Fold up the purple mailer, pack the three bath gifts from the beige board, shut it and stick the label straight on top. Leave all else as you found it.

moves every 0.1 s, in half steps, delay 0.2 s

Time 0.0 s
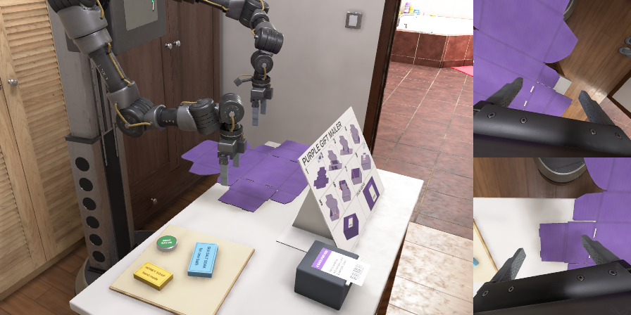C527 R496662530500600500528500596110e423623549 L521652619500600500528500596110e515564676

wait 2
R503500503498502499500
R507498510496504500500
R511498516492506499500
R517496521488508497500
R525494527485508493500
R538490532483506488500
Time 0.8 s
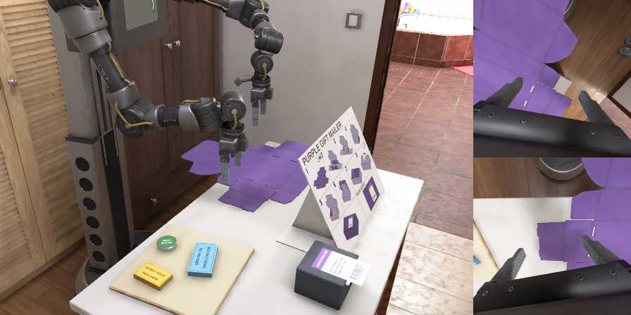C527 R497662532501600496531503595110e423623548 L521652619500600500528500596110e515564675

R555482538483500479500
R579472544482490468500
R599460553484478458500
R612448568487462450500e544472450
R613442586492448448500e551464444
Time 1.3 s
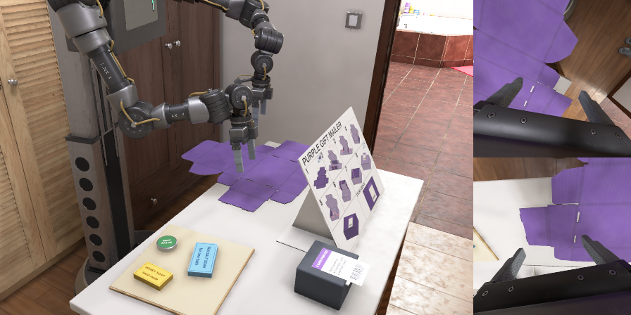C527 R513656542522596480530512594110e428620538 L521652619500600500528500596110e515564675

R601442602495434452500e555454435
R575450612499424458500e554446428
R543460614500416470500e553438425
R510476601502414481500e551434426
R484488580499414493500e547430429
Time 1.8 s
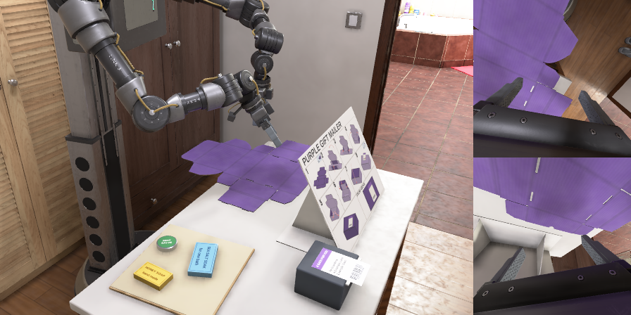C527 R534644566561579500482514597110e441608522 L521652619500600500528500596110e515564675

R462498555497416501500e543428434
R445502535496422509500e538426440
R433504512495430515500e531430446
R428504494495440520500e528432453
R429504482496448523500e522438460
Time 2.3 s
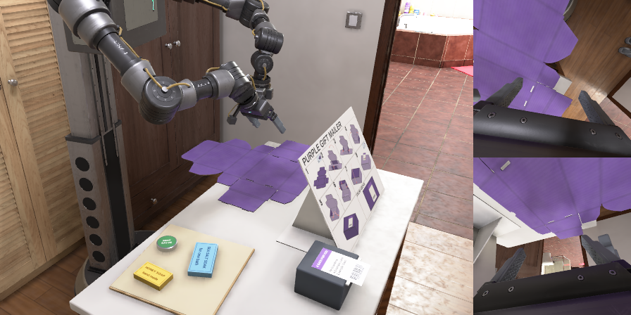C527 R525644579547581535426515566110e451591507 L521652619500600500528500596110e515564675

R436502476497458521500e517444466
R444500473496466518500e512454473
R454500475497476516500e510464478
R467498481499484513500e508474486
R482498487499490508500
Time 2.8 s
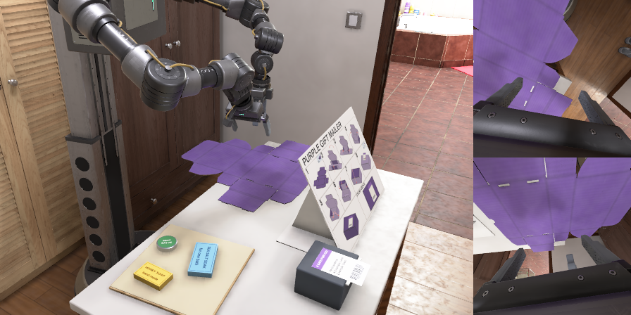C527 R512644574523587544408504539110e454581500 L521652619500600500528500596110e515564675

hold
hold
R499498502
B505500503
B516500511
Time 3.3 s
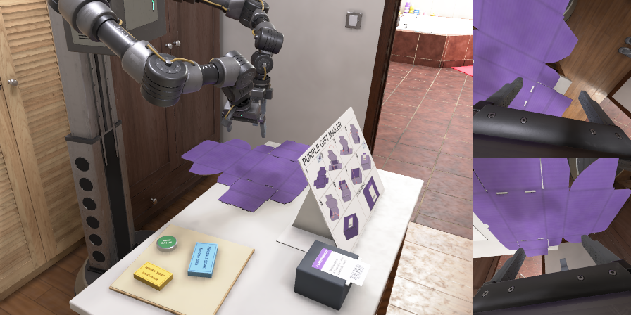C527 R508644571516588544406500534110e455577498 L521652619500600500528500596110e515564675

B532501522
B544501530
R514508502 L513508501 B550501533
B550501533
B543501530
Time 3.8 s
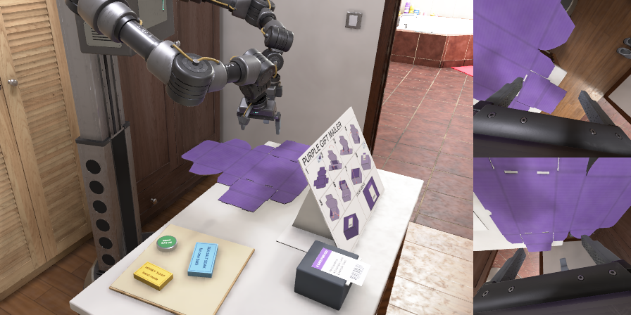C527 R528644577512588545404500526110e480577499 L537652625500600500521500598110e526564681

B530501521
B513500508
R486494498 B504500492
B503500473
L494494495 B507500455
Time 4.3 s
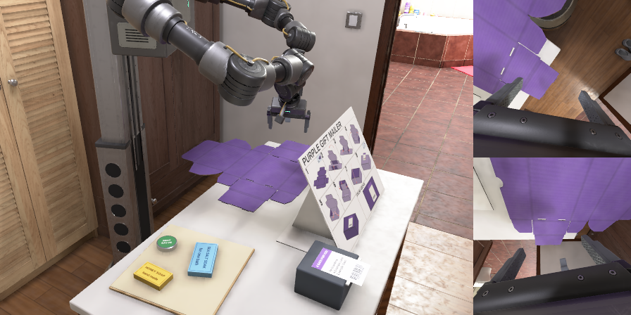C527 R543645582509588546402500521110e499577501 L550653631499600500516500599110e535564685

R505502494 B509500441
L510506491 B511500435
R506504496 B512500433
B511500437
B508500448
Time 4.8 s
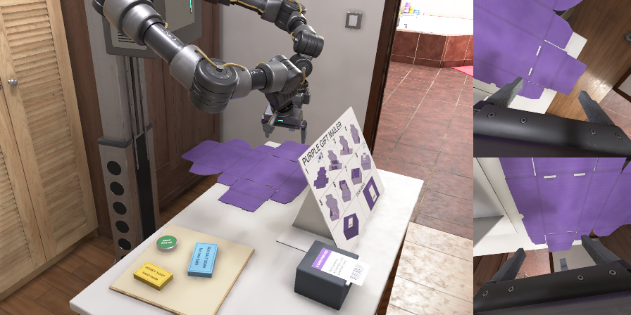C527 R539645555518588543408500540110e480577486 L555653602499600500535500594110e552564659

B505500464
B503500483
R505500504 L504502506
R506500507 L506502507
hold
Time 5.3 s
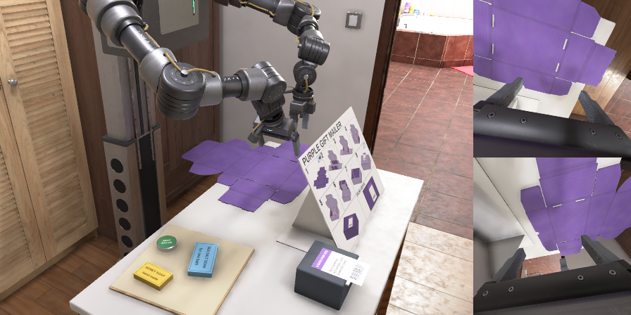C527 R533644541524588541413500550110e468577479 L555652586500600500545500589110e559564643

hold
hold
hold
L500500500
hold
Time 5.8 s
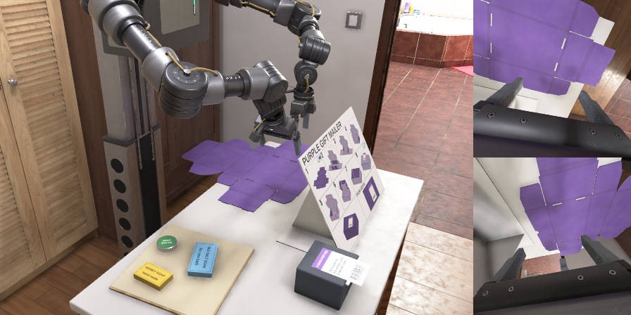C527 R534644542523588541413500550110e469577479 L555652587500600500545500589110e559564644

hold
hold
hold
R500508500e500508500 L498508499e500508500
R500522500e500522500 L500522500e500522500
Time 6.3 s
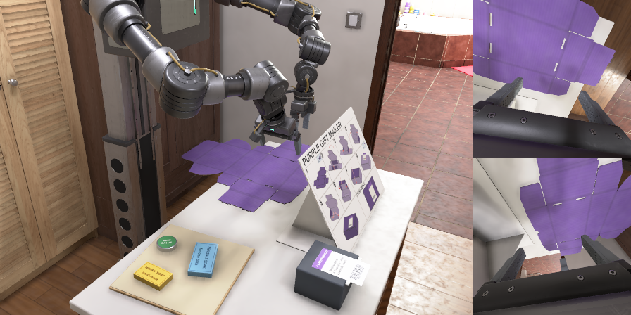C527 R534644543523588541413500550110e469577479 L555652587500600500545500589110e559564644

R500540500e500538500 L500540500e500538500
R500552500e499550502 L502552501e498550499
R500558500e498554504 L500558500e498554499
R500552500e499550502 L500552500e498550499
R500546500e500544500 L498546499e500546500
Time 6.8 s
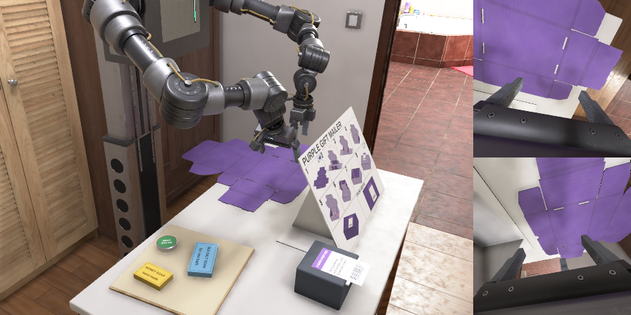C527 R534654543523588541413500550110e468586480 L555662587500600500545500589110e559573643

R500542500e501544498 L500542500e500544500
R500546500e500546500 L499546502e500546500
R500542500e500544500 L500542500e500544500
R500534500e501538498 L500534500e502538501
Re502524496 L500518500e504524502
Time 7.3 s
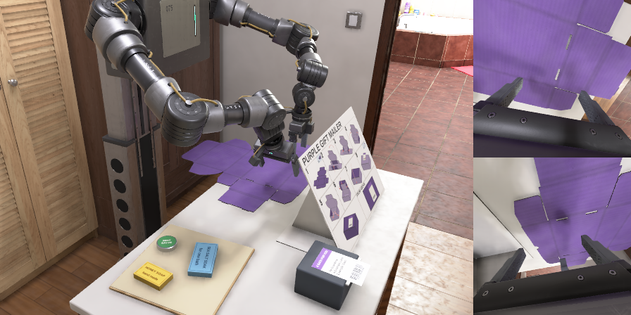C527 R534665542523588541413500550110e468597480 L555673587500600500545500589110e559584643

hold
hold
hold
hold
R500502500
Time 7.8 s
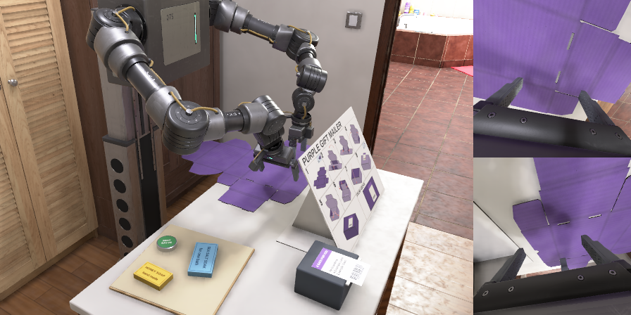C527 R534667542523588541413500550110e469600479 L555675587500600500545500589110e559587644

R494504508500500500460 L501500494500510500460e501490492
R485508524500500500460 L503500484499532502460e504472476
R470516548500500500460 L507498470499560502460e505452459
R455524572500500500466 L511498457498590504460e500452441
R442530590 L513498447498610504467e493460431
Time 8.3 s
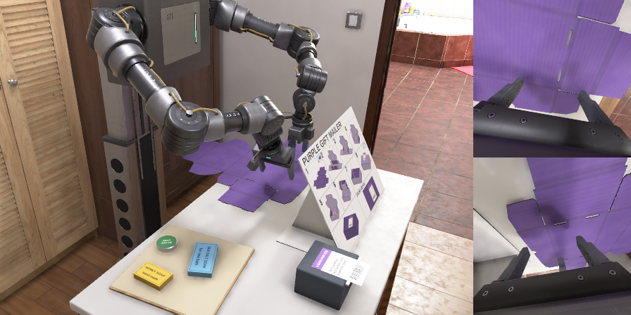C527 R533668545523588541413500550084e469601480 L556675585499600500557500583100e560585642

R439532598 L513500442498618505500e486470428
R443528593 L514500440498622505500
R455522572 L515498441498620504500
R471514546 L515498447498610504500
R487508520 L510498458499588502500
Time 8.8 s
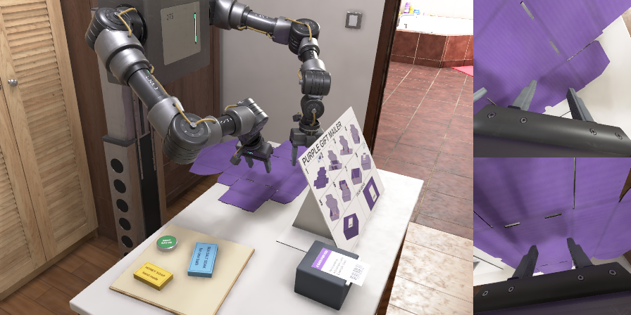C527 R520675567523588541413500550058e468611487 L559675572495600501600505503060e557576626

L508500473499560502500
R500500500 L504500486500530500500
L502500496500510500500
hold
L499500502
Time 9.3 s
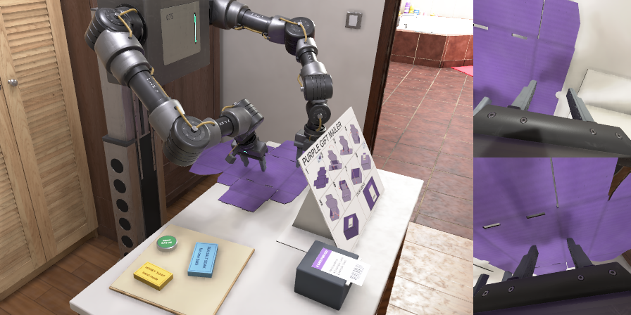C527 R517677571523588541413500550058e468614490 L561675564495600504586507450060e552573612

R498500499500502500500
hold
R500500500 L500500500
hold
L500502500
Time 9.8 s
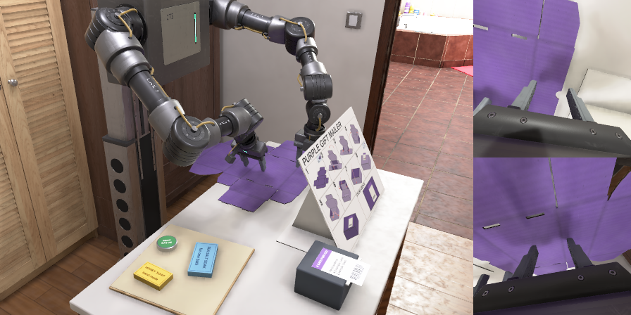C527 R517677571524588540414500550058e468614490 L561675564495600503586506450060e552573612

R500502500 L497504501
R499504502500498500500 L497506501
R497506501 L497506501
R499506502 L500506500
R500508500 L500508500
R500508500 L500510500
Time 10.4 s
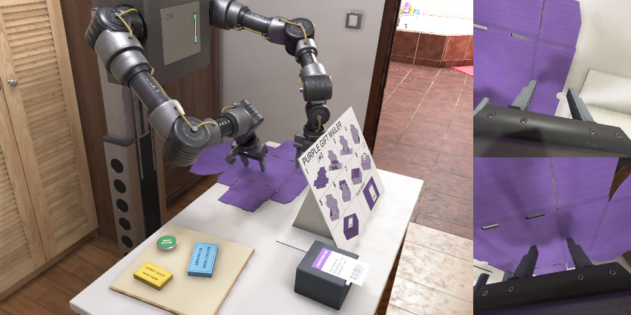C527 R517677571523588541413500550058e468615491 L561676564495600503586506450060e552574612

R500510500 L500510500
R500510500 L500510500
R500510500 L500510500
R498510499 L500510500
R498510499 L500510500
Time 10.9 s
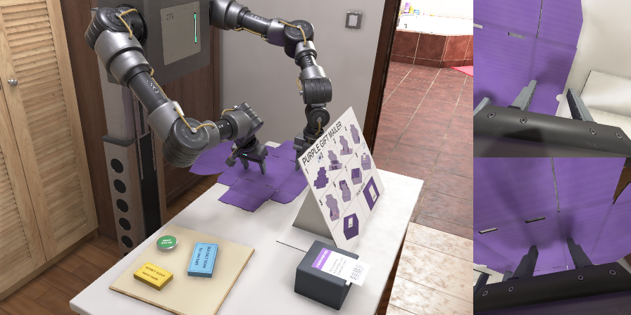C527 R517680571523588541413500550058e467616491 L561679564495600503586506450060e551576612

R500500500 L500500500
hold
hold
hold
hold
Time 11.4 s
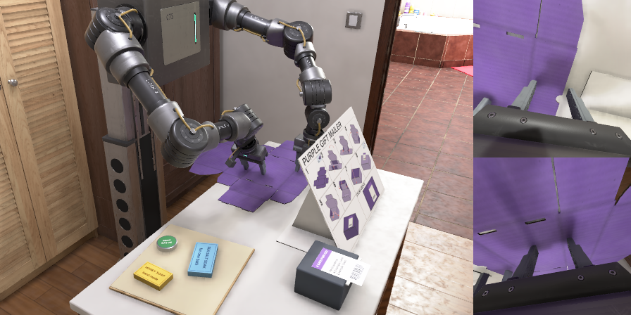C527 R517680571523588541413500550058e466616491 L561679564495600503586506450060e551576612

hold
R497514501 L499510502500498500500
R497524501500502500500 L498518504
R497526501 L494516508
L491508509
R497526501 L489502510
L484502511
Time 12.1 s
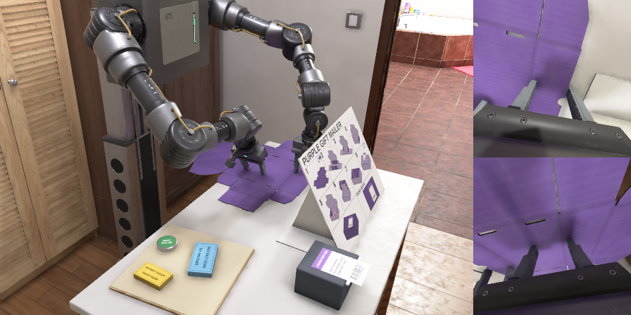C527 R517680571524588542413500550058e466617491 L560681565495600503587506450060e551578612

L483500510
L483498508
L484494506
L484488506
L482482505
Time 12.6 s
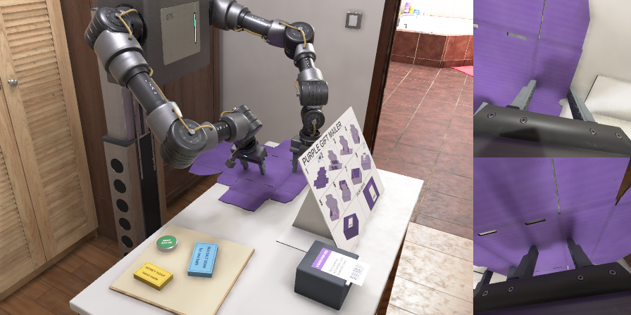C527 R516680571524588542413500549057e466617491 L559681566497600503587504451061e552577615

L482478507
L479476508
L474474510
L470472513
L467470516
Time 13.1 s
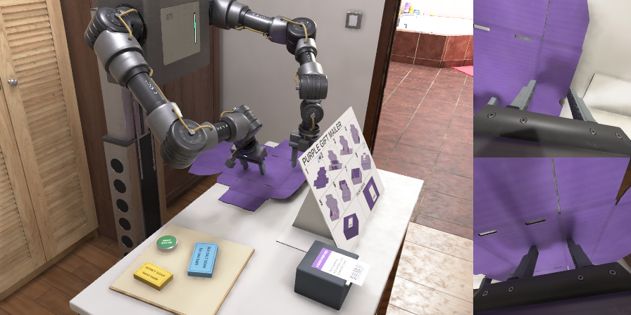C527 R516680571524588542413500549057e466617491 L558675567498600502587503451062e554573617

L461474518
L465476519
L464480521
L458490525e509488519
L455496526
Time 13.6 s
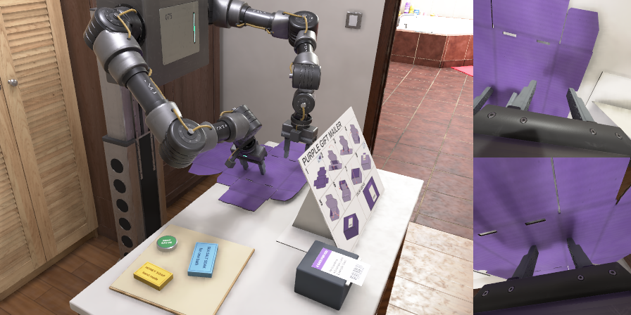C527 R516680571524588542413500549057e466617491 L549668571496600503587505450060e557569622

L455500526
L459506523
L463514523
L469518519
L476520514
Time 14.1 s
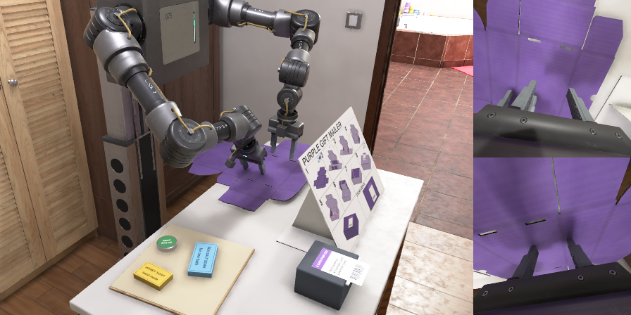C527 R516680571524588542413500549057e466616491 L538668578495600503587506450060e558569626

L488514508
hold
L511496494
L524486486
L538480480
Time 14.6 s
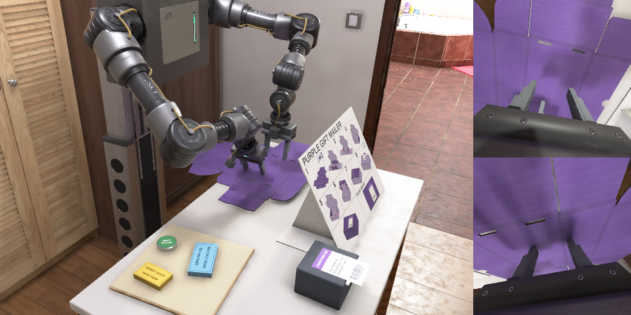C527 R516680571524588542413500549057e466616491 L535671580495600503587506450060e558572626

R501522498 L548482476
R501500498 L560482468
R501468498497500501500 L566474464500502500500
R503422493498484499500 L555436470497518501500e501444487
R507390485496462498472 L533394480496540500470e504410500
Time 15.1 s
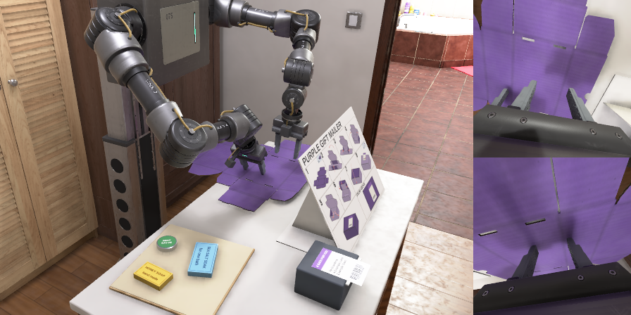C527 R517679571523588541413500549058e467616491 L547666573494600503586507450060e558567623

R508414473493430497500e559406480 L513366490494572499500e502386510
R509454465489402495500e563394491 L502364501493598501500e499384517
R512486453490386493500e567394508 L499376517492614503500e499390532
R516492450490382493500e574388526 L498398539491618505500e499404550
R517494448490382493500e577384548 L495434575493618506500
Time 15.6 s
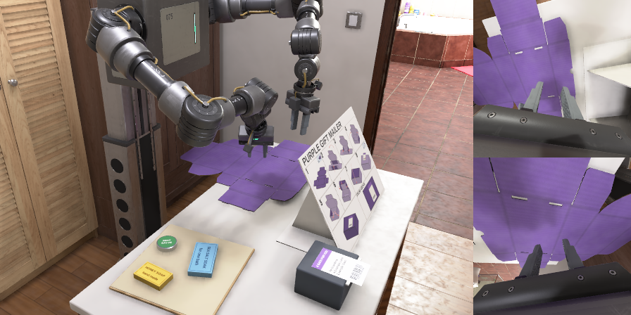C527 R518663565504590543400505500033e477599487 L551639571495600501549504413030e558548624

R517492448491382491500e574390564 L492464606494618508500
R517492446493384490500e562410572 L490488631496618509500
R519492447496384489500 L490500636498618510500
R523492444499382487500 L500520612500618511500
R523494443503382488500 L518542574504618511500
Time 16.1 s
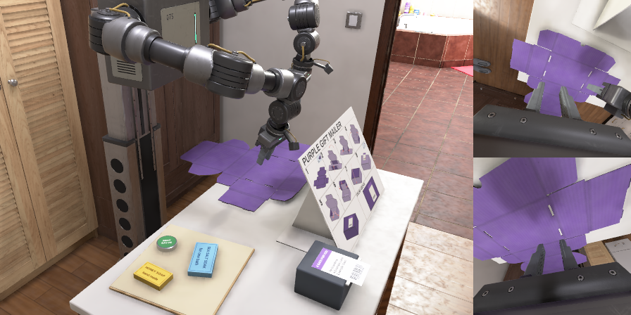C527 R523661551473594522454508411030e497570502 L549627596491600503445498417030e560529648

R523496443505382489500 L543572517507618508500
R525496443508382488500 L562594475508618506500e506564413
R527496444508384488500 L570608452508618506500e503590396
R528494447507388490500e504466515 L570608450508614506500e495592399
R522494460506408492500e500482500 L558590458505594504500e490582423
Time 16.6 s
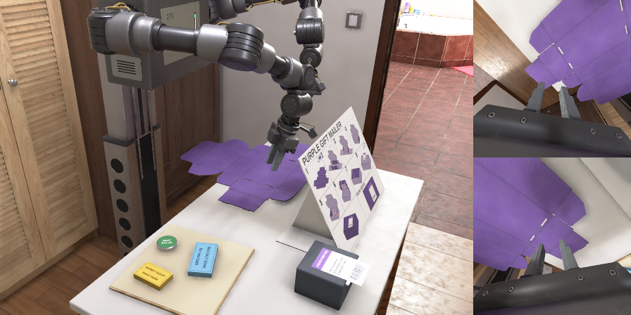C527 R528659539472596500541512410030e502560513 L558641602492598516401494491030e561536644

R517496472503430493500e497490492 L544566469503570503500e490562445
R509498484502462496500 L523536484502538501500
hold
R500498500 L502502496
L501500498498500499500
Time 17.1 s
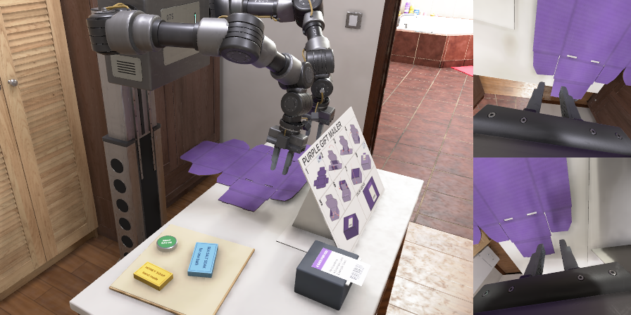C527 R533659531481598489586511450030e502555514 L569658594500598522414489549030e560553627

hold
L500500500
hold
R496502505500512500528 L497502497501490498530
R489504515499534502500 L495502491499470497500
R482508529496564505500 L491506481497442497500
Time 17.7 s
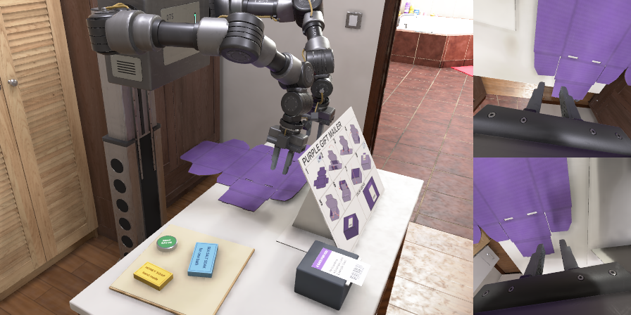C527 R533658531481598489586511450030e502555514 L569658594500598521413490549030e560553627

R477512542494594508500 L491508472494414493500
R473514551492612512500 L488512464494396493500
R469514554492620512500e492542479 L489512462495386491500
R471514555492622512500e486534467 L487510461495384491500
R472514558494624513500e480530456 L487510461493384490500
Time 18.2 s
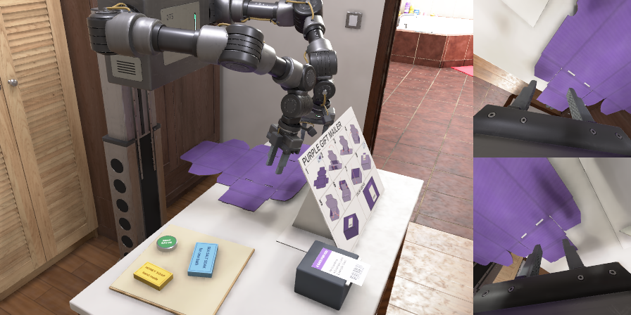C527 R528661540472596501534511407055e501564511 L567660588493598516401495489060e560560628

R474514558499624513500 L489510462495386491500e502526510
R476514559501624512500 L490510463498384490500e499518502
R479514556504622511500 L491512461501384492500e495522491
R480514555509624510500 L489512460503384493500e493524486
R483512554511624509500 L489510462505384494500e491518476
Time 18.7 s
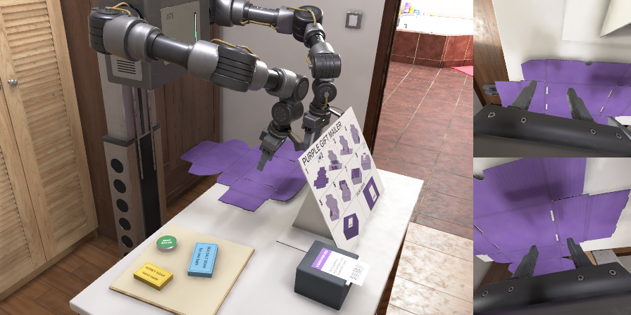C527 R521664554477593528436507423058e493577497 L564663579491599504453500412060e560567629

R483514554511624509500e425598447 L490510465508386493500e488512468
R486514551512620508500e431594467 L490510465509386495500e485512465
R485518548512618508500e440588486 L491510465509384495500e482512461
R488534536510594507500e455574502 L492520468507392494500e481516463
R493558521507558503500 L493538473507410494500e478530462
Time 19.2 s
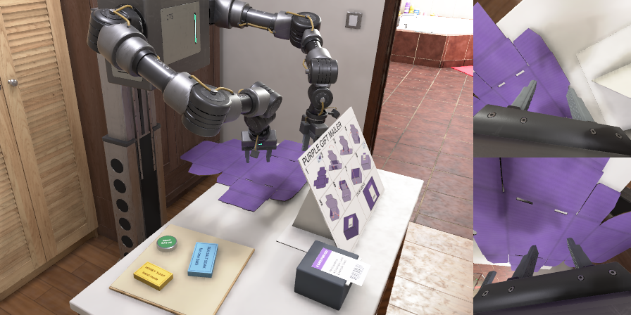C527 R518668567510590543401503516058e477598486 L562665570493600502547505412060e557571622

R499568508502524501500 L495556482503438497500
R500556500 L498566490503468499500
R500538500 L501560498
R500530500 L499542502
R497528501 L499524502
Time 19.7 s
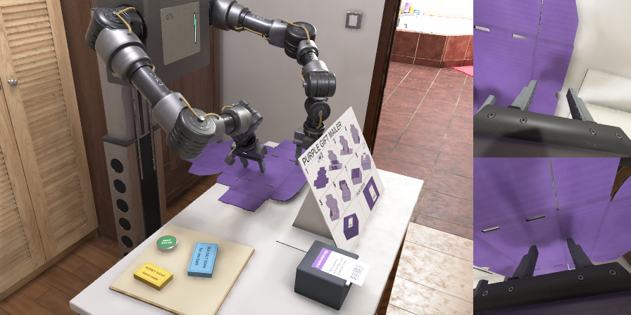C527 R516680571523588541413500550058e471609489 L561677565494600503587506451060e551580615

L502520501
L504516500
hold
L504508500
hold
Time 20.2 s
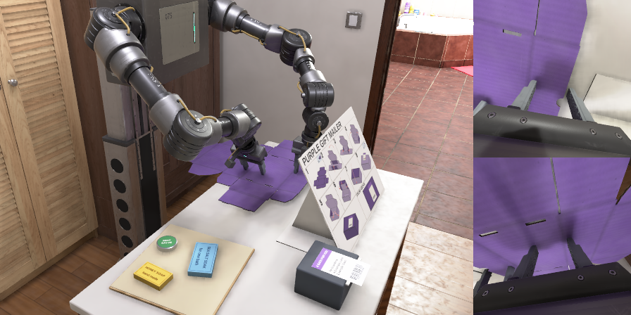C527 R517680571524588542413500550058e470610488 L560682565495600503587506451060e550583614

hold
L502504501
L498502504
R497528501 L495502506
L490502509
L487502510
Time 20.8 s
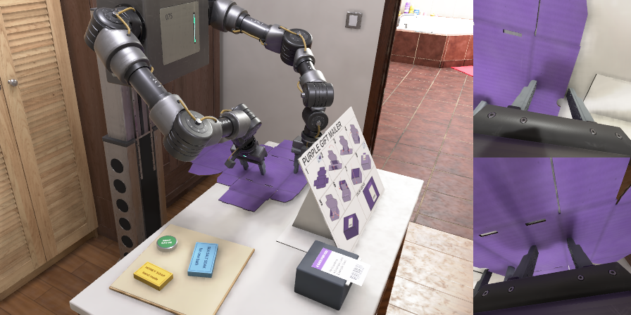C527 R517680571524588542413500550058e470610488 L559682565495600503587506451059e551583615

L488502508
L488502508
hold
R498528499 L489498506
L489494506
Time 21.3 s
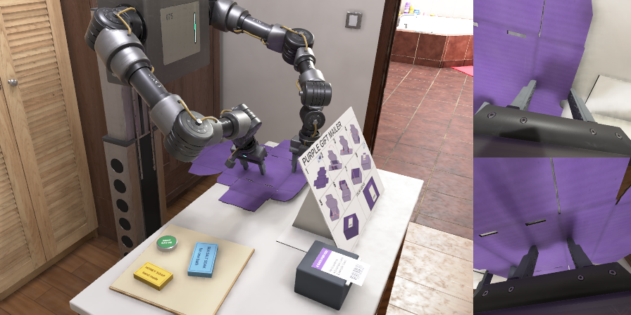C527 R516680571524588542413500550058e470610488 L558681566497600502587504451061e552583617

L488490508
L486488507
L488492508
L489498506
hold
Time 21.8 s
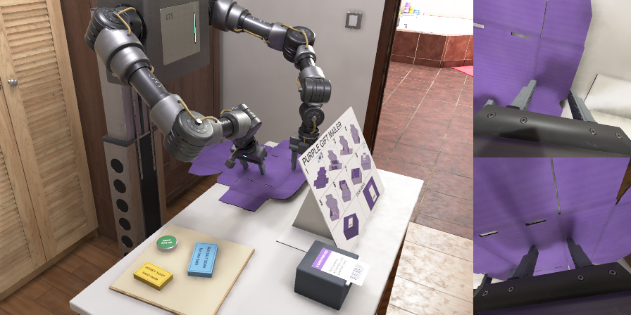C527 R516680571524588542413500549058e470610488 L558678567497600502587504451061e553581618

hold
L486498507
L483490508
L480484511
L477482512
L475480513
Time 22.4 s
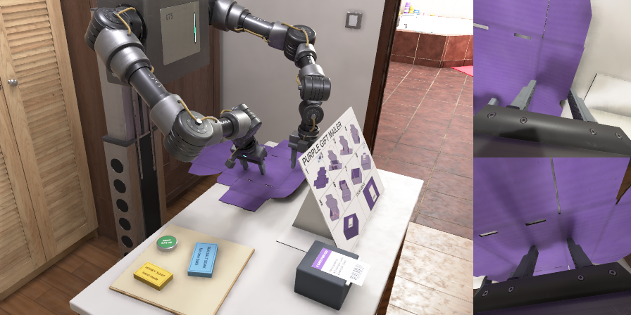C527 R516680571524588542413500549058e470610488 L557676567497600502587504451062e554579620

L471478516
L466478518
L462482520e510482517
L456488524e510480513
L453492527e509478510
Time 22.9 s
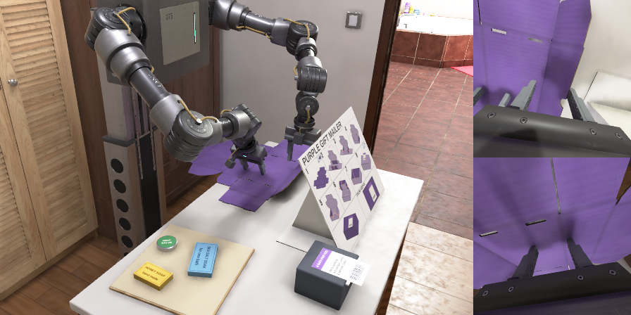C527 R516680571524588542413500549058e470610488 L552670570497600502587504451061e557576624

L449496530e508488517
L452500529
L457508527
L461514524
L466520522
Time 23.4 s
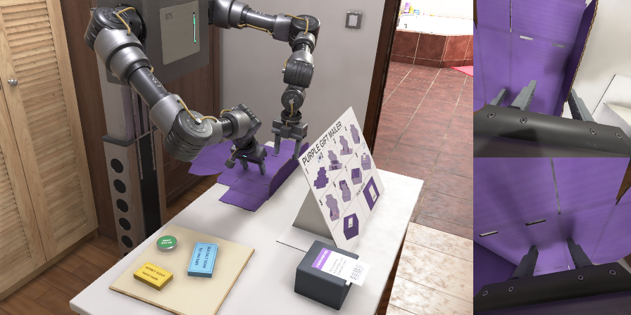C527 R516680571524588542413500549058e470610488 L541668576496600503587505451060e558574627

L475520517
L486516511
hold
L508498497
L522486490
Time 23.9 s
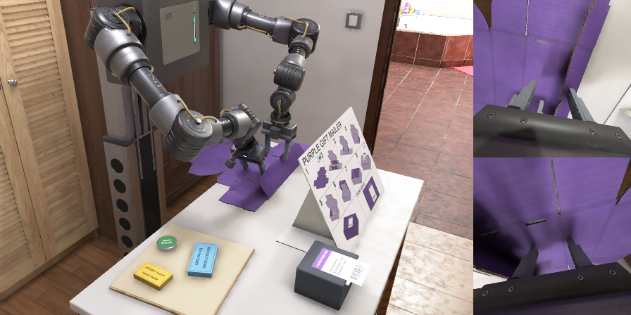C527 R516680571524588542413500549058e470610488 L535671580496600503587505451060e558577628

L537482481
R498524499 L546484475
R498500499 L559484467
R501470498497498503500 L566478464500504500500e496468474
R502422495497484501500 L558454473497522501500e502438481
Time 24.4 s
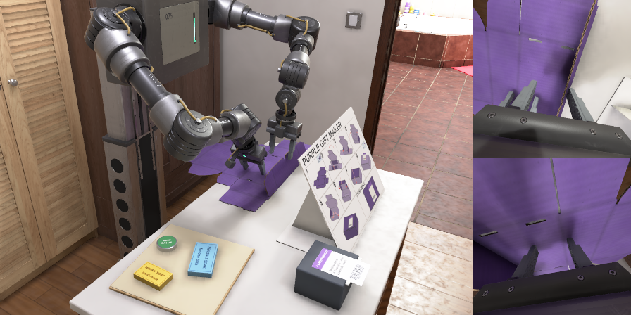C527 R516680571524588542413500549058e470610488 L541668576495600503587506451060e558573626

R506390487497462497472 L542436490496544500470e506420496
R506414472494428495500 L527448512494576504500e508434512
R510456463490400493500 L524480526493600506500e508456517
R514486454487386494500 L524500530493614506500
R518494451490382493500 L525506528491618505500
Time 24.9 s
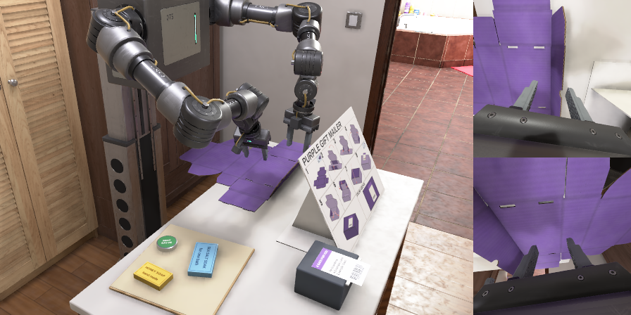C527 R517663567511589544402503519042e479593485 L552657573494600503563506423041e559559626

R517494448490382493500 L522504529490616507500
R515492447491382491500e569414570 L521502531492616507500
R515492447493384490500e566402578 L519500531495616506500
R520492445496384489500e554410579 L519500531497616507500e499486497
R523494444499384487500 L521502531500616509500e500506500
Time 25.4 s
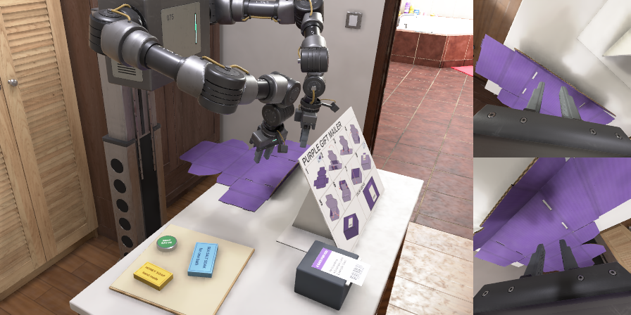C527 R521662555478593530431507428030e495573499 L558658580491600503470500405030e560553629

R524494445503382488500 L523504532503616508500e499512497
R524494445505382489500 L523504532505618509500e498504490
R526494446508382488500 L522502534507618510500e497502488
R526494446508384488500e508464526 L525500533507616508500e499506493
R527494451507390490500e503478508 L522502529506610507500e502502496
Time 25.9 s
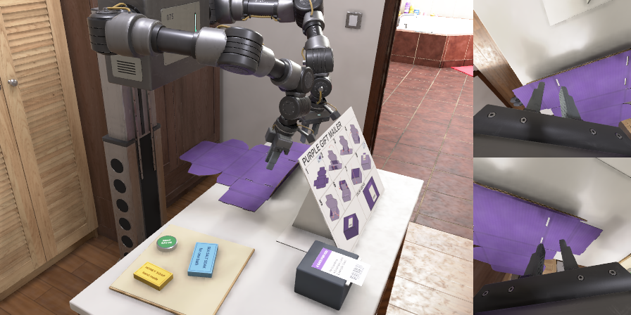C527 R527660542470595504524511403030e502558514 L564659588492599514404496473030e560553627

R522496460504408491500e498490495 L518502523506592507500e504504502
R518496471503432493500 L516500518505568504500e501500503
R510500483502462496500 L509502510503538503500e501504503
R503498493501484498500
R500500500
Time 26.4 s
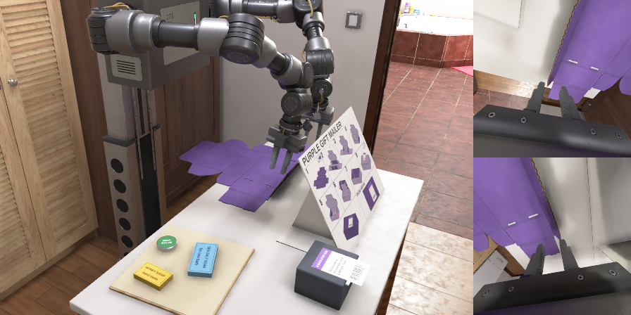C527 R532659532481598489585511448030e502554514 L569659594500598522412490546030e560554628

L500500500500500500500
hold
hold
hold
R505522498500498500500 L504522506500498500500
R509546495500494500500e501550507 L507544510500496500500
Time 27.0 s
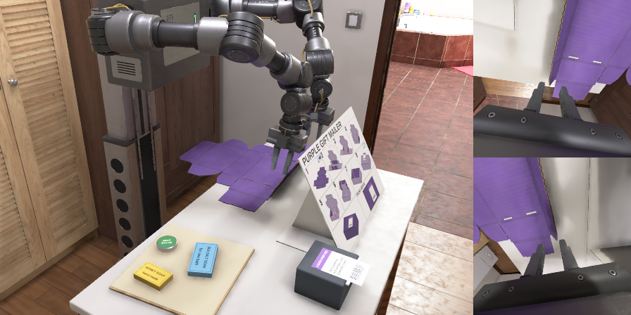C527 R533659531482598488586510451030e502554514 L569659594501598522414489549030e560554628

R502560495 L504558515500496500500
R492554494 L500554515
R478536501 L486538518
R471516511501500498470 L475516517500500500470
R477504512 L478502514
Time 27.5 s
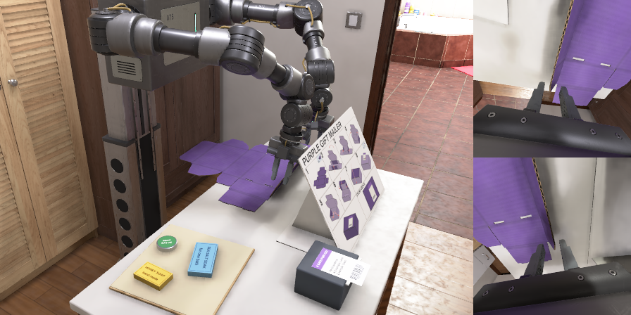C527 R533669530481598488588511453030e502564514 L569669597500598522413489548030e560562628

R489500506
hold
L501502498
hold
L501504498499498497500
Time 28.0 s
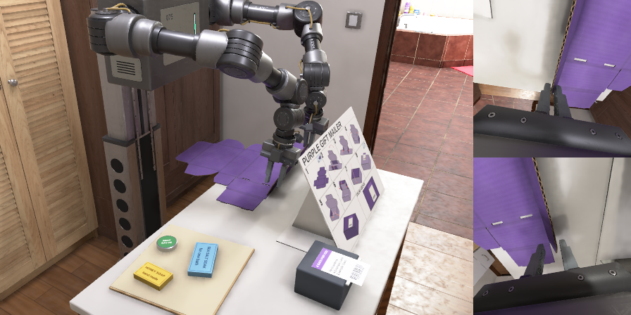C527 R529670532482598488588510453030e501564512 L566670600500598522413489548002e561562630

hold
hold
hold
hold
hold
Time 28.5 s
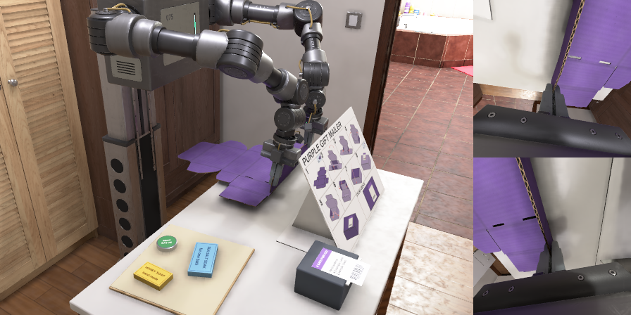C527 R529670531482598489587511453002e502565512 L566670600501598522413490549002e561562630

R501500503498500499500 L503504499
R496500505496512498500 L497504501501484498500
R489500510495528498500 L492504503500470496500
R478500519493554497500 L477504507502444495500
R469498530492578499500 L463502510503418493500
R466498542492598499500 L451502507503394493500
R471498551492610499500e489520480 L447502496505380494500
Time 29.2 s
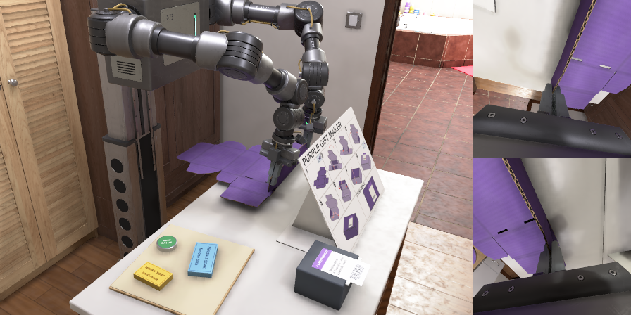C527 R526670533480597490572508432002e501567510 L563670601499598522405493529005e562564633

R482498560493618497500e489518480 L446502484506372496500
R492498567495620498500e489520480 L449502471505368498500e500520511
R502500569496618498500e489520480 L455500458505362498500e499518508
R510498570498618499500e487526481 L465500447505358498500e501526513
R524498568499618497500e485534480 L468500433503360499500
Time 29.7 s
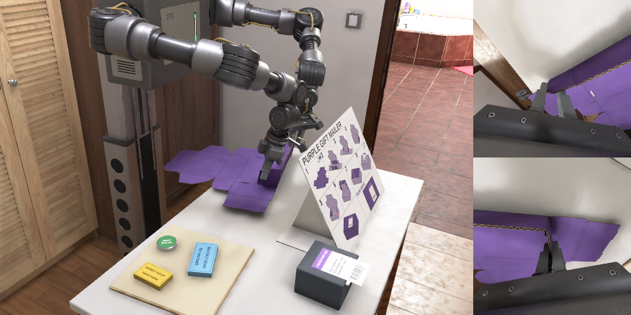C527 R521670543475597504482499402006e498572506 L551670601486597519418499443027e562569638

R535498568501618494500e483540479 L475502428498362499500
R547498562501618492500 L485502425498366499500
R539502526499606497500 L501504454503384499500
R525502513501564498500 L503500473500430500500
L500500489
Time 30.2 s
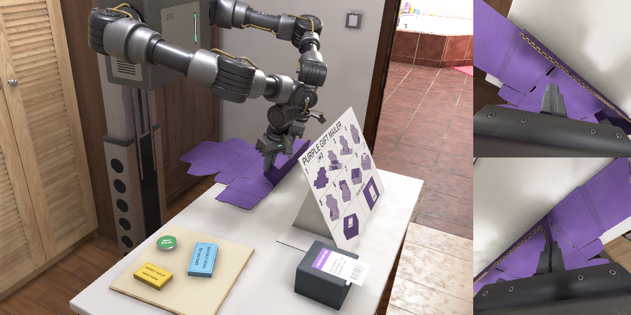C527 R526670555486597518411496454002e496579504 L546670589477597503503504400000e562576641

R502500501
R500500500500500500500
hold
hold
L500474500
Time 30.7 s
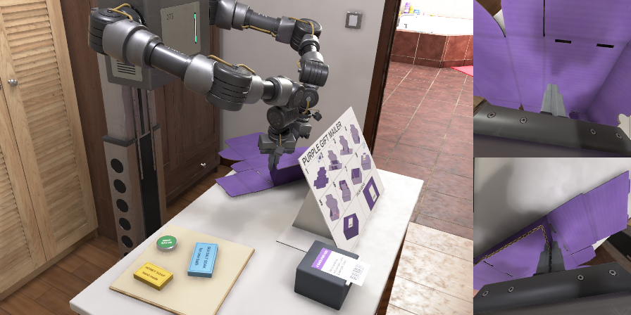C527 R530670556492597522402496481002e494582502 L546670585478597496534504406000e562578644

L503448499500506500540e508458501
L511434496500532496500e509428475
L519442491502566490500e500410445
L530462487504592486500e490420423
L535484485504606486500
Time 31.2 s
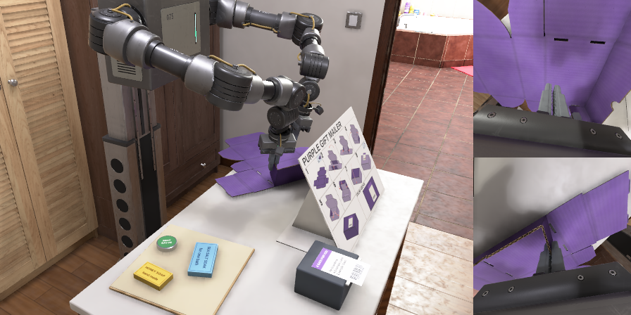C527 R530670556492597521402496481002e494582502 L548661585479598498521503402019e563567640

L538498484504610486500
L540500483502612486500
L542500484500612485500
L539498480498614484500
L538498478495612487500
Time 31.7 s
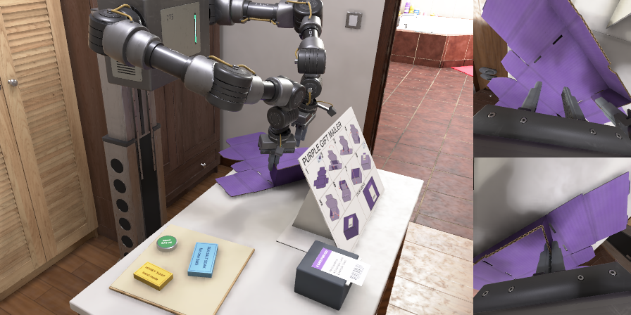C527 R530670556492597522402496481002e494582502 L556658581494599512445507417040e559558626

L537500475491612490500
L538500473488612492500e510490526
L535500472485614493500e518504548
L532500473483614494500e520506557
L529500474485612495500e520512559
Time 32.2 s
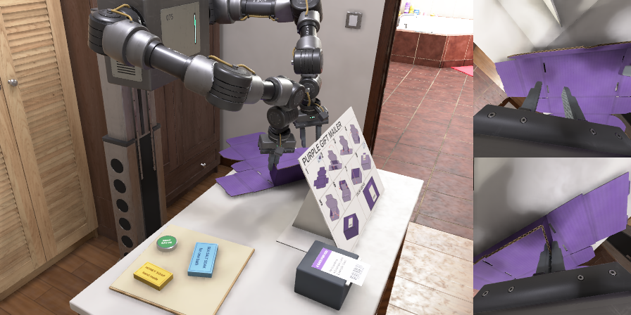C527 R530670556492597522402496481002e494582502 L566658575514599500401514505040e559552625

L529504474485606495500e516516549
L526514472486596496500e510520531
L518534475490572498500
L512550479495546498500
L504556482496524498500
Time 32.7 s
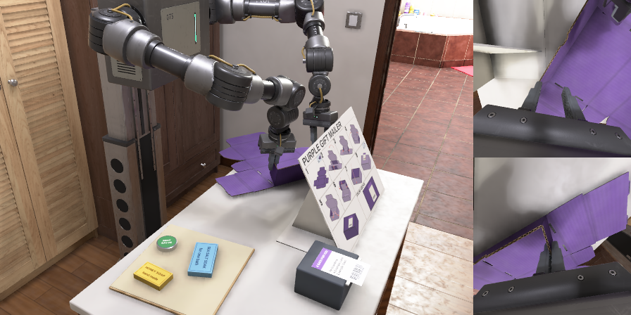C527 R530670556492597521402496481002e494582502 L573659568507597478441522578040e562557634

L502550486
L497530497498504499500
L493512510500500500500
R499500502498502499500 L488500523502494501500
L482500529505486504500
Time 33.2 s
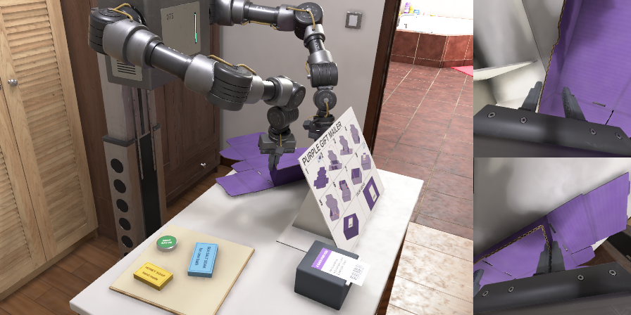C527 R530670556492597522402496481002e494582502 L574670565504597475454524586040e561564631

R501500503496504500500 L474498539508478506500
R501502503495506502500 L467498544510472507500
R502502505493508501500 L456496550511466509500
R500504504493508501500 L448496553512462512500
R500502504492508499500 L442496551514460513500
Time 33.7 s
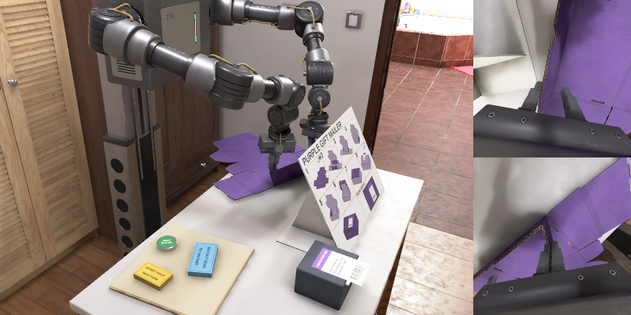C527 R530670557491598519402494484002e495582505 L568670574504598481440518578040e562563636

R498502504492508499500 L442498546514460513500
R498502504495506498500 L446498537510466511500
R501502503496506498500 L456498529509472510500
R501502503 L468498518505482509500
R502502501498506499500e504490502 L480500511504488506500
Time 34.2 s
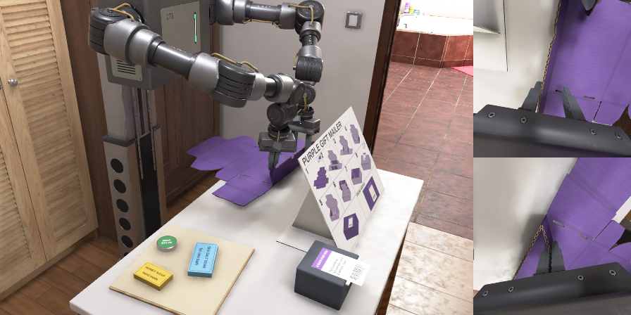C527 R530671558492599513401493490002e497582508 L555669585498600491418504556040e563563641

R508502501498518499500e504486502 L489500504
R513500499497532501500e503492503
R513500499498526499500e501500503
R504500500
R496500500501490498500
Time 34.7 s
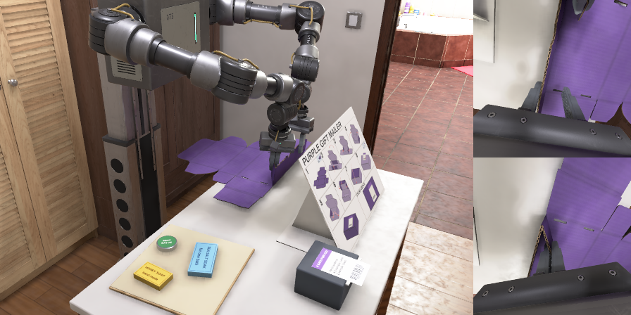C527 R531671558493599512400492505002e498580509 L551669587496600493413500550040e563564641

R487498501503474499500 L500500500
R473498497505444498500
R462496492508416497500
R455498482509398495500
R454496475509392495500 L502500501500500500490
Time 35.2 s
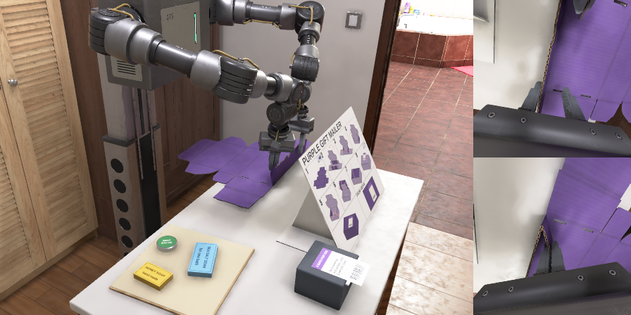C527 R528671558492599512402494482002e497579507 L551669587496600493414500550040e563564641

R461498469509400495500e498468479 L518500499
R472498470506412496500 L536500503503500499500
R481500474505432498500 L543502526515498496500
R488500482503450497500 L540506553531496494500
R494500489503472499500 L536506566541494492500
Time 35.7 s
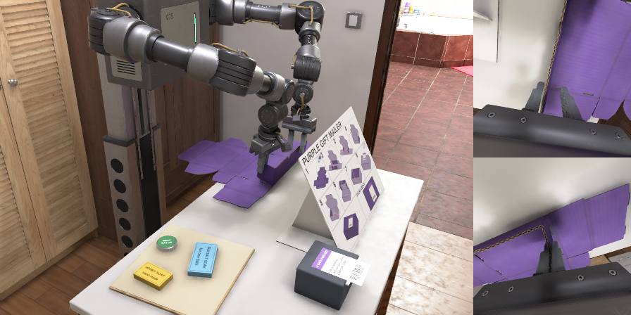C527 R519671551487599509447500415002e497572503 L556669588496600494414500550030e563563641

L532504565541494492500
L521502542527496493500
L509500519
hold
hold
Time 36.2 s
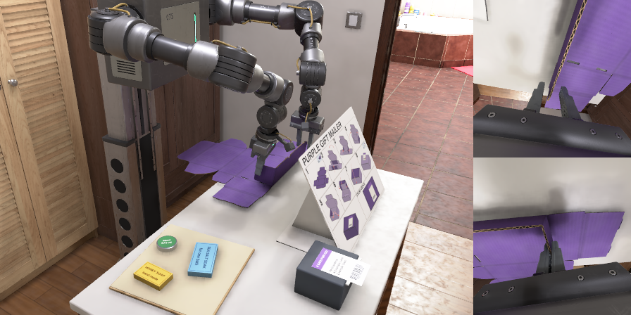C527 R518671549485599508462502408002e497571502 L563670601501598521411491545030e561562632

hold
hold
L499500497501502503500
L500500496503504503470
L500500496501504503500
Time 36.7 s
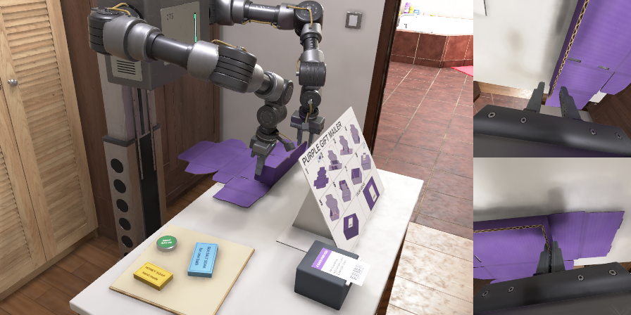C527 R518671549485599508462502408002e497571502 L563670601502598521411492546030e561562632

hold
hold
hold
hold
L500500500500498500500
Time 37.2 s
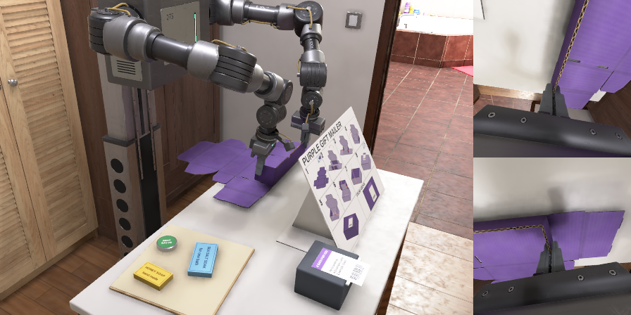C527 R518671549486599508462502408002e497571502 L563670600500598522413489547002e561562631

L497500501501490498500
L492500503502478496500
L482498507502452495500
L470498508505428494500
L461496504507406494500e504516511
L455496497510394493500
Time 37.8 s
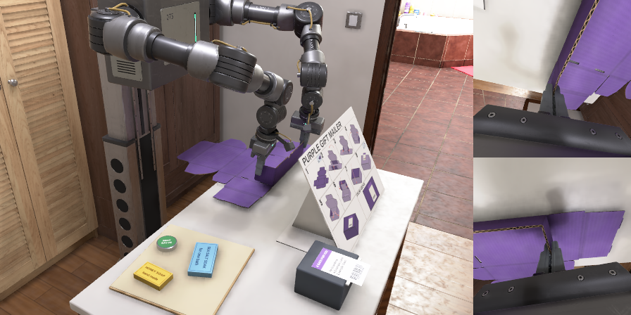C527 R518671549486599508462502408002e497571502 L560670601496597524404489527002e561565632

L453496488510386493500
L455498478510384493500e503518519
L459498469509382491500e503516519
L464498462509382491500e503520523
L472500455509382491500e502530525
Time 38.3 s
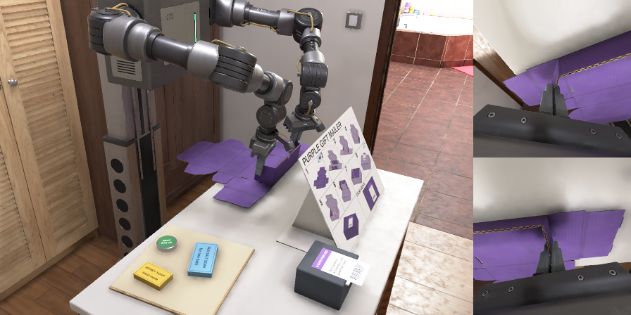C527 R518671549486599507461501408002e497571502 L550669599479595521420496440002e561569635

L482502452509382491500
L492504448510382491500
L501504448509386491500
L509504456508398493500
L512504464505418494500
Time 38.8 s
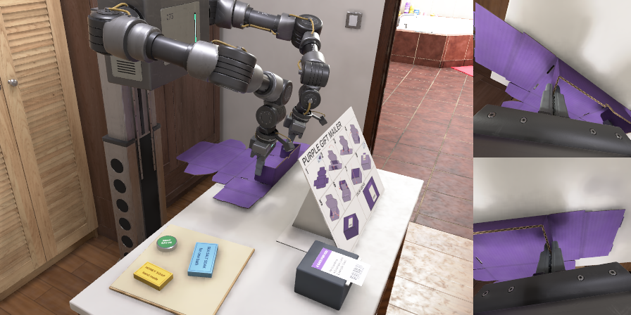C527 R518671549486599507461501408002e496571502 L545669588471596504508507401002e561577640

L509502475504446495500
L504502486502474496500
L500500496499500497500
L496500505496520498500
L492498518493552501500
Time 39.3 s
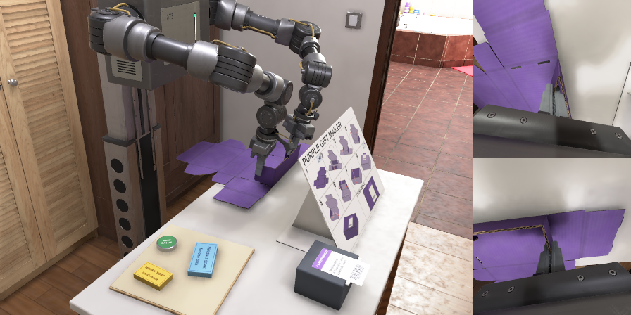C527 R518671549486599508461501408002e496571502 L547670583474597495555511417002e561580642

L488498532490584502500e504474491
R503496503505498504500 L493496541490606507500e502466475
R504494502505498509500 L498494543491612511500e501460463
R504492500510498513500 L511494540493608516500e496450450
R507492499511498516500 L518494534493598521500e493452438
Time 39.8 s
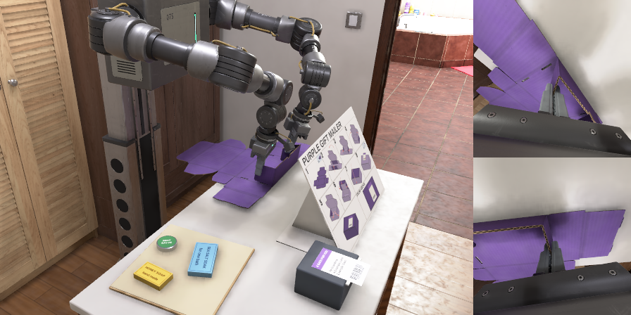C527 R518671549485598508461502408002e497571502 L545669589470595505502506400002e561575638

R507492499512500518500 L522494523495578520500e488468440
R507492499511500516528 L519494515497556516528
L512496508499530508500
L506498505499514502500
hold
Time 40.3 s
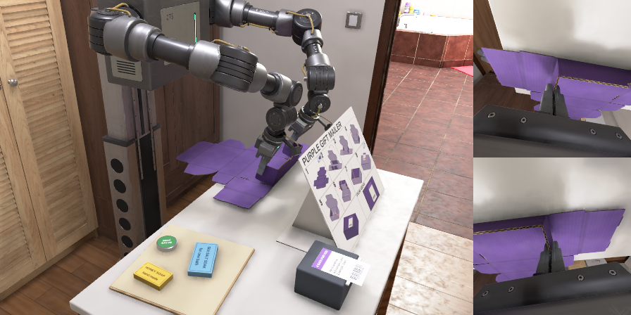C527 R520669549473595515461504408002e498571504 L549668595463590523441496419014e559568627

R500500500
hold
R501496498 L501496498
R506476496 L510476493
R510452491503502499500 L515454491497498501500
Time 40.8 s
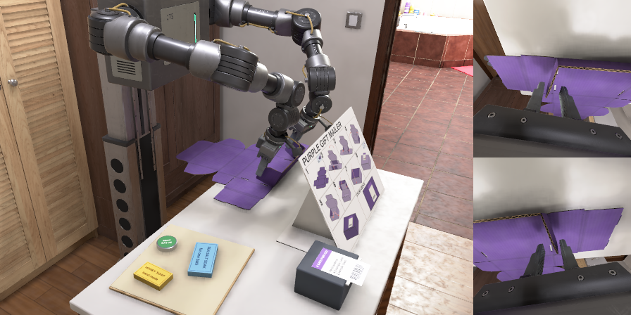C527 R520669549473595516461504408030e498571504 L549668596464590524438496421030e559568626

R498436490513510490500 L511440505484488506500
R476436489524520480510 L498442525466476511510
R447460492536530468500e389510336 L477464551451464516500e534496719
R426484500546538461500e349542327 L459486567442456518500e507528759
R410502506552542457500e313576340 L446502577436452520500e469554775
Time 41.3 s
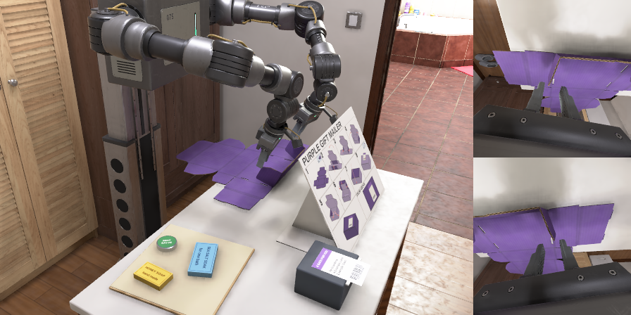C527 R518657546483595528455517413036e487566485 L551657597458590508447482417032e565562650

R406508510555544450500 L442508577428450518500e428570774
R402512513553546445500 L440512576425448515500e394566753
R410516515547546444500 L440516570428450509500
R421520515540544445500 L444520561433454503500
R432526515534540447500 L450522554439458499500
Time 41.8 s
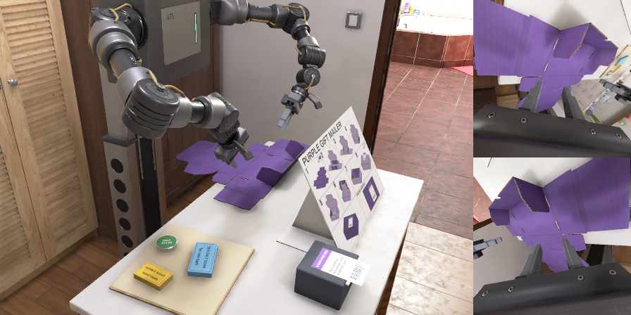C527 R497658549533572561447568449040e435591456 L538658615457570443485432428040e548576710

R435532517530538448500 L451528550440458497500
R436534520528540447500 L451532550439456495500
R431538522527542444500 L447538551439456490500
R432546520524540445500 L447544551443458490500
R440562517519534454500e441600612 L451562546449462491500
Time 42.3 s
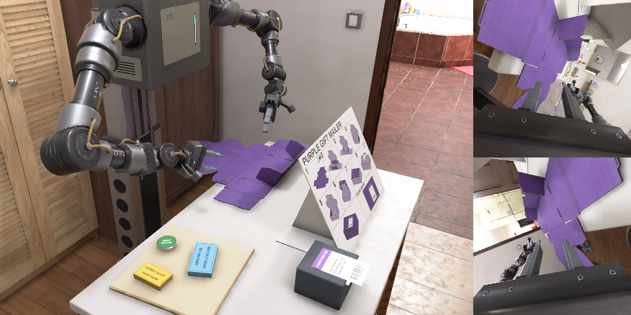C527 R483664553572535559469593482040e403611464 L527663626481535408502407464040e531585726

R456572515513524466500e467584603 L462574536461472494500
R475574511508514482500e487562582 L477576518480484495500
R491558505e497538551 L490560507
R499532502e500518524 L496534500
R500512500
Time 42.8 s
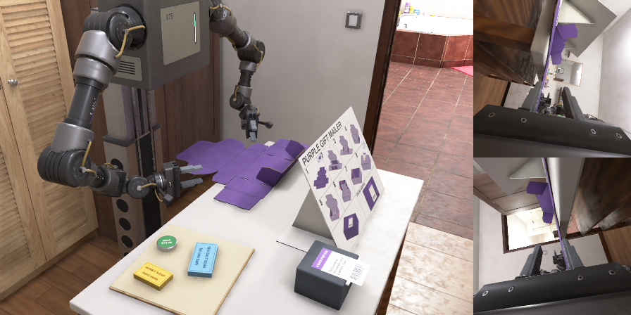C527 R471679556591500542500600500040e390633489 L517679635507500400500400500040e512616720

hold
hold
hold
R518500504500496500494 L497500481498498499494
R535500509500494500500 L495500463498496499500
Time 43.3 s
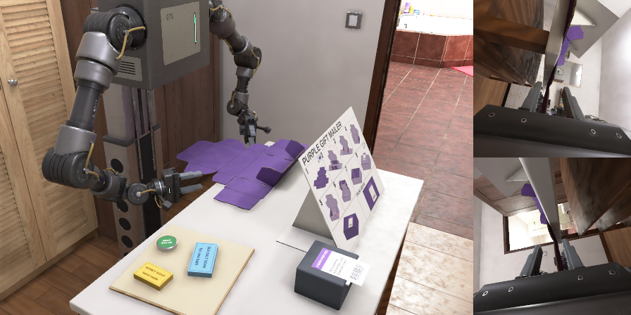C527 R471682557591500541500600500040e390634490 L516682635508500400500400500040e511618719

R551498514 L494500445497494501500
R551500518500496500500 L497500442
R548500519 L502500446500498500500
R539500520500498500466 L503500453500500500466
R525500513 L503500473
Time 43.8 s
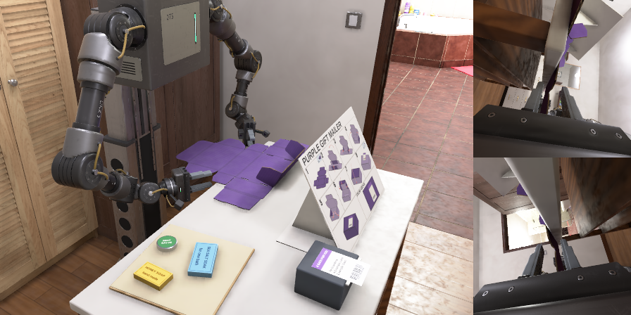C527 R481682560589499545500600501034e398636491 L516682624511499401500400501034e512622715

hold
L498500499
R498502499499500502500 L498500499
hold
R500500500 L498500499502500501500
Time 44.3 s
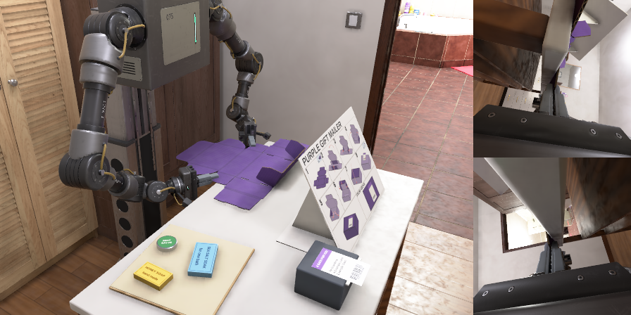C527 R484682562589499545501600500002e400637491 L516682620511499401500400501001e513622713

R500498500503500508500 L500496500504500506500
R500494500508500517500 L501492498509500515500
R501486498516502529500 L501486498514500528500
R503480499521500540500 L503478497521500540500
R506472496529500552500 L507472494528500554500e550424531
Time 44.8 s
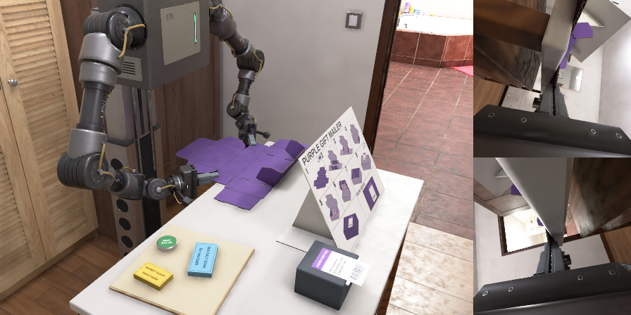C527 R484680562589506545491599505002e399635488 L516681620511506401509401495001e516618716

R511470494535500564500e519452438 L512468492533502563500
R517468492540498573500e539442428 L516466489538502572500
R522466490544498579500e560432424 L521466487542504578500
R527470488547496582500 L524468485544504583500
R531474485547496582500 L530472483543504585500
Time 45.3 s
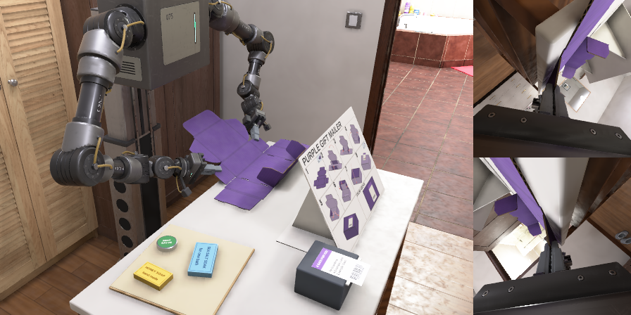C527 R487673560578538550443576532002e405624474 L519673618500537407558424470001e527598722

R536480483548496583500 L533480480543504585500
R539488480549496586500 L537486477544504588500
R542496479549498587500e614432476 L539494476544502588500
R542502479547498587500 L542502475544502588500
R539510480543500581500 L539510476541500580500e565510393
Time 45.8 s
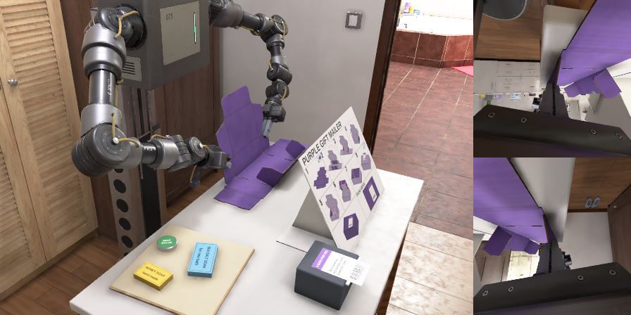C527 R495668555543557570412506548002e428605461 L527668614464557426588494452001e541587714

R537514481537500574500 L537514477538500572500
R531516485532500565500 L529516480534498561500
R525518487527500556500 L525518483531500553500
R518516493522500545500 L519516487525500542500
R513514495516500533500 L513512490519500531500
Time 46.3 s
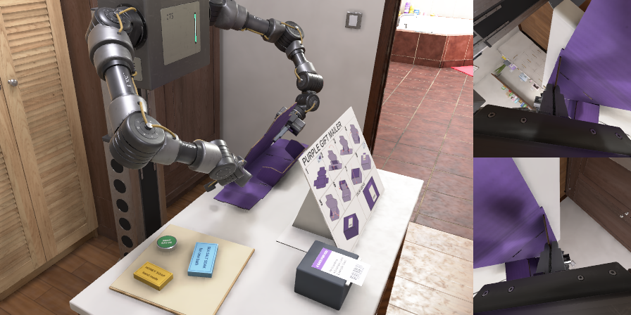C527 R502670551513548587425447540002e443602465 L535670610434547442574553459001e552590694

R505508498506500516500 L505506494510500511500
R499500502495500496500 L497500497500502496500
R490494507485498476500 L488494501487502475500
R484490511476498461500 L482490505479502460500
R478488514471498448500e455482469 L476488509472502446500
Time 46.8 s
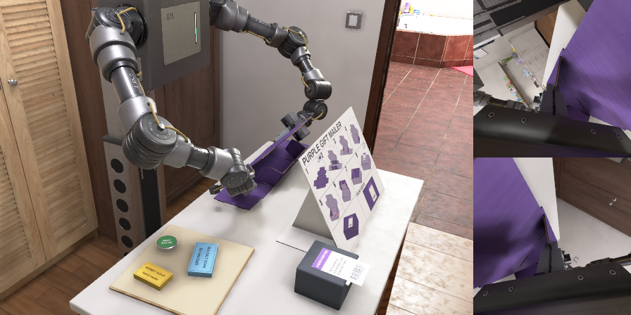C527 R504671551508544590433436537002e448604468 L536671610429543445567564464001e554592685

R476488515467496441500 L473488512468502440500
R476492514472486439500 L473490512468500440500
R484496512479470445500 L474494510471500448500
R497500507486442457500 L482498507478500462500e474490548
R506502505494420469500 L488500503484500473500
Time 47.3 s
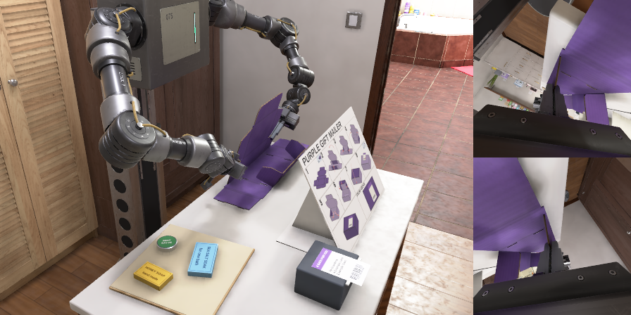C527 R499668553524555580410483540002e439601462 L530668613452557433587518453001e546588707

R517504506496400480500 L494502499488500484500
R523504508495394487500e698430597 L498502499492500488500
R526504511495396491500 L500502500
R525506513495402496500 L502502501497500497500
R520506513495416496500
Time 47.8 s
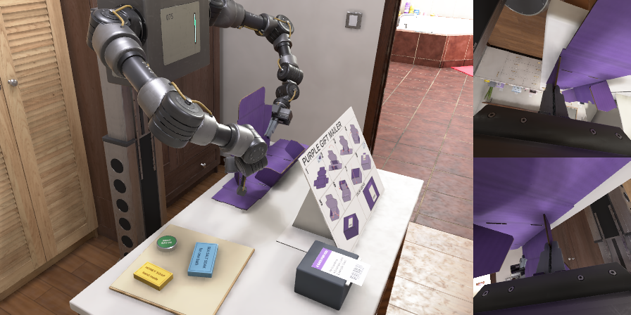C527 R502668554469555577407500463002e476588479 L528668613460557428588501452001e543587711

R516506514495430496500
R507504508
R500506500497502497528
R492506494499542497500
R485506489500570500500 L500502496
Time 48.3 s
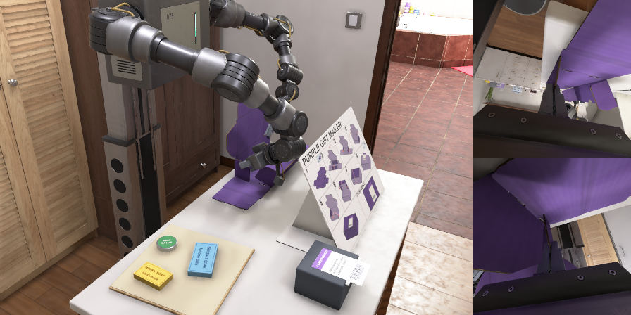C527 R505668557439557555433500426006e498579508 L528668614461557428588500452001e543587711

R485500485501584498520
R484498486501586498500
R489486486499574497540
R500458471496548500540
R514434458487524501532
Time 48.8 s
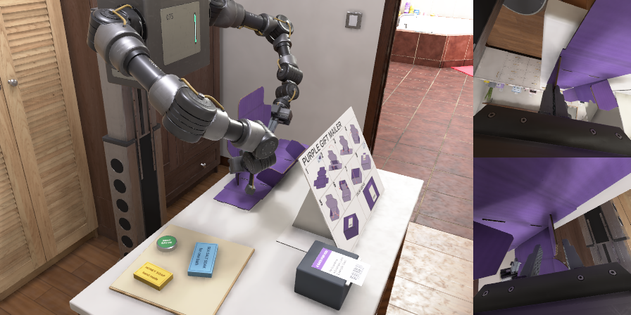C527 R501668554483558580402500479054e465593472 L528668613461557428588500452001e543587712

R534444467452522505500
R548468486416530511500
R554484502398536513500
R553488504396536513500
R545490503411530508500e646414644
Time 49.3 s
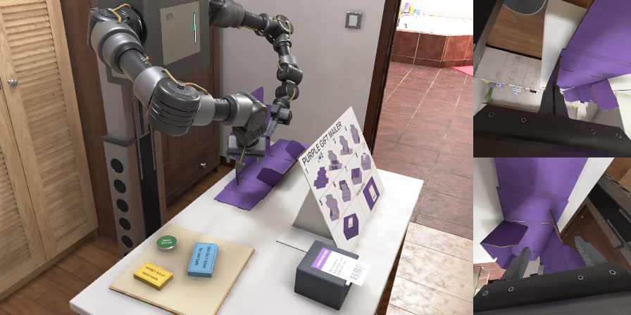C527 R508658548496588548401492507086e472578472 L528668613461557428588500452001e543587712

R533490499432522505500e613422638
R517494497462512503500e565448590
R506496496484506502500
hold
hold
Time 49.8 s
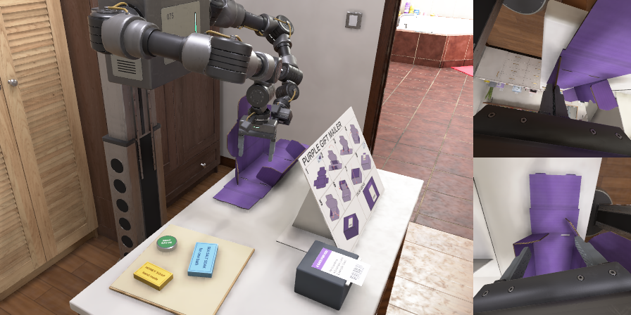C527 R515656548496600502404496527086e494563496 L528668614461556427588499452001e543587711

hold
hold
hold
R501502498
R510510491500498504500e507492510
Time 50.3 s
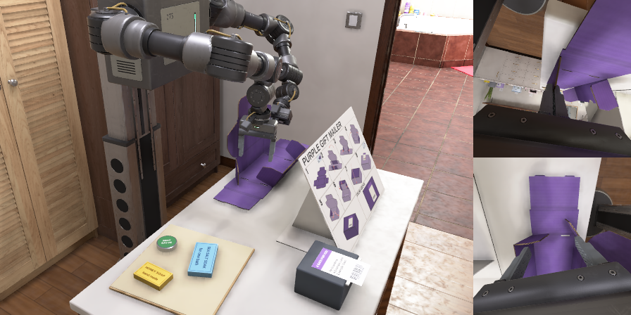C527 R515656548496600502404496527086e495563496 L528668614461556427588500452001e543587712

R523518484501498507500e508488512
R525526487501500507500e507498514
R517528492e503512508
R503526499e502518505
R496516500e498512499
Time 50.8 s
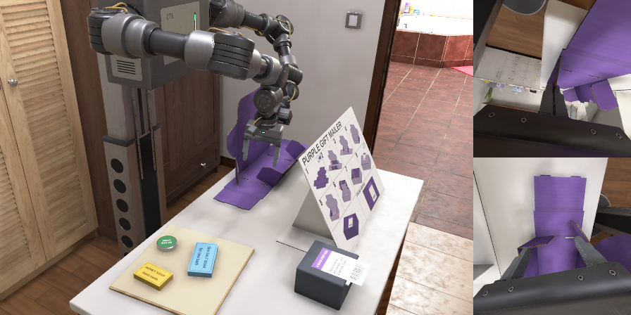C527 R519660546492600502404491527086e496563499 L528668614461556427588500452001e543587712

R486510507500500500500e498506499
R477510512501500503500
R468512517
R468516517
R475516513500500500500
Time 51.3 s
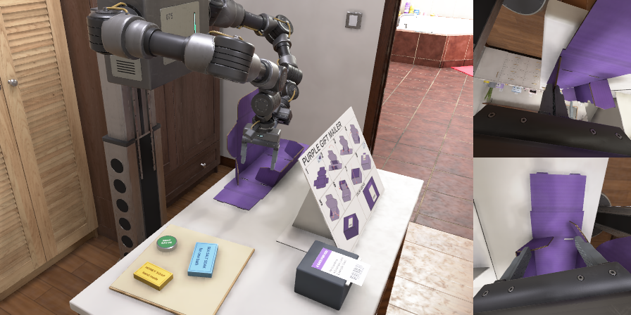C527 R516662547492600502404492527086e496565499 L528668614461557427588499452001e543587712

R483518508499498497500
R490520502499498493500
R496524500497500488500
R498524499
R501524498
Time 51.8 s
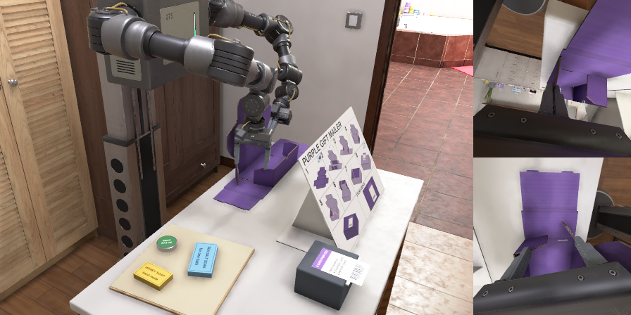C527 R512664550499600501404499526086e495567498 L528668614461557427588499452001e543587712

hold
hold
L503502499502500501538
hold
R501524498500500500500
hold
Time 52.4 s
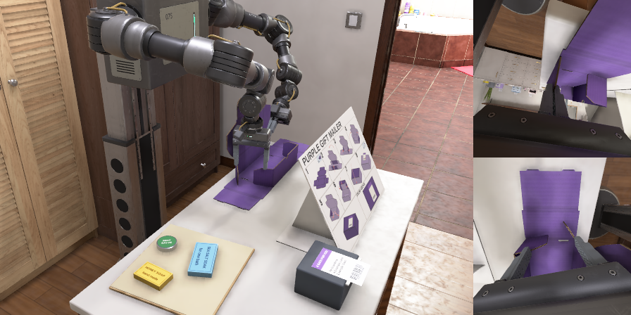C527 R512665550500600500404500526086e495567498 L528668614461557427588499453010e543587712

L503500497
hold
L503500499500502500520
L507502503503506503500
L513504506509510504526
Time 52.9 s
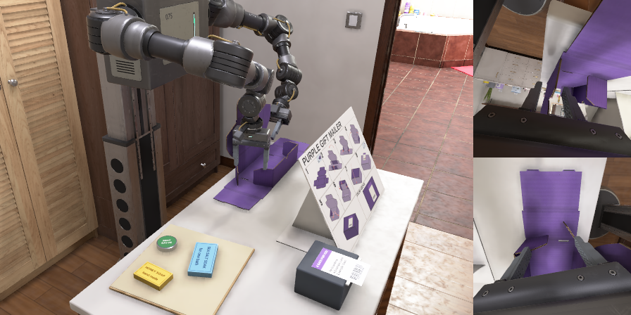C527 R512665549501600500404501526086e495567498 L528668614461557428588499452053e543587711

L529506504521510498500
L543508497531506490526
L557510486544502480500
L561510477551500475500
L556506468555500470500
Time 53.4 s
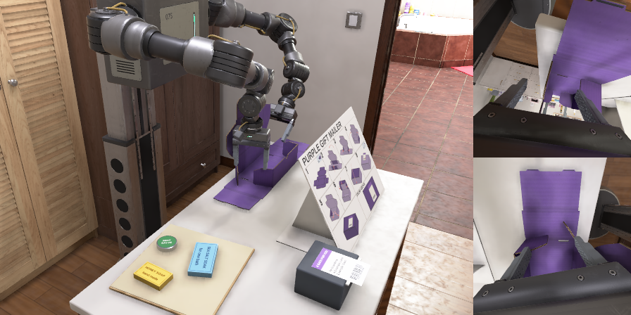C527 R512665549501600500404501526086e495567498 L535669614461571442585505448099e549583704

L543506467555500470484
L524506467552500471500
L507506466549500474466e541478354
L495506463544500476500e530480349
L487506459540498479478e519484351
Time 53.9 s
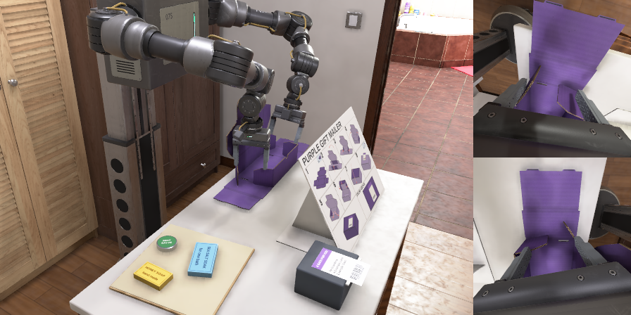C527 R512665550501600500404501526085e495567498 L543670607481596479587506450081e561578676

L482508457532498483500e506492365
L478506455523500488508
L478506457513500495500
L479504458505500498529
L481504463
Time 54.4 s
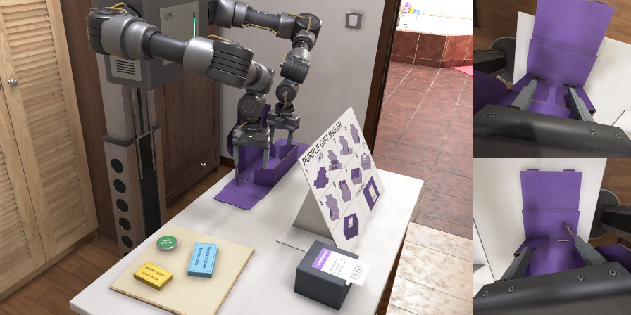C527 R512665549501600500404501526086e495567498 L538671598494600503588507452067e563575646

L484504467499500502518
L489504475
L492502483
L494502489
hold
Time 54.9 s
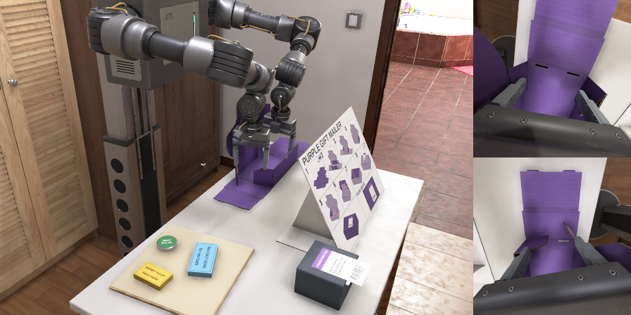C527 R512665549501600500404501526086e495567498 L535671592494600503588507452098e561576639

R502522501
L498500495499500502490
L504482502499500502490
L513460515499502502490e512460523
L533440548497516501464e519424550
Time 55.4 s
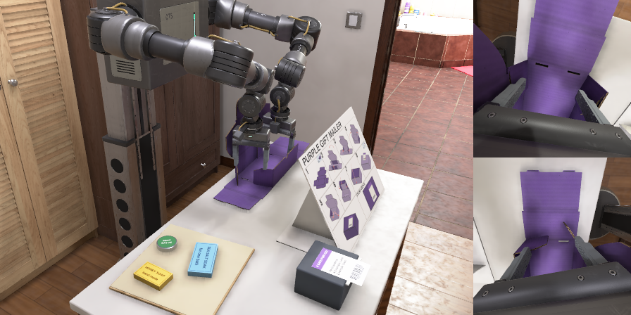C527 R512665549501600500403501526086e495567498 L535670592494600503587506452091e561576639

L548438578497538501500e520418579
L560462601496570500500
L563494609496596500500
L563514614496610498500
L564516612497614497500
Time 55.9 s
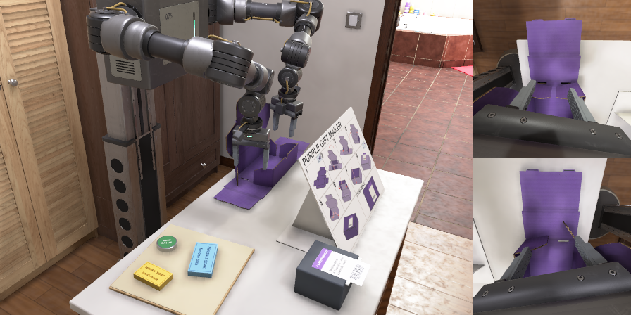C527 R512665549501600500403501526086e495567498 L544659607496600502567505426056e565562653

L563516609495614498500
L563520609495612498500
L556538595496598498500
L543558574496578498500
L527572543498548499500
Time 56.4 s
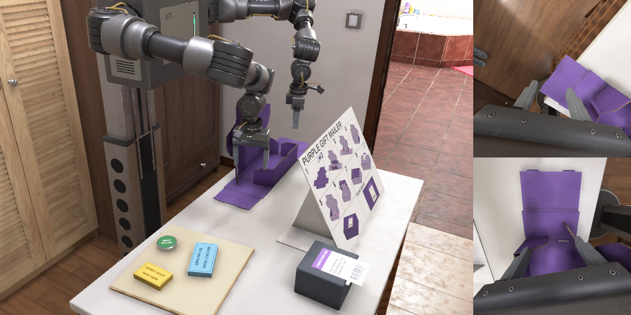C527 R512665549501600500403501526086e495567498 L560664637500600500473500404055e561561687

L514568517499522497500
L505546502
L503520497
L503504497500500500500
hold
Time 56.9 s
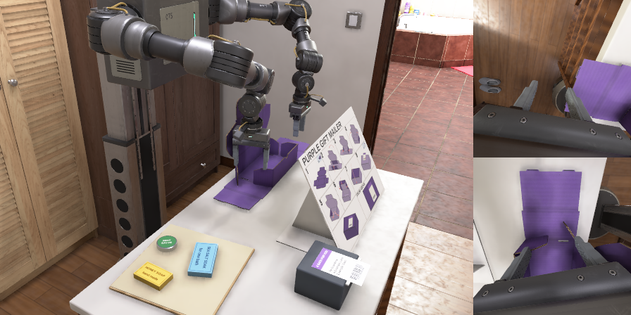C527 R512665549501600500403501526086e495567498 L563677643500600499452500412055e559568690

hold
hold
hold
L506502496
L506504496
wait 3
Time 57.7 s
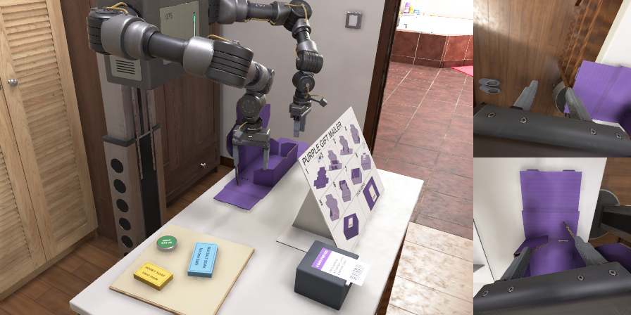C527 R512665549501600500403501526086e495567498 L564677642501600499452500412055e559569690

R503522499499500502496 L503520499
L503536497
L502540496
L503528497
L499516493
L497508488
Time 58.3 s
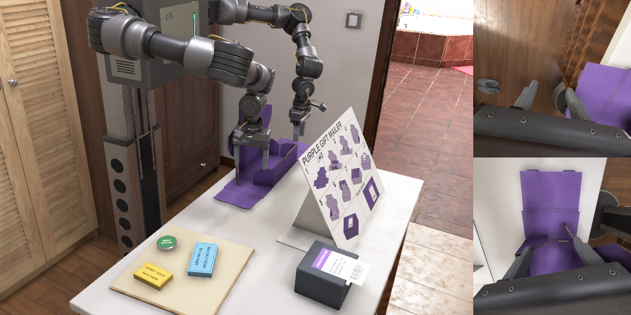C527 R512665549500600500403500526081e495567499 L564683642500600499452499412055e559572688

L496502485
L496500485
L496496485
L496492485
L496486485e505484494
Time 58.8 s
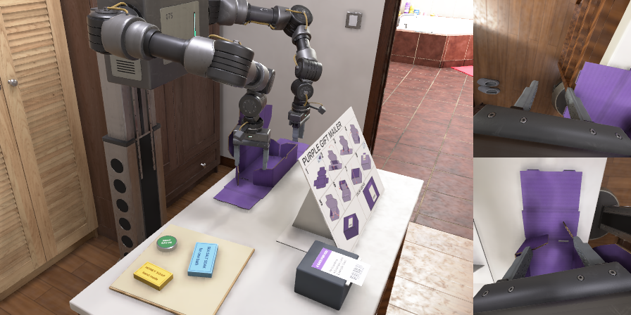C527 R512665549500600499403500526081e495567499 L563684641501600500453501412054e560573686

L495480482e504484495
L493472482e503480497
L494462480e502480501
L491456476e503474497
L487454470
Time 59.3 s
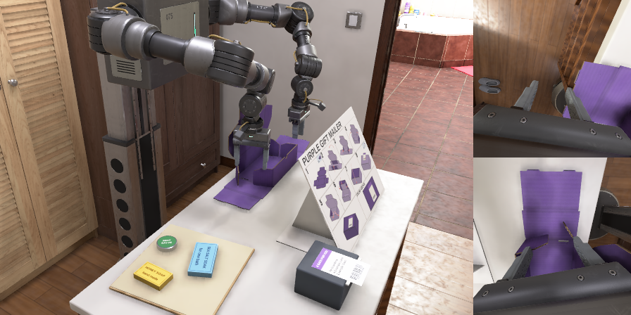C527 R512665549500600499403500526081e495567499 L562678639501600500452501412054e560569686

L482454461
L479460453
L475480447
L476496446
L475490447
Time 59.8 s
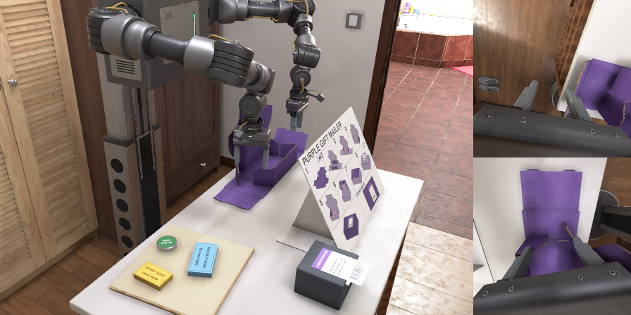C527 R512665549500600500403500526081e495567499 L558668631501600499452500412055e562564681

L478470451
R501522498500502500500 L475458447
L470460439
L467470433e508478427
L465480427
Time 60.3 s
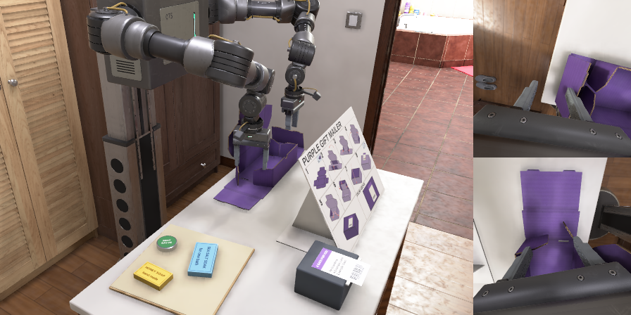C527 R512665549500600500403500526081e495567499 L551661619501600499452500412055e564561669

L464494425
L464504425
L467518431
L471526441501500503500
L481530463504500506500
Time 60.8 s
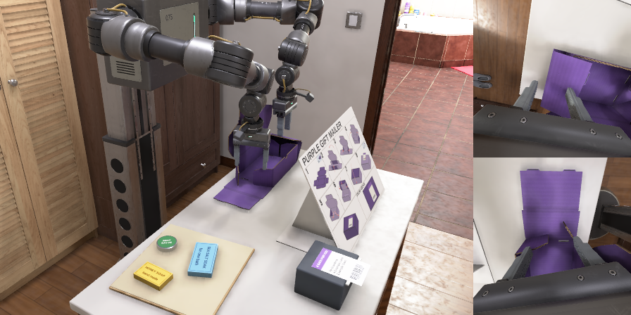C527 R512665549500600500403500526081e495567499 L542659602501600499452500412055e565561650

L490530483504500511488
L491522490507500514500
L488516484507500514500
L488510484509500515500
L491514491510500517500
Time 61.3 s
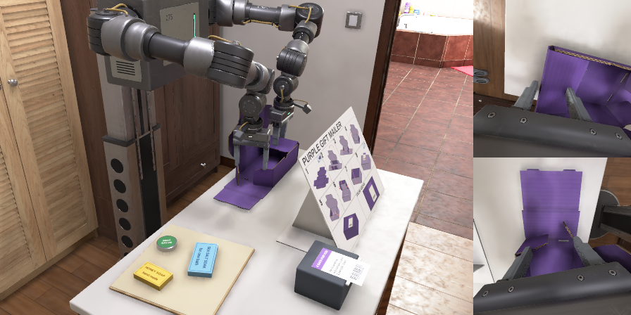C527 R512665549500600500403500526081e495567498 L537664595492600504452500412044e563566641

L486526496512500527500
L478538499515500535500
L474548504519500541500
L473550507520500544485
L477544516517500540500e481544463
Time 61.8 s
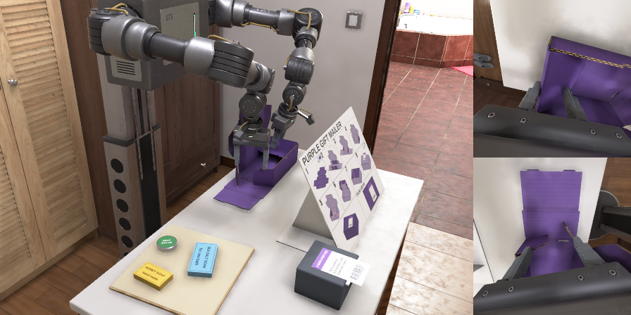C527 R512665549500600499403500526081e495567499 L535669597471594517452501412045e561571635

L485534524514500533490
L491526520506500520466
L500520520504500511500
L511508514
hold
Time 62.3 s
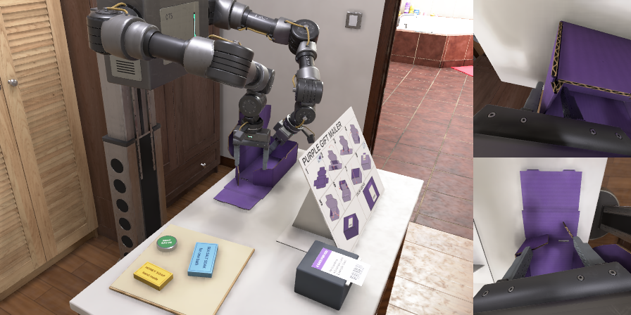C527 R512665549500600500403500526081e495567499 L531676601451583526452499412026e559578630

L504502502
L502502496500500500497
L502508496
L502514496
L502520496
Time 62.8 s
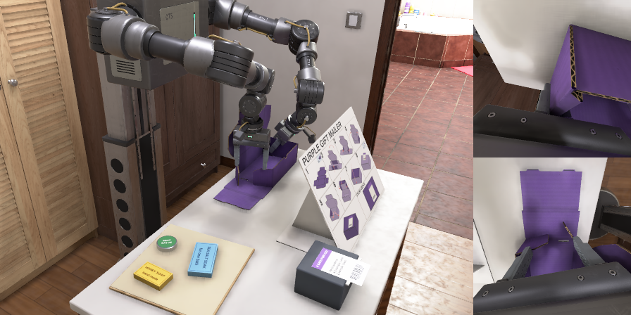C527 R512665549500600500403500526081e495567499 L532676603451583526452500412008e559578631

L502526496
L502532496
L502536496
L502538496
L502538496499500502500
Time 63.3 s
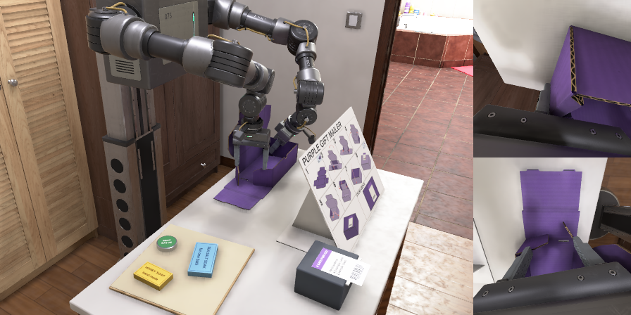C527 R512665549500600500403500526081e495567499 L533677603451583527452500412009e558579630

hold
R503522499 L499534497498500504507
L499532497500500504500
hold
hold
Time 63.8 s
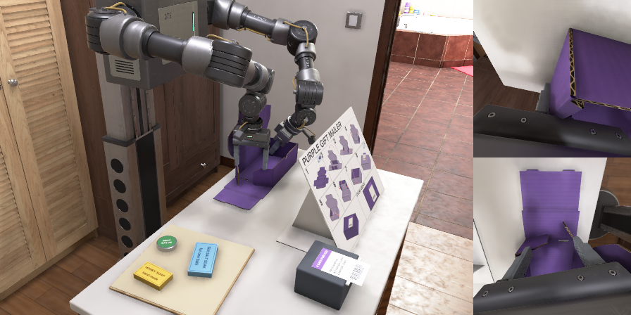C527 R512665549500600500403500526081e495567499 L533678603454585525452500412009e558579630

hold
hold
L496514498
L496504498
L496496498
L496492498504500511490
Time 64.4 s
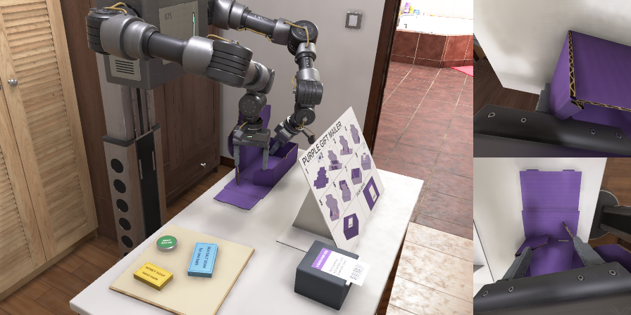C527 R512665549500600500403500526081e495567498 L533679602455586525452500412009e559579632

L496494498
hold
hold
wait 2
L499500497501498507508
L499502497
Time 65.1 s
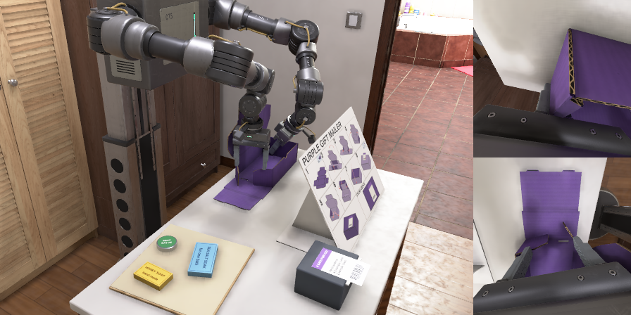C527 R512665549500600500403500526081e495567498 L533677603454585526452500412008e559579631

L499506497
L498512499
L499516497
L499524497
L499532497
L498534499
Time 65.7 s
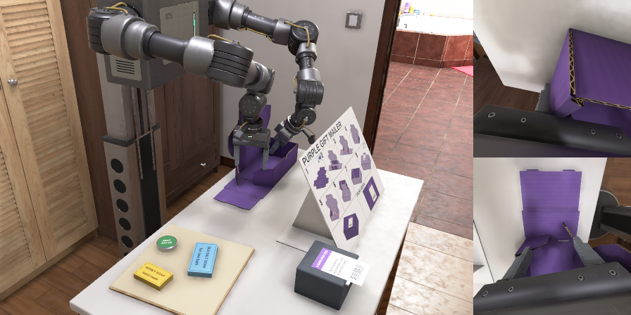C527 R512665549500600500403500526081e495567499 L533678603453584526452500412009e558579631

L496534498
hold
L496530500
hold
hold
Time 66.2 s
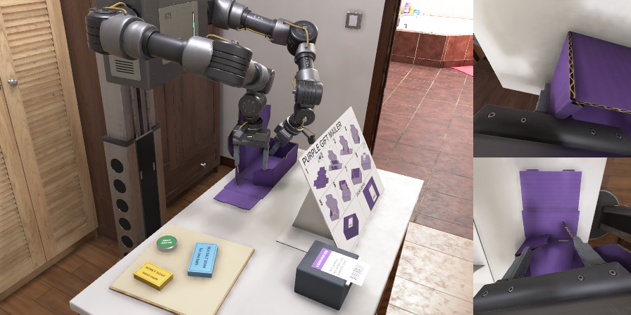C527 R512665549500600500403500526082e495567499 L533679602455586525452501412009e558580631

R503518499 L496516500503500512490
R503512499 L496504500
R503500499 L496500500
R500488496504506500510 L494498499505500513500
R493486477528526495500 L494498499
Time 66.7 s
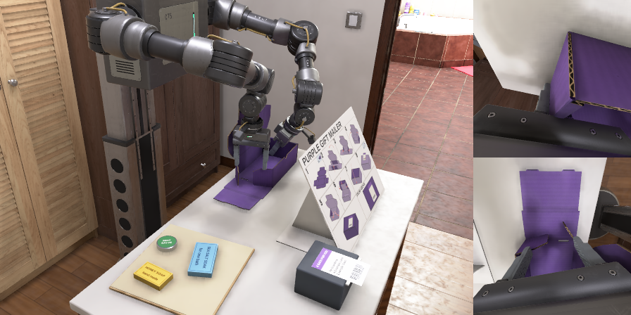C527 R512665549500600500403500526082e495567498 L533679602455586524452500412009e559579632

R481490459553544493520
R472508450566536486500e340556323
R468524459560518479500
R480536487
R497540512506502496480
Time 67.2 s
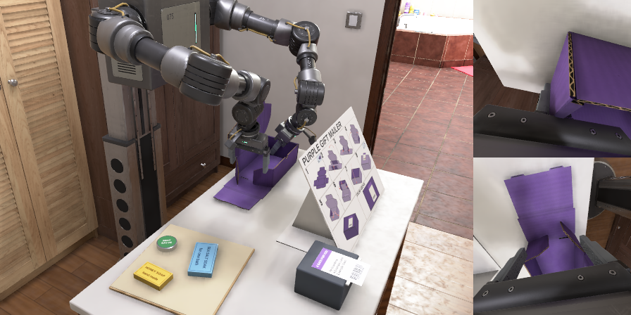C527 R508664542509595531411493545104e470575469 L533678602452584526452500412008e559579631

R521532531479500513500
R530522535460500521462
R533510534454500523500
R526506536458500521480
R523504537468500518500
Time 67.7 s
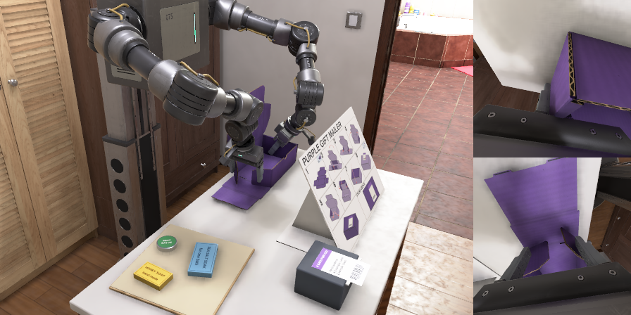C527 R510671546505597524412493546073e483577483 L533678602452584526452499413008e558579631

R523504541476500514508
R523504541486500507500
R523504541493500501530e530496561
R519502535498500499500
R517502530501500498518
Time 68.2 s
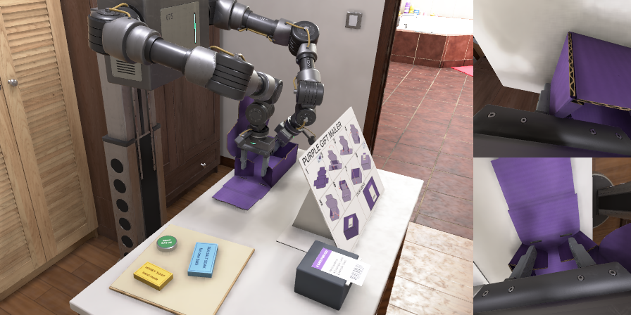C527 R515671555494600504412493548075e497575505 L533678602453585526452500413008e559579631

R513502521
R511502514
R507502510
hold
R501502503500502500500
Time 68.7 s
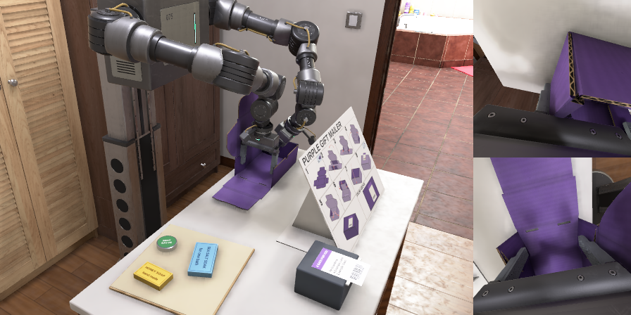C527 R518671560494600503412493547100e499575510 L533678602453585526452500412008e559579631

R500498500500502500490
R497480492500502500490
R491458476500498500490
R476440446501482498467
R462438417501460498500
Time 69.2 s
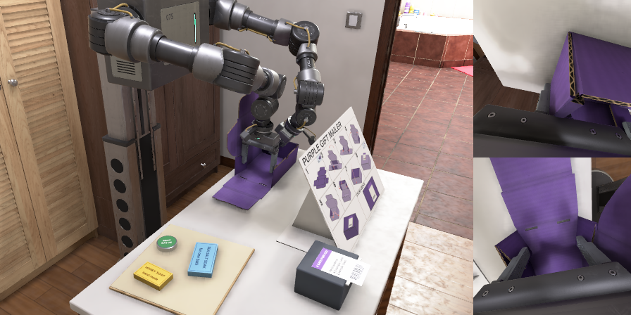C527 R518669560494600503412493548089e499572508 L533678602452584525452499412008e559579631

R448460396501428498500
R441490388502404496500e448462406
R439510387502390496500e442472410
R439514387502386496500
R441514386502386496500
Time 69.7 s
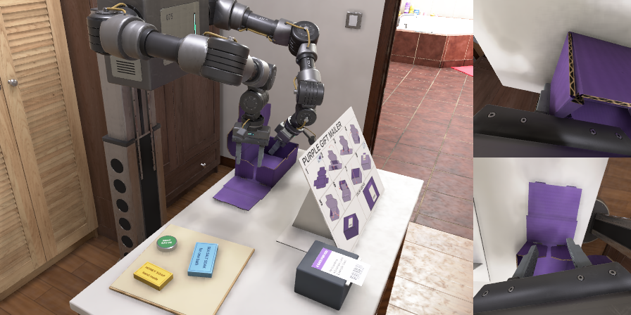C527 R508660541496600501400495507056e491563490 L533678602453584525452500412008e559579631

R441518388502388496500
R449536403500402496500
R459556425500422496500e436528447
R476570456501452498500e463544475
R491568481500478500500e481550489
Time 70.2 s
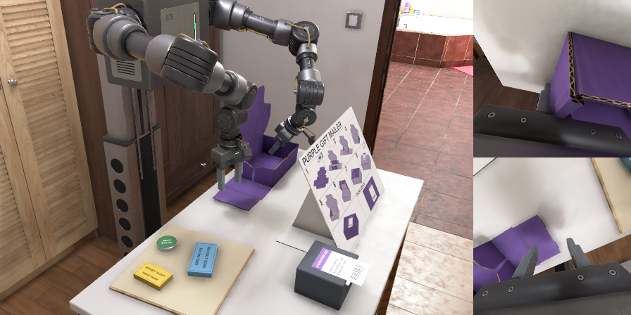C527 R493666513499600500439500420056e470563467 L533678602453584525452500412008e559579631

R500546496e492542499
Re495520498
R502502501
hold
hold
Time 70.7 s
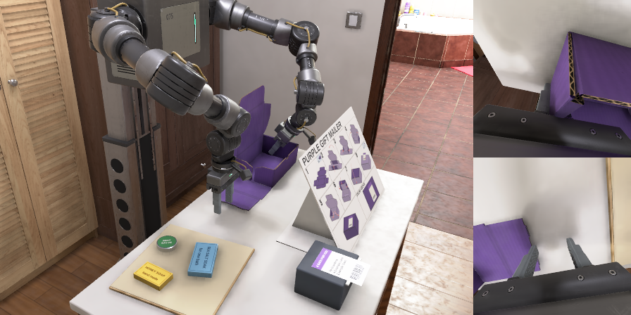C527 R491677508500600500452500412056e467570466 L533678602453584525452500412008e559579631

hold
R500516500
R499530497500498500500
R499532497
R502524501
R504514506
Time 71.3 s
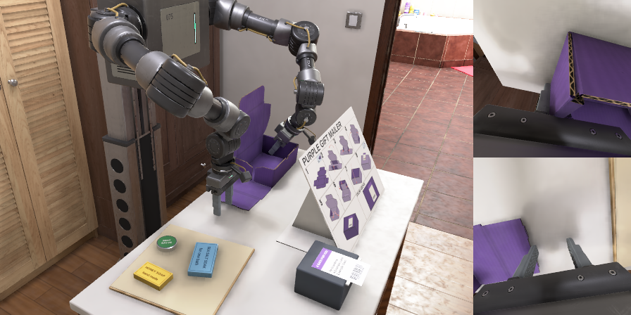C527 R490680508500600500453500412056e467574466 L533678602453584525452500412008e559579631

R506506511
R509504515
R511504520
R511502516
R508498512
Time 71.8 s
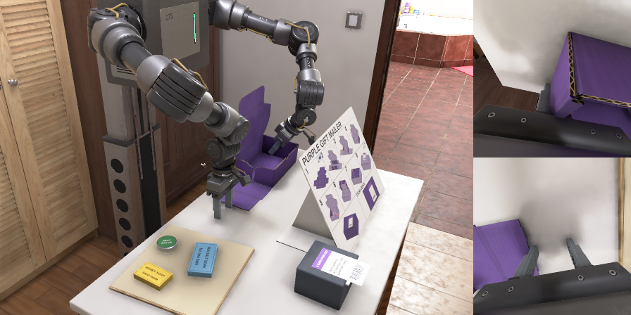C527 R491682510500600500453500412056e468575468 L533678602453584525453500412008e559579631

R508490512
R508482512
R510472513
R511466516
R513458521e512468503
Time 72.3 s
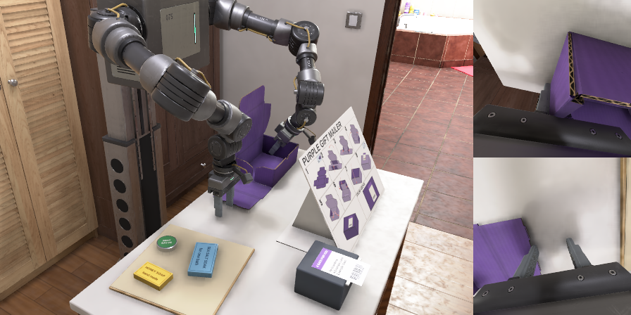C527 R492680511499600499453499412055e470573468 L533678602453584526452500412008e559579631

R516454527e516466507
R522452538e525464513
R527458547e533470524
R530478555e543484537
R531498558
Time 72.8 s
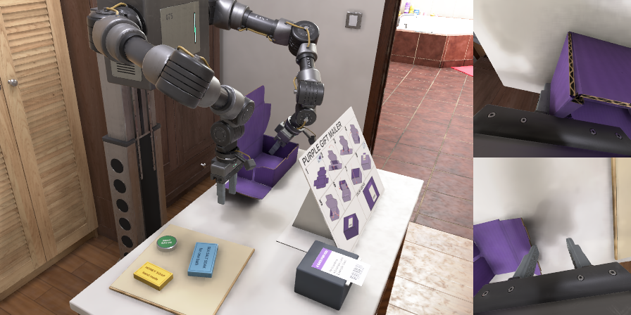C527 R494670515500600499453499412055e474565471 L533678602454585526452500412008e559579631

R528492554
R526470549
R526456549
R531458558
R536468566
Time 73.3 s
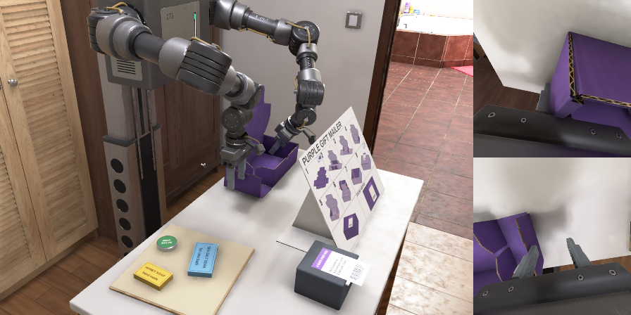C527 R501664528500600500453500412056e484562481 L533678602453585526452500412008e559579631

R540478573
R539492574
R539504574
R535516568e536514566
R530524560502500501500e527518556
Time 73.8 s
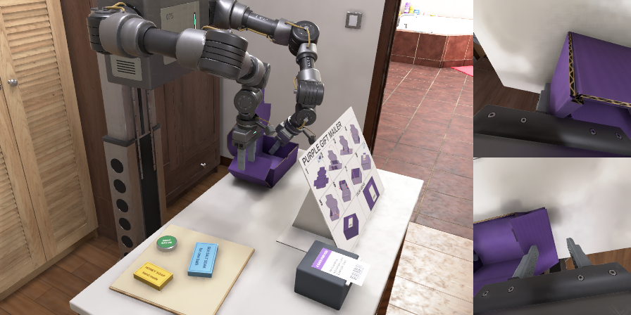C527 R510658544500600499453499412056e494560496 L533678602453585526452500412008e559579631

R517528536505500504500e514522533
R506528516507500510488
R503522512508500512500
R506516520507500514500
R506510520509500515500
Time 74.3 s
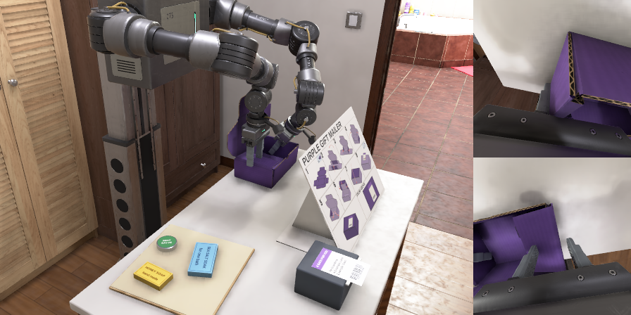C527 R515664554496600503453500412052e498565504 L533678602453585525452500412008e558579631

R500512515510500517500
R491522511514500524500
R485536513518500532500
R478544514522500538500
R475546513524500544485
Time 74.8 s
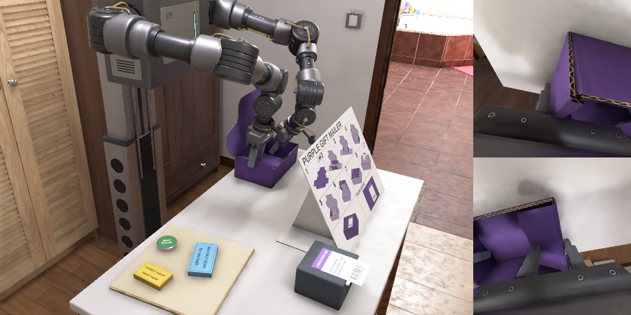C527 R514667558480597511452500412045e499570507 L533678602454585525452500412008e559579631

R472540505522500538500
R470530493519500531490
R475518482510500517460
R481512483505498509468
R489508484
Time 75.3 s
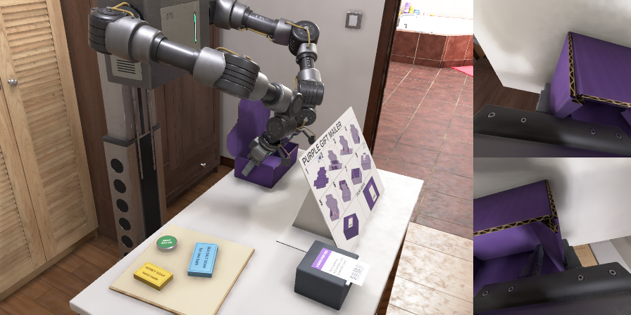C527 R508675559452584526452500412034e499580512 L533678602454585525452500412008e558579631

R494506493500500500500
hold
R500504500500498500497
R500508500
R500514500
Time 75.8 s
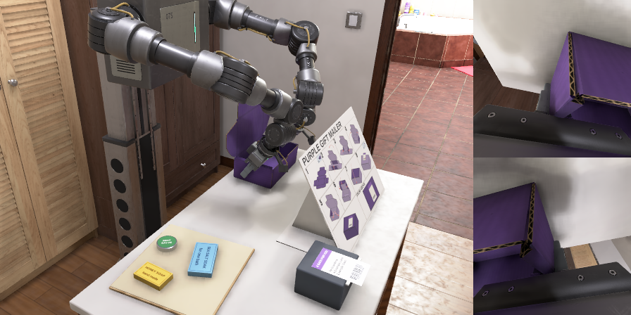C527 R506676556451583527452500412008e498581511 L533678602453585526452500412008e558579631

R500520500
R500526500
R500530500
R500534500
R500536500500500504508
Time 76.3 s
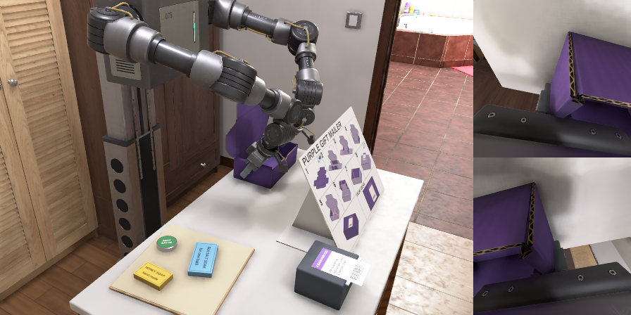C527 R506677556452584526452500412009e498581511 L533679602455586525452500412008e558579631

hold
R499528502504500506500
hold
hold
hold
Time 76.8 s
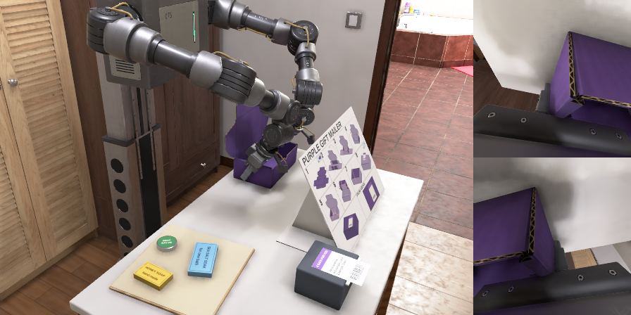C527 R507679556455586524452500412010e498582511 L533679602455586525452500412008e558579631

R495512502506500511521 L498500504504498511521
R495500502 L495500502
R495496502 L495496502
R495494502 L496494505
R497492501 L498492504
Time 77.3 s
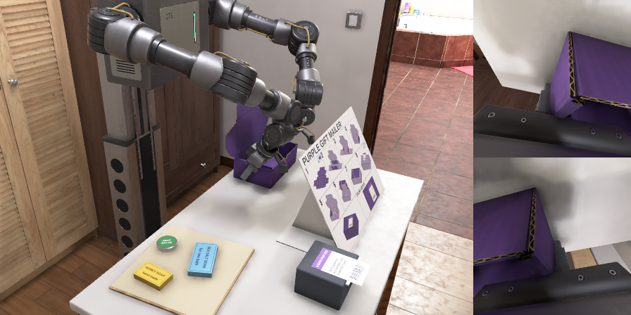C527 R507678556453585525452500412027e498582511 L532678602453585525452499412023e559579632

R500486500 L502488501
R511470494 L511474494
R524452485 L525456487
R540428474 L539432480
R543412462498502499540 L550414481499500497500e509424491
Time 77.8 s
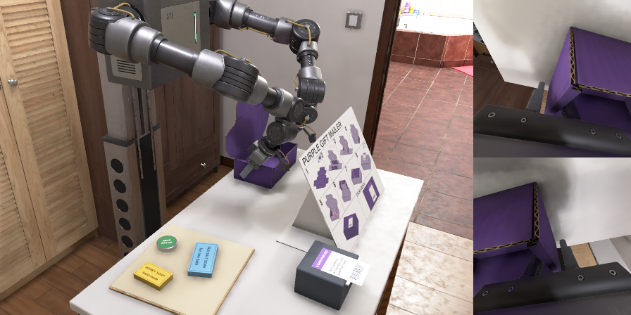C527 R509672555451583526452500412031e499578511 L534673601451583526453499412029e559576631

R525408439495514496540 L551406503493500486500e519408535
R499416414491524491540e455428390 L549406537487500475500e529406587
R475424395488534488539 L545414571481498463500e529408642
R462428389487538485500 L544428592477500454500
R455430386487540485500 L545464610474500451500
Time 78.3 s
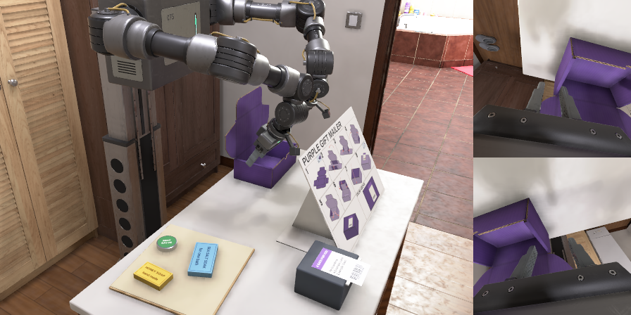C527 R513652539459587528441498420076e493561493 L546651605464591519453500412029e564555645

R457432386486540487500 L545498610475500454500
R456442382484540486500e388434404 L537518593480500462500
R457454376483542488500e383436415 L527522567485500474500
R453480370483544490500 L513516534493500486500
R450508366480544491500 L503508512
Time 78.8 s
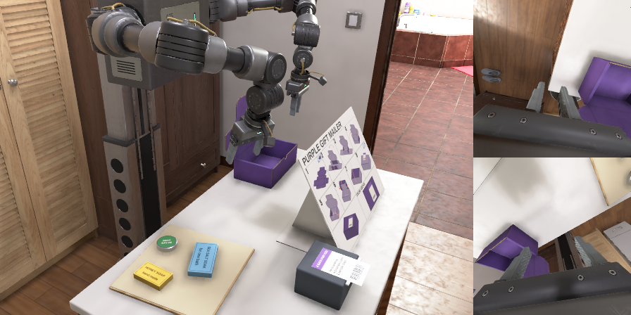C527 R502637510481594527417499445087e465547464 L556649629498600500453499412029e562550681

R450540368479542493500
R453560376478540495500 L501500498
R455572381480540495500
R458572383478540495500
R456574382478540495500
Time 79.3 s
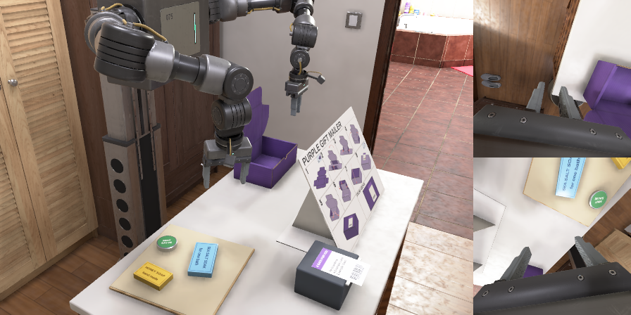C527 R490645479494599515402498478087e441551452 L557650630500600500453500412029e561551684

R457570386479538497500
R462558404484532497500
R473544429486524496500 L500500500
R488524464
R495510487496504500500
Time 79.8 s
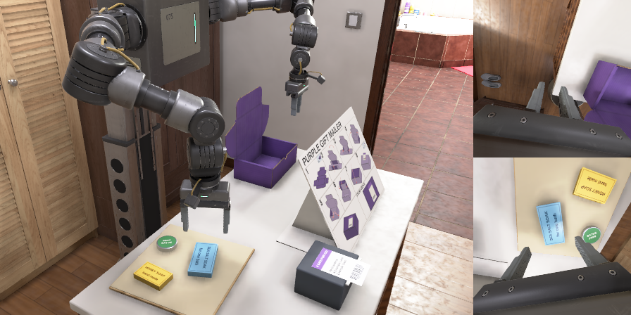C527 R481661454500600502400500508087e429560449 L557650630500600500453500412029e561551684

hold
R502498501
hold
hold
hold
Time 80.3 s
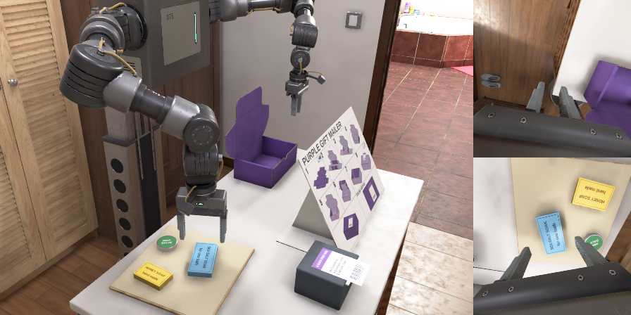C527 R480662452500600500400500509087e429561449 L557650630500600500453500412029e561551684

hold
hold
L498500504
hold
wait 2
R500522500
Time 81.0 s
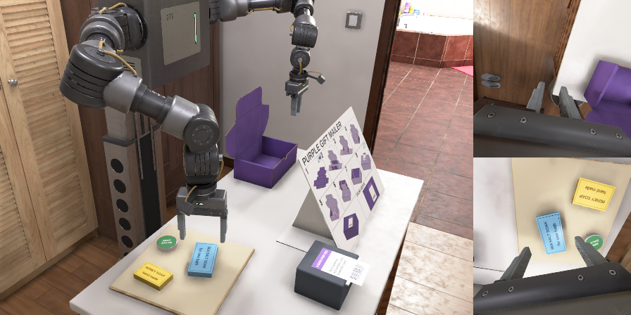C527 R480662452500600500400500509087e429561449 L556650631500600500453500412029e561551684

R500544500
R499564502500502500500 L498500499
R502566501e519534506
R500564500e521530507
R500552500500500500464
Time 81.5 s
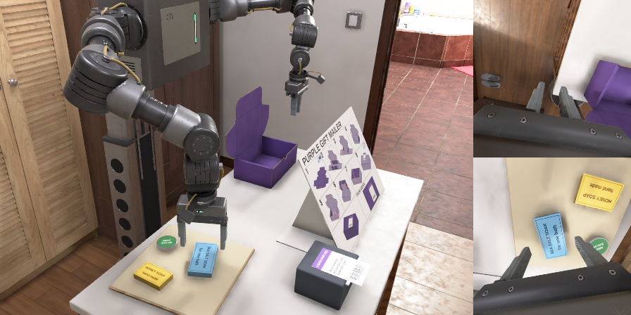C527 R480671452500600500401500510087e432566450 L556650631500600500453500412029e561551684

R499530502
R499512502
hold
hold
hold
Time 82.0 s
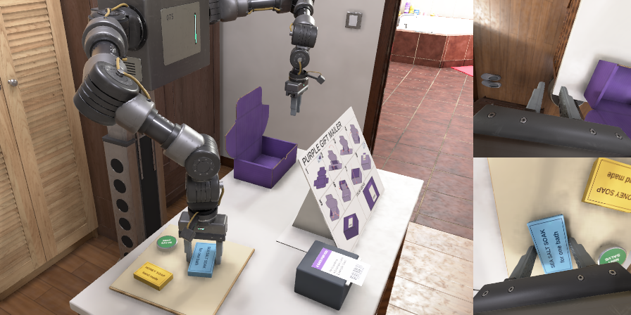C527 R481679453500600500401500510058e434570451 L556650631500600500453500412029e561551684

R498500499500500500492
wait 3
R500500500
hold
hold
R503474503
R505448513500496500500
R518428548501484498500
R530430586500474500500
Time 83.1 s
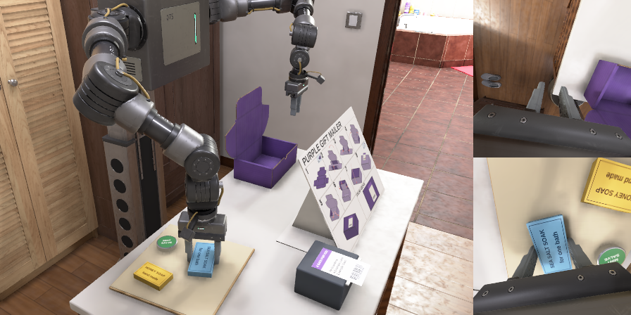C527 R480678453499600500401499510057e434569450 L556650631500600500453500412029e561551684

R542444617500466500500
R549460631499460502500e580478523
R550472638500458500500e593484533
R550472638500458500500e602488541
R548472638502458501500e603486548
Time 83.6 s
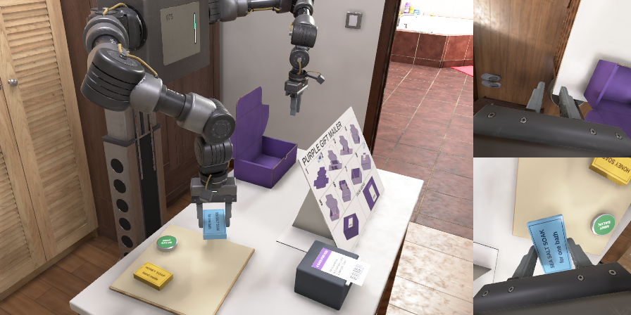C527 R489663476500600499401500485057e446561454 L556650631500600500453500412029e561551684

R544476636502458501500
R548472638500458500500
R550474638500458500500
R549480640500458500500
R548486638502460501500e602494600
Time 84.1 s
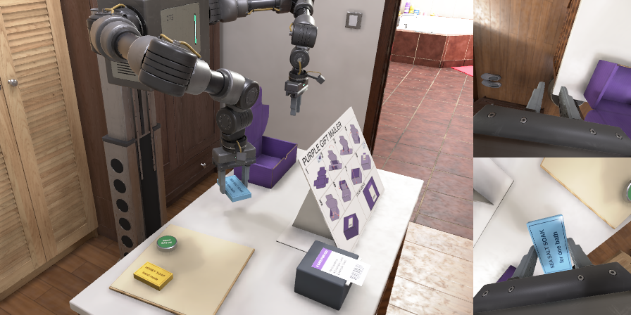C527 R501657510500600500413500451057e472559469 L556650631500600500453500412029e561551684

R549494640502458501500e599496612
R550500638500458500500e588502621
R549504640501458498500e578506625
R545504634501460498500
R539502609501468498500
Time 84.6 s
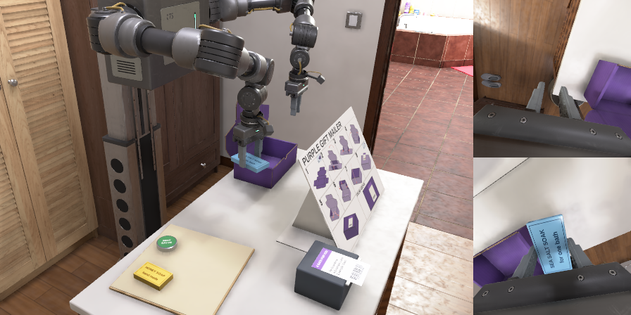C527 R513655544500600500435499424057e495559497 L556650631500600500453500412029e561551684

R528504580500476500500
R515502544
hold
hold
hold
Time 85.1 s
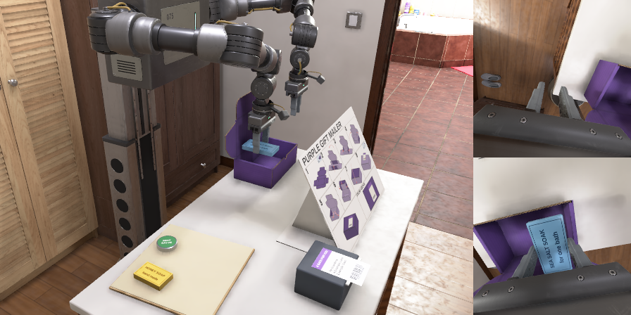C527 R520656565500600500452499412057e502560513 L556650631500600500453499412029e561551684

hold
hold
R500522500500498500500
R500548500
R500574500501498498500
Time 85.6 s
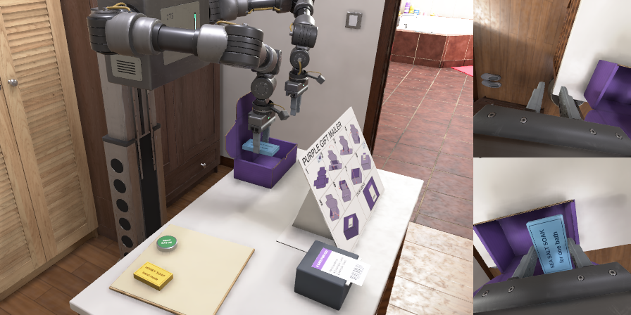C527 R520656565500600500452500412057e502561514 L556650631500600500453500412029e561551684

R500582500
R500584500
R499574502
R499554502
R498534499500500500510
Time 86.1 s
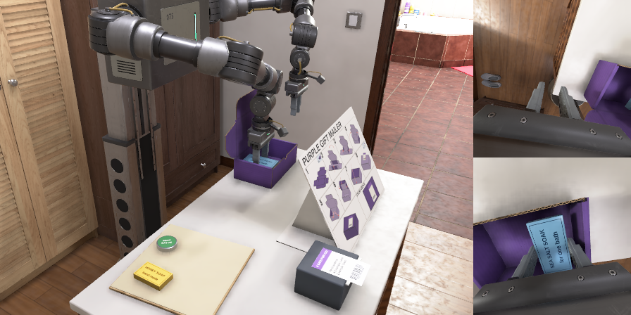C527 R520674565500600500453500411057e501575516 L556650631500600500453500412029e561551684

R501516498500500500509
hold
hold
hold
hold
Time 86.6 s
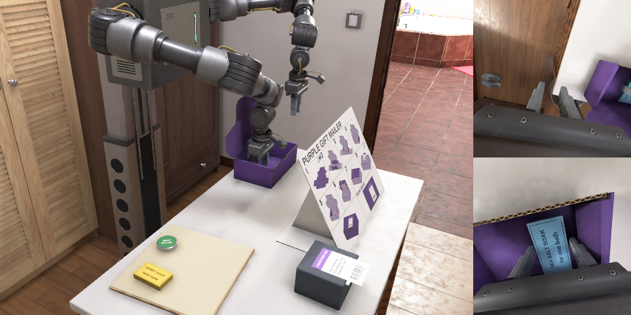C527 R520681565500600500454500411066e501579517 L556650631500600500453500412029e561551684

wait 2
R498472499
R498440499e507452490
R500406500e508428486
R495392496500502500500e504420477
R474404464502514501500e487432441
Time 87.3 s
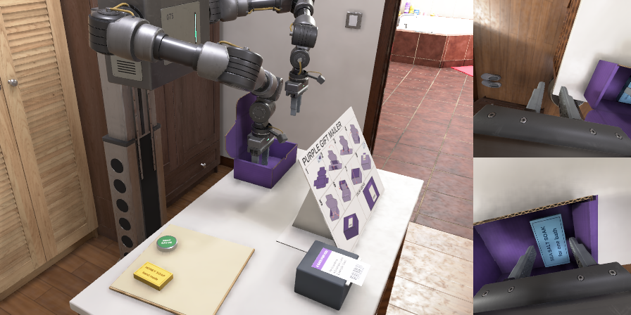C527 R520671564500600500453500411066e502571515 L556650631500600500453500412029e561551684

R451432428504526502500e466452404
R431464395507538503500e443476372
R420484381509544504500
R414494374509546504500
R413496376507546503500
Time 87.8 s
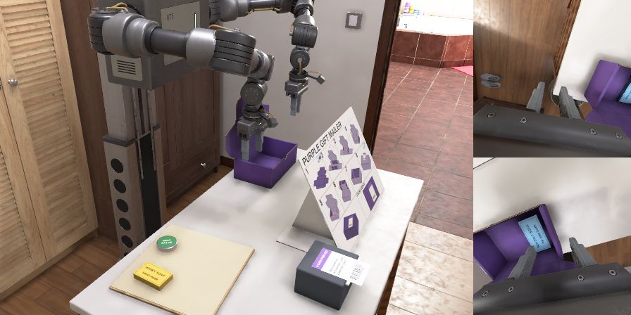C527 R509655547500600504435503424066e492560492 L556650631500600499453499412029e561551684

R416492379507546503500
R416492379507546503500e364494382
R417494377507546503500e349488391
R417494377508546501500e336490407
R417492377508546501500e325492422
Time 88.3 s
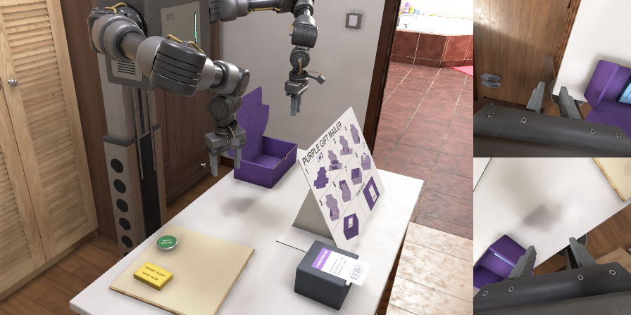C527 R490654520501599510413506452066e468561466 L556650631500600499453499412029e561551684

R418492376507546503500e319492439
R417492377507546503500e319494459
R419492378507544503500e326496477
R419494378507544503500e336498495
R419494378508546501500e346498506
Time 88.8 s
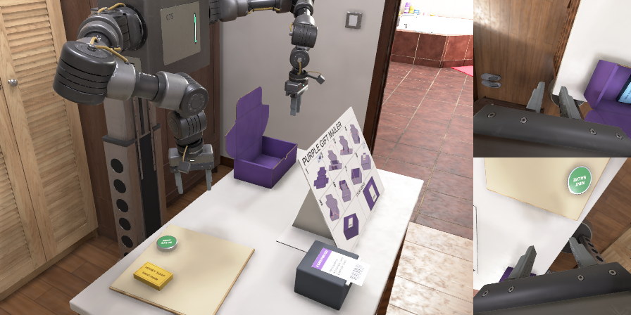C527 R468652487505599516400506493066e417558447 L556650631500600500453500412029e561551684

R419494378506546501500
R418492374505546502500
R419492376507546503500
R422492380507544503500
R430494392505540502500
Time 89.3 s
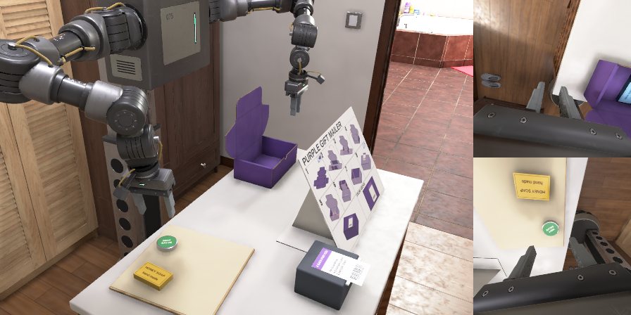C527 R448650457511597520405504532066e385559451 L556650631500600500453500412029e561551684

R440496408504534502500
R449496423504528502500
R458496433504524502500
R473498457502516501500
R490500483
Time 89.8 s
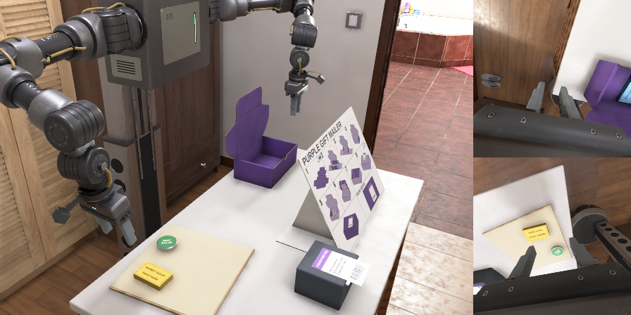C527 R433649435516596521418501557066e377560454 L556650631500600500453500412029e561551684

hold
hold
hold
hold
B500500501
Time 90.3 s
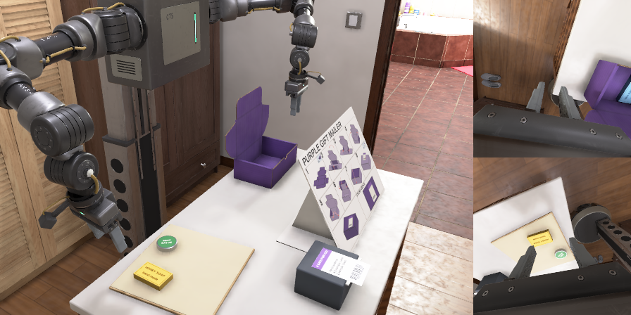C527 R432649433516596521420501560066e376560454 L556650631500600500453500412029e561551684

B500500511
B500500527
R504498502 L501500503 B500500540
L502502505 B500500539
B500500526
hold
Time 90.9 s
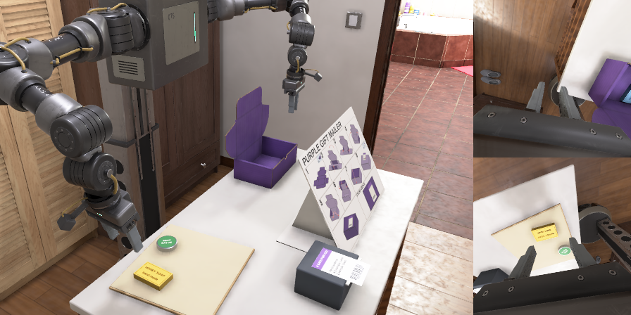C527 R446649433515596522415501553066e391560450 L554650641500600500460500408029e554551696

R493502497 L498496495
hold
hold
hold
hold
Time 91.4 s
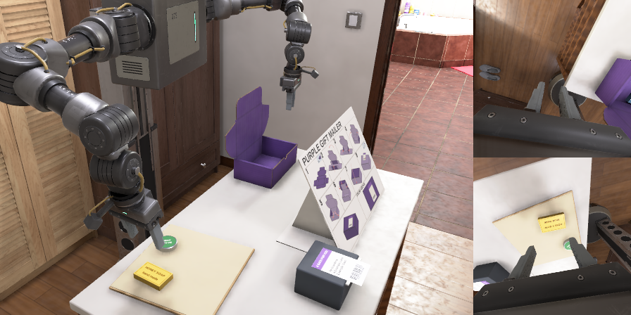C527 R451649434514596523414501551066e393560450 L553650645500600500463500407029e552551698

hold
L498500499
hold
hold
hold
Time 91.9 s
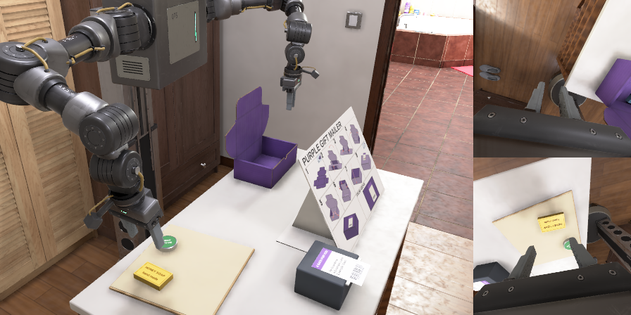C527 R451649434514596523414501551066e393560450 L553650645500600500463500407029e552551698

R499522502500500500540
R497546503499500502540
R495562502499502502539
R496558500
R497538501
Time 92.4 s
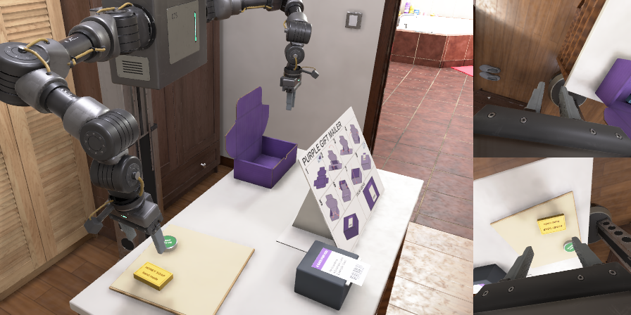C527 R451655435513597522414500551090e395561449 L553650645500600500463500407029e552551698

hold
R499500502
hold
hold
hold
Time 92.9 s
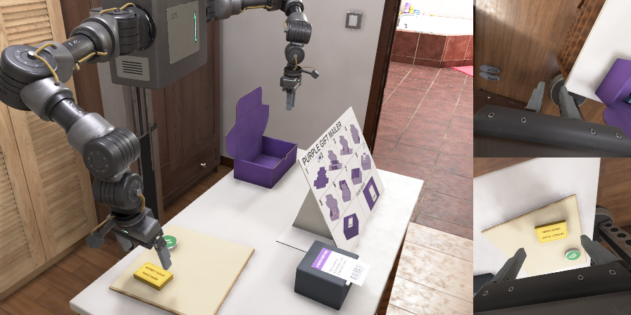C527 R450661435513597522414500551108e397562449 L553650645500600500463500407029e552551698

R500522500
R502544501
R501564503
R502566501
R499562502
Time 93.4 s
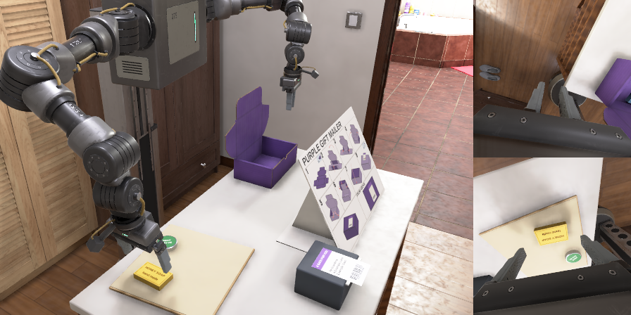C527 R450667435513597522414500551108e400563448 L553650645500600500463500407029e552551698

R500552500500500500464
R499532502
hold
R500500500
hold
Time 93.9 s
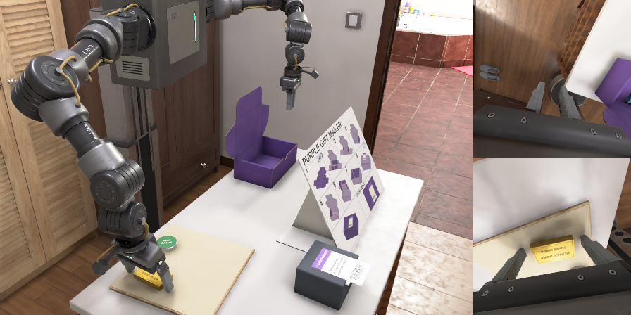C527 R450679435513597523414500551098e406567447 L553650645500600500463500407029e552551698

hold
hold
R500500500500500500492
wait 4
R503472503500498500500
R511446509500496500500
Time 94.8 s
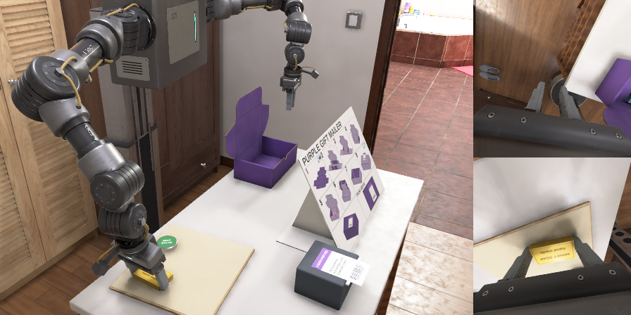C527 R450679435513597522414500551079e406567447 L553650645500600500463500407029e552551698

R537428530500488500500
R566430554500478500500
R594442575500470500500e550482492
R609456584502466501500
R612466587502466501500
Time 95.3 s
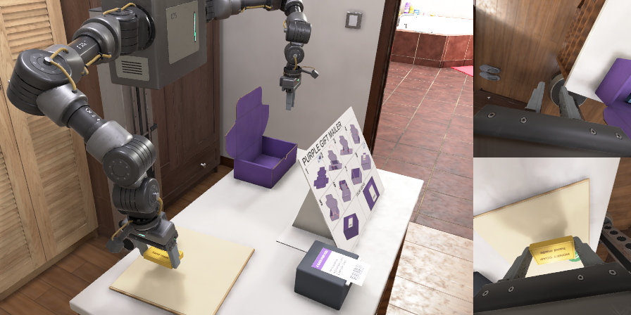C527 R461665444511597523408501540079e407563447 L553650645500600500463500407029e552551698

R611468589502464501500
R609468588500464500500
R610468587500466500500
R612468587500466500500e627486520
R610468587502464501500e631480530
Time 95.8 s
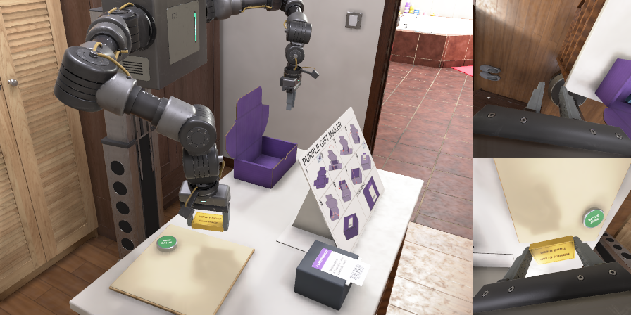C527 R486657463503597526401500514079e426561446 L553650645500600500463500407029e552551698

R611468589501464498500e629476540
R609468590501464498500e627478550
R598472599501464498500
R584478610500464500500
R563488624500464500500
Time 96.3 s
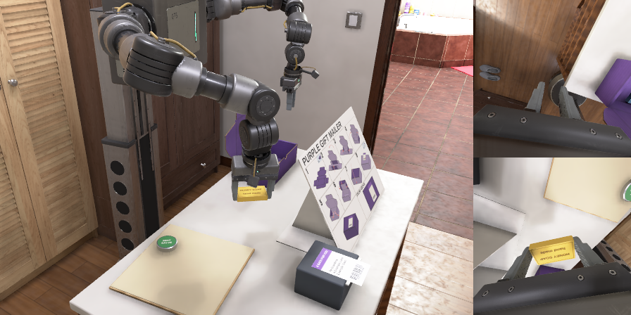C527 R515649487495596526402500480079e464556458 L553650645500600500463500407029e552551698

R542498637500462500500
R520508642500462500500
R509510642501464498500
R504512642501466498500e573508577
R504512644500466500500e578506590
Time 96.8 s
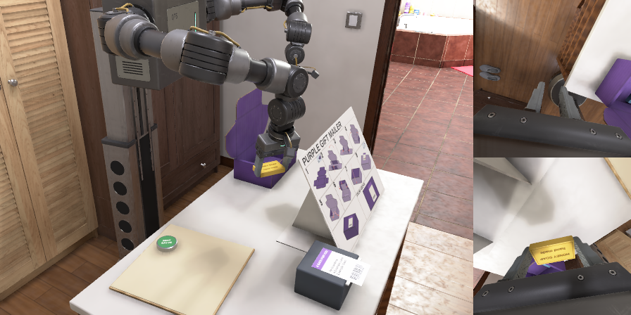C527 R525649520487597522413500451079e486557474 L553650645500600500463500407029e552551698

R504512644500464500500
R504514644500464500500
R507510646502466501500
R504512642502466501500
R503512640501466498500
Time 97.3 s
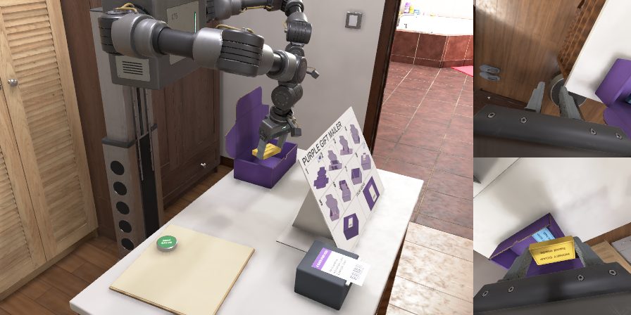C527 R526652555481597518431500428079e504560499 L553650645500600500463500407029e552551698

R504512633501466498500
R505510612501472498500e528500618
R504506585500480500500
R502502545500490500500
hold
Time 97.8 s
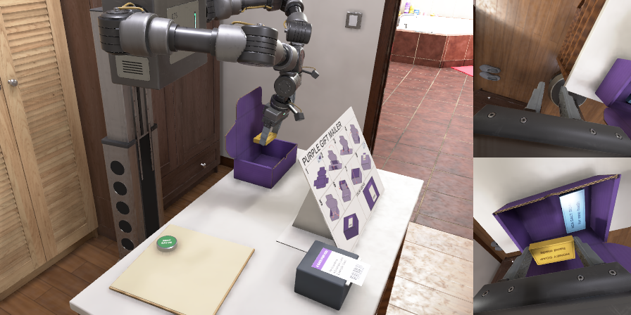C527 R527655583477597513450500413079e512562524 L553650645500600500463500407029e552551698

R499500497
hold
hold
hold
R500522500
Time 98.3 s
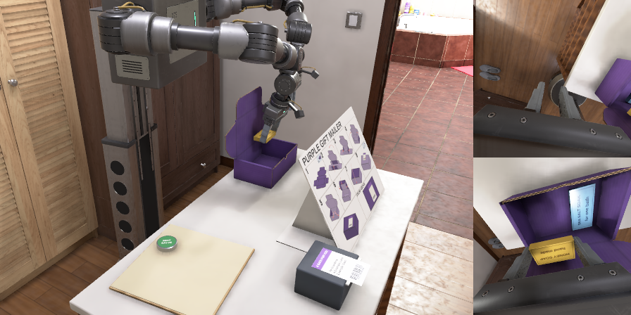C527 R527655586477596513453500412079e513562531 L553650645500600500463500407029e552551698

R500548500
R498574499
R500584500
R500586500
R500576500
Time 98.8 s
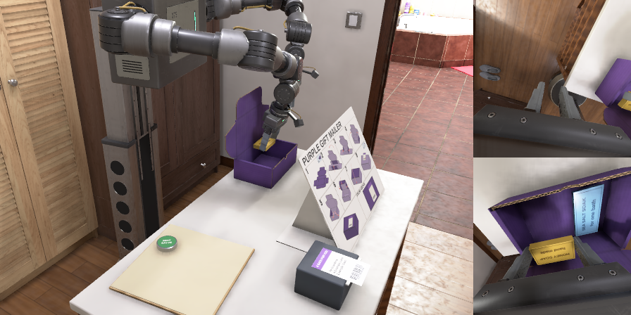C527 R527668587476596512453500412079e513570534 L553650645500600500463500407029e552551698

R500556500
R498534499501500498510
R498516499501500498509
hold
R500500500
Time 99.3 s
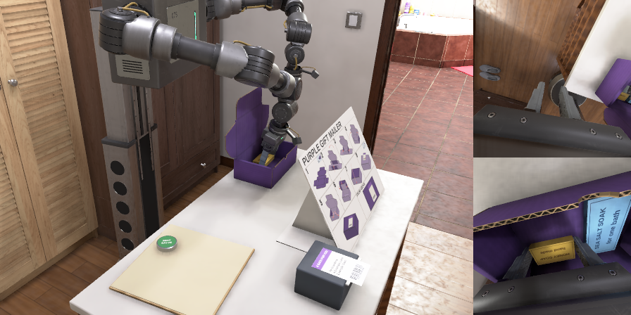C527 R527680587477596513453500412080e511579537 L553650645500600500463500407029e552551698

hold
hold
R502472501
R502444501
R503410499
R498396495500500500494
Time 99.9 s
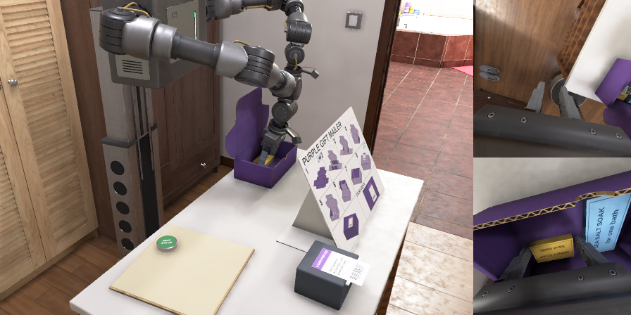C527 R528675587477597513453500412088e512576535 L553650645500600500463500407029e552551698

R490406463498500499500
R480434423496500498500e492444415
R470470386497500497500e482460389
R464492365498500495500
R461504358498500495500
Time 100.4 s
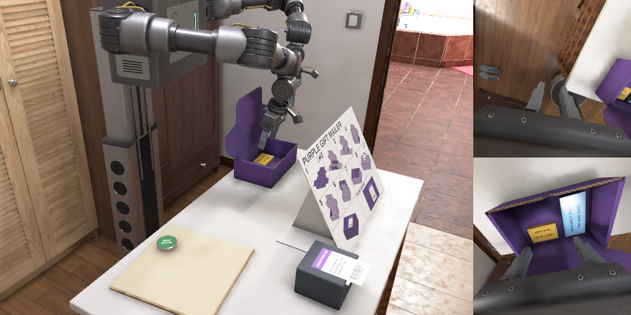C527 R524657574479597511453500412082e511562519 L553650645500600499463499407029e552551698

R460504355496500494500
R461504358495500496500
R460504359495500496500
R458506363496500494500e429484394
R452506362494500493500
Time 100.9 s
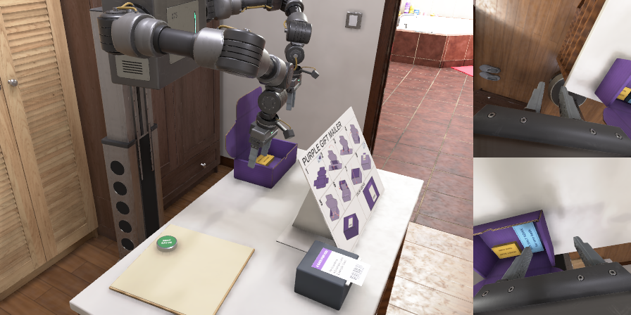C527 R515658540484598509453500412082e498559489 L553650645500600499463499407029e552551698

R440504366494500493500
R427504373496498494500
R414504385496500494500e391490410
R401506392496500494500e380496416
R396504399496500494500e363512419
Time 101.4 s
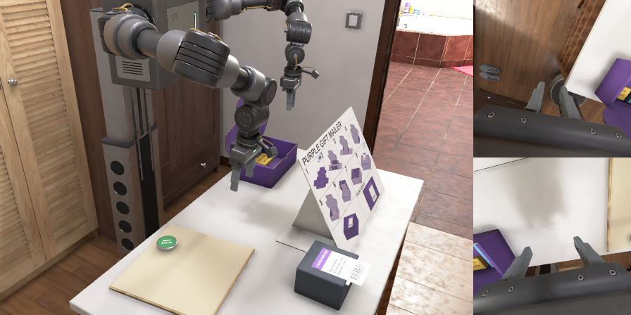C527 R499659508490599505453500412082e475556464 L553650645500600500463500407029e552551698

R395504401496500494500e349516426
R394504400494500493500e341512440
R393506402496500494500e330518455
R394504404496500494500e325518470
R397504406496500494500
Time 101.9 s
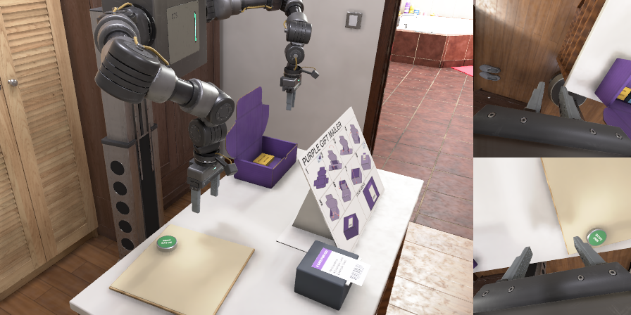C527 R474660484496600502453500412082e438559448 L553650645500600500463500407029e552551698

R417502421495500496500
R438504442497500497500
R468502468
hold
hold
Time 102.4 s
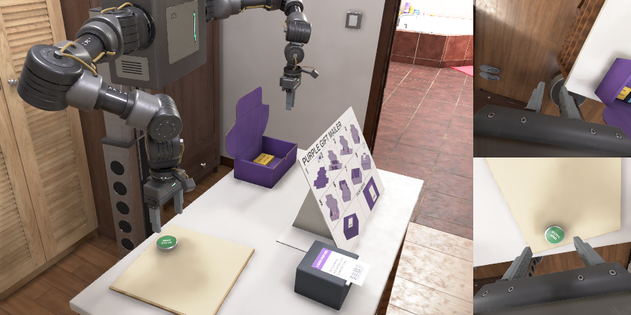C527 R455661467500600500453500412082e407561447 L553650645500600500463500407029e552551698

hold
hold
hold
R499522502
R498546504
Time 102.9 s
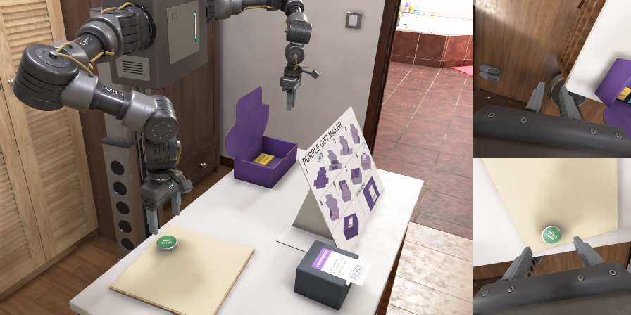C527 R455661466500600500453500412082e407561447 L553650645500600500463500407029e552551698

R498564504
R501568503500502500500
R500564500
R500554500498500499464
R497530501
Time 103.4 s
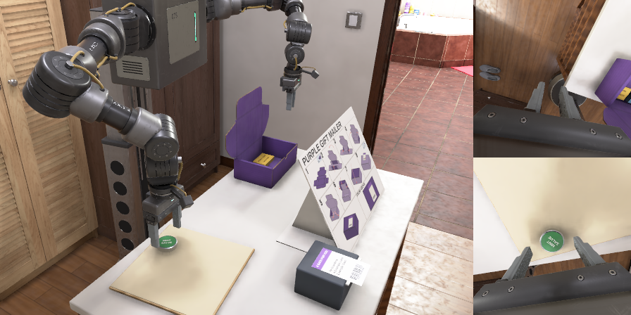C527 R456675467499600500453500412082e414566447 L553650645500600500463500407029e552551698

R499512502
R500500500
hold
hold
R500500500500500500493
R500500500500500500504
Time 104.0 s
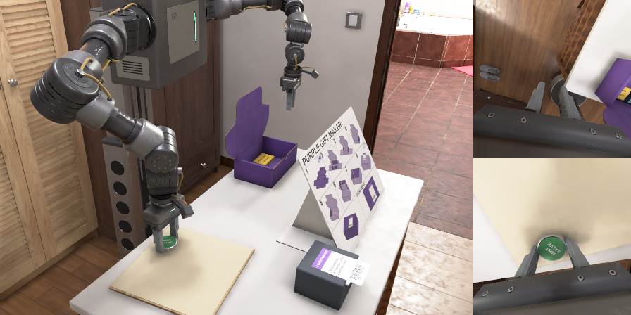C527 R455679467500600499453499412052e415567447 L553650645500600500463500407029e552551698

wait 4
R503470503
R509444515
R534430546
R559438583
R581452608
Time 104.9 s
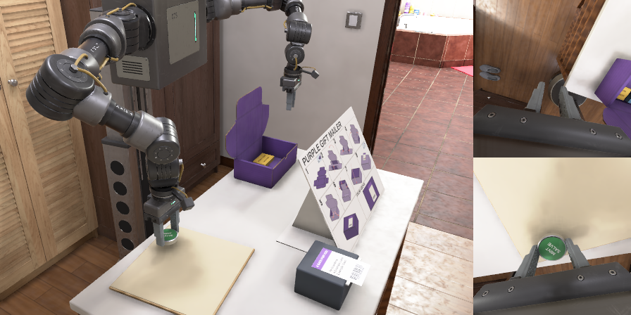C527 R458671470500600499453499412052e415565446 L553650645500600500463500407029e552551698

R588468621
R591478624502500501500
R589480625e676500552
R587478624e671494568
R587476624e665492587
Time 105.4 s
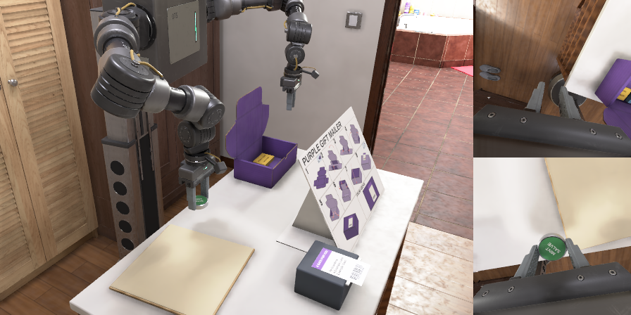C527 R479662499500600500453500412052e452565452 L553650645500600500463500407029e552551698

R589478625e648494595
R591478624e636490607
R589480623e624476615
R589478625e615460626
R588484622e597470627
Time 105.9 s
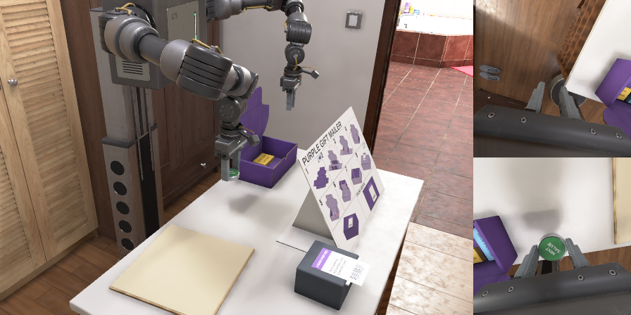C527 R500657529500600500453499412052e488562476 L553650645500600500463500407029e552551698

R589488623
R589494625
R589500625
R589504623
R587506620
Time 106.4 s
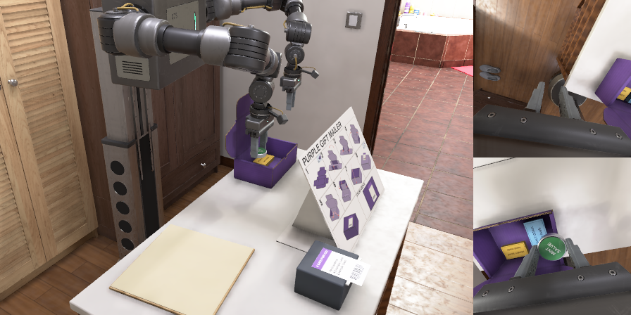C527 R522655559499600500453499412052e508559507 L553650645500600500463500407029e552551698

R572506603
R552504574e514502587
R529502537
R512500512
hold
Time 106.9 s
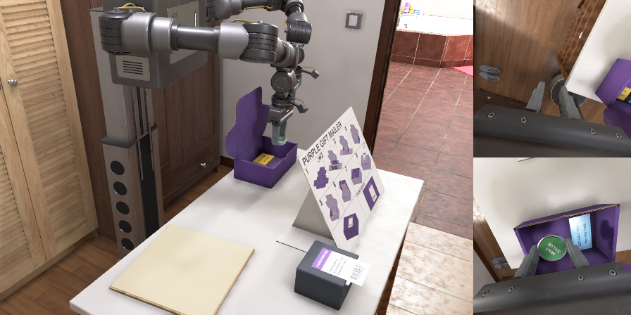C527 R537656581499600499453499412052e513561530 L553650645500600499463499407029e552551698

hold
hold
hold
R500522500
R499548497
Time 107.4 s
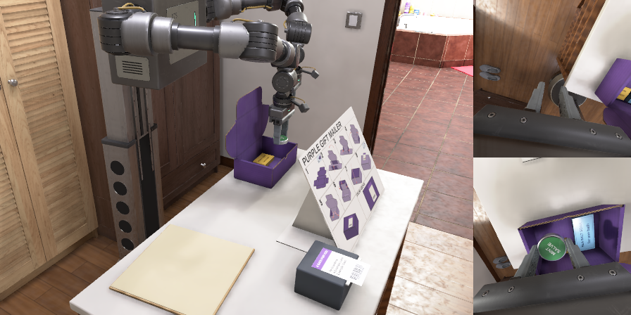C527 R538656582500600500453500412052e513561533 L553650645500600500463500407029e552551698

R499574497
R499584497
R500584500
R500574500
R500554500
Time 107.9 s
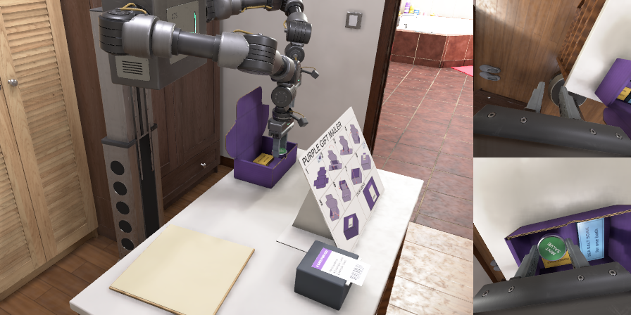C527 R538673581499600500453499412052e512573535 L553650645500600500463500407029e552551698

R498534499501500498510
R500514500501500498509
hold
hold
hold
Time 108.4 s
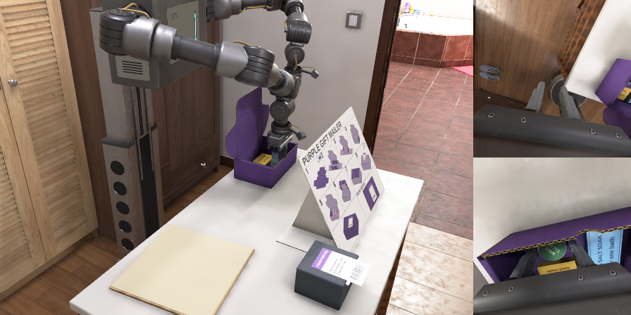C527 R538681581500600500453500412061e511579537 L553650645500600500463500407029e552551698

hold
R500472500
R500440500
R501404498
R501390494499496497500e508416473
R508404467496472479500e503412449
R516428435494442456500
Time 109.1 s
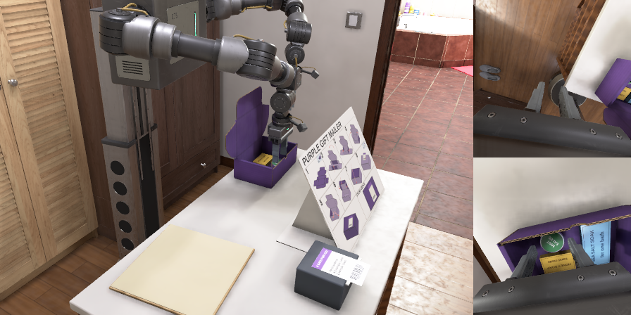C527 R538671581500600500453500412061e512572534 L553650645500600500463500407029e552551698

R519458408491420437500
R520472402492412431500
R513484416495422438500
R507486435499438449500
R502486451500446456500
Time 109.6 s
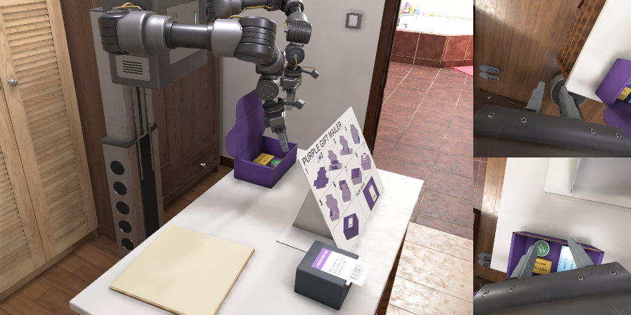C527 R542654564541591506507503400061e507556505 L553650645500600499463499407029e552551698

R497486457504448458500e407544360
R485488465507448459500e390560363
R477486468513450460500e379570378
R469484471515448461500
R457482474523440458500e364572408
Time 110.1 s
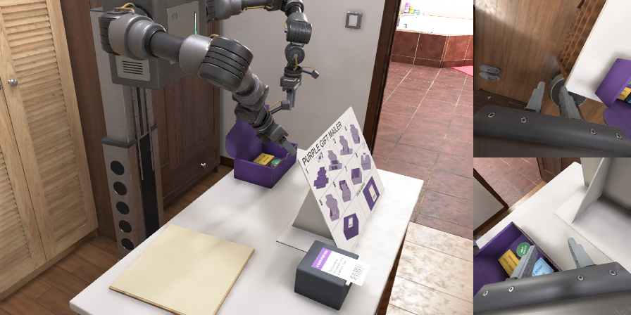C527 R541651553563571532550494414061e484568473 L553650645500600499463499407029e552551698

R436478480535430452500
R419476481543424449500
R406472480545420448500
R402474480544420452500
R410478482538428458500e480540504
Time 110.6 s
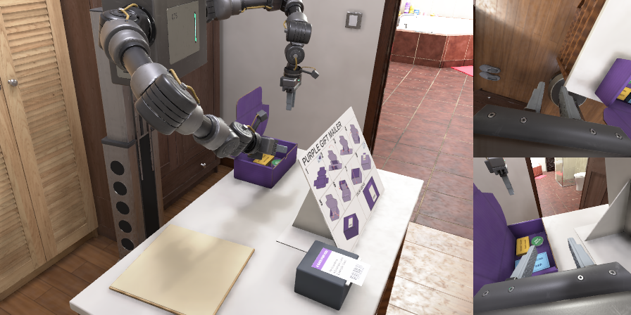C527 R529646548556540572582487444061e460579458 L553650645500600500463500407029e552551698

R429484483530444467500e493538510
R457492489517466481500
R481498498508484493500
hold
hold
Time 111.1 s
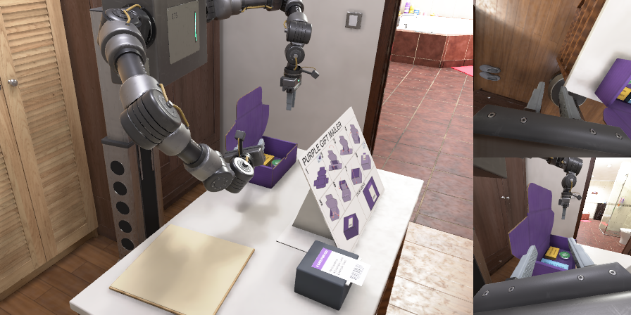C527 R510641543518503598593467484061e454587458 L553650645500600500463500407029e552551698

hold
hold
B500500499
B498500490
B494500473
R497500497 L499498497 B489500454
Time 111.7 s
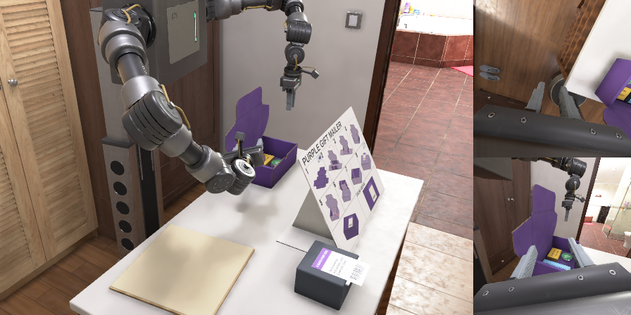C527 R510641544517503599593467485061e454587458 L553650645500600500463500407029e552551698

B486501442
L495496496 B485501437
B486501440
R499500502 B489501452
R503500503 B493500469
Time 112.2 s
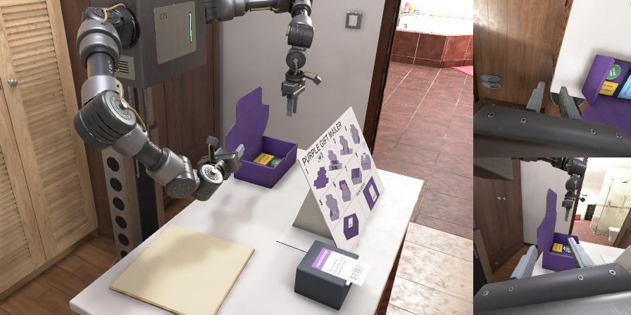C527 R491641531534503594589467468061e417587458 L552650623500600500446500416029e562551673

hold
R505500502 L503502503
hold
R502500501
hold
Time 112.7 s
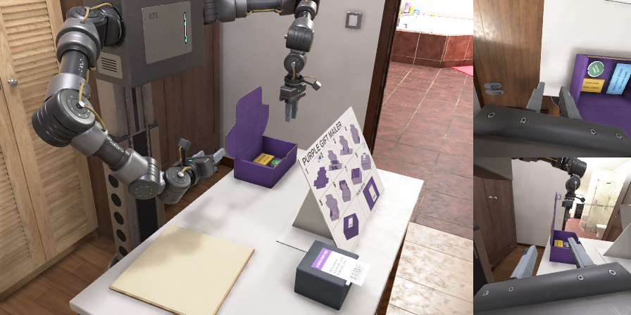C527 R483641528541503591586467462061e407587460 L551650615500600500440500420029e563551667

hold
hold
hold
R495500531 L506500511489514491530
R488500560 L511498525478530481500
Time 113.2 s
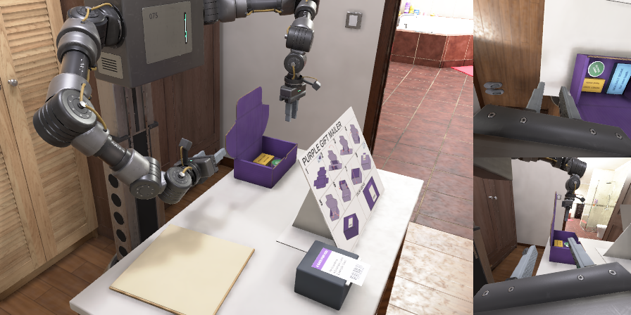C527 R483641528541503591586467462061e408587460 L550650615500600500440500420029e563551667

R484500576 L516496542467546472500
R484498570500500500500 L517496549460554467500
R489498554 L516496549455558464500
R493500530 L513494545455558464500
L510490542455556464500
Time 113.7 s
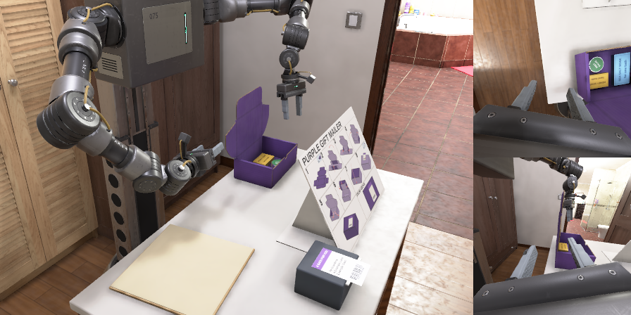C527 R481641540541503591586467462061e409589460 L553649621513597479421497439059e558555690

L500488535448560468500
R499500497 L482486529437568470500
L460482521425576473500
L435478513417580480500
L416476502415582488500
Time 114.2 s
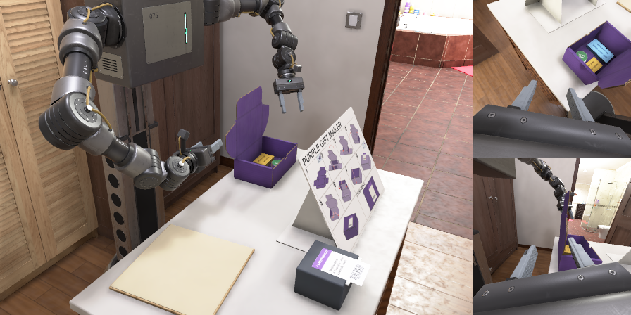C527 R480641544541503591586467462061e410589461 L552647631511570429401507491059e527563730

L401478495417582496500e554550448
L403482496424576499500e563568432
L419486499440562502500
L447488500460542502500
L471494500479522502500
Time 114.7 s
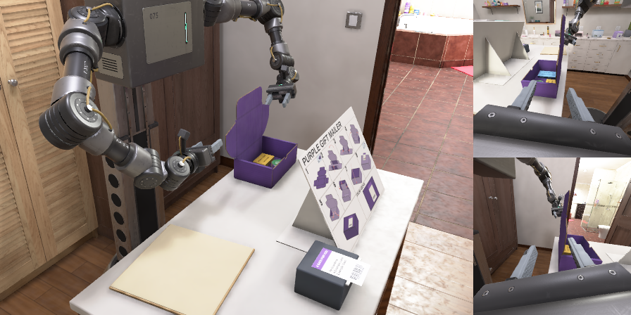C527 R480641544541503591586468462061e410589461 L532642632460514410414527543059e537573720

L488498501
hold
hold
hold
hold
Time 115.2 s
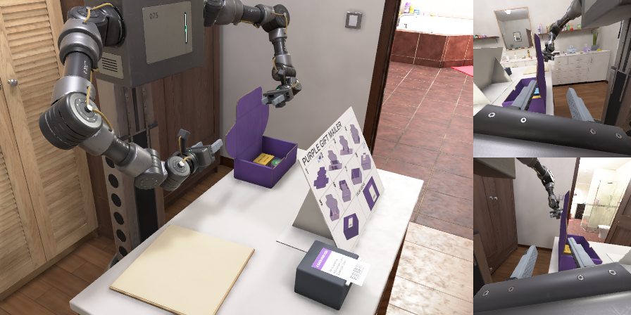C527 R480641544541503591586467462061e410589461 L527641632447502415420532550059e539576717

hold
L499500497
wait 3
R509500519 L489500484
R516500533 L478500471
R518500539 L476498465
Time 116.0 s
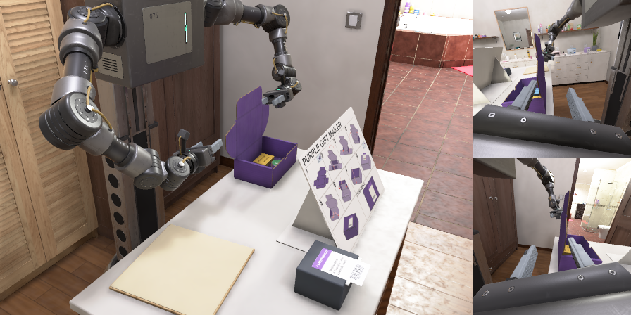C527 R480641544541503591586467462061e410590461 L527641631447502415420532550059e539576717

R516500529 L482500472
R512500523 L486500478
R509500519 L489500480
R508500512 L503498479
R508500506 L515498481
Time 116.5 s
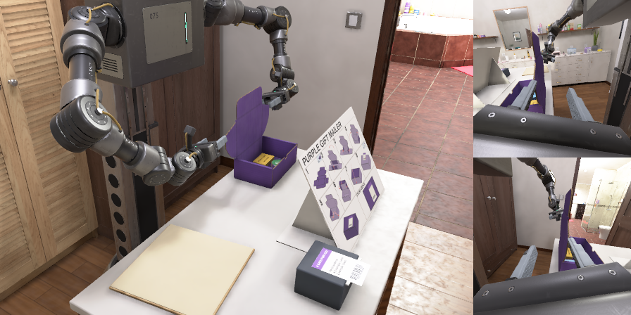C527 R484641551541502591587467462061e415592463 L522641625447502415420532551059e541578714

L522498475
R506500505 L524498471
L522498466
R502500505 L520498461
R500500504 L518498455
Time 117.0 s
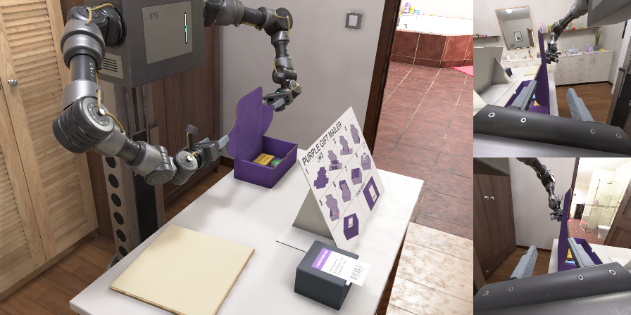C527 R485641552542502591586467461061e415593463 L527641621448502415420532550059e542579712

L515498452
R501500503 L509498449
L502500446
L496500450
L492500455
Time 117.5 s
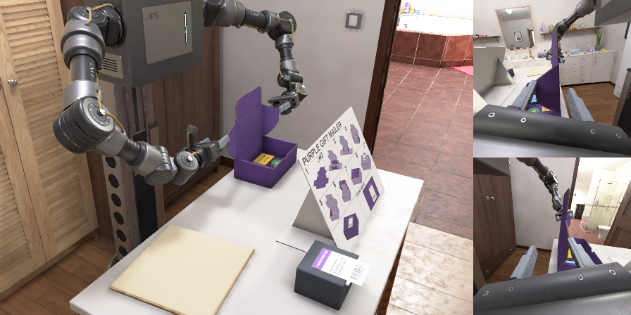C527 R485641552542502591586467461061e416593463 L531641609448502415420532550059e546583705

L489498466
R502500501 L488498477
R505498502 L492498488
R506498505 L493500490
L495500491498500499500
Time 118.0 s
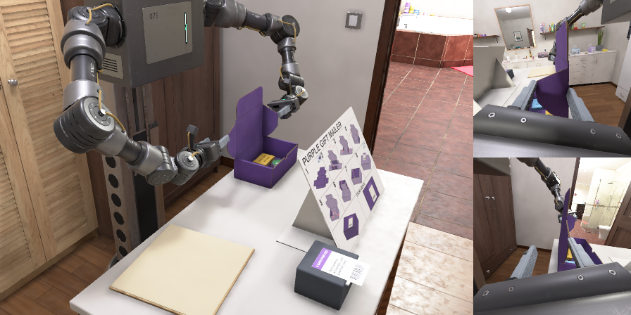C527 R485641551542502591586467461061e416593463 L529641601447502415420532551059e548585701

hold
hold
R511498505 L495500491
R518498504
R525498502
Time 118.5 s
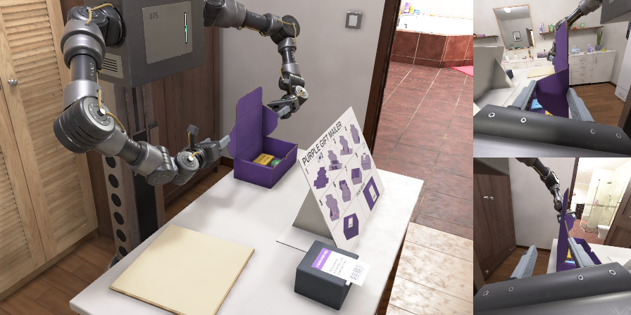C527 R486641551542502591586468461061e416593463 L529641601447502415420532551059e548585700

R530498502
R536498503
R540498505 L498500495
R542498508
R544498513 L500500500
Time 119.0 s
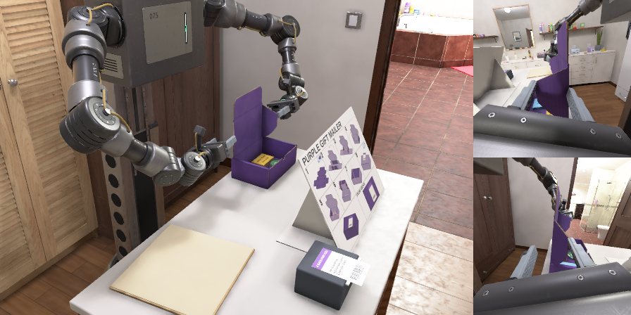C527 R493641550542502591586467461061e421594465 L529641600447502415420533551059e549585700

R547498521e546506520
R546500529
R542500538
R536500538501500503500 L502500501501500503500
R530504522507500514500 L511504496509500515500
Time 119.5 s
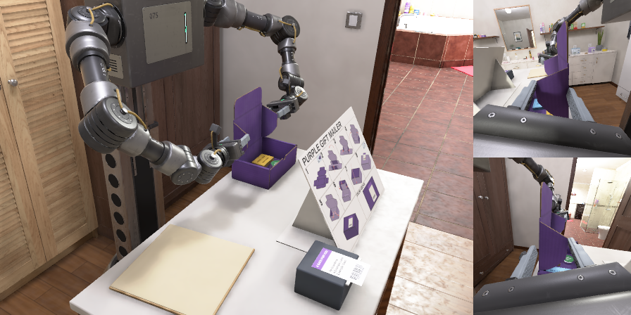C527 R503641555541502591587468462061e430596470 L529641600447502415420533550059e548585700

R530512500514500528500 L521510487516500529500
R536520488522502543500 L529520478522500543500
R540528483529502552500 L536528474529500552500
R538534484529506557500 L535534476532496556500
R535538485527512556500 L533538480533488554500
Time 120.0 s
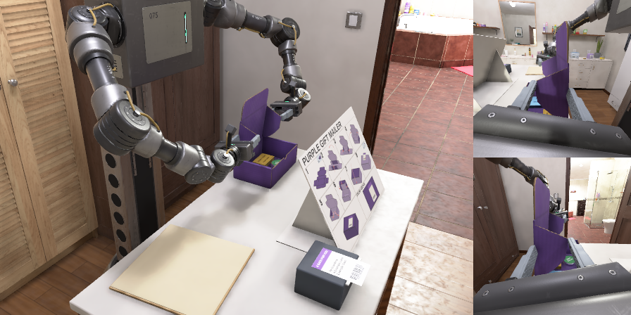C527 R511643557540501592591491460061e434601475 L534643599446500416416510553059e548590697

R527538484520526553500 L528538486532474547500e487526505
R518536484513538550500 L525536494533462539500
R510532487506544546500 L518532499534456531500
R505530489502542545500 L513530499537458525500
R506534492505528548500 L512534497534472531500
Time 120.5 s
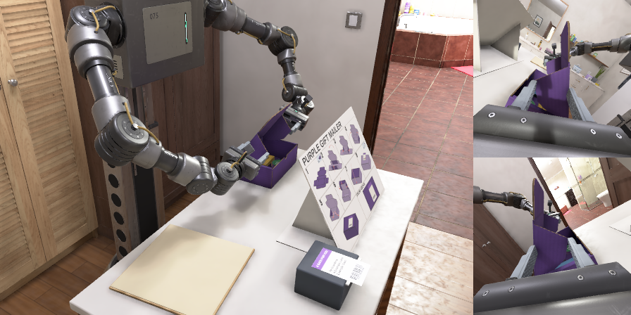C527 R518652551555504583577538448061e427609476 L542652596461504408414462534059e545595699

R511542496513514550500e506496501 L511542494533486539500
R512546499520506548500 L509548491529494544500
R508542501519502541500 L504544491524498539500
L501524494
R499500506496502500500 L495500496502500496500
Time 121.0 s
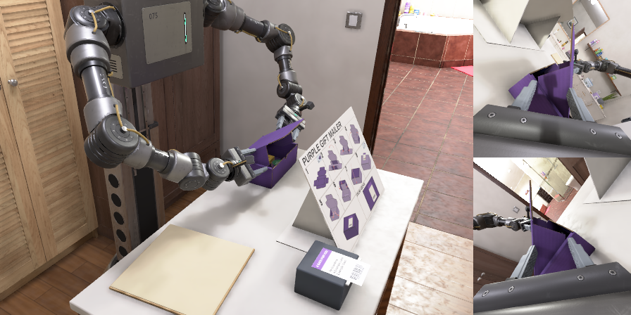C527 R519660549563519575547568443061e427609476 L545660596473519406427432507059e545595700

R497474507484502473500 L492476499487498470500
R493458510474502455500 L488460501477498453500
R489456506474500451500 L490456509476498450500
R483462499478500457500 L493462515480500461500
R475476482483492460500 L505470524488508488500
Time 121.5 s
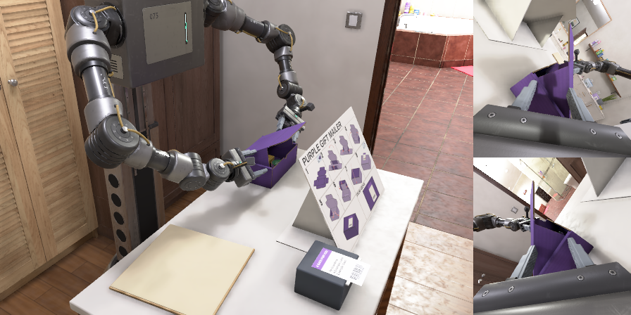C527 R519658549565518574552560439061e425608475 L544658597475518405420440510059e544594702

R469486475482486457523 L514474533499516517527
R471490491468488440500 L513468519521516555500
R473488521453496420500e497510507 L503460499543510585500
R473486541443502407500e502518514 L494454484555506601500
R472486542444504405500e505522518 L492450483559506603500
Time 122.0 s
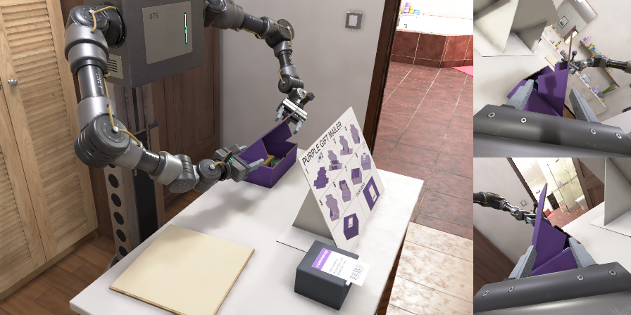C527 R513652547565505575574514435079e420608473 L545649602467514407426435516085e544587706

R477490536453504420500e506522516 L492450483561506604500
R484492526465504441500e508514512 L493450482558506600500
R492496514480502467500e506508507 L493458486549504586500
L496468489537504565500
L498480495521502536500
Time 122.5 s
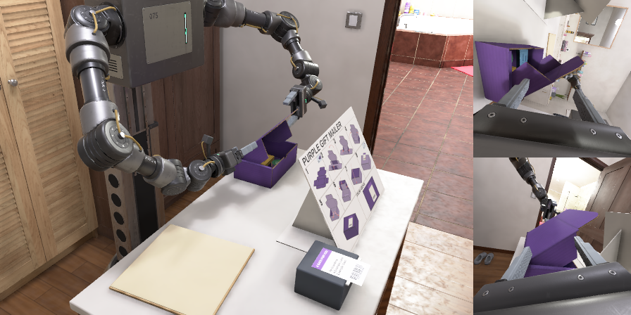C527 R507649555567492574559445441084e422612476 L543638598448521417495402479086e548582702

L499492497509502515500
R500500500
hold
hold
R511502509505500509500 L503506488502500505500
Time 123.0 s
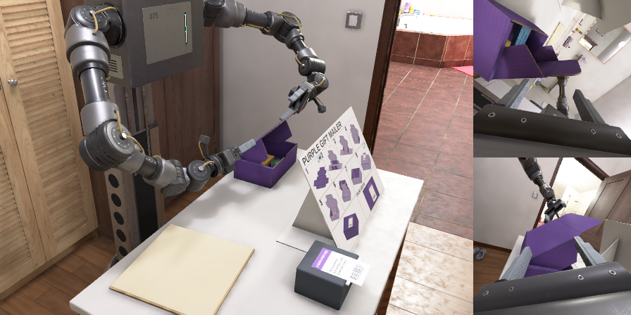C527 R507649556566491574556440443084e422612476 L543634597441518422523410462086e550582699

R521506521509502515500 L505512478506500511500
R525504528 L501512472506500511500
R519504531502500505500 L498508475
R511500520 L491502476501500503500
L488500477501500503500
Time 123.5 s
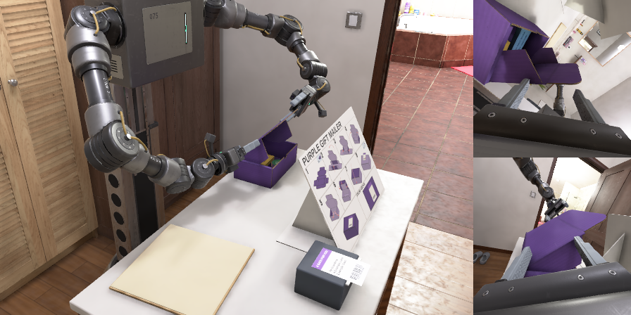C527 R511650560568492573559446440084e425614479 L544636592440517422528413459086e551584695

R506500511 L493506473507500518500
R510504511 L501516472516500538497
R512508512502494505500 L510528472525500557500
R514508513504494511500 L513534471532498567492
R511506514505494513500 L510536474536498571500
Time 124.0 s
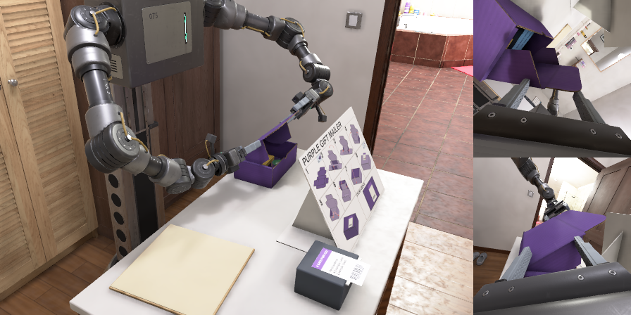C527 R512651559569492572558448438085e424615479 L545639590435514425544427448084e553588689

R508504517504494511500 L502534477539500570489
R506502516501492507500 L490532483538502567500
R505502518500492504500 L485528485536504562488
L479524488534508557500
L476518489531512549489
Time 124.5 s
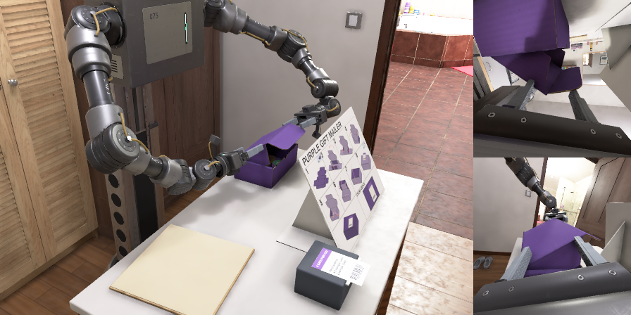C527 R513652558570494571562456435085e424615479 L548647589429502430568479430059e553597675

L474514490527518538500
L474510490523520528492
L476510489519522515500
R507500518498492504500 L479510488516524509497
R511504516502494510500 L485516485516520507500
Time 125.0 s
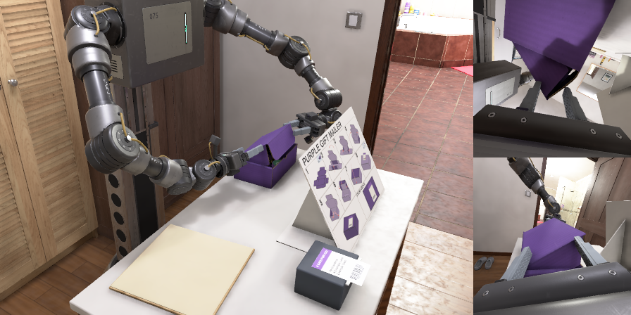C527 R513653558570494571563457435085e424615479 L545650590419494442557513419043e555598660

R513508515506494516500 L490522483516516507497
R514510513509494519500 L493526482514512504500
R514512513510492522500 L496526480510512498496
R514512513510494522500 L496524480507514490500
R513512515510494522500 L498522479501510478511
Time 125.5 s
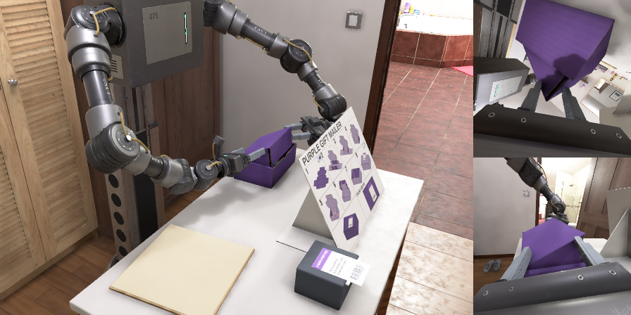C527 R514655557570499571568471432085e424615479 L546654590411495456542525413039e554599644

R510514511512494523500 L505524480493488457500
R508518506513492525500 L515522485485464436500
R505514509509492519500 L517514490485464441500
R501506512502494510500 L511504494491480465500
R501502512498494504500
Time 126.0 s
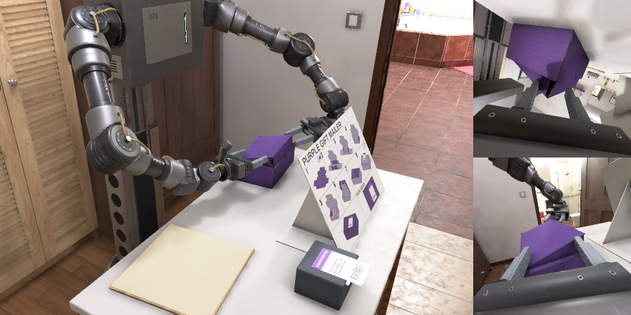C527 R516658556570504571572492431085e425615480 L548658588419522446555503417051e559590656

hold
R501500507
hold
hold
R495500502 L502500505
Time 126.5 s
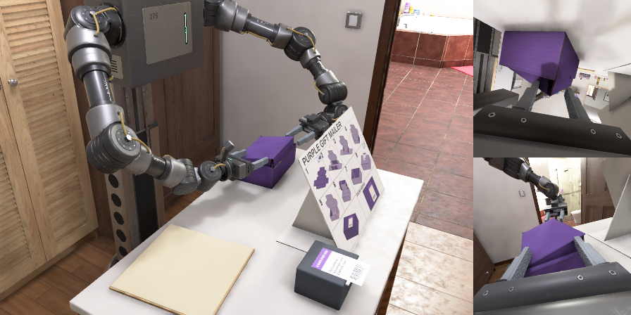C527 R516658556570505572572493431084e425615479 L549658588421526445557500418051e559589659

R491498491496494500460 L509498515
R496484480481488503460 L517480532
R504468476462482507460 L522456545
R513452471445476510460e558358443 L523426556
R515448476435474513465e572338456 L519410561
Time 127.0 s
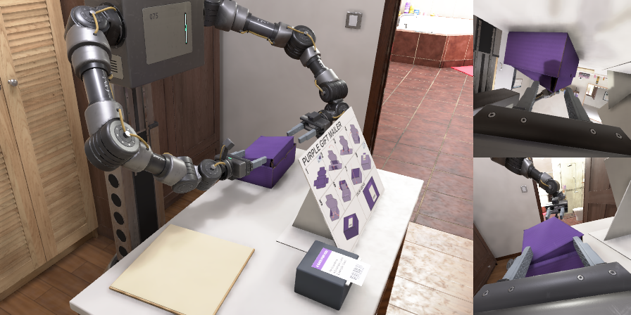C527 R515657554566511574575489435073e425612477 L551656591421526444558500418050e559588661

R527458508435482519500e594350490 L512410556
R538474548437494524500e620378532 L505426544500500500500
R545492577443504525500e636404568 L502456525
R547504580453510523500e633426590
R540526562471508516500e599468583 L502498501
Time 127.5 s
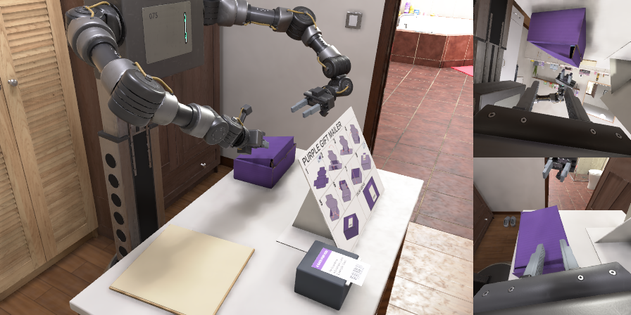C527 R523647558551560562586473456031e451575475 L554636604422526443559499419050e561572678

R533544534489506510500e558508561
R520556509504502520500e528528536
R512550497513500530500
R507540494516500529500
R505532498512500523500
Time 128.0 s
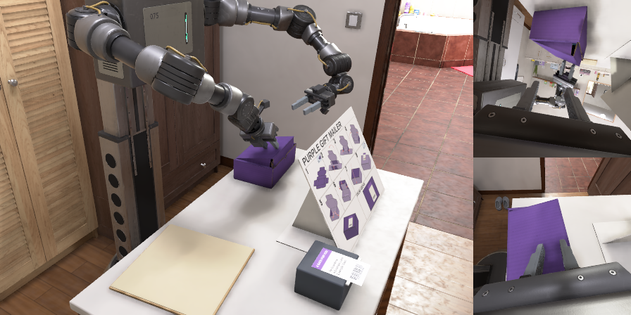C527 R530657567541573554588484455031e466574489 L555636604422526444558500419050e561572677

R504526500508500517500
R502522501505500513500
R500514500
hold
R500508500500500500500
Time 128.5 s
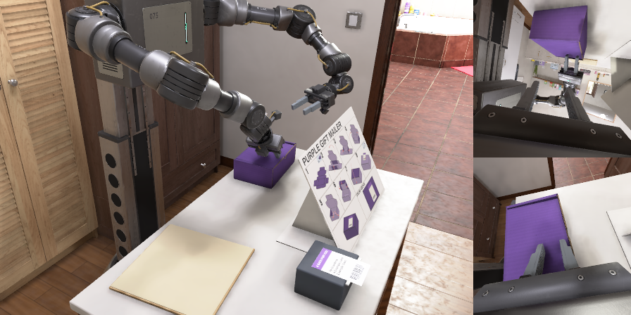C527 R531662567531574560589500455031e467577491 L555636604422526444558500419050e561572677

hold
hold
hold
R495478496 L484496491499510487500
R486446487497508503500 L468492479500524470500
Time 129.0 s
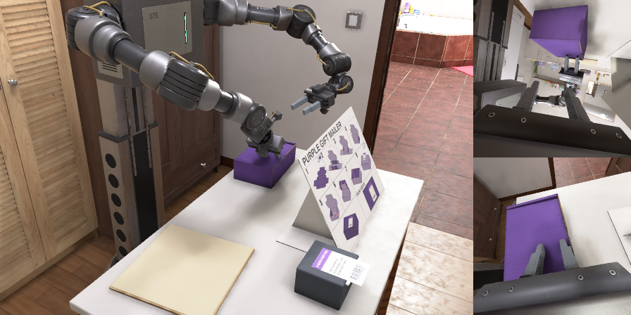C527 R531662567530574560589501455031e467578492 L554636604422526444558500419050e561572677

R464414464493534515500 L443482461500540445500
R433406439491564531500 L426478454501552428500
R412412423489586543500 L419474451500558421500
R405426418489598550500 L424474450503560420500e505400421
R404438420488602552500 L430474451502558422500
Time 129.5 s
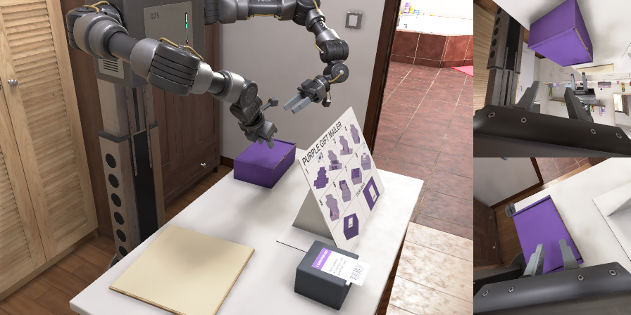C527 R520645556535583544566512426031e461562481 L541633596427561470523480405050e563552668

R406438421486602551500 L437474450502558422500
R400438420485604553500 L438474448500558421500
R392434414484608554500 L434468442501560419500
R396438423486598551500 L440468447501554428500
R414448437488580541500e481430509 L453474457500540445500e429424365
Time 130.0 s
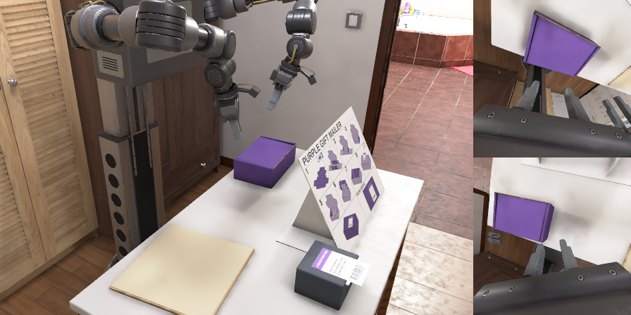C527 R496630537518598509479513403031e457537481 L525626583474596497462487408050e559529638

R445468462492552527500 L473484473499524467500
R478486486495524515500 L491494490500510485500
hold
L505502504
L501502503499500502500
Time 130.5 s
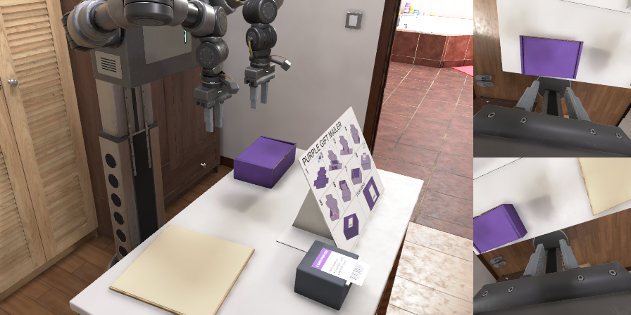C527 R484622528500600500442500418031e454528481 L518622577501600500443501418050e548518618

hold
hold
hold
hold
hold
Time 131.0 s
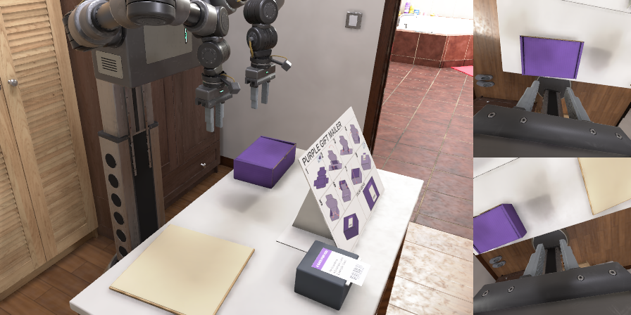C527 R484622528500600500442500418031e454528482 L518622577500600500443500418050e548518619

R501500503
hold
hold
hold
hold
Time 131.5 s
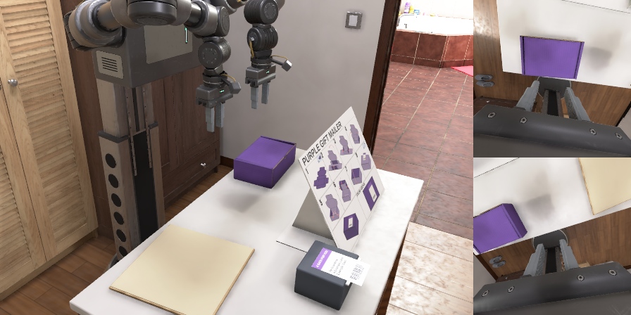C527 R484622529500600500442500418031e455528482 L518622577500600500443500418050e548518619

hold
B500500504
B500500510
B500500517
L501500503 B500500523
B500500530
B500500537
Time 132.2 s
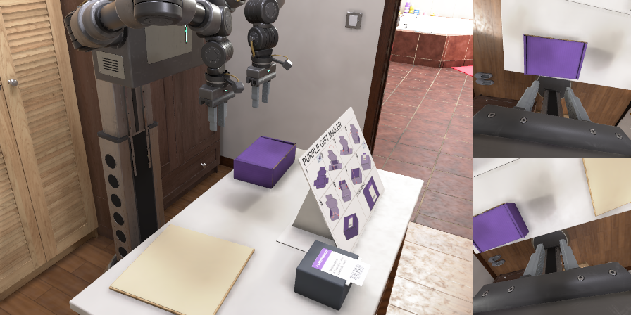C527 R487622531500600500446500416031e460528483 L520622582500600500446500416050e548518625

R502500501 L501500503 B500500543
B500500548
B500500554
B500500560
L499500502 B500500565
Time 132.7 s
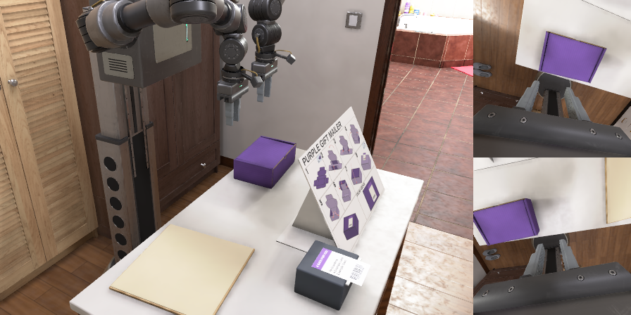C527 R498622542500600500458500409031e475528489 L523623596500600500458500409050e545518640

B500500568
B501500572
R499498502 L499498502 B501500577
B500500580
B500500583
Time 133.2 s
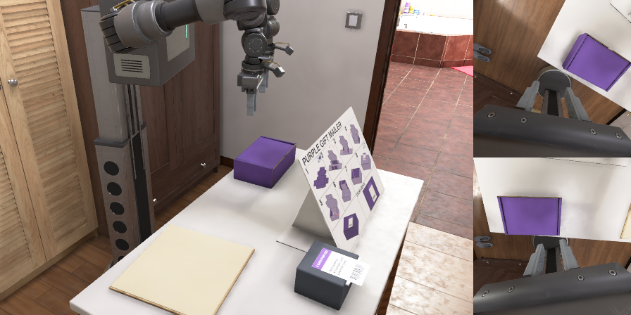C527 R514622566500600500484500401031e508528511 L524623625500600500484500401050e532518676

B500500586
B500500587
B500500588
B501500588
B501500588
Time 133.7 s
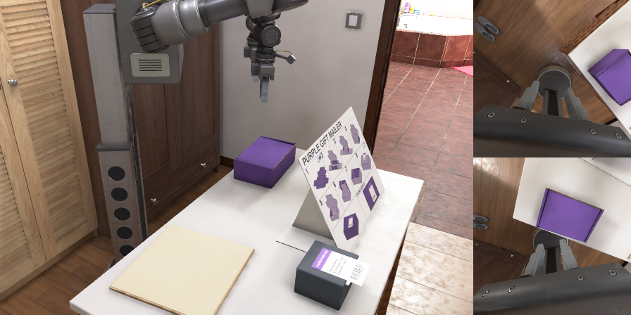C527 R523622598500600500515500401031e534528544 L514622658500600500515500401050e506518708

B500500590
B500500590
R497500501 B500500587
B500500585
B500500583
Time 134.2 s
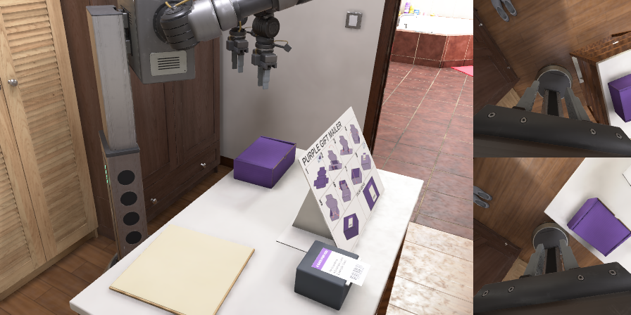C527 R522622632500600500545500411031e550528584 L495622686500600500545500411050e472518731

B501500580
B501500578
B500500573
B500500568
B500500564
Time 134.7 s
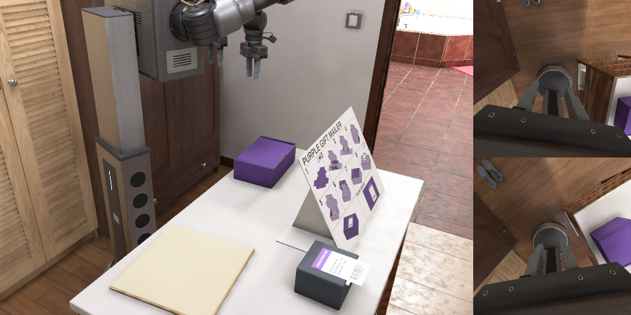C527 R514622659500600500567500425031e553528616 L474622703500600500567500426050e443518741

B500500558
B500500554
R501500498 L503500499 B500500548
B500500543
L501500498 B500500536
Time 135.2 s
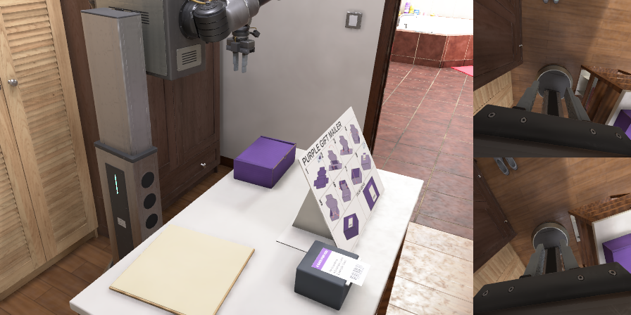C527 R500622680500600500582500443031e547528650 L451622714500600500582500443050e409518743

B500500530
B500500524
R503500497 B500500517
L503500499 B501500510
B500500504
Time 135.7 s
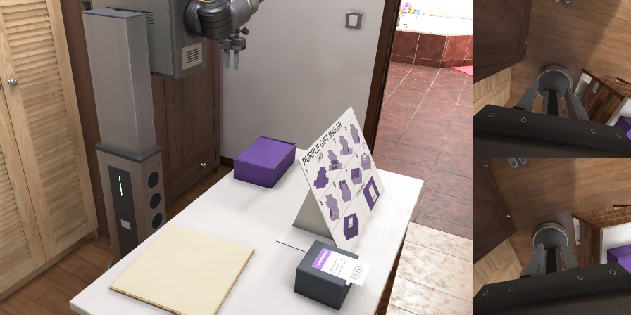C527 R493622688500600500588500452031e543528663 L440622716500600500588500452050e396518741

B494500501
B486500501
B477500501
B468500502
B459500503
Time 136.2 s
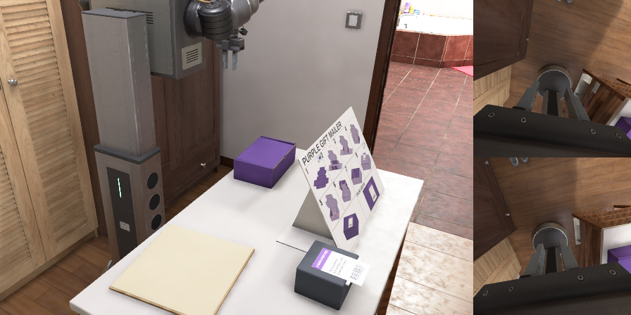C527 R490623685500600499588500453031e540528660 L437623713500600500588500453050e392518736

B452499505
B446499506
B440499506
B434500505
B430500507
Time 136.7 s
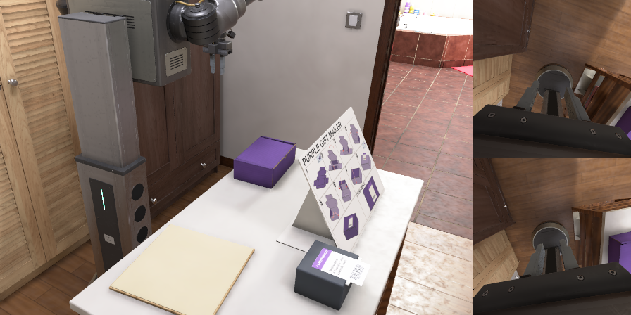C527 R476623663500600499589500455031e527528640 L423623690500600500589500455050e377518713

B427499508
B427499510
B427499508
B427500507
B429500507
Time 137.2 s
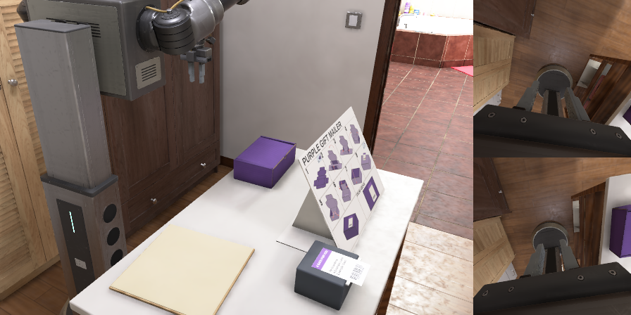C527 R457622632500600500590500457031e509528611 L403622657500600500591500458050e357518679

B432499508
B437499509
B443500506
B450500504
B457500505
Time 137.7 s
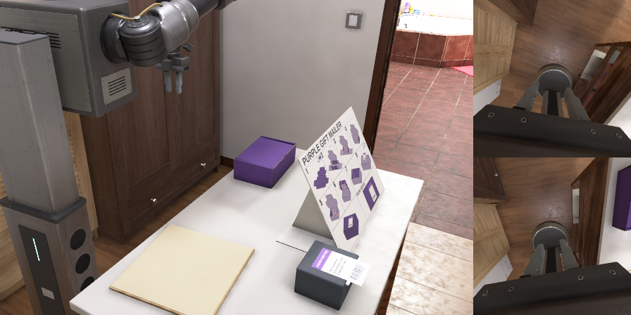C527 R441622602500600500592500460031e493528583 L386622626501600501592500460050e340518647

B465500505
B472500503
B482500503
B490500502
B498500498
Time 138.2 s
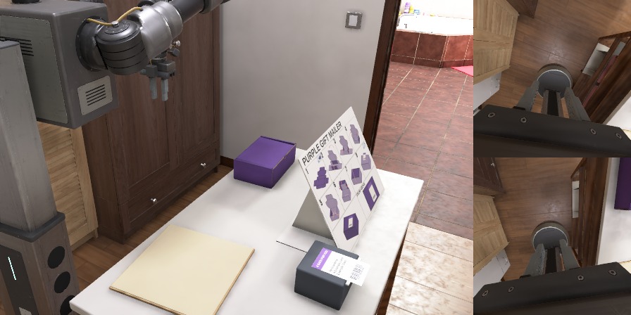C527 R433622587500600500592500461031e485528569 L378622610500600501592500461050e331518631

B500500488
B501500476
B500500464
R501498492 L502498495 B500500453
L504498495 B499500443
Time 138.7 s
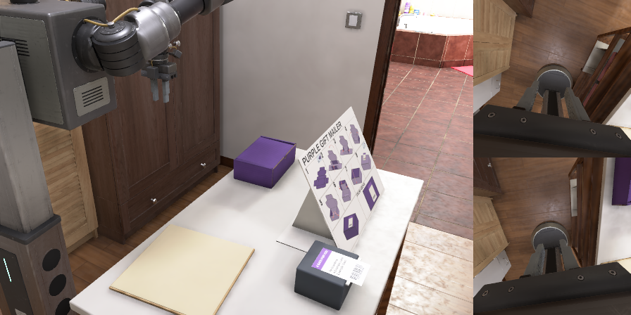C527 R438623583500600499589500455031e489528561 L384623610500600500590500456050e339518632

B499500434
R502500501 B499500427
B499500422
B499500420
B499500418
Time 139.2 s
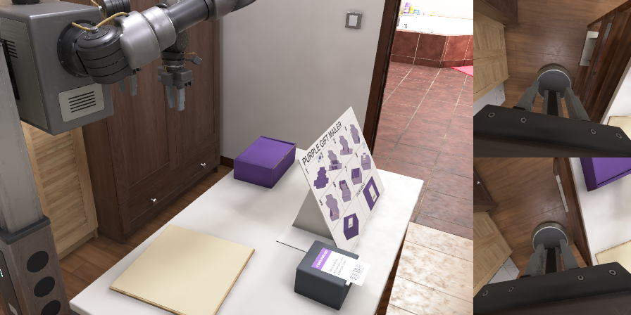C527 R455622563500600500576500435031e499528529 L409623602500600500576500436050e370518635

B500500419
R499500497500502500500 B499500420
R500500500 L500500500500502500500 B499500424
B499500431
B500500438
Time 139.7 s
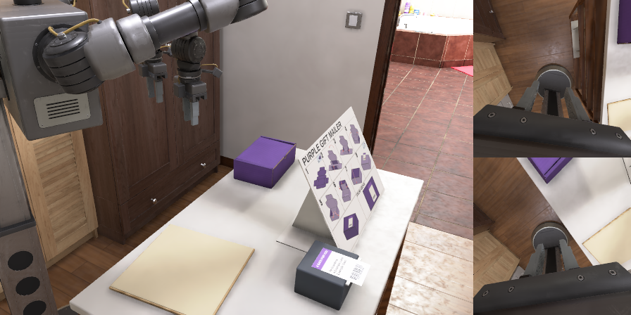C527 R467623534500600500554500416031e500528489 L435623585500600500555500416050e407518627

L497500501 B499500447
B499500458
B500500469
R498498504 B500500481
R500500504500498500500 L498500504500498500500
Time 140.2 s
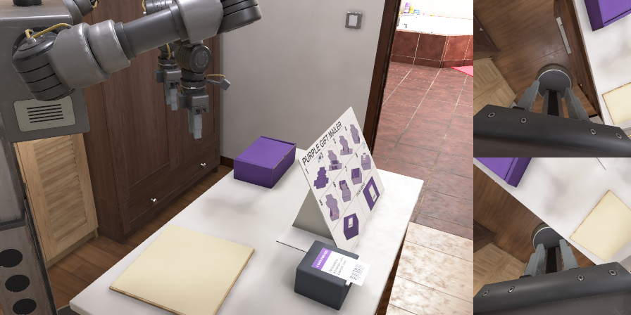C527 R471622516500600500539500408031e496528468 L447623571500600500539500408050e426518619

R500500504
hold
hold
hold
hold
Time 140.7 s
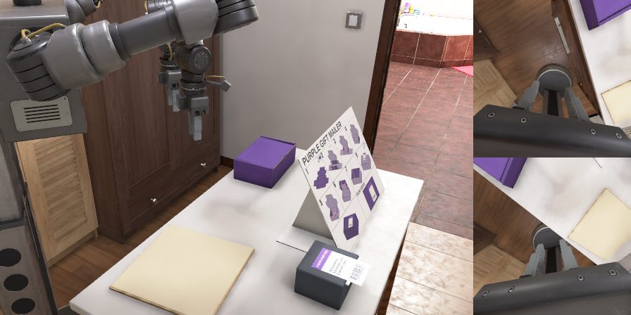C527 R471622515500600500538500407031e495528464 L448623570500600500538500407050e430518617

hold
R500510500e500510500 L500510500e500510500
R499524502e500524500 L499524502e500524500
R500542500e502542501 L500542500e502542501
R500554500e501552503 L500554500e504552500
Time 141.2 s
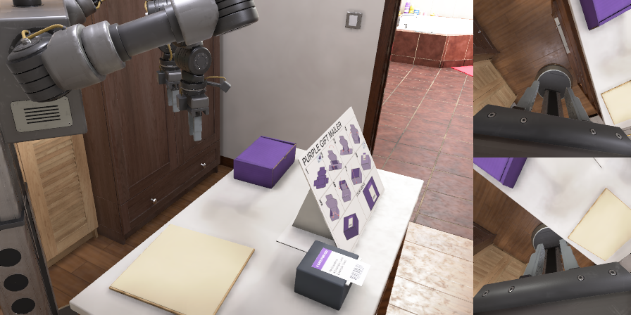C527 R471624514500600500538500407031e495530464 L448625570500600500538500407050e430520617

R500556500e502554501 L500556500e504554500
R500552500e502550501 L500552500e502550501
R500542500e500544500 L500542500e500544500
R498542499e500544500 L498542499e500544500
R498542499e500542500 L500542500e498542499
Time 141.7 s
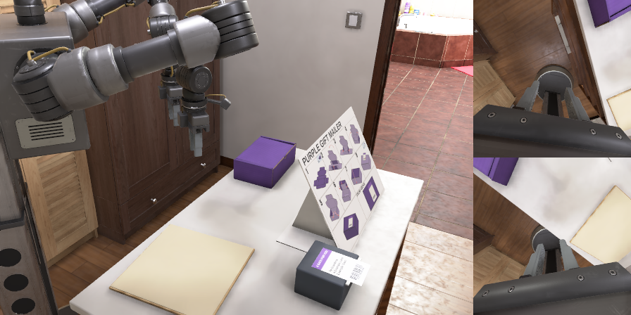C527 R471637515500600500538500407031e495542464 L448637570500600500538500407050e430533617

R500542500e498542499 L500544500e500544500
R502540501e498540499 L500540500e498540499
R500530500e497534497 L500530500e494532499
Le494516499
hold
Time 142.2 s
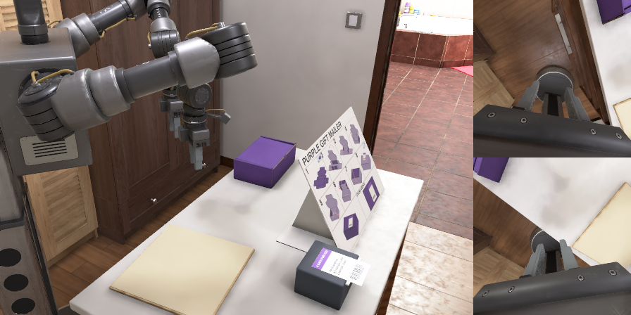C527 R471647515500600500538500407031e495552464 L448647570500600500538500407050e430542617

hold
hold
hold
R503498499
R513480486506506501500
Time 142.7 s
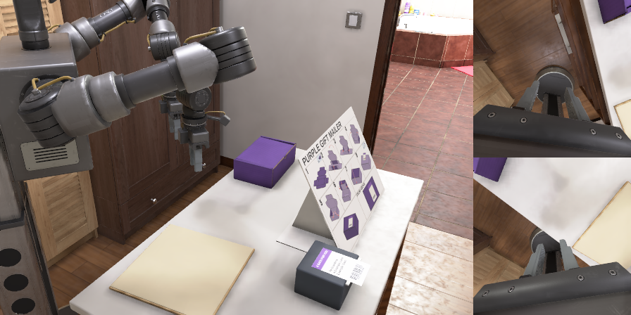C527 R471647514500600500538500407031e495553464 L448647570500600500538500407050e429543617

R525458468514512502500
R546434442524522504500
R563420423532526506500
R578424408538530504500
R585440398539532502500e444528278
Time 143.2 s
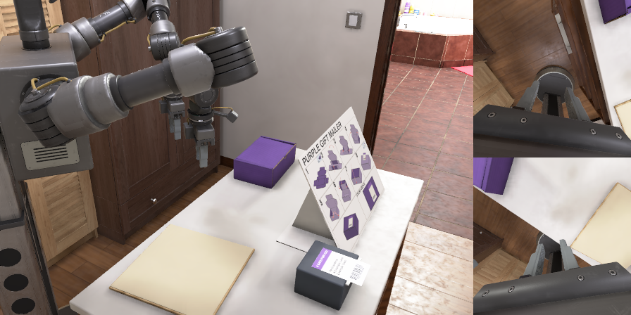C527 R479636505498599514526514404031e494550438 L448647570500600500538500407050e429543617

R589464393538532497500e429552297
R593480390537530495500e416568320
R596492388536530494500e409580341
R599496386536530494500e405578365
R600498385536530492500
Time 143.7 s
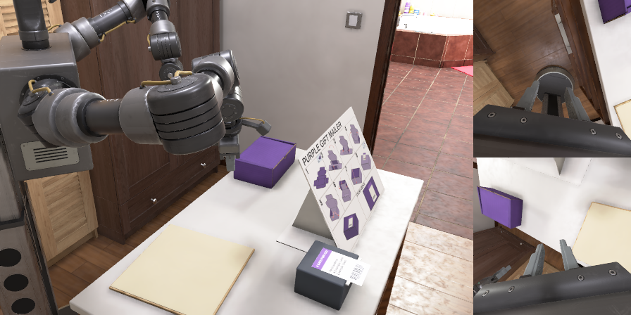C527 R501626479507589545502545411031e476562390 L448647570500600500538500407050e429543617

R597496386536530492500
R597494386536532492500
R597494386536532494500
R600496385536530492500
R600500385537530490500 L500500500
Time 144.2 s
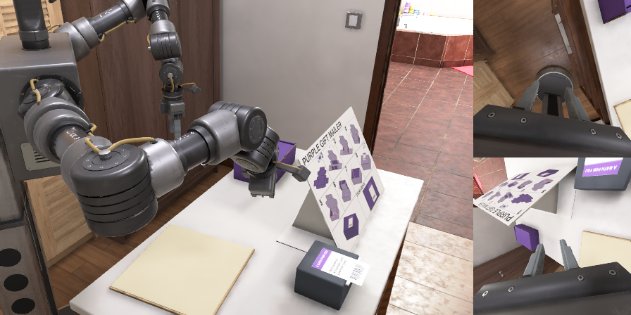C527 R525626451526571565484570430031e455578369 L448647570500600500538500407050e429543617

R597522390538532489500
R590548398537534486500
R572572418533532484500
R557584436529530484500
R546590451524526485500
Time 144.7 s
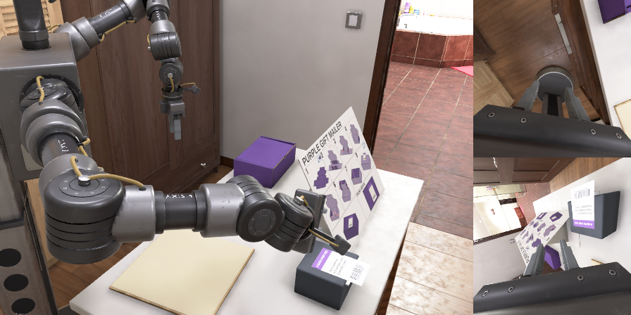C527 R547633425550546574478589460031e449584366 L448647570500600500538500407050e429543617

R539592456523524484500e557534534
R535592461523524484500e573556552
R529584469522522486500e567580556
R526574476521518487500
R517552486515512491500
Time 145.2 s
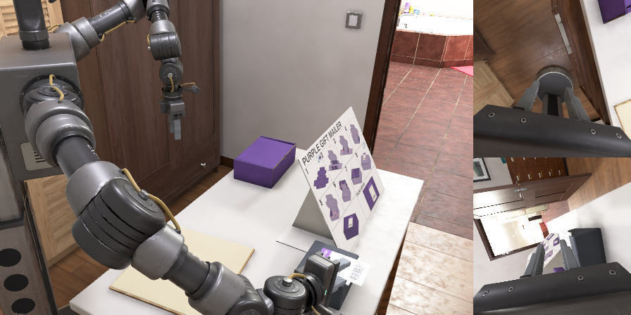C527 R557654413569525568484597481031e462595374 L449647570500600500538500407050e429543617

R506528496509506495500
hold
hold
hold
hold
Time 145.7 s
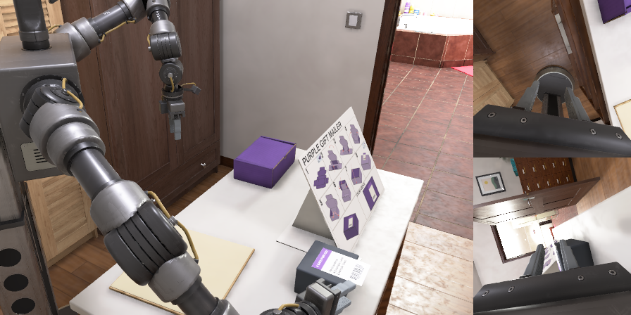C527 R559661410573518566487598488031e465606380 L448647570500600500538500407050e429543617

hold
R515504515
R530506531502500501500
R539508539
R538508537
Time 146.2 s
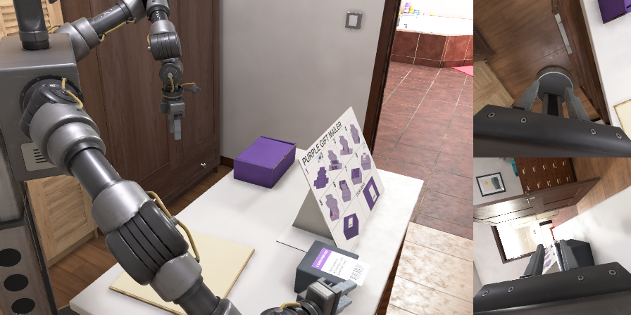C527 R562662413573517566487598489031e467607382 L448647570500600500538500407050e429543617

R535508533
R532506527500502500470
R519504517
R509502509
R502500501
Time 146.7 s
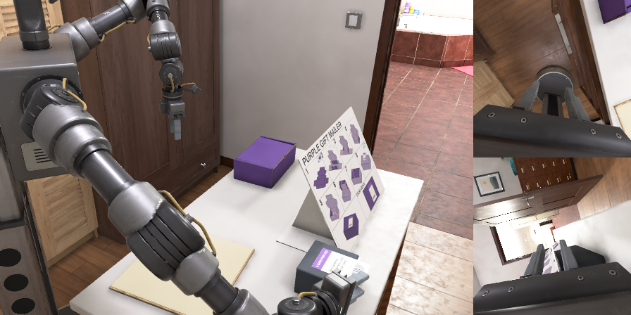C527 R570664421573517566487598489015e472612388 L448647570500600500538500407050e429543617

hold
hold
hold
hold
hold
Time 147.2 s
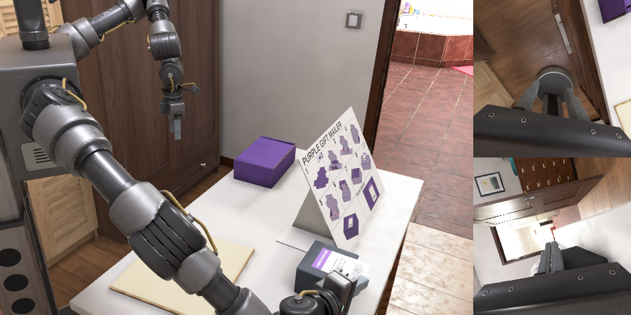C527 R570663421574517566487599489000e472612389 L448647570500600500538500407050e429543617

hold
R500500500
R503490499
R505476498
R507458494
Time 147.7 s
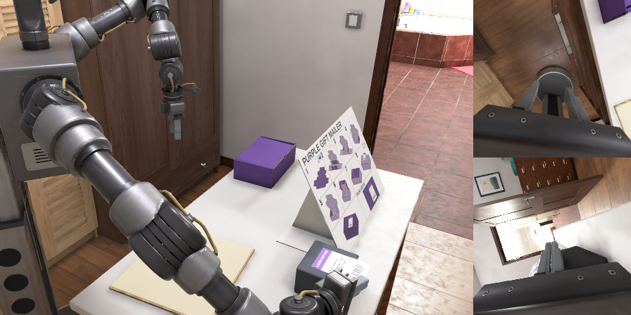C527 R570663421573517566486598489000e472611388 L448647570500600500538500407050e429543617

R504448491
R500444489
R500448489e494454480
R501466494
hold
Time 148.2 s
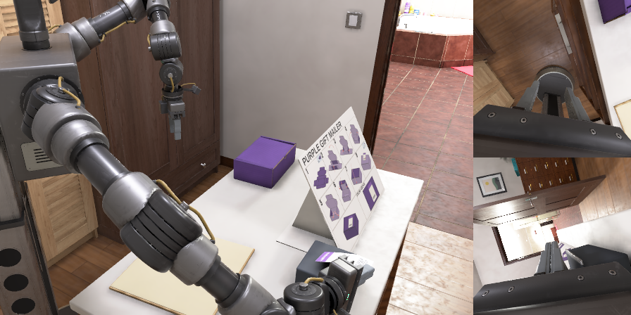C527 R571652419574517565487598489000e470601383 L448647570500600500538500407050e429543617

hold
hold
hold
hold
hold
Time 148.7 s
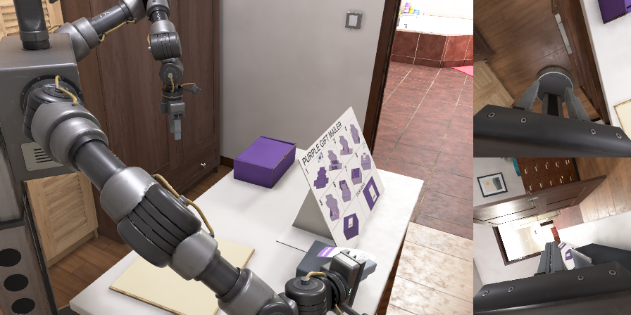C527 R571650418574517565487598489000e470599383 L449647570500600500538500407050e429543617

R500498500
hold
R499498497
hold
hold
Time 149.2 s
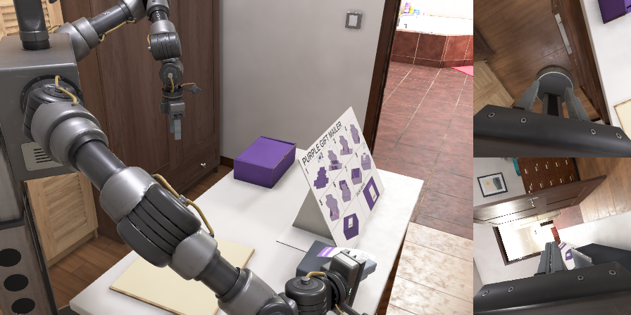C527 R571650418574517565487598489000e470599382 L449647570500600500538500407050e429543617

hold
R498474510
R495444520e476458470
R491406531501500498500
R487384540
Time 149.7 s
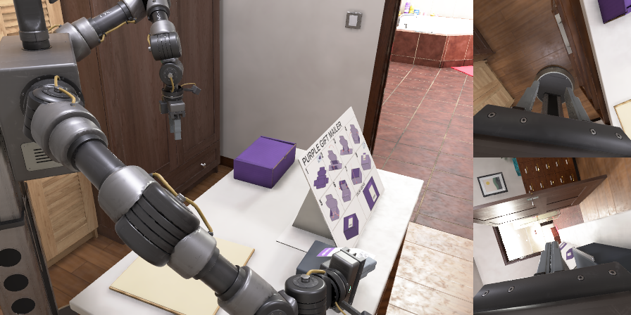C527 R571645420574517565487599489000e468595380 L449647570500600500538500407050e429543617

R484370545
R485368548501498498500
R486370546
R487372549
R482380560503500499500
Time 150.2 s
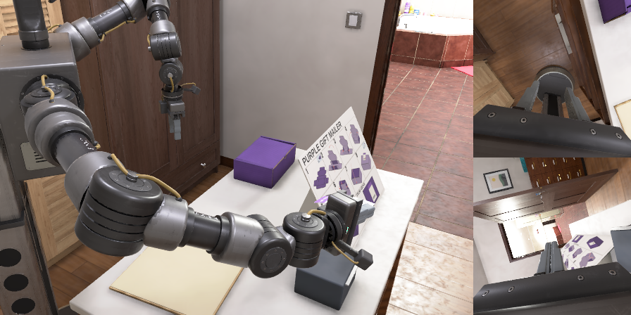C527 R568615430574515566488599490000e457584370 L448647570500600500538500407050e429543617

R476390577
R471416599
R467442617501500498500e524478520
R463474628e535478524
R462488630e544478533
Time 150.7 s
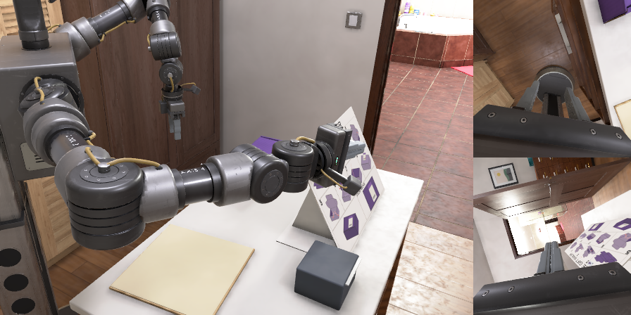C527 R562592450574514566489599491000e457579370 L448647570500600500538500407050e429543617

R461500632501500498500e552480541
R460500633
R460498633503498499500
R460498633503498499500
R461498632
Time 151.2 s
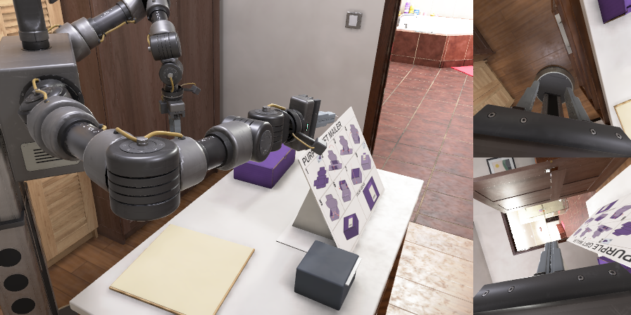C527 R553590482574513566490599492000e470574381 L448647570500600500538500407050e429543617

R461500632501500498500e571478591
R460498633e570472604
R460500633501500498500e567480611
R461510632e561494617
R463524628503500499500e555506621
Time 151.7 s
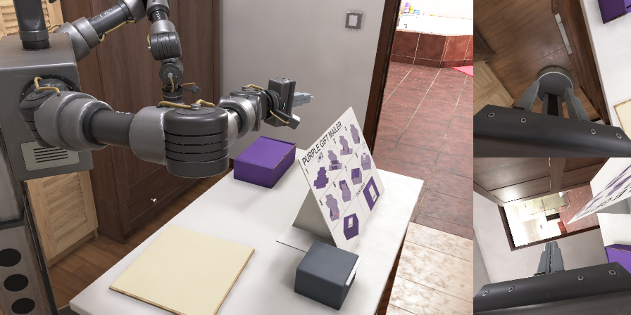C527 R543590515574511566492599493000e487569404 L448647570500600500538500407050e429543617

R466552614e547532615
R469580600501500498500e540562608 L504500500498498499460
R476606577502502496500e530586599 L532500501494490495460
R481618562 L566500503486480487460
R485628553 L609502505479468479460
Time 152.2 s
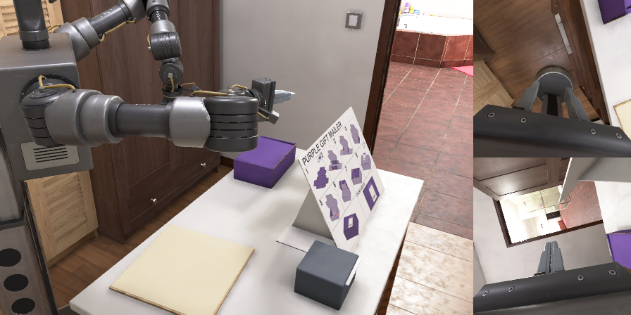C527 R535604542575509566493600494000e498579431 L450647570501600499540498408043e429544618

R486624551e499602581 L639500507470458474471
R484626550501500498500e492598586 L658502509467452470500
R487620549503500497500e484592580 L665500513466450467500
R493604541e481578562 L663500512466450467500
R500584530e481562546 L659498512466452467500
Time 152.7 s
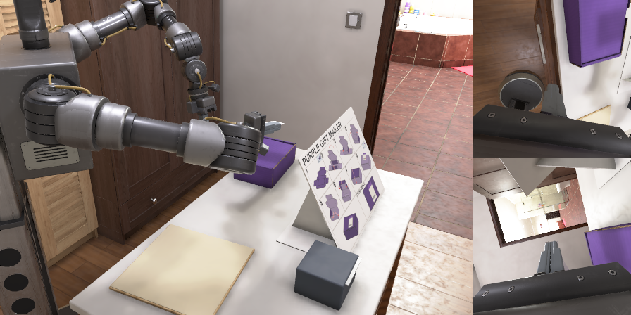C527 R532635554575508566494600495000e498603451 L483648572525595481564468430000e428555627

R504566521 L634498509470458474500
R505554518 L600496507479468479500
R504532511 L556496503489482486500
hold
hold
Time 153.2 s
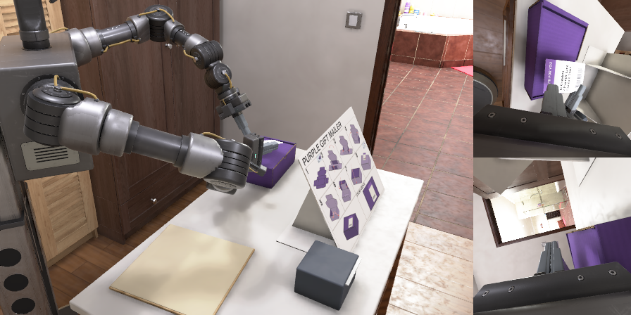C527 R533651560575507566494600496000e494615460 L512647574549583473573444461000e431568628

hold
hold
hold
hold
L500500500
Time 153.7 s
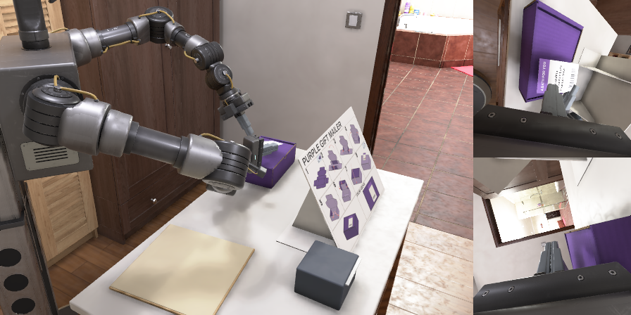C527 R533651560575507566494600496000e494615460 L512647574551582473572443461000e431568628

R500506500498498499500 L502508496
R498518499498494499500 L508524493498498499500
R498528499498494499500 L509540489497496501500
R501532498 L509550491e515528485
R502526501 L505550494500496500500
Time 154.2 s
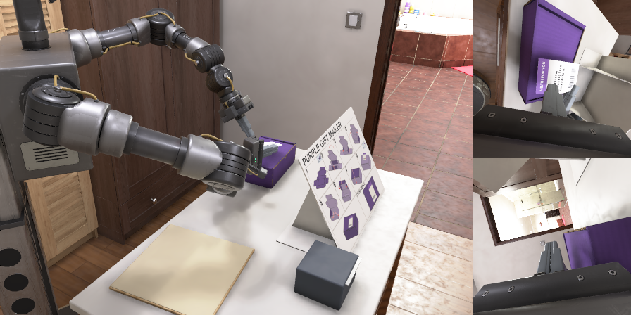C527 R532654560573507568495600495000e494616459 L513651573551582473573442463000e432571627

L503544497
R497500501500500500510 L500536500
R498492499 L499528502
R500492500 L497520501
hold
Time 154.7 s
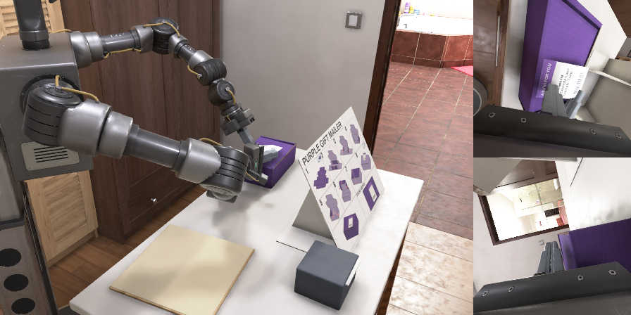C527 R532657560573507568495600495010e493618460 L514662572551582474573442464000e434578625

hold
hold
R506500496
R517500486
R528496477e507486479
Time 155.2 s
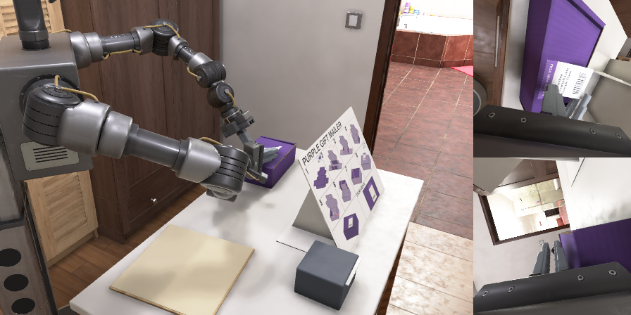C527 R533656560573507568495600495010e493617459 L514662572552581474573442464000e434578625

R530492472e509480475
R522478466500500500520e512472468 L503500497
R510458454e514466449 L514488493
R496442446e510472428 L525482487
R486440439e505476421 L537486481
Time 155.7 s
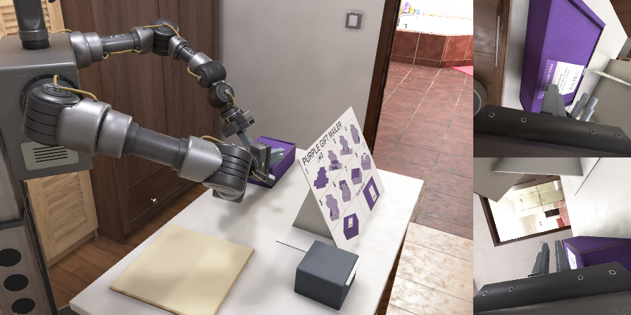C527 R538652553573507568495600495027e495612452 L515662572551582474573442464000e435578624

R479448440 L531502481
R477456448 L518514488
R481472465 L516512494
L529494489
L537490481
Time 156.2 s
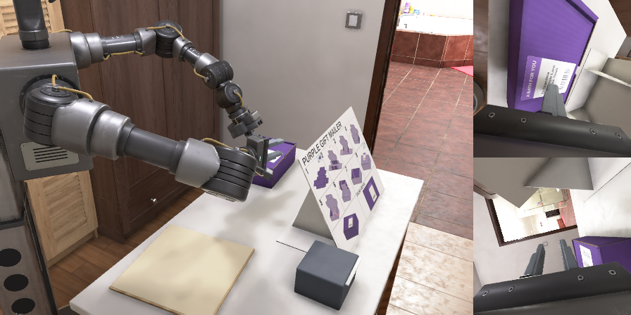C527 R533640539573507568495600495030e496607436 L521662568551582474574443464000e438579619

L532504483
R501500498 L527510484
L534496482
L537490481
L531504485
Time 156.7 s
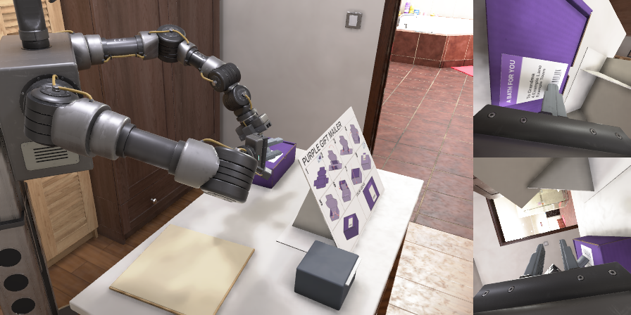C527 R533640539573507568495600495030e496607436 L528662565551582474574443464000e442580612

L517506490
L505484498
L486454507500500500540
L465430519
L446416528e467428560
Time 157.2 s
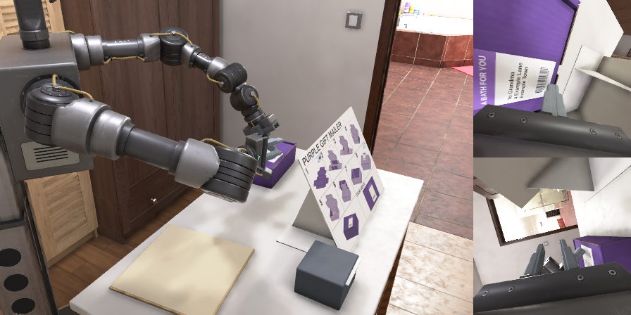C527 R533640539573507568495600495030e496607436 L533658562551582474574443464000e444579607

L434410534
L438420531
L452436524
L469460515
hold
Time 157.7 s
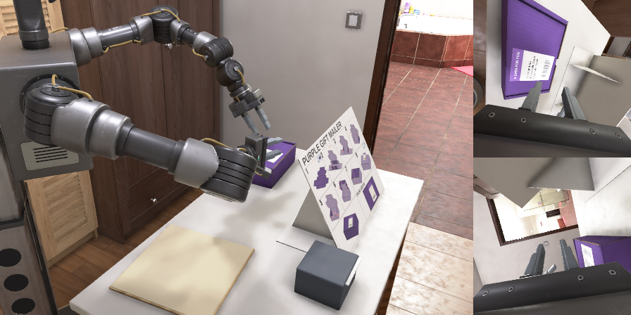C527 R533640539573507568495600495030e496607436 L520639569552582474573442464040e435564621

hold
L500500500
hold
hold
hold
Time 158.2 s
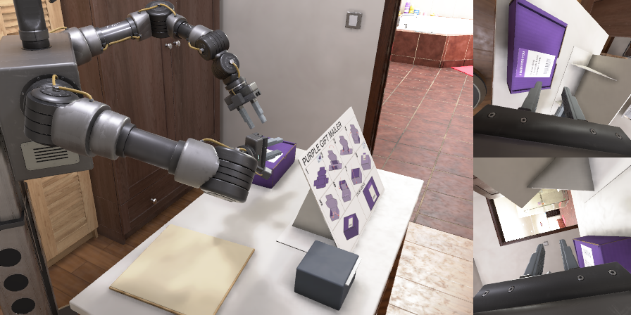C527 R533640539573507568495600495030e496607436 L518637570551582474574443464040e433562623

hold
hold
hold
hold
hold
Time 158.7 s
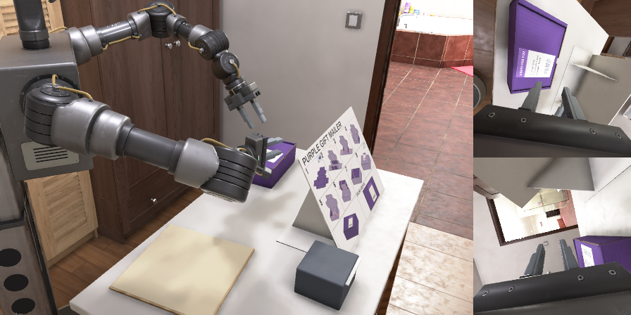C527 R533640539573507568495600495030e496607436 L518637570551582474574443464040e433562623

hold
hold
hold
hold
hold
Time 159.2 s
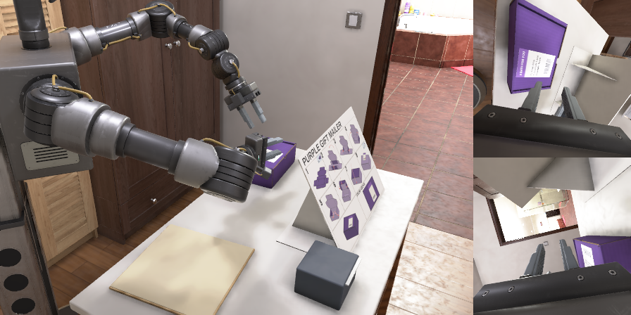C527 R533640539573507568495600495030e496607436 L518637570551582474574443464040e433562623

done
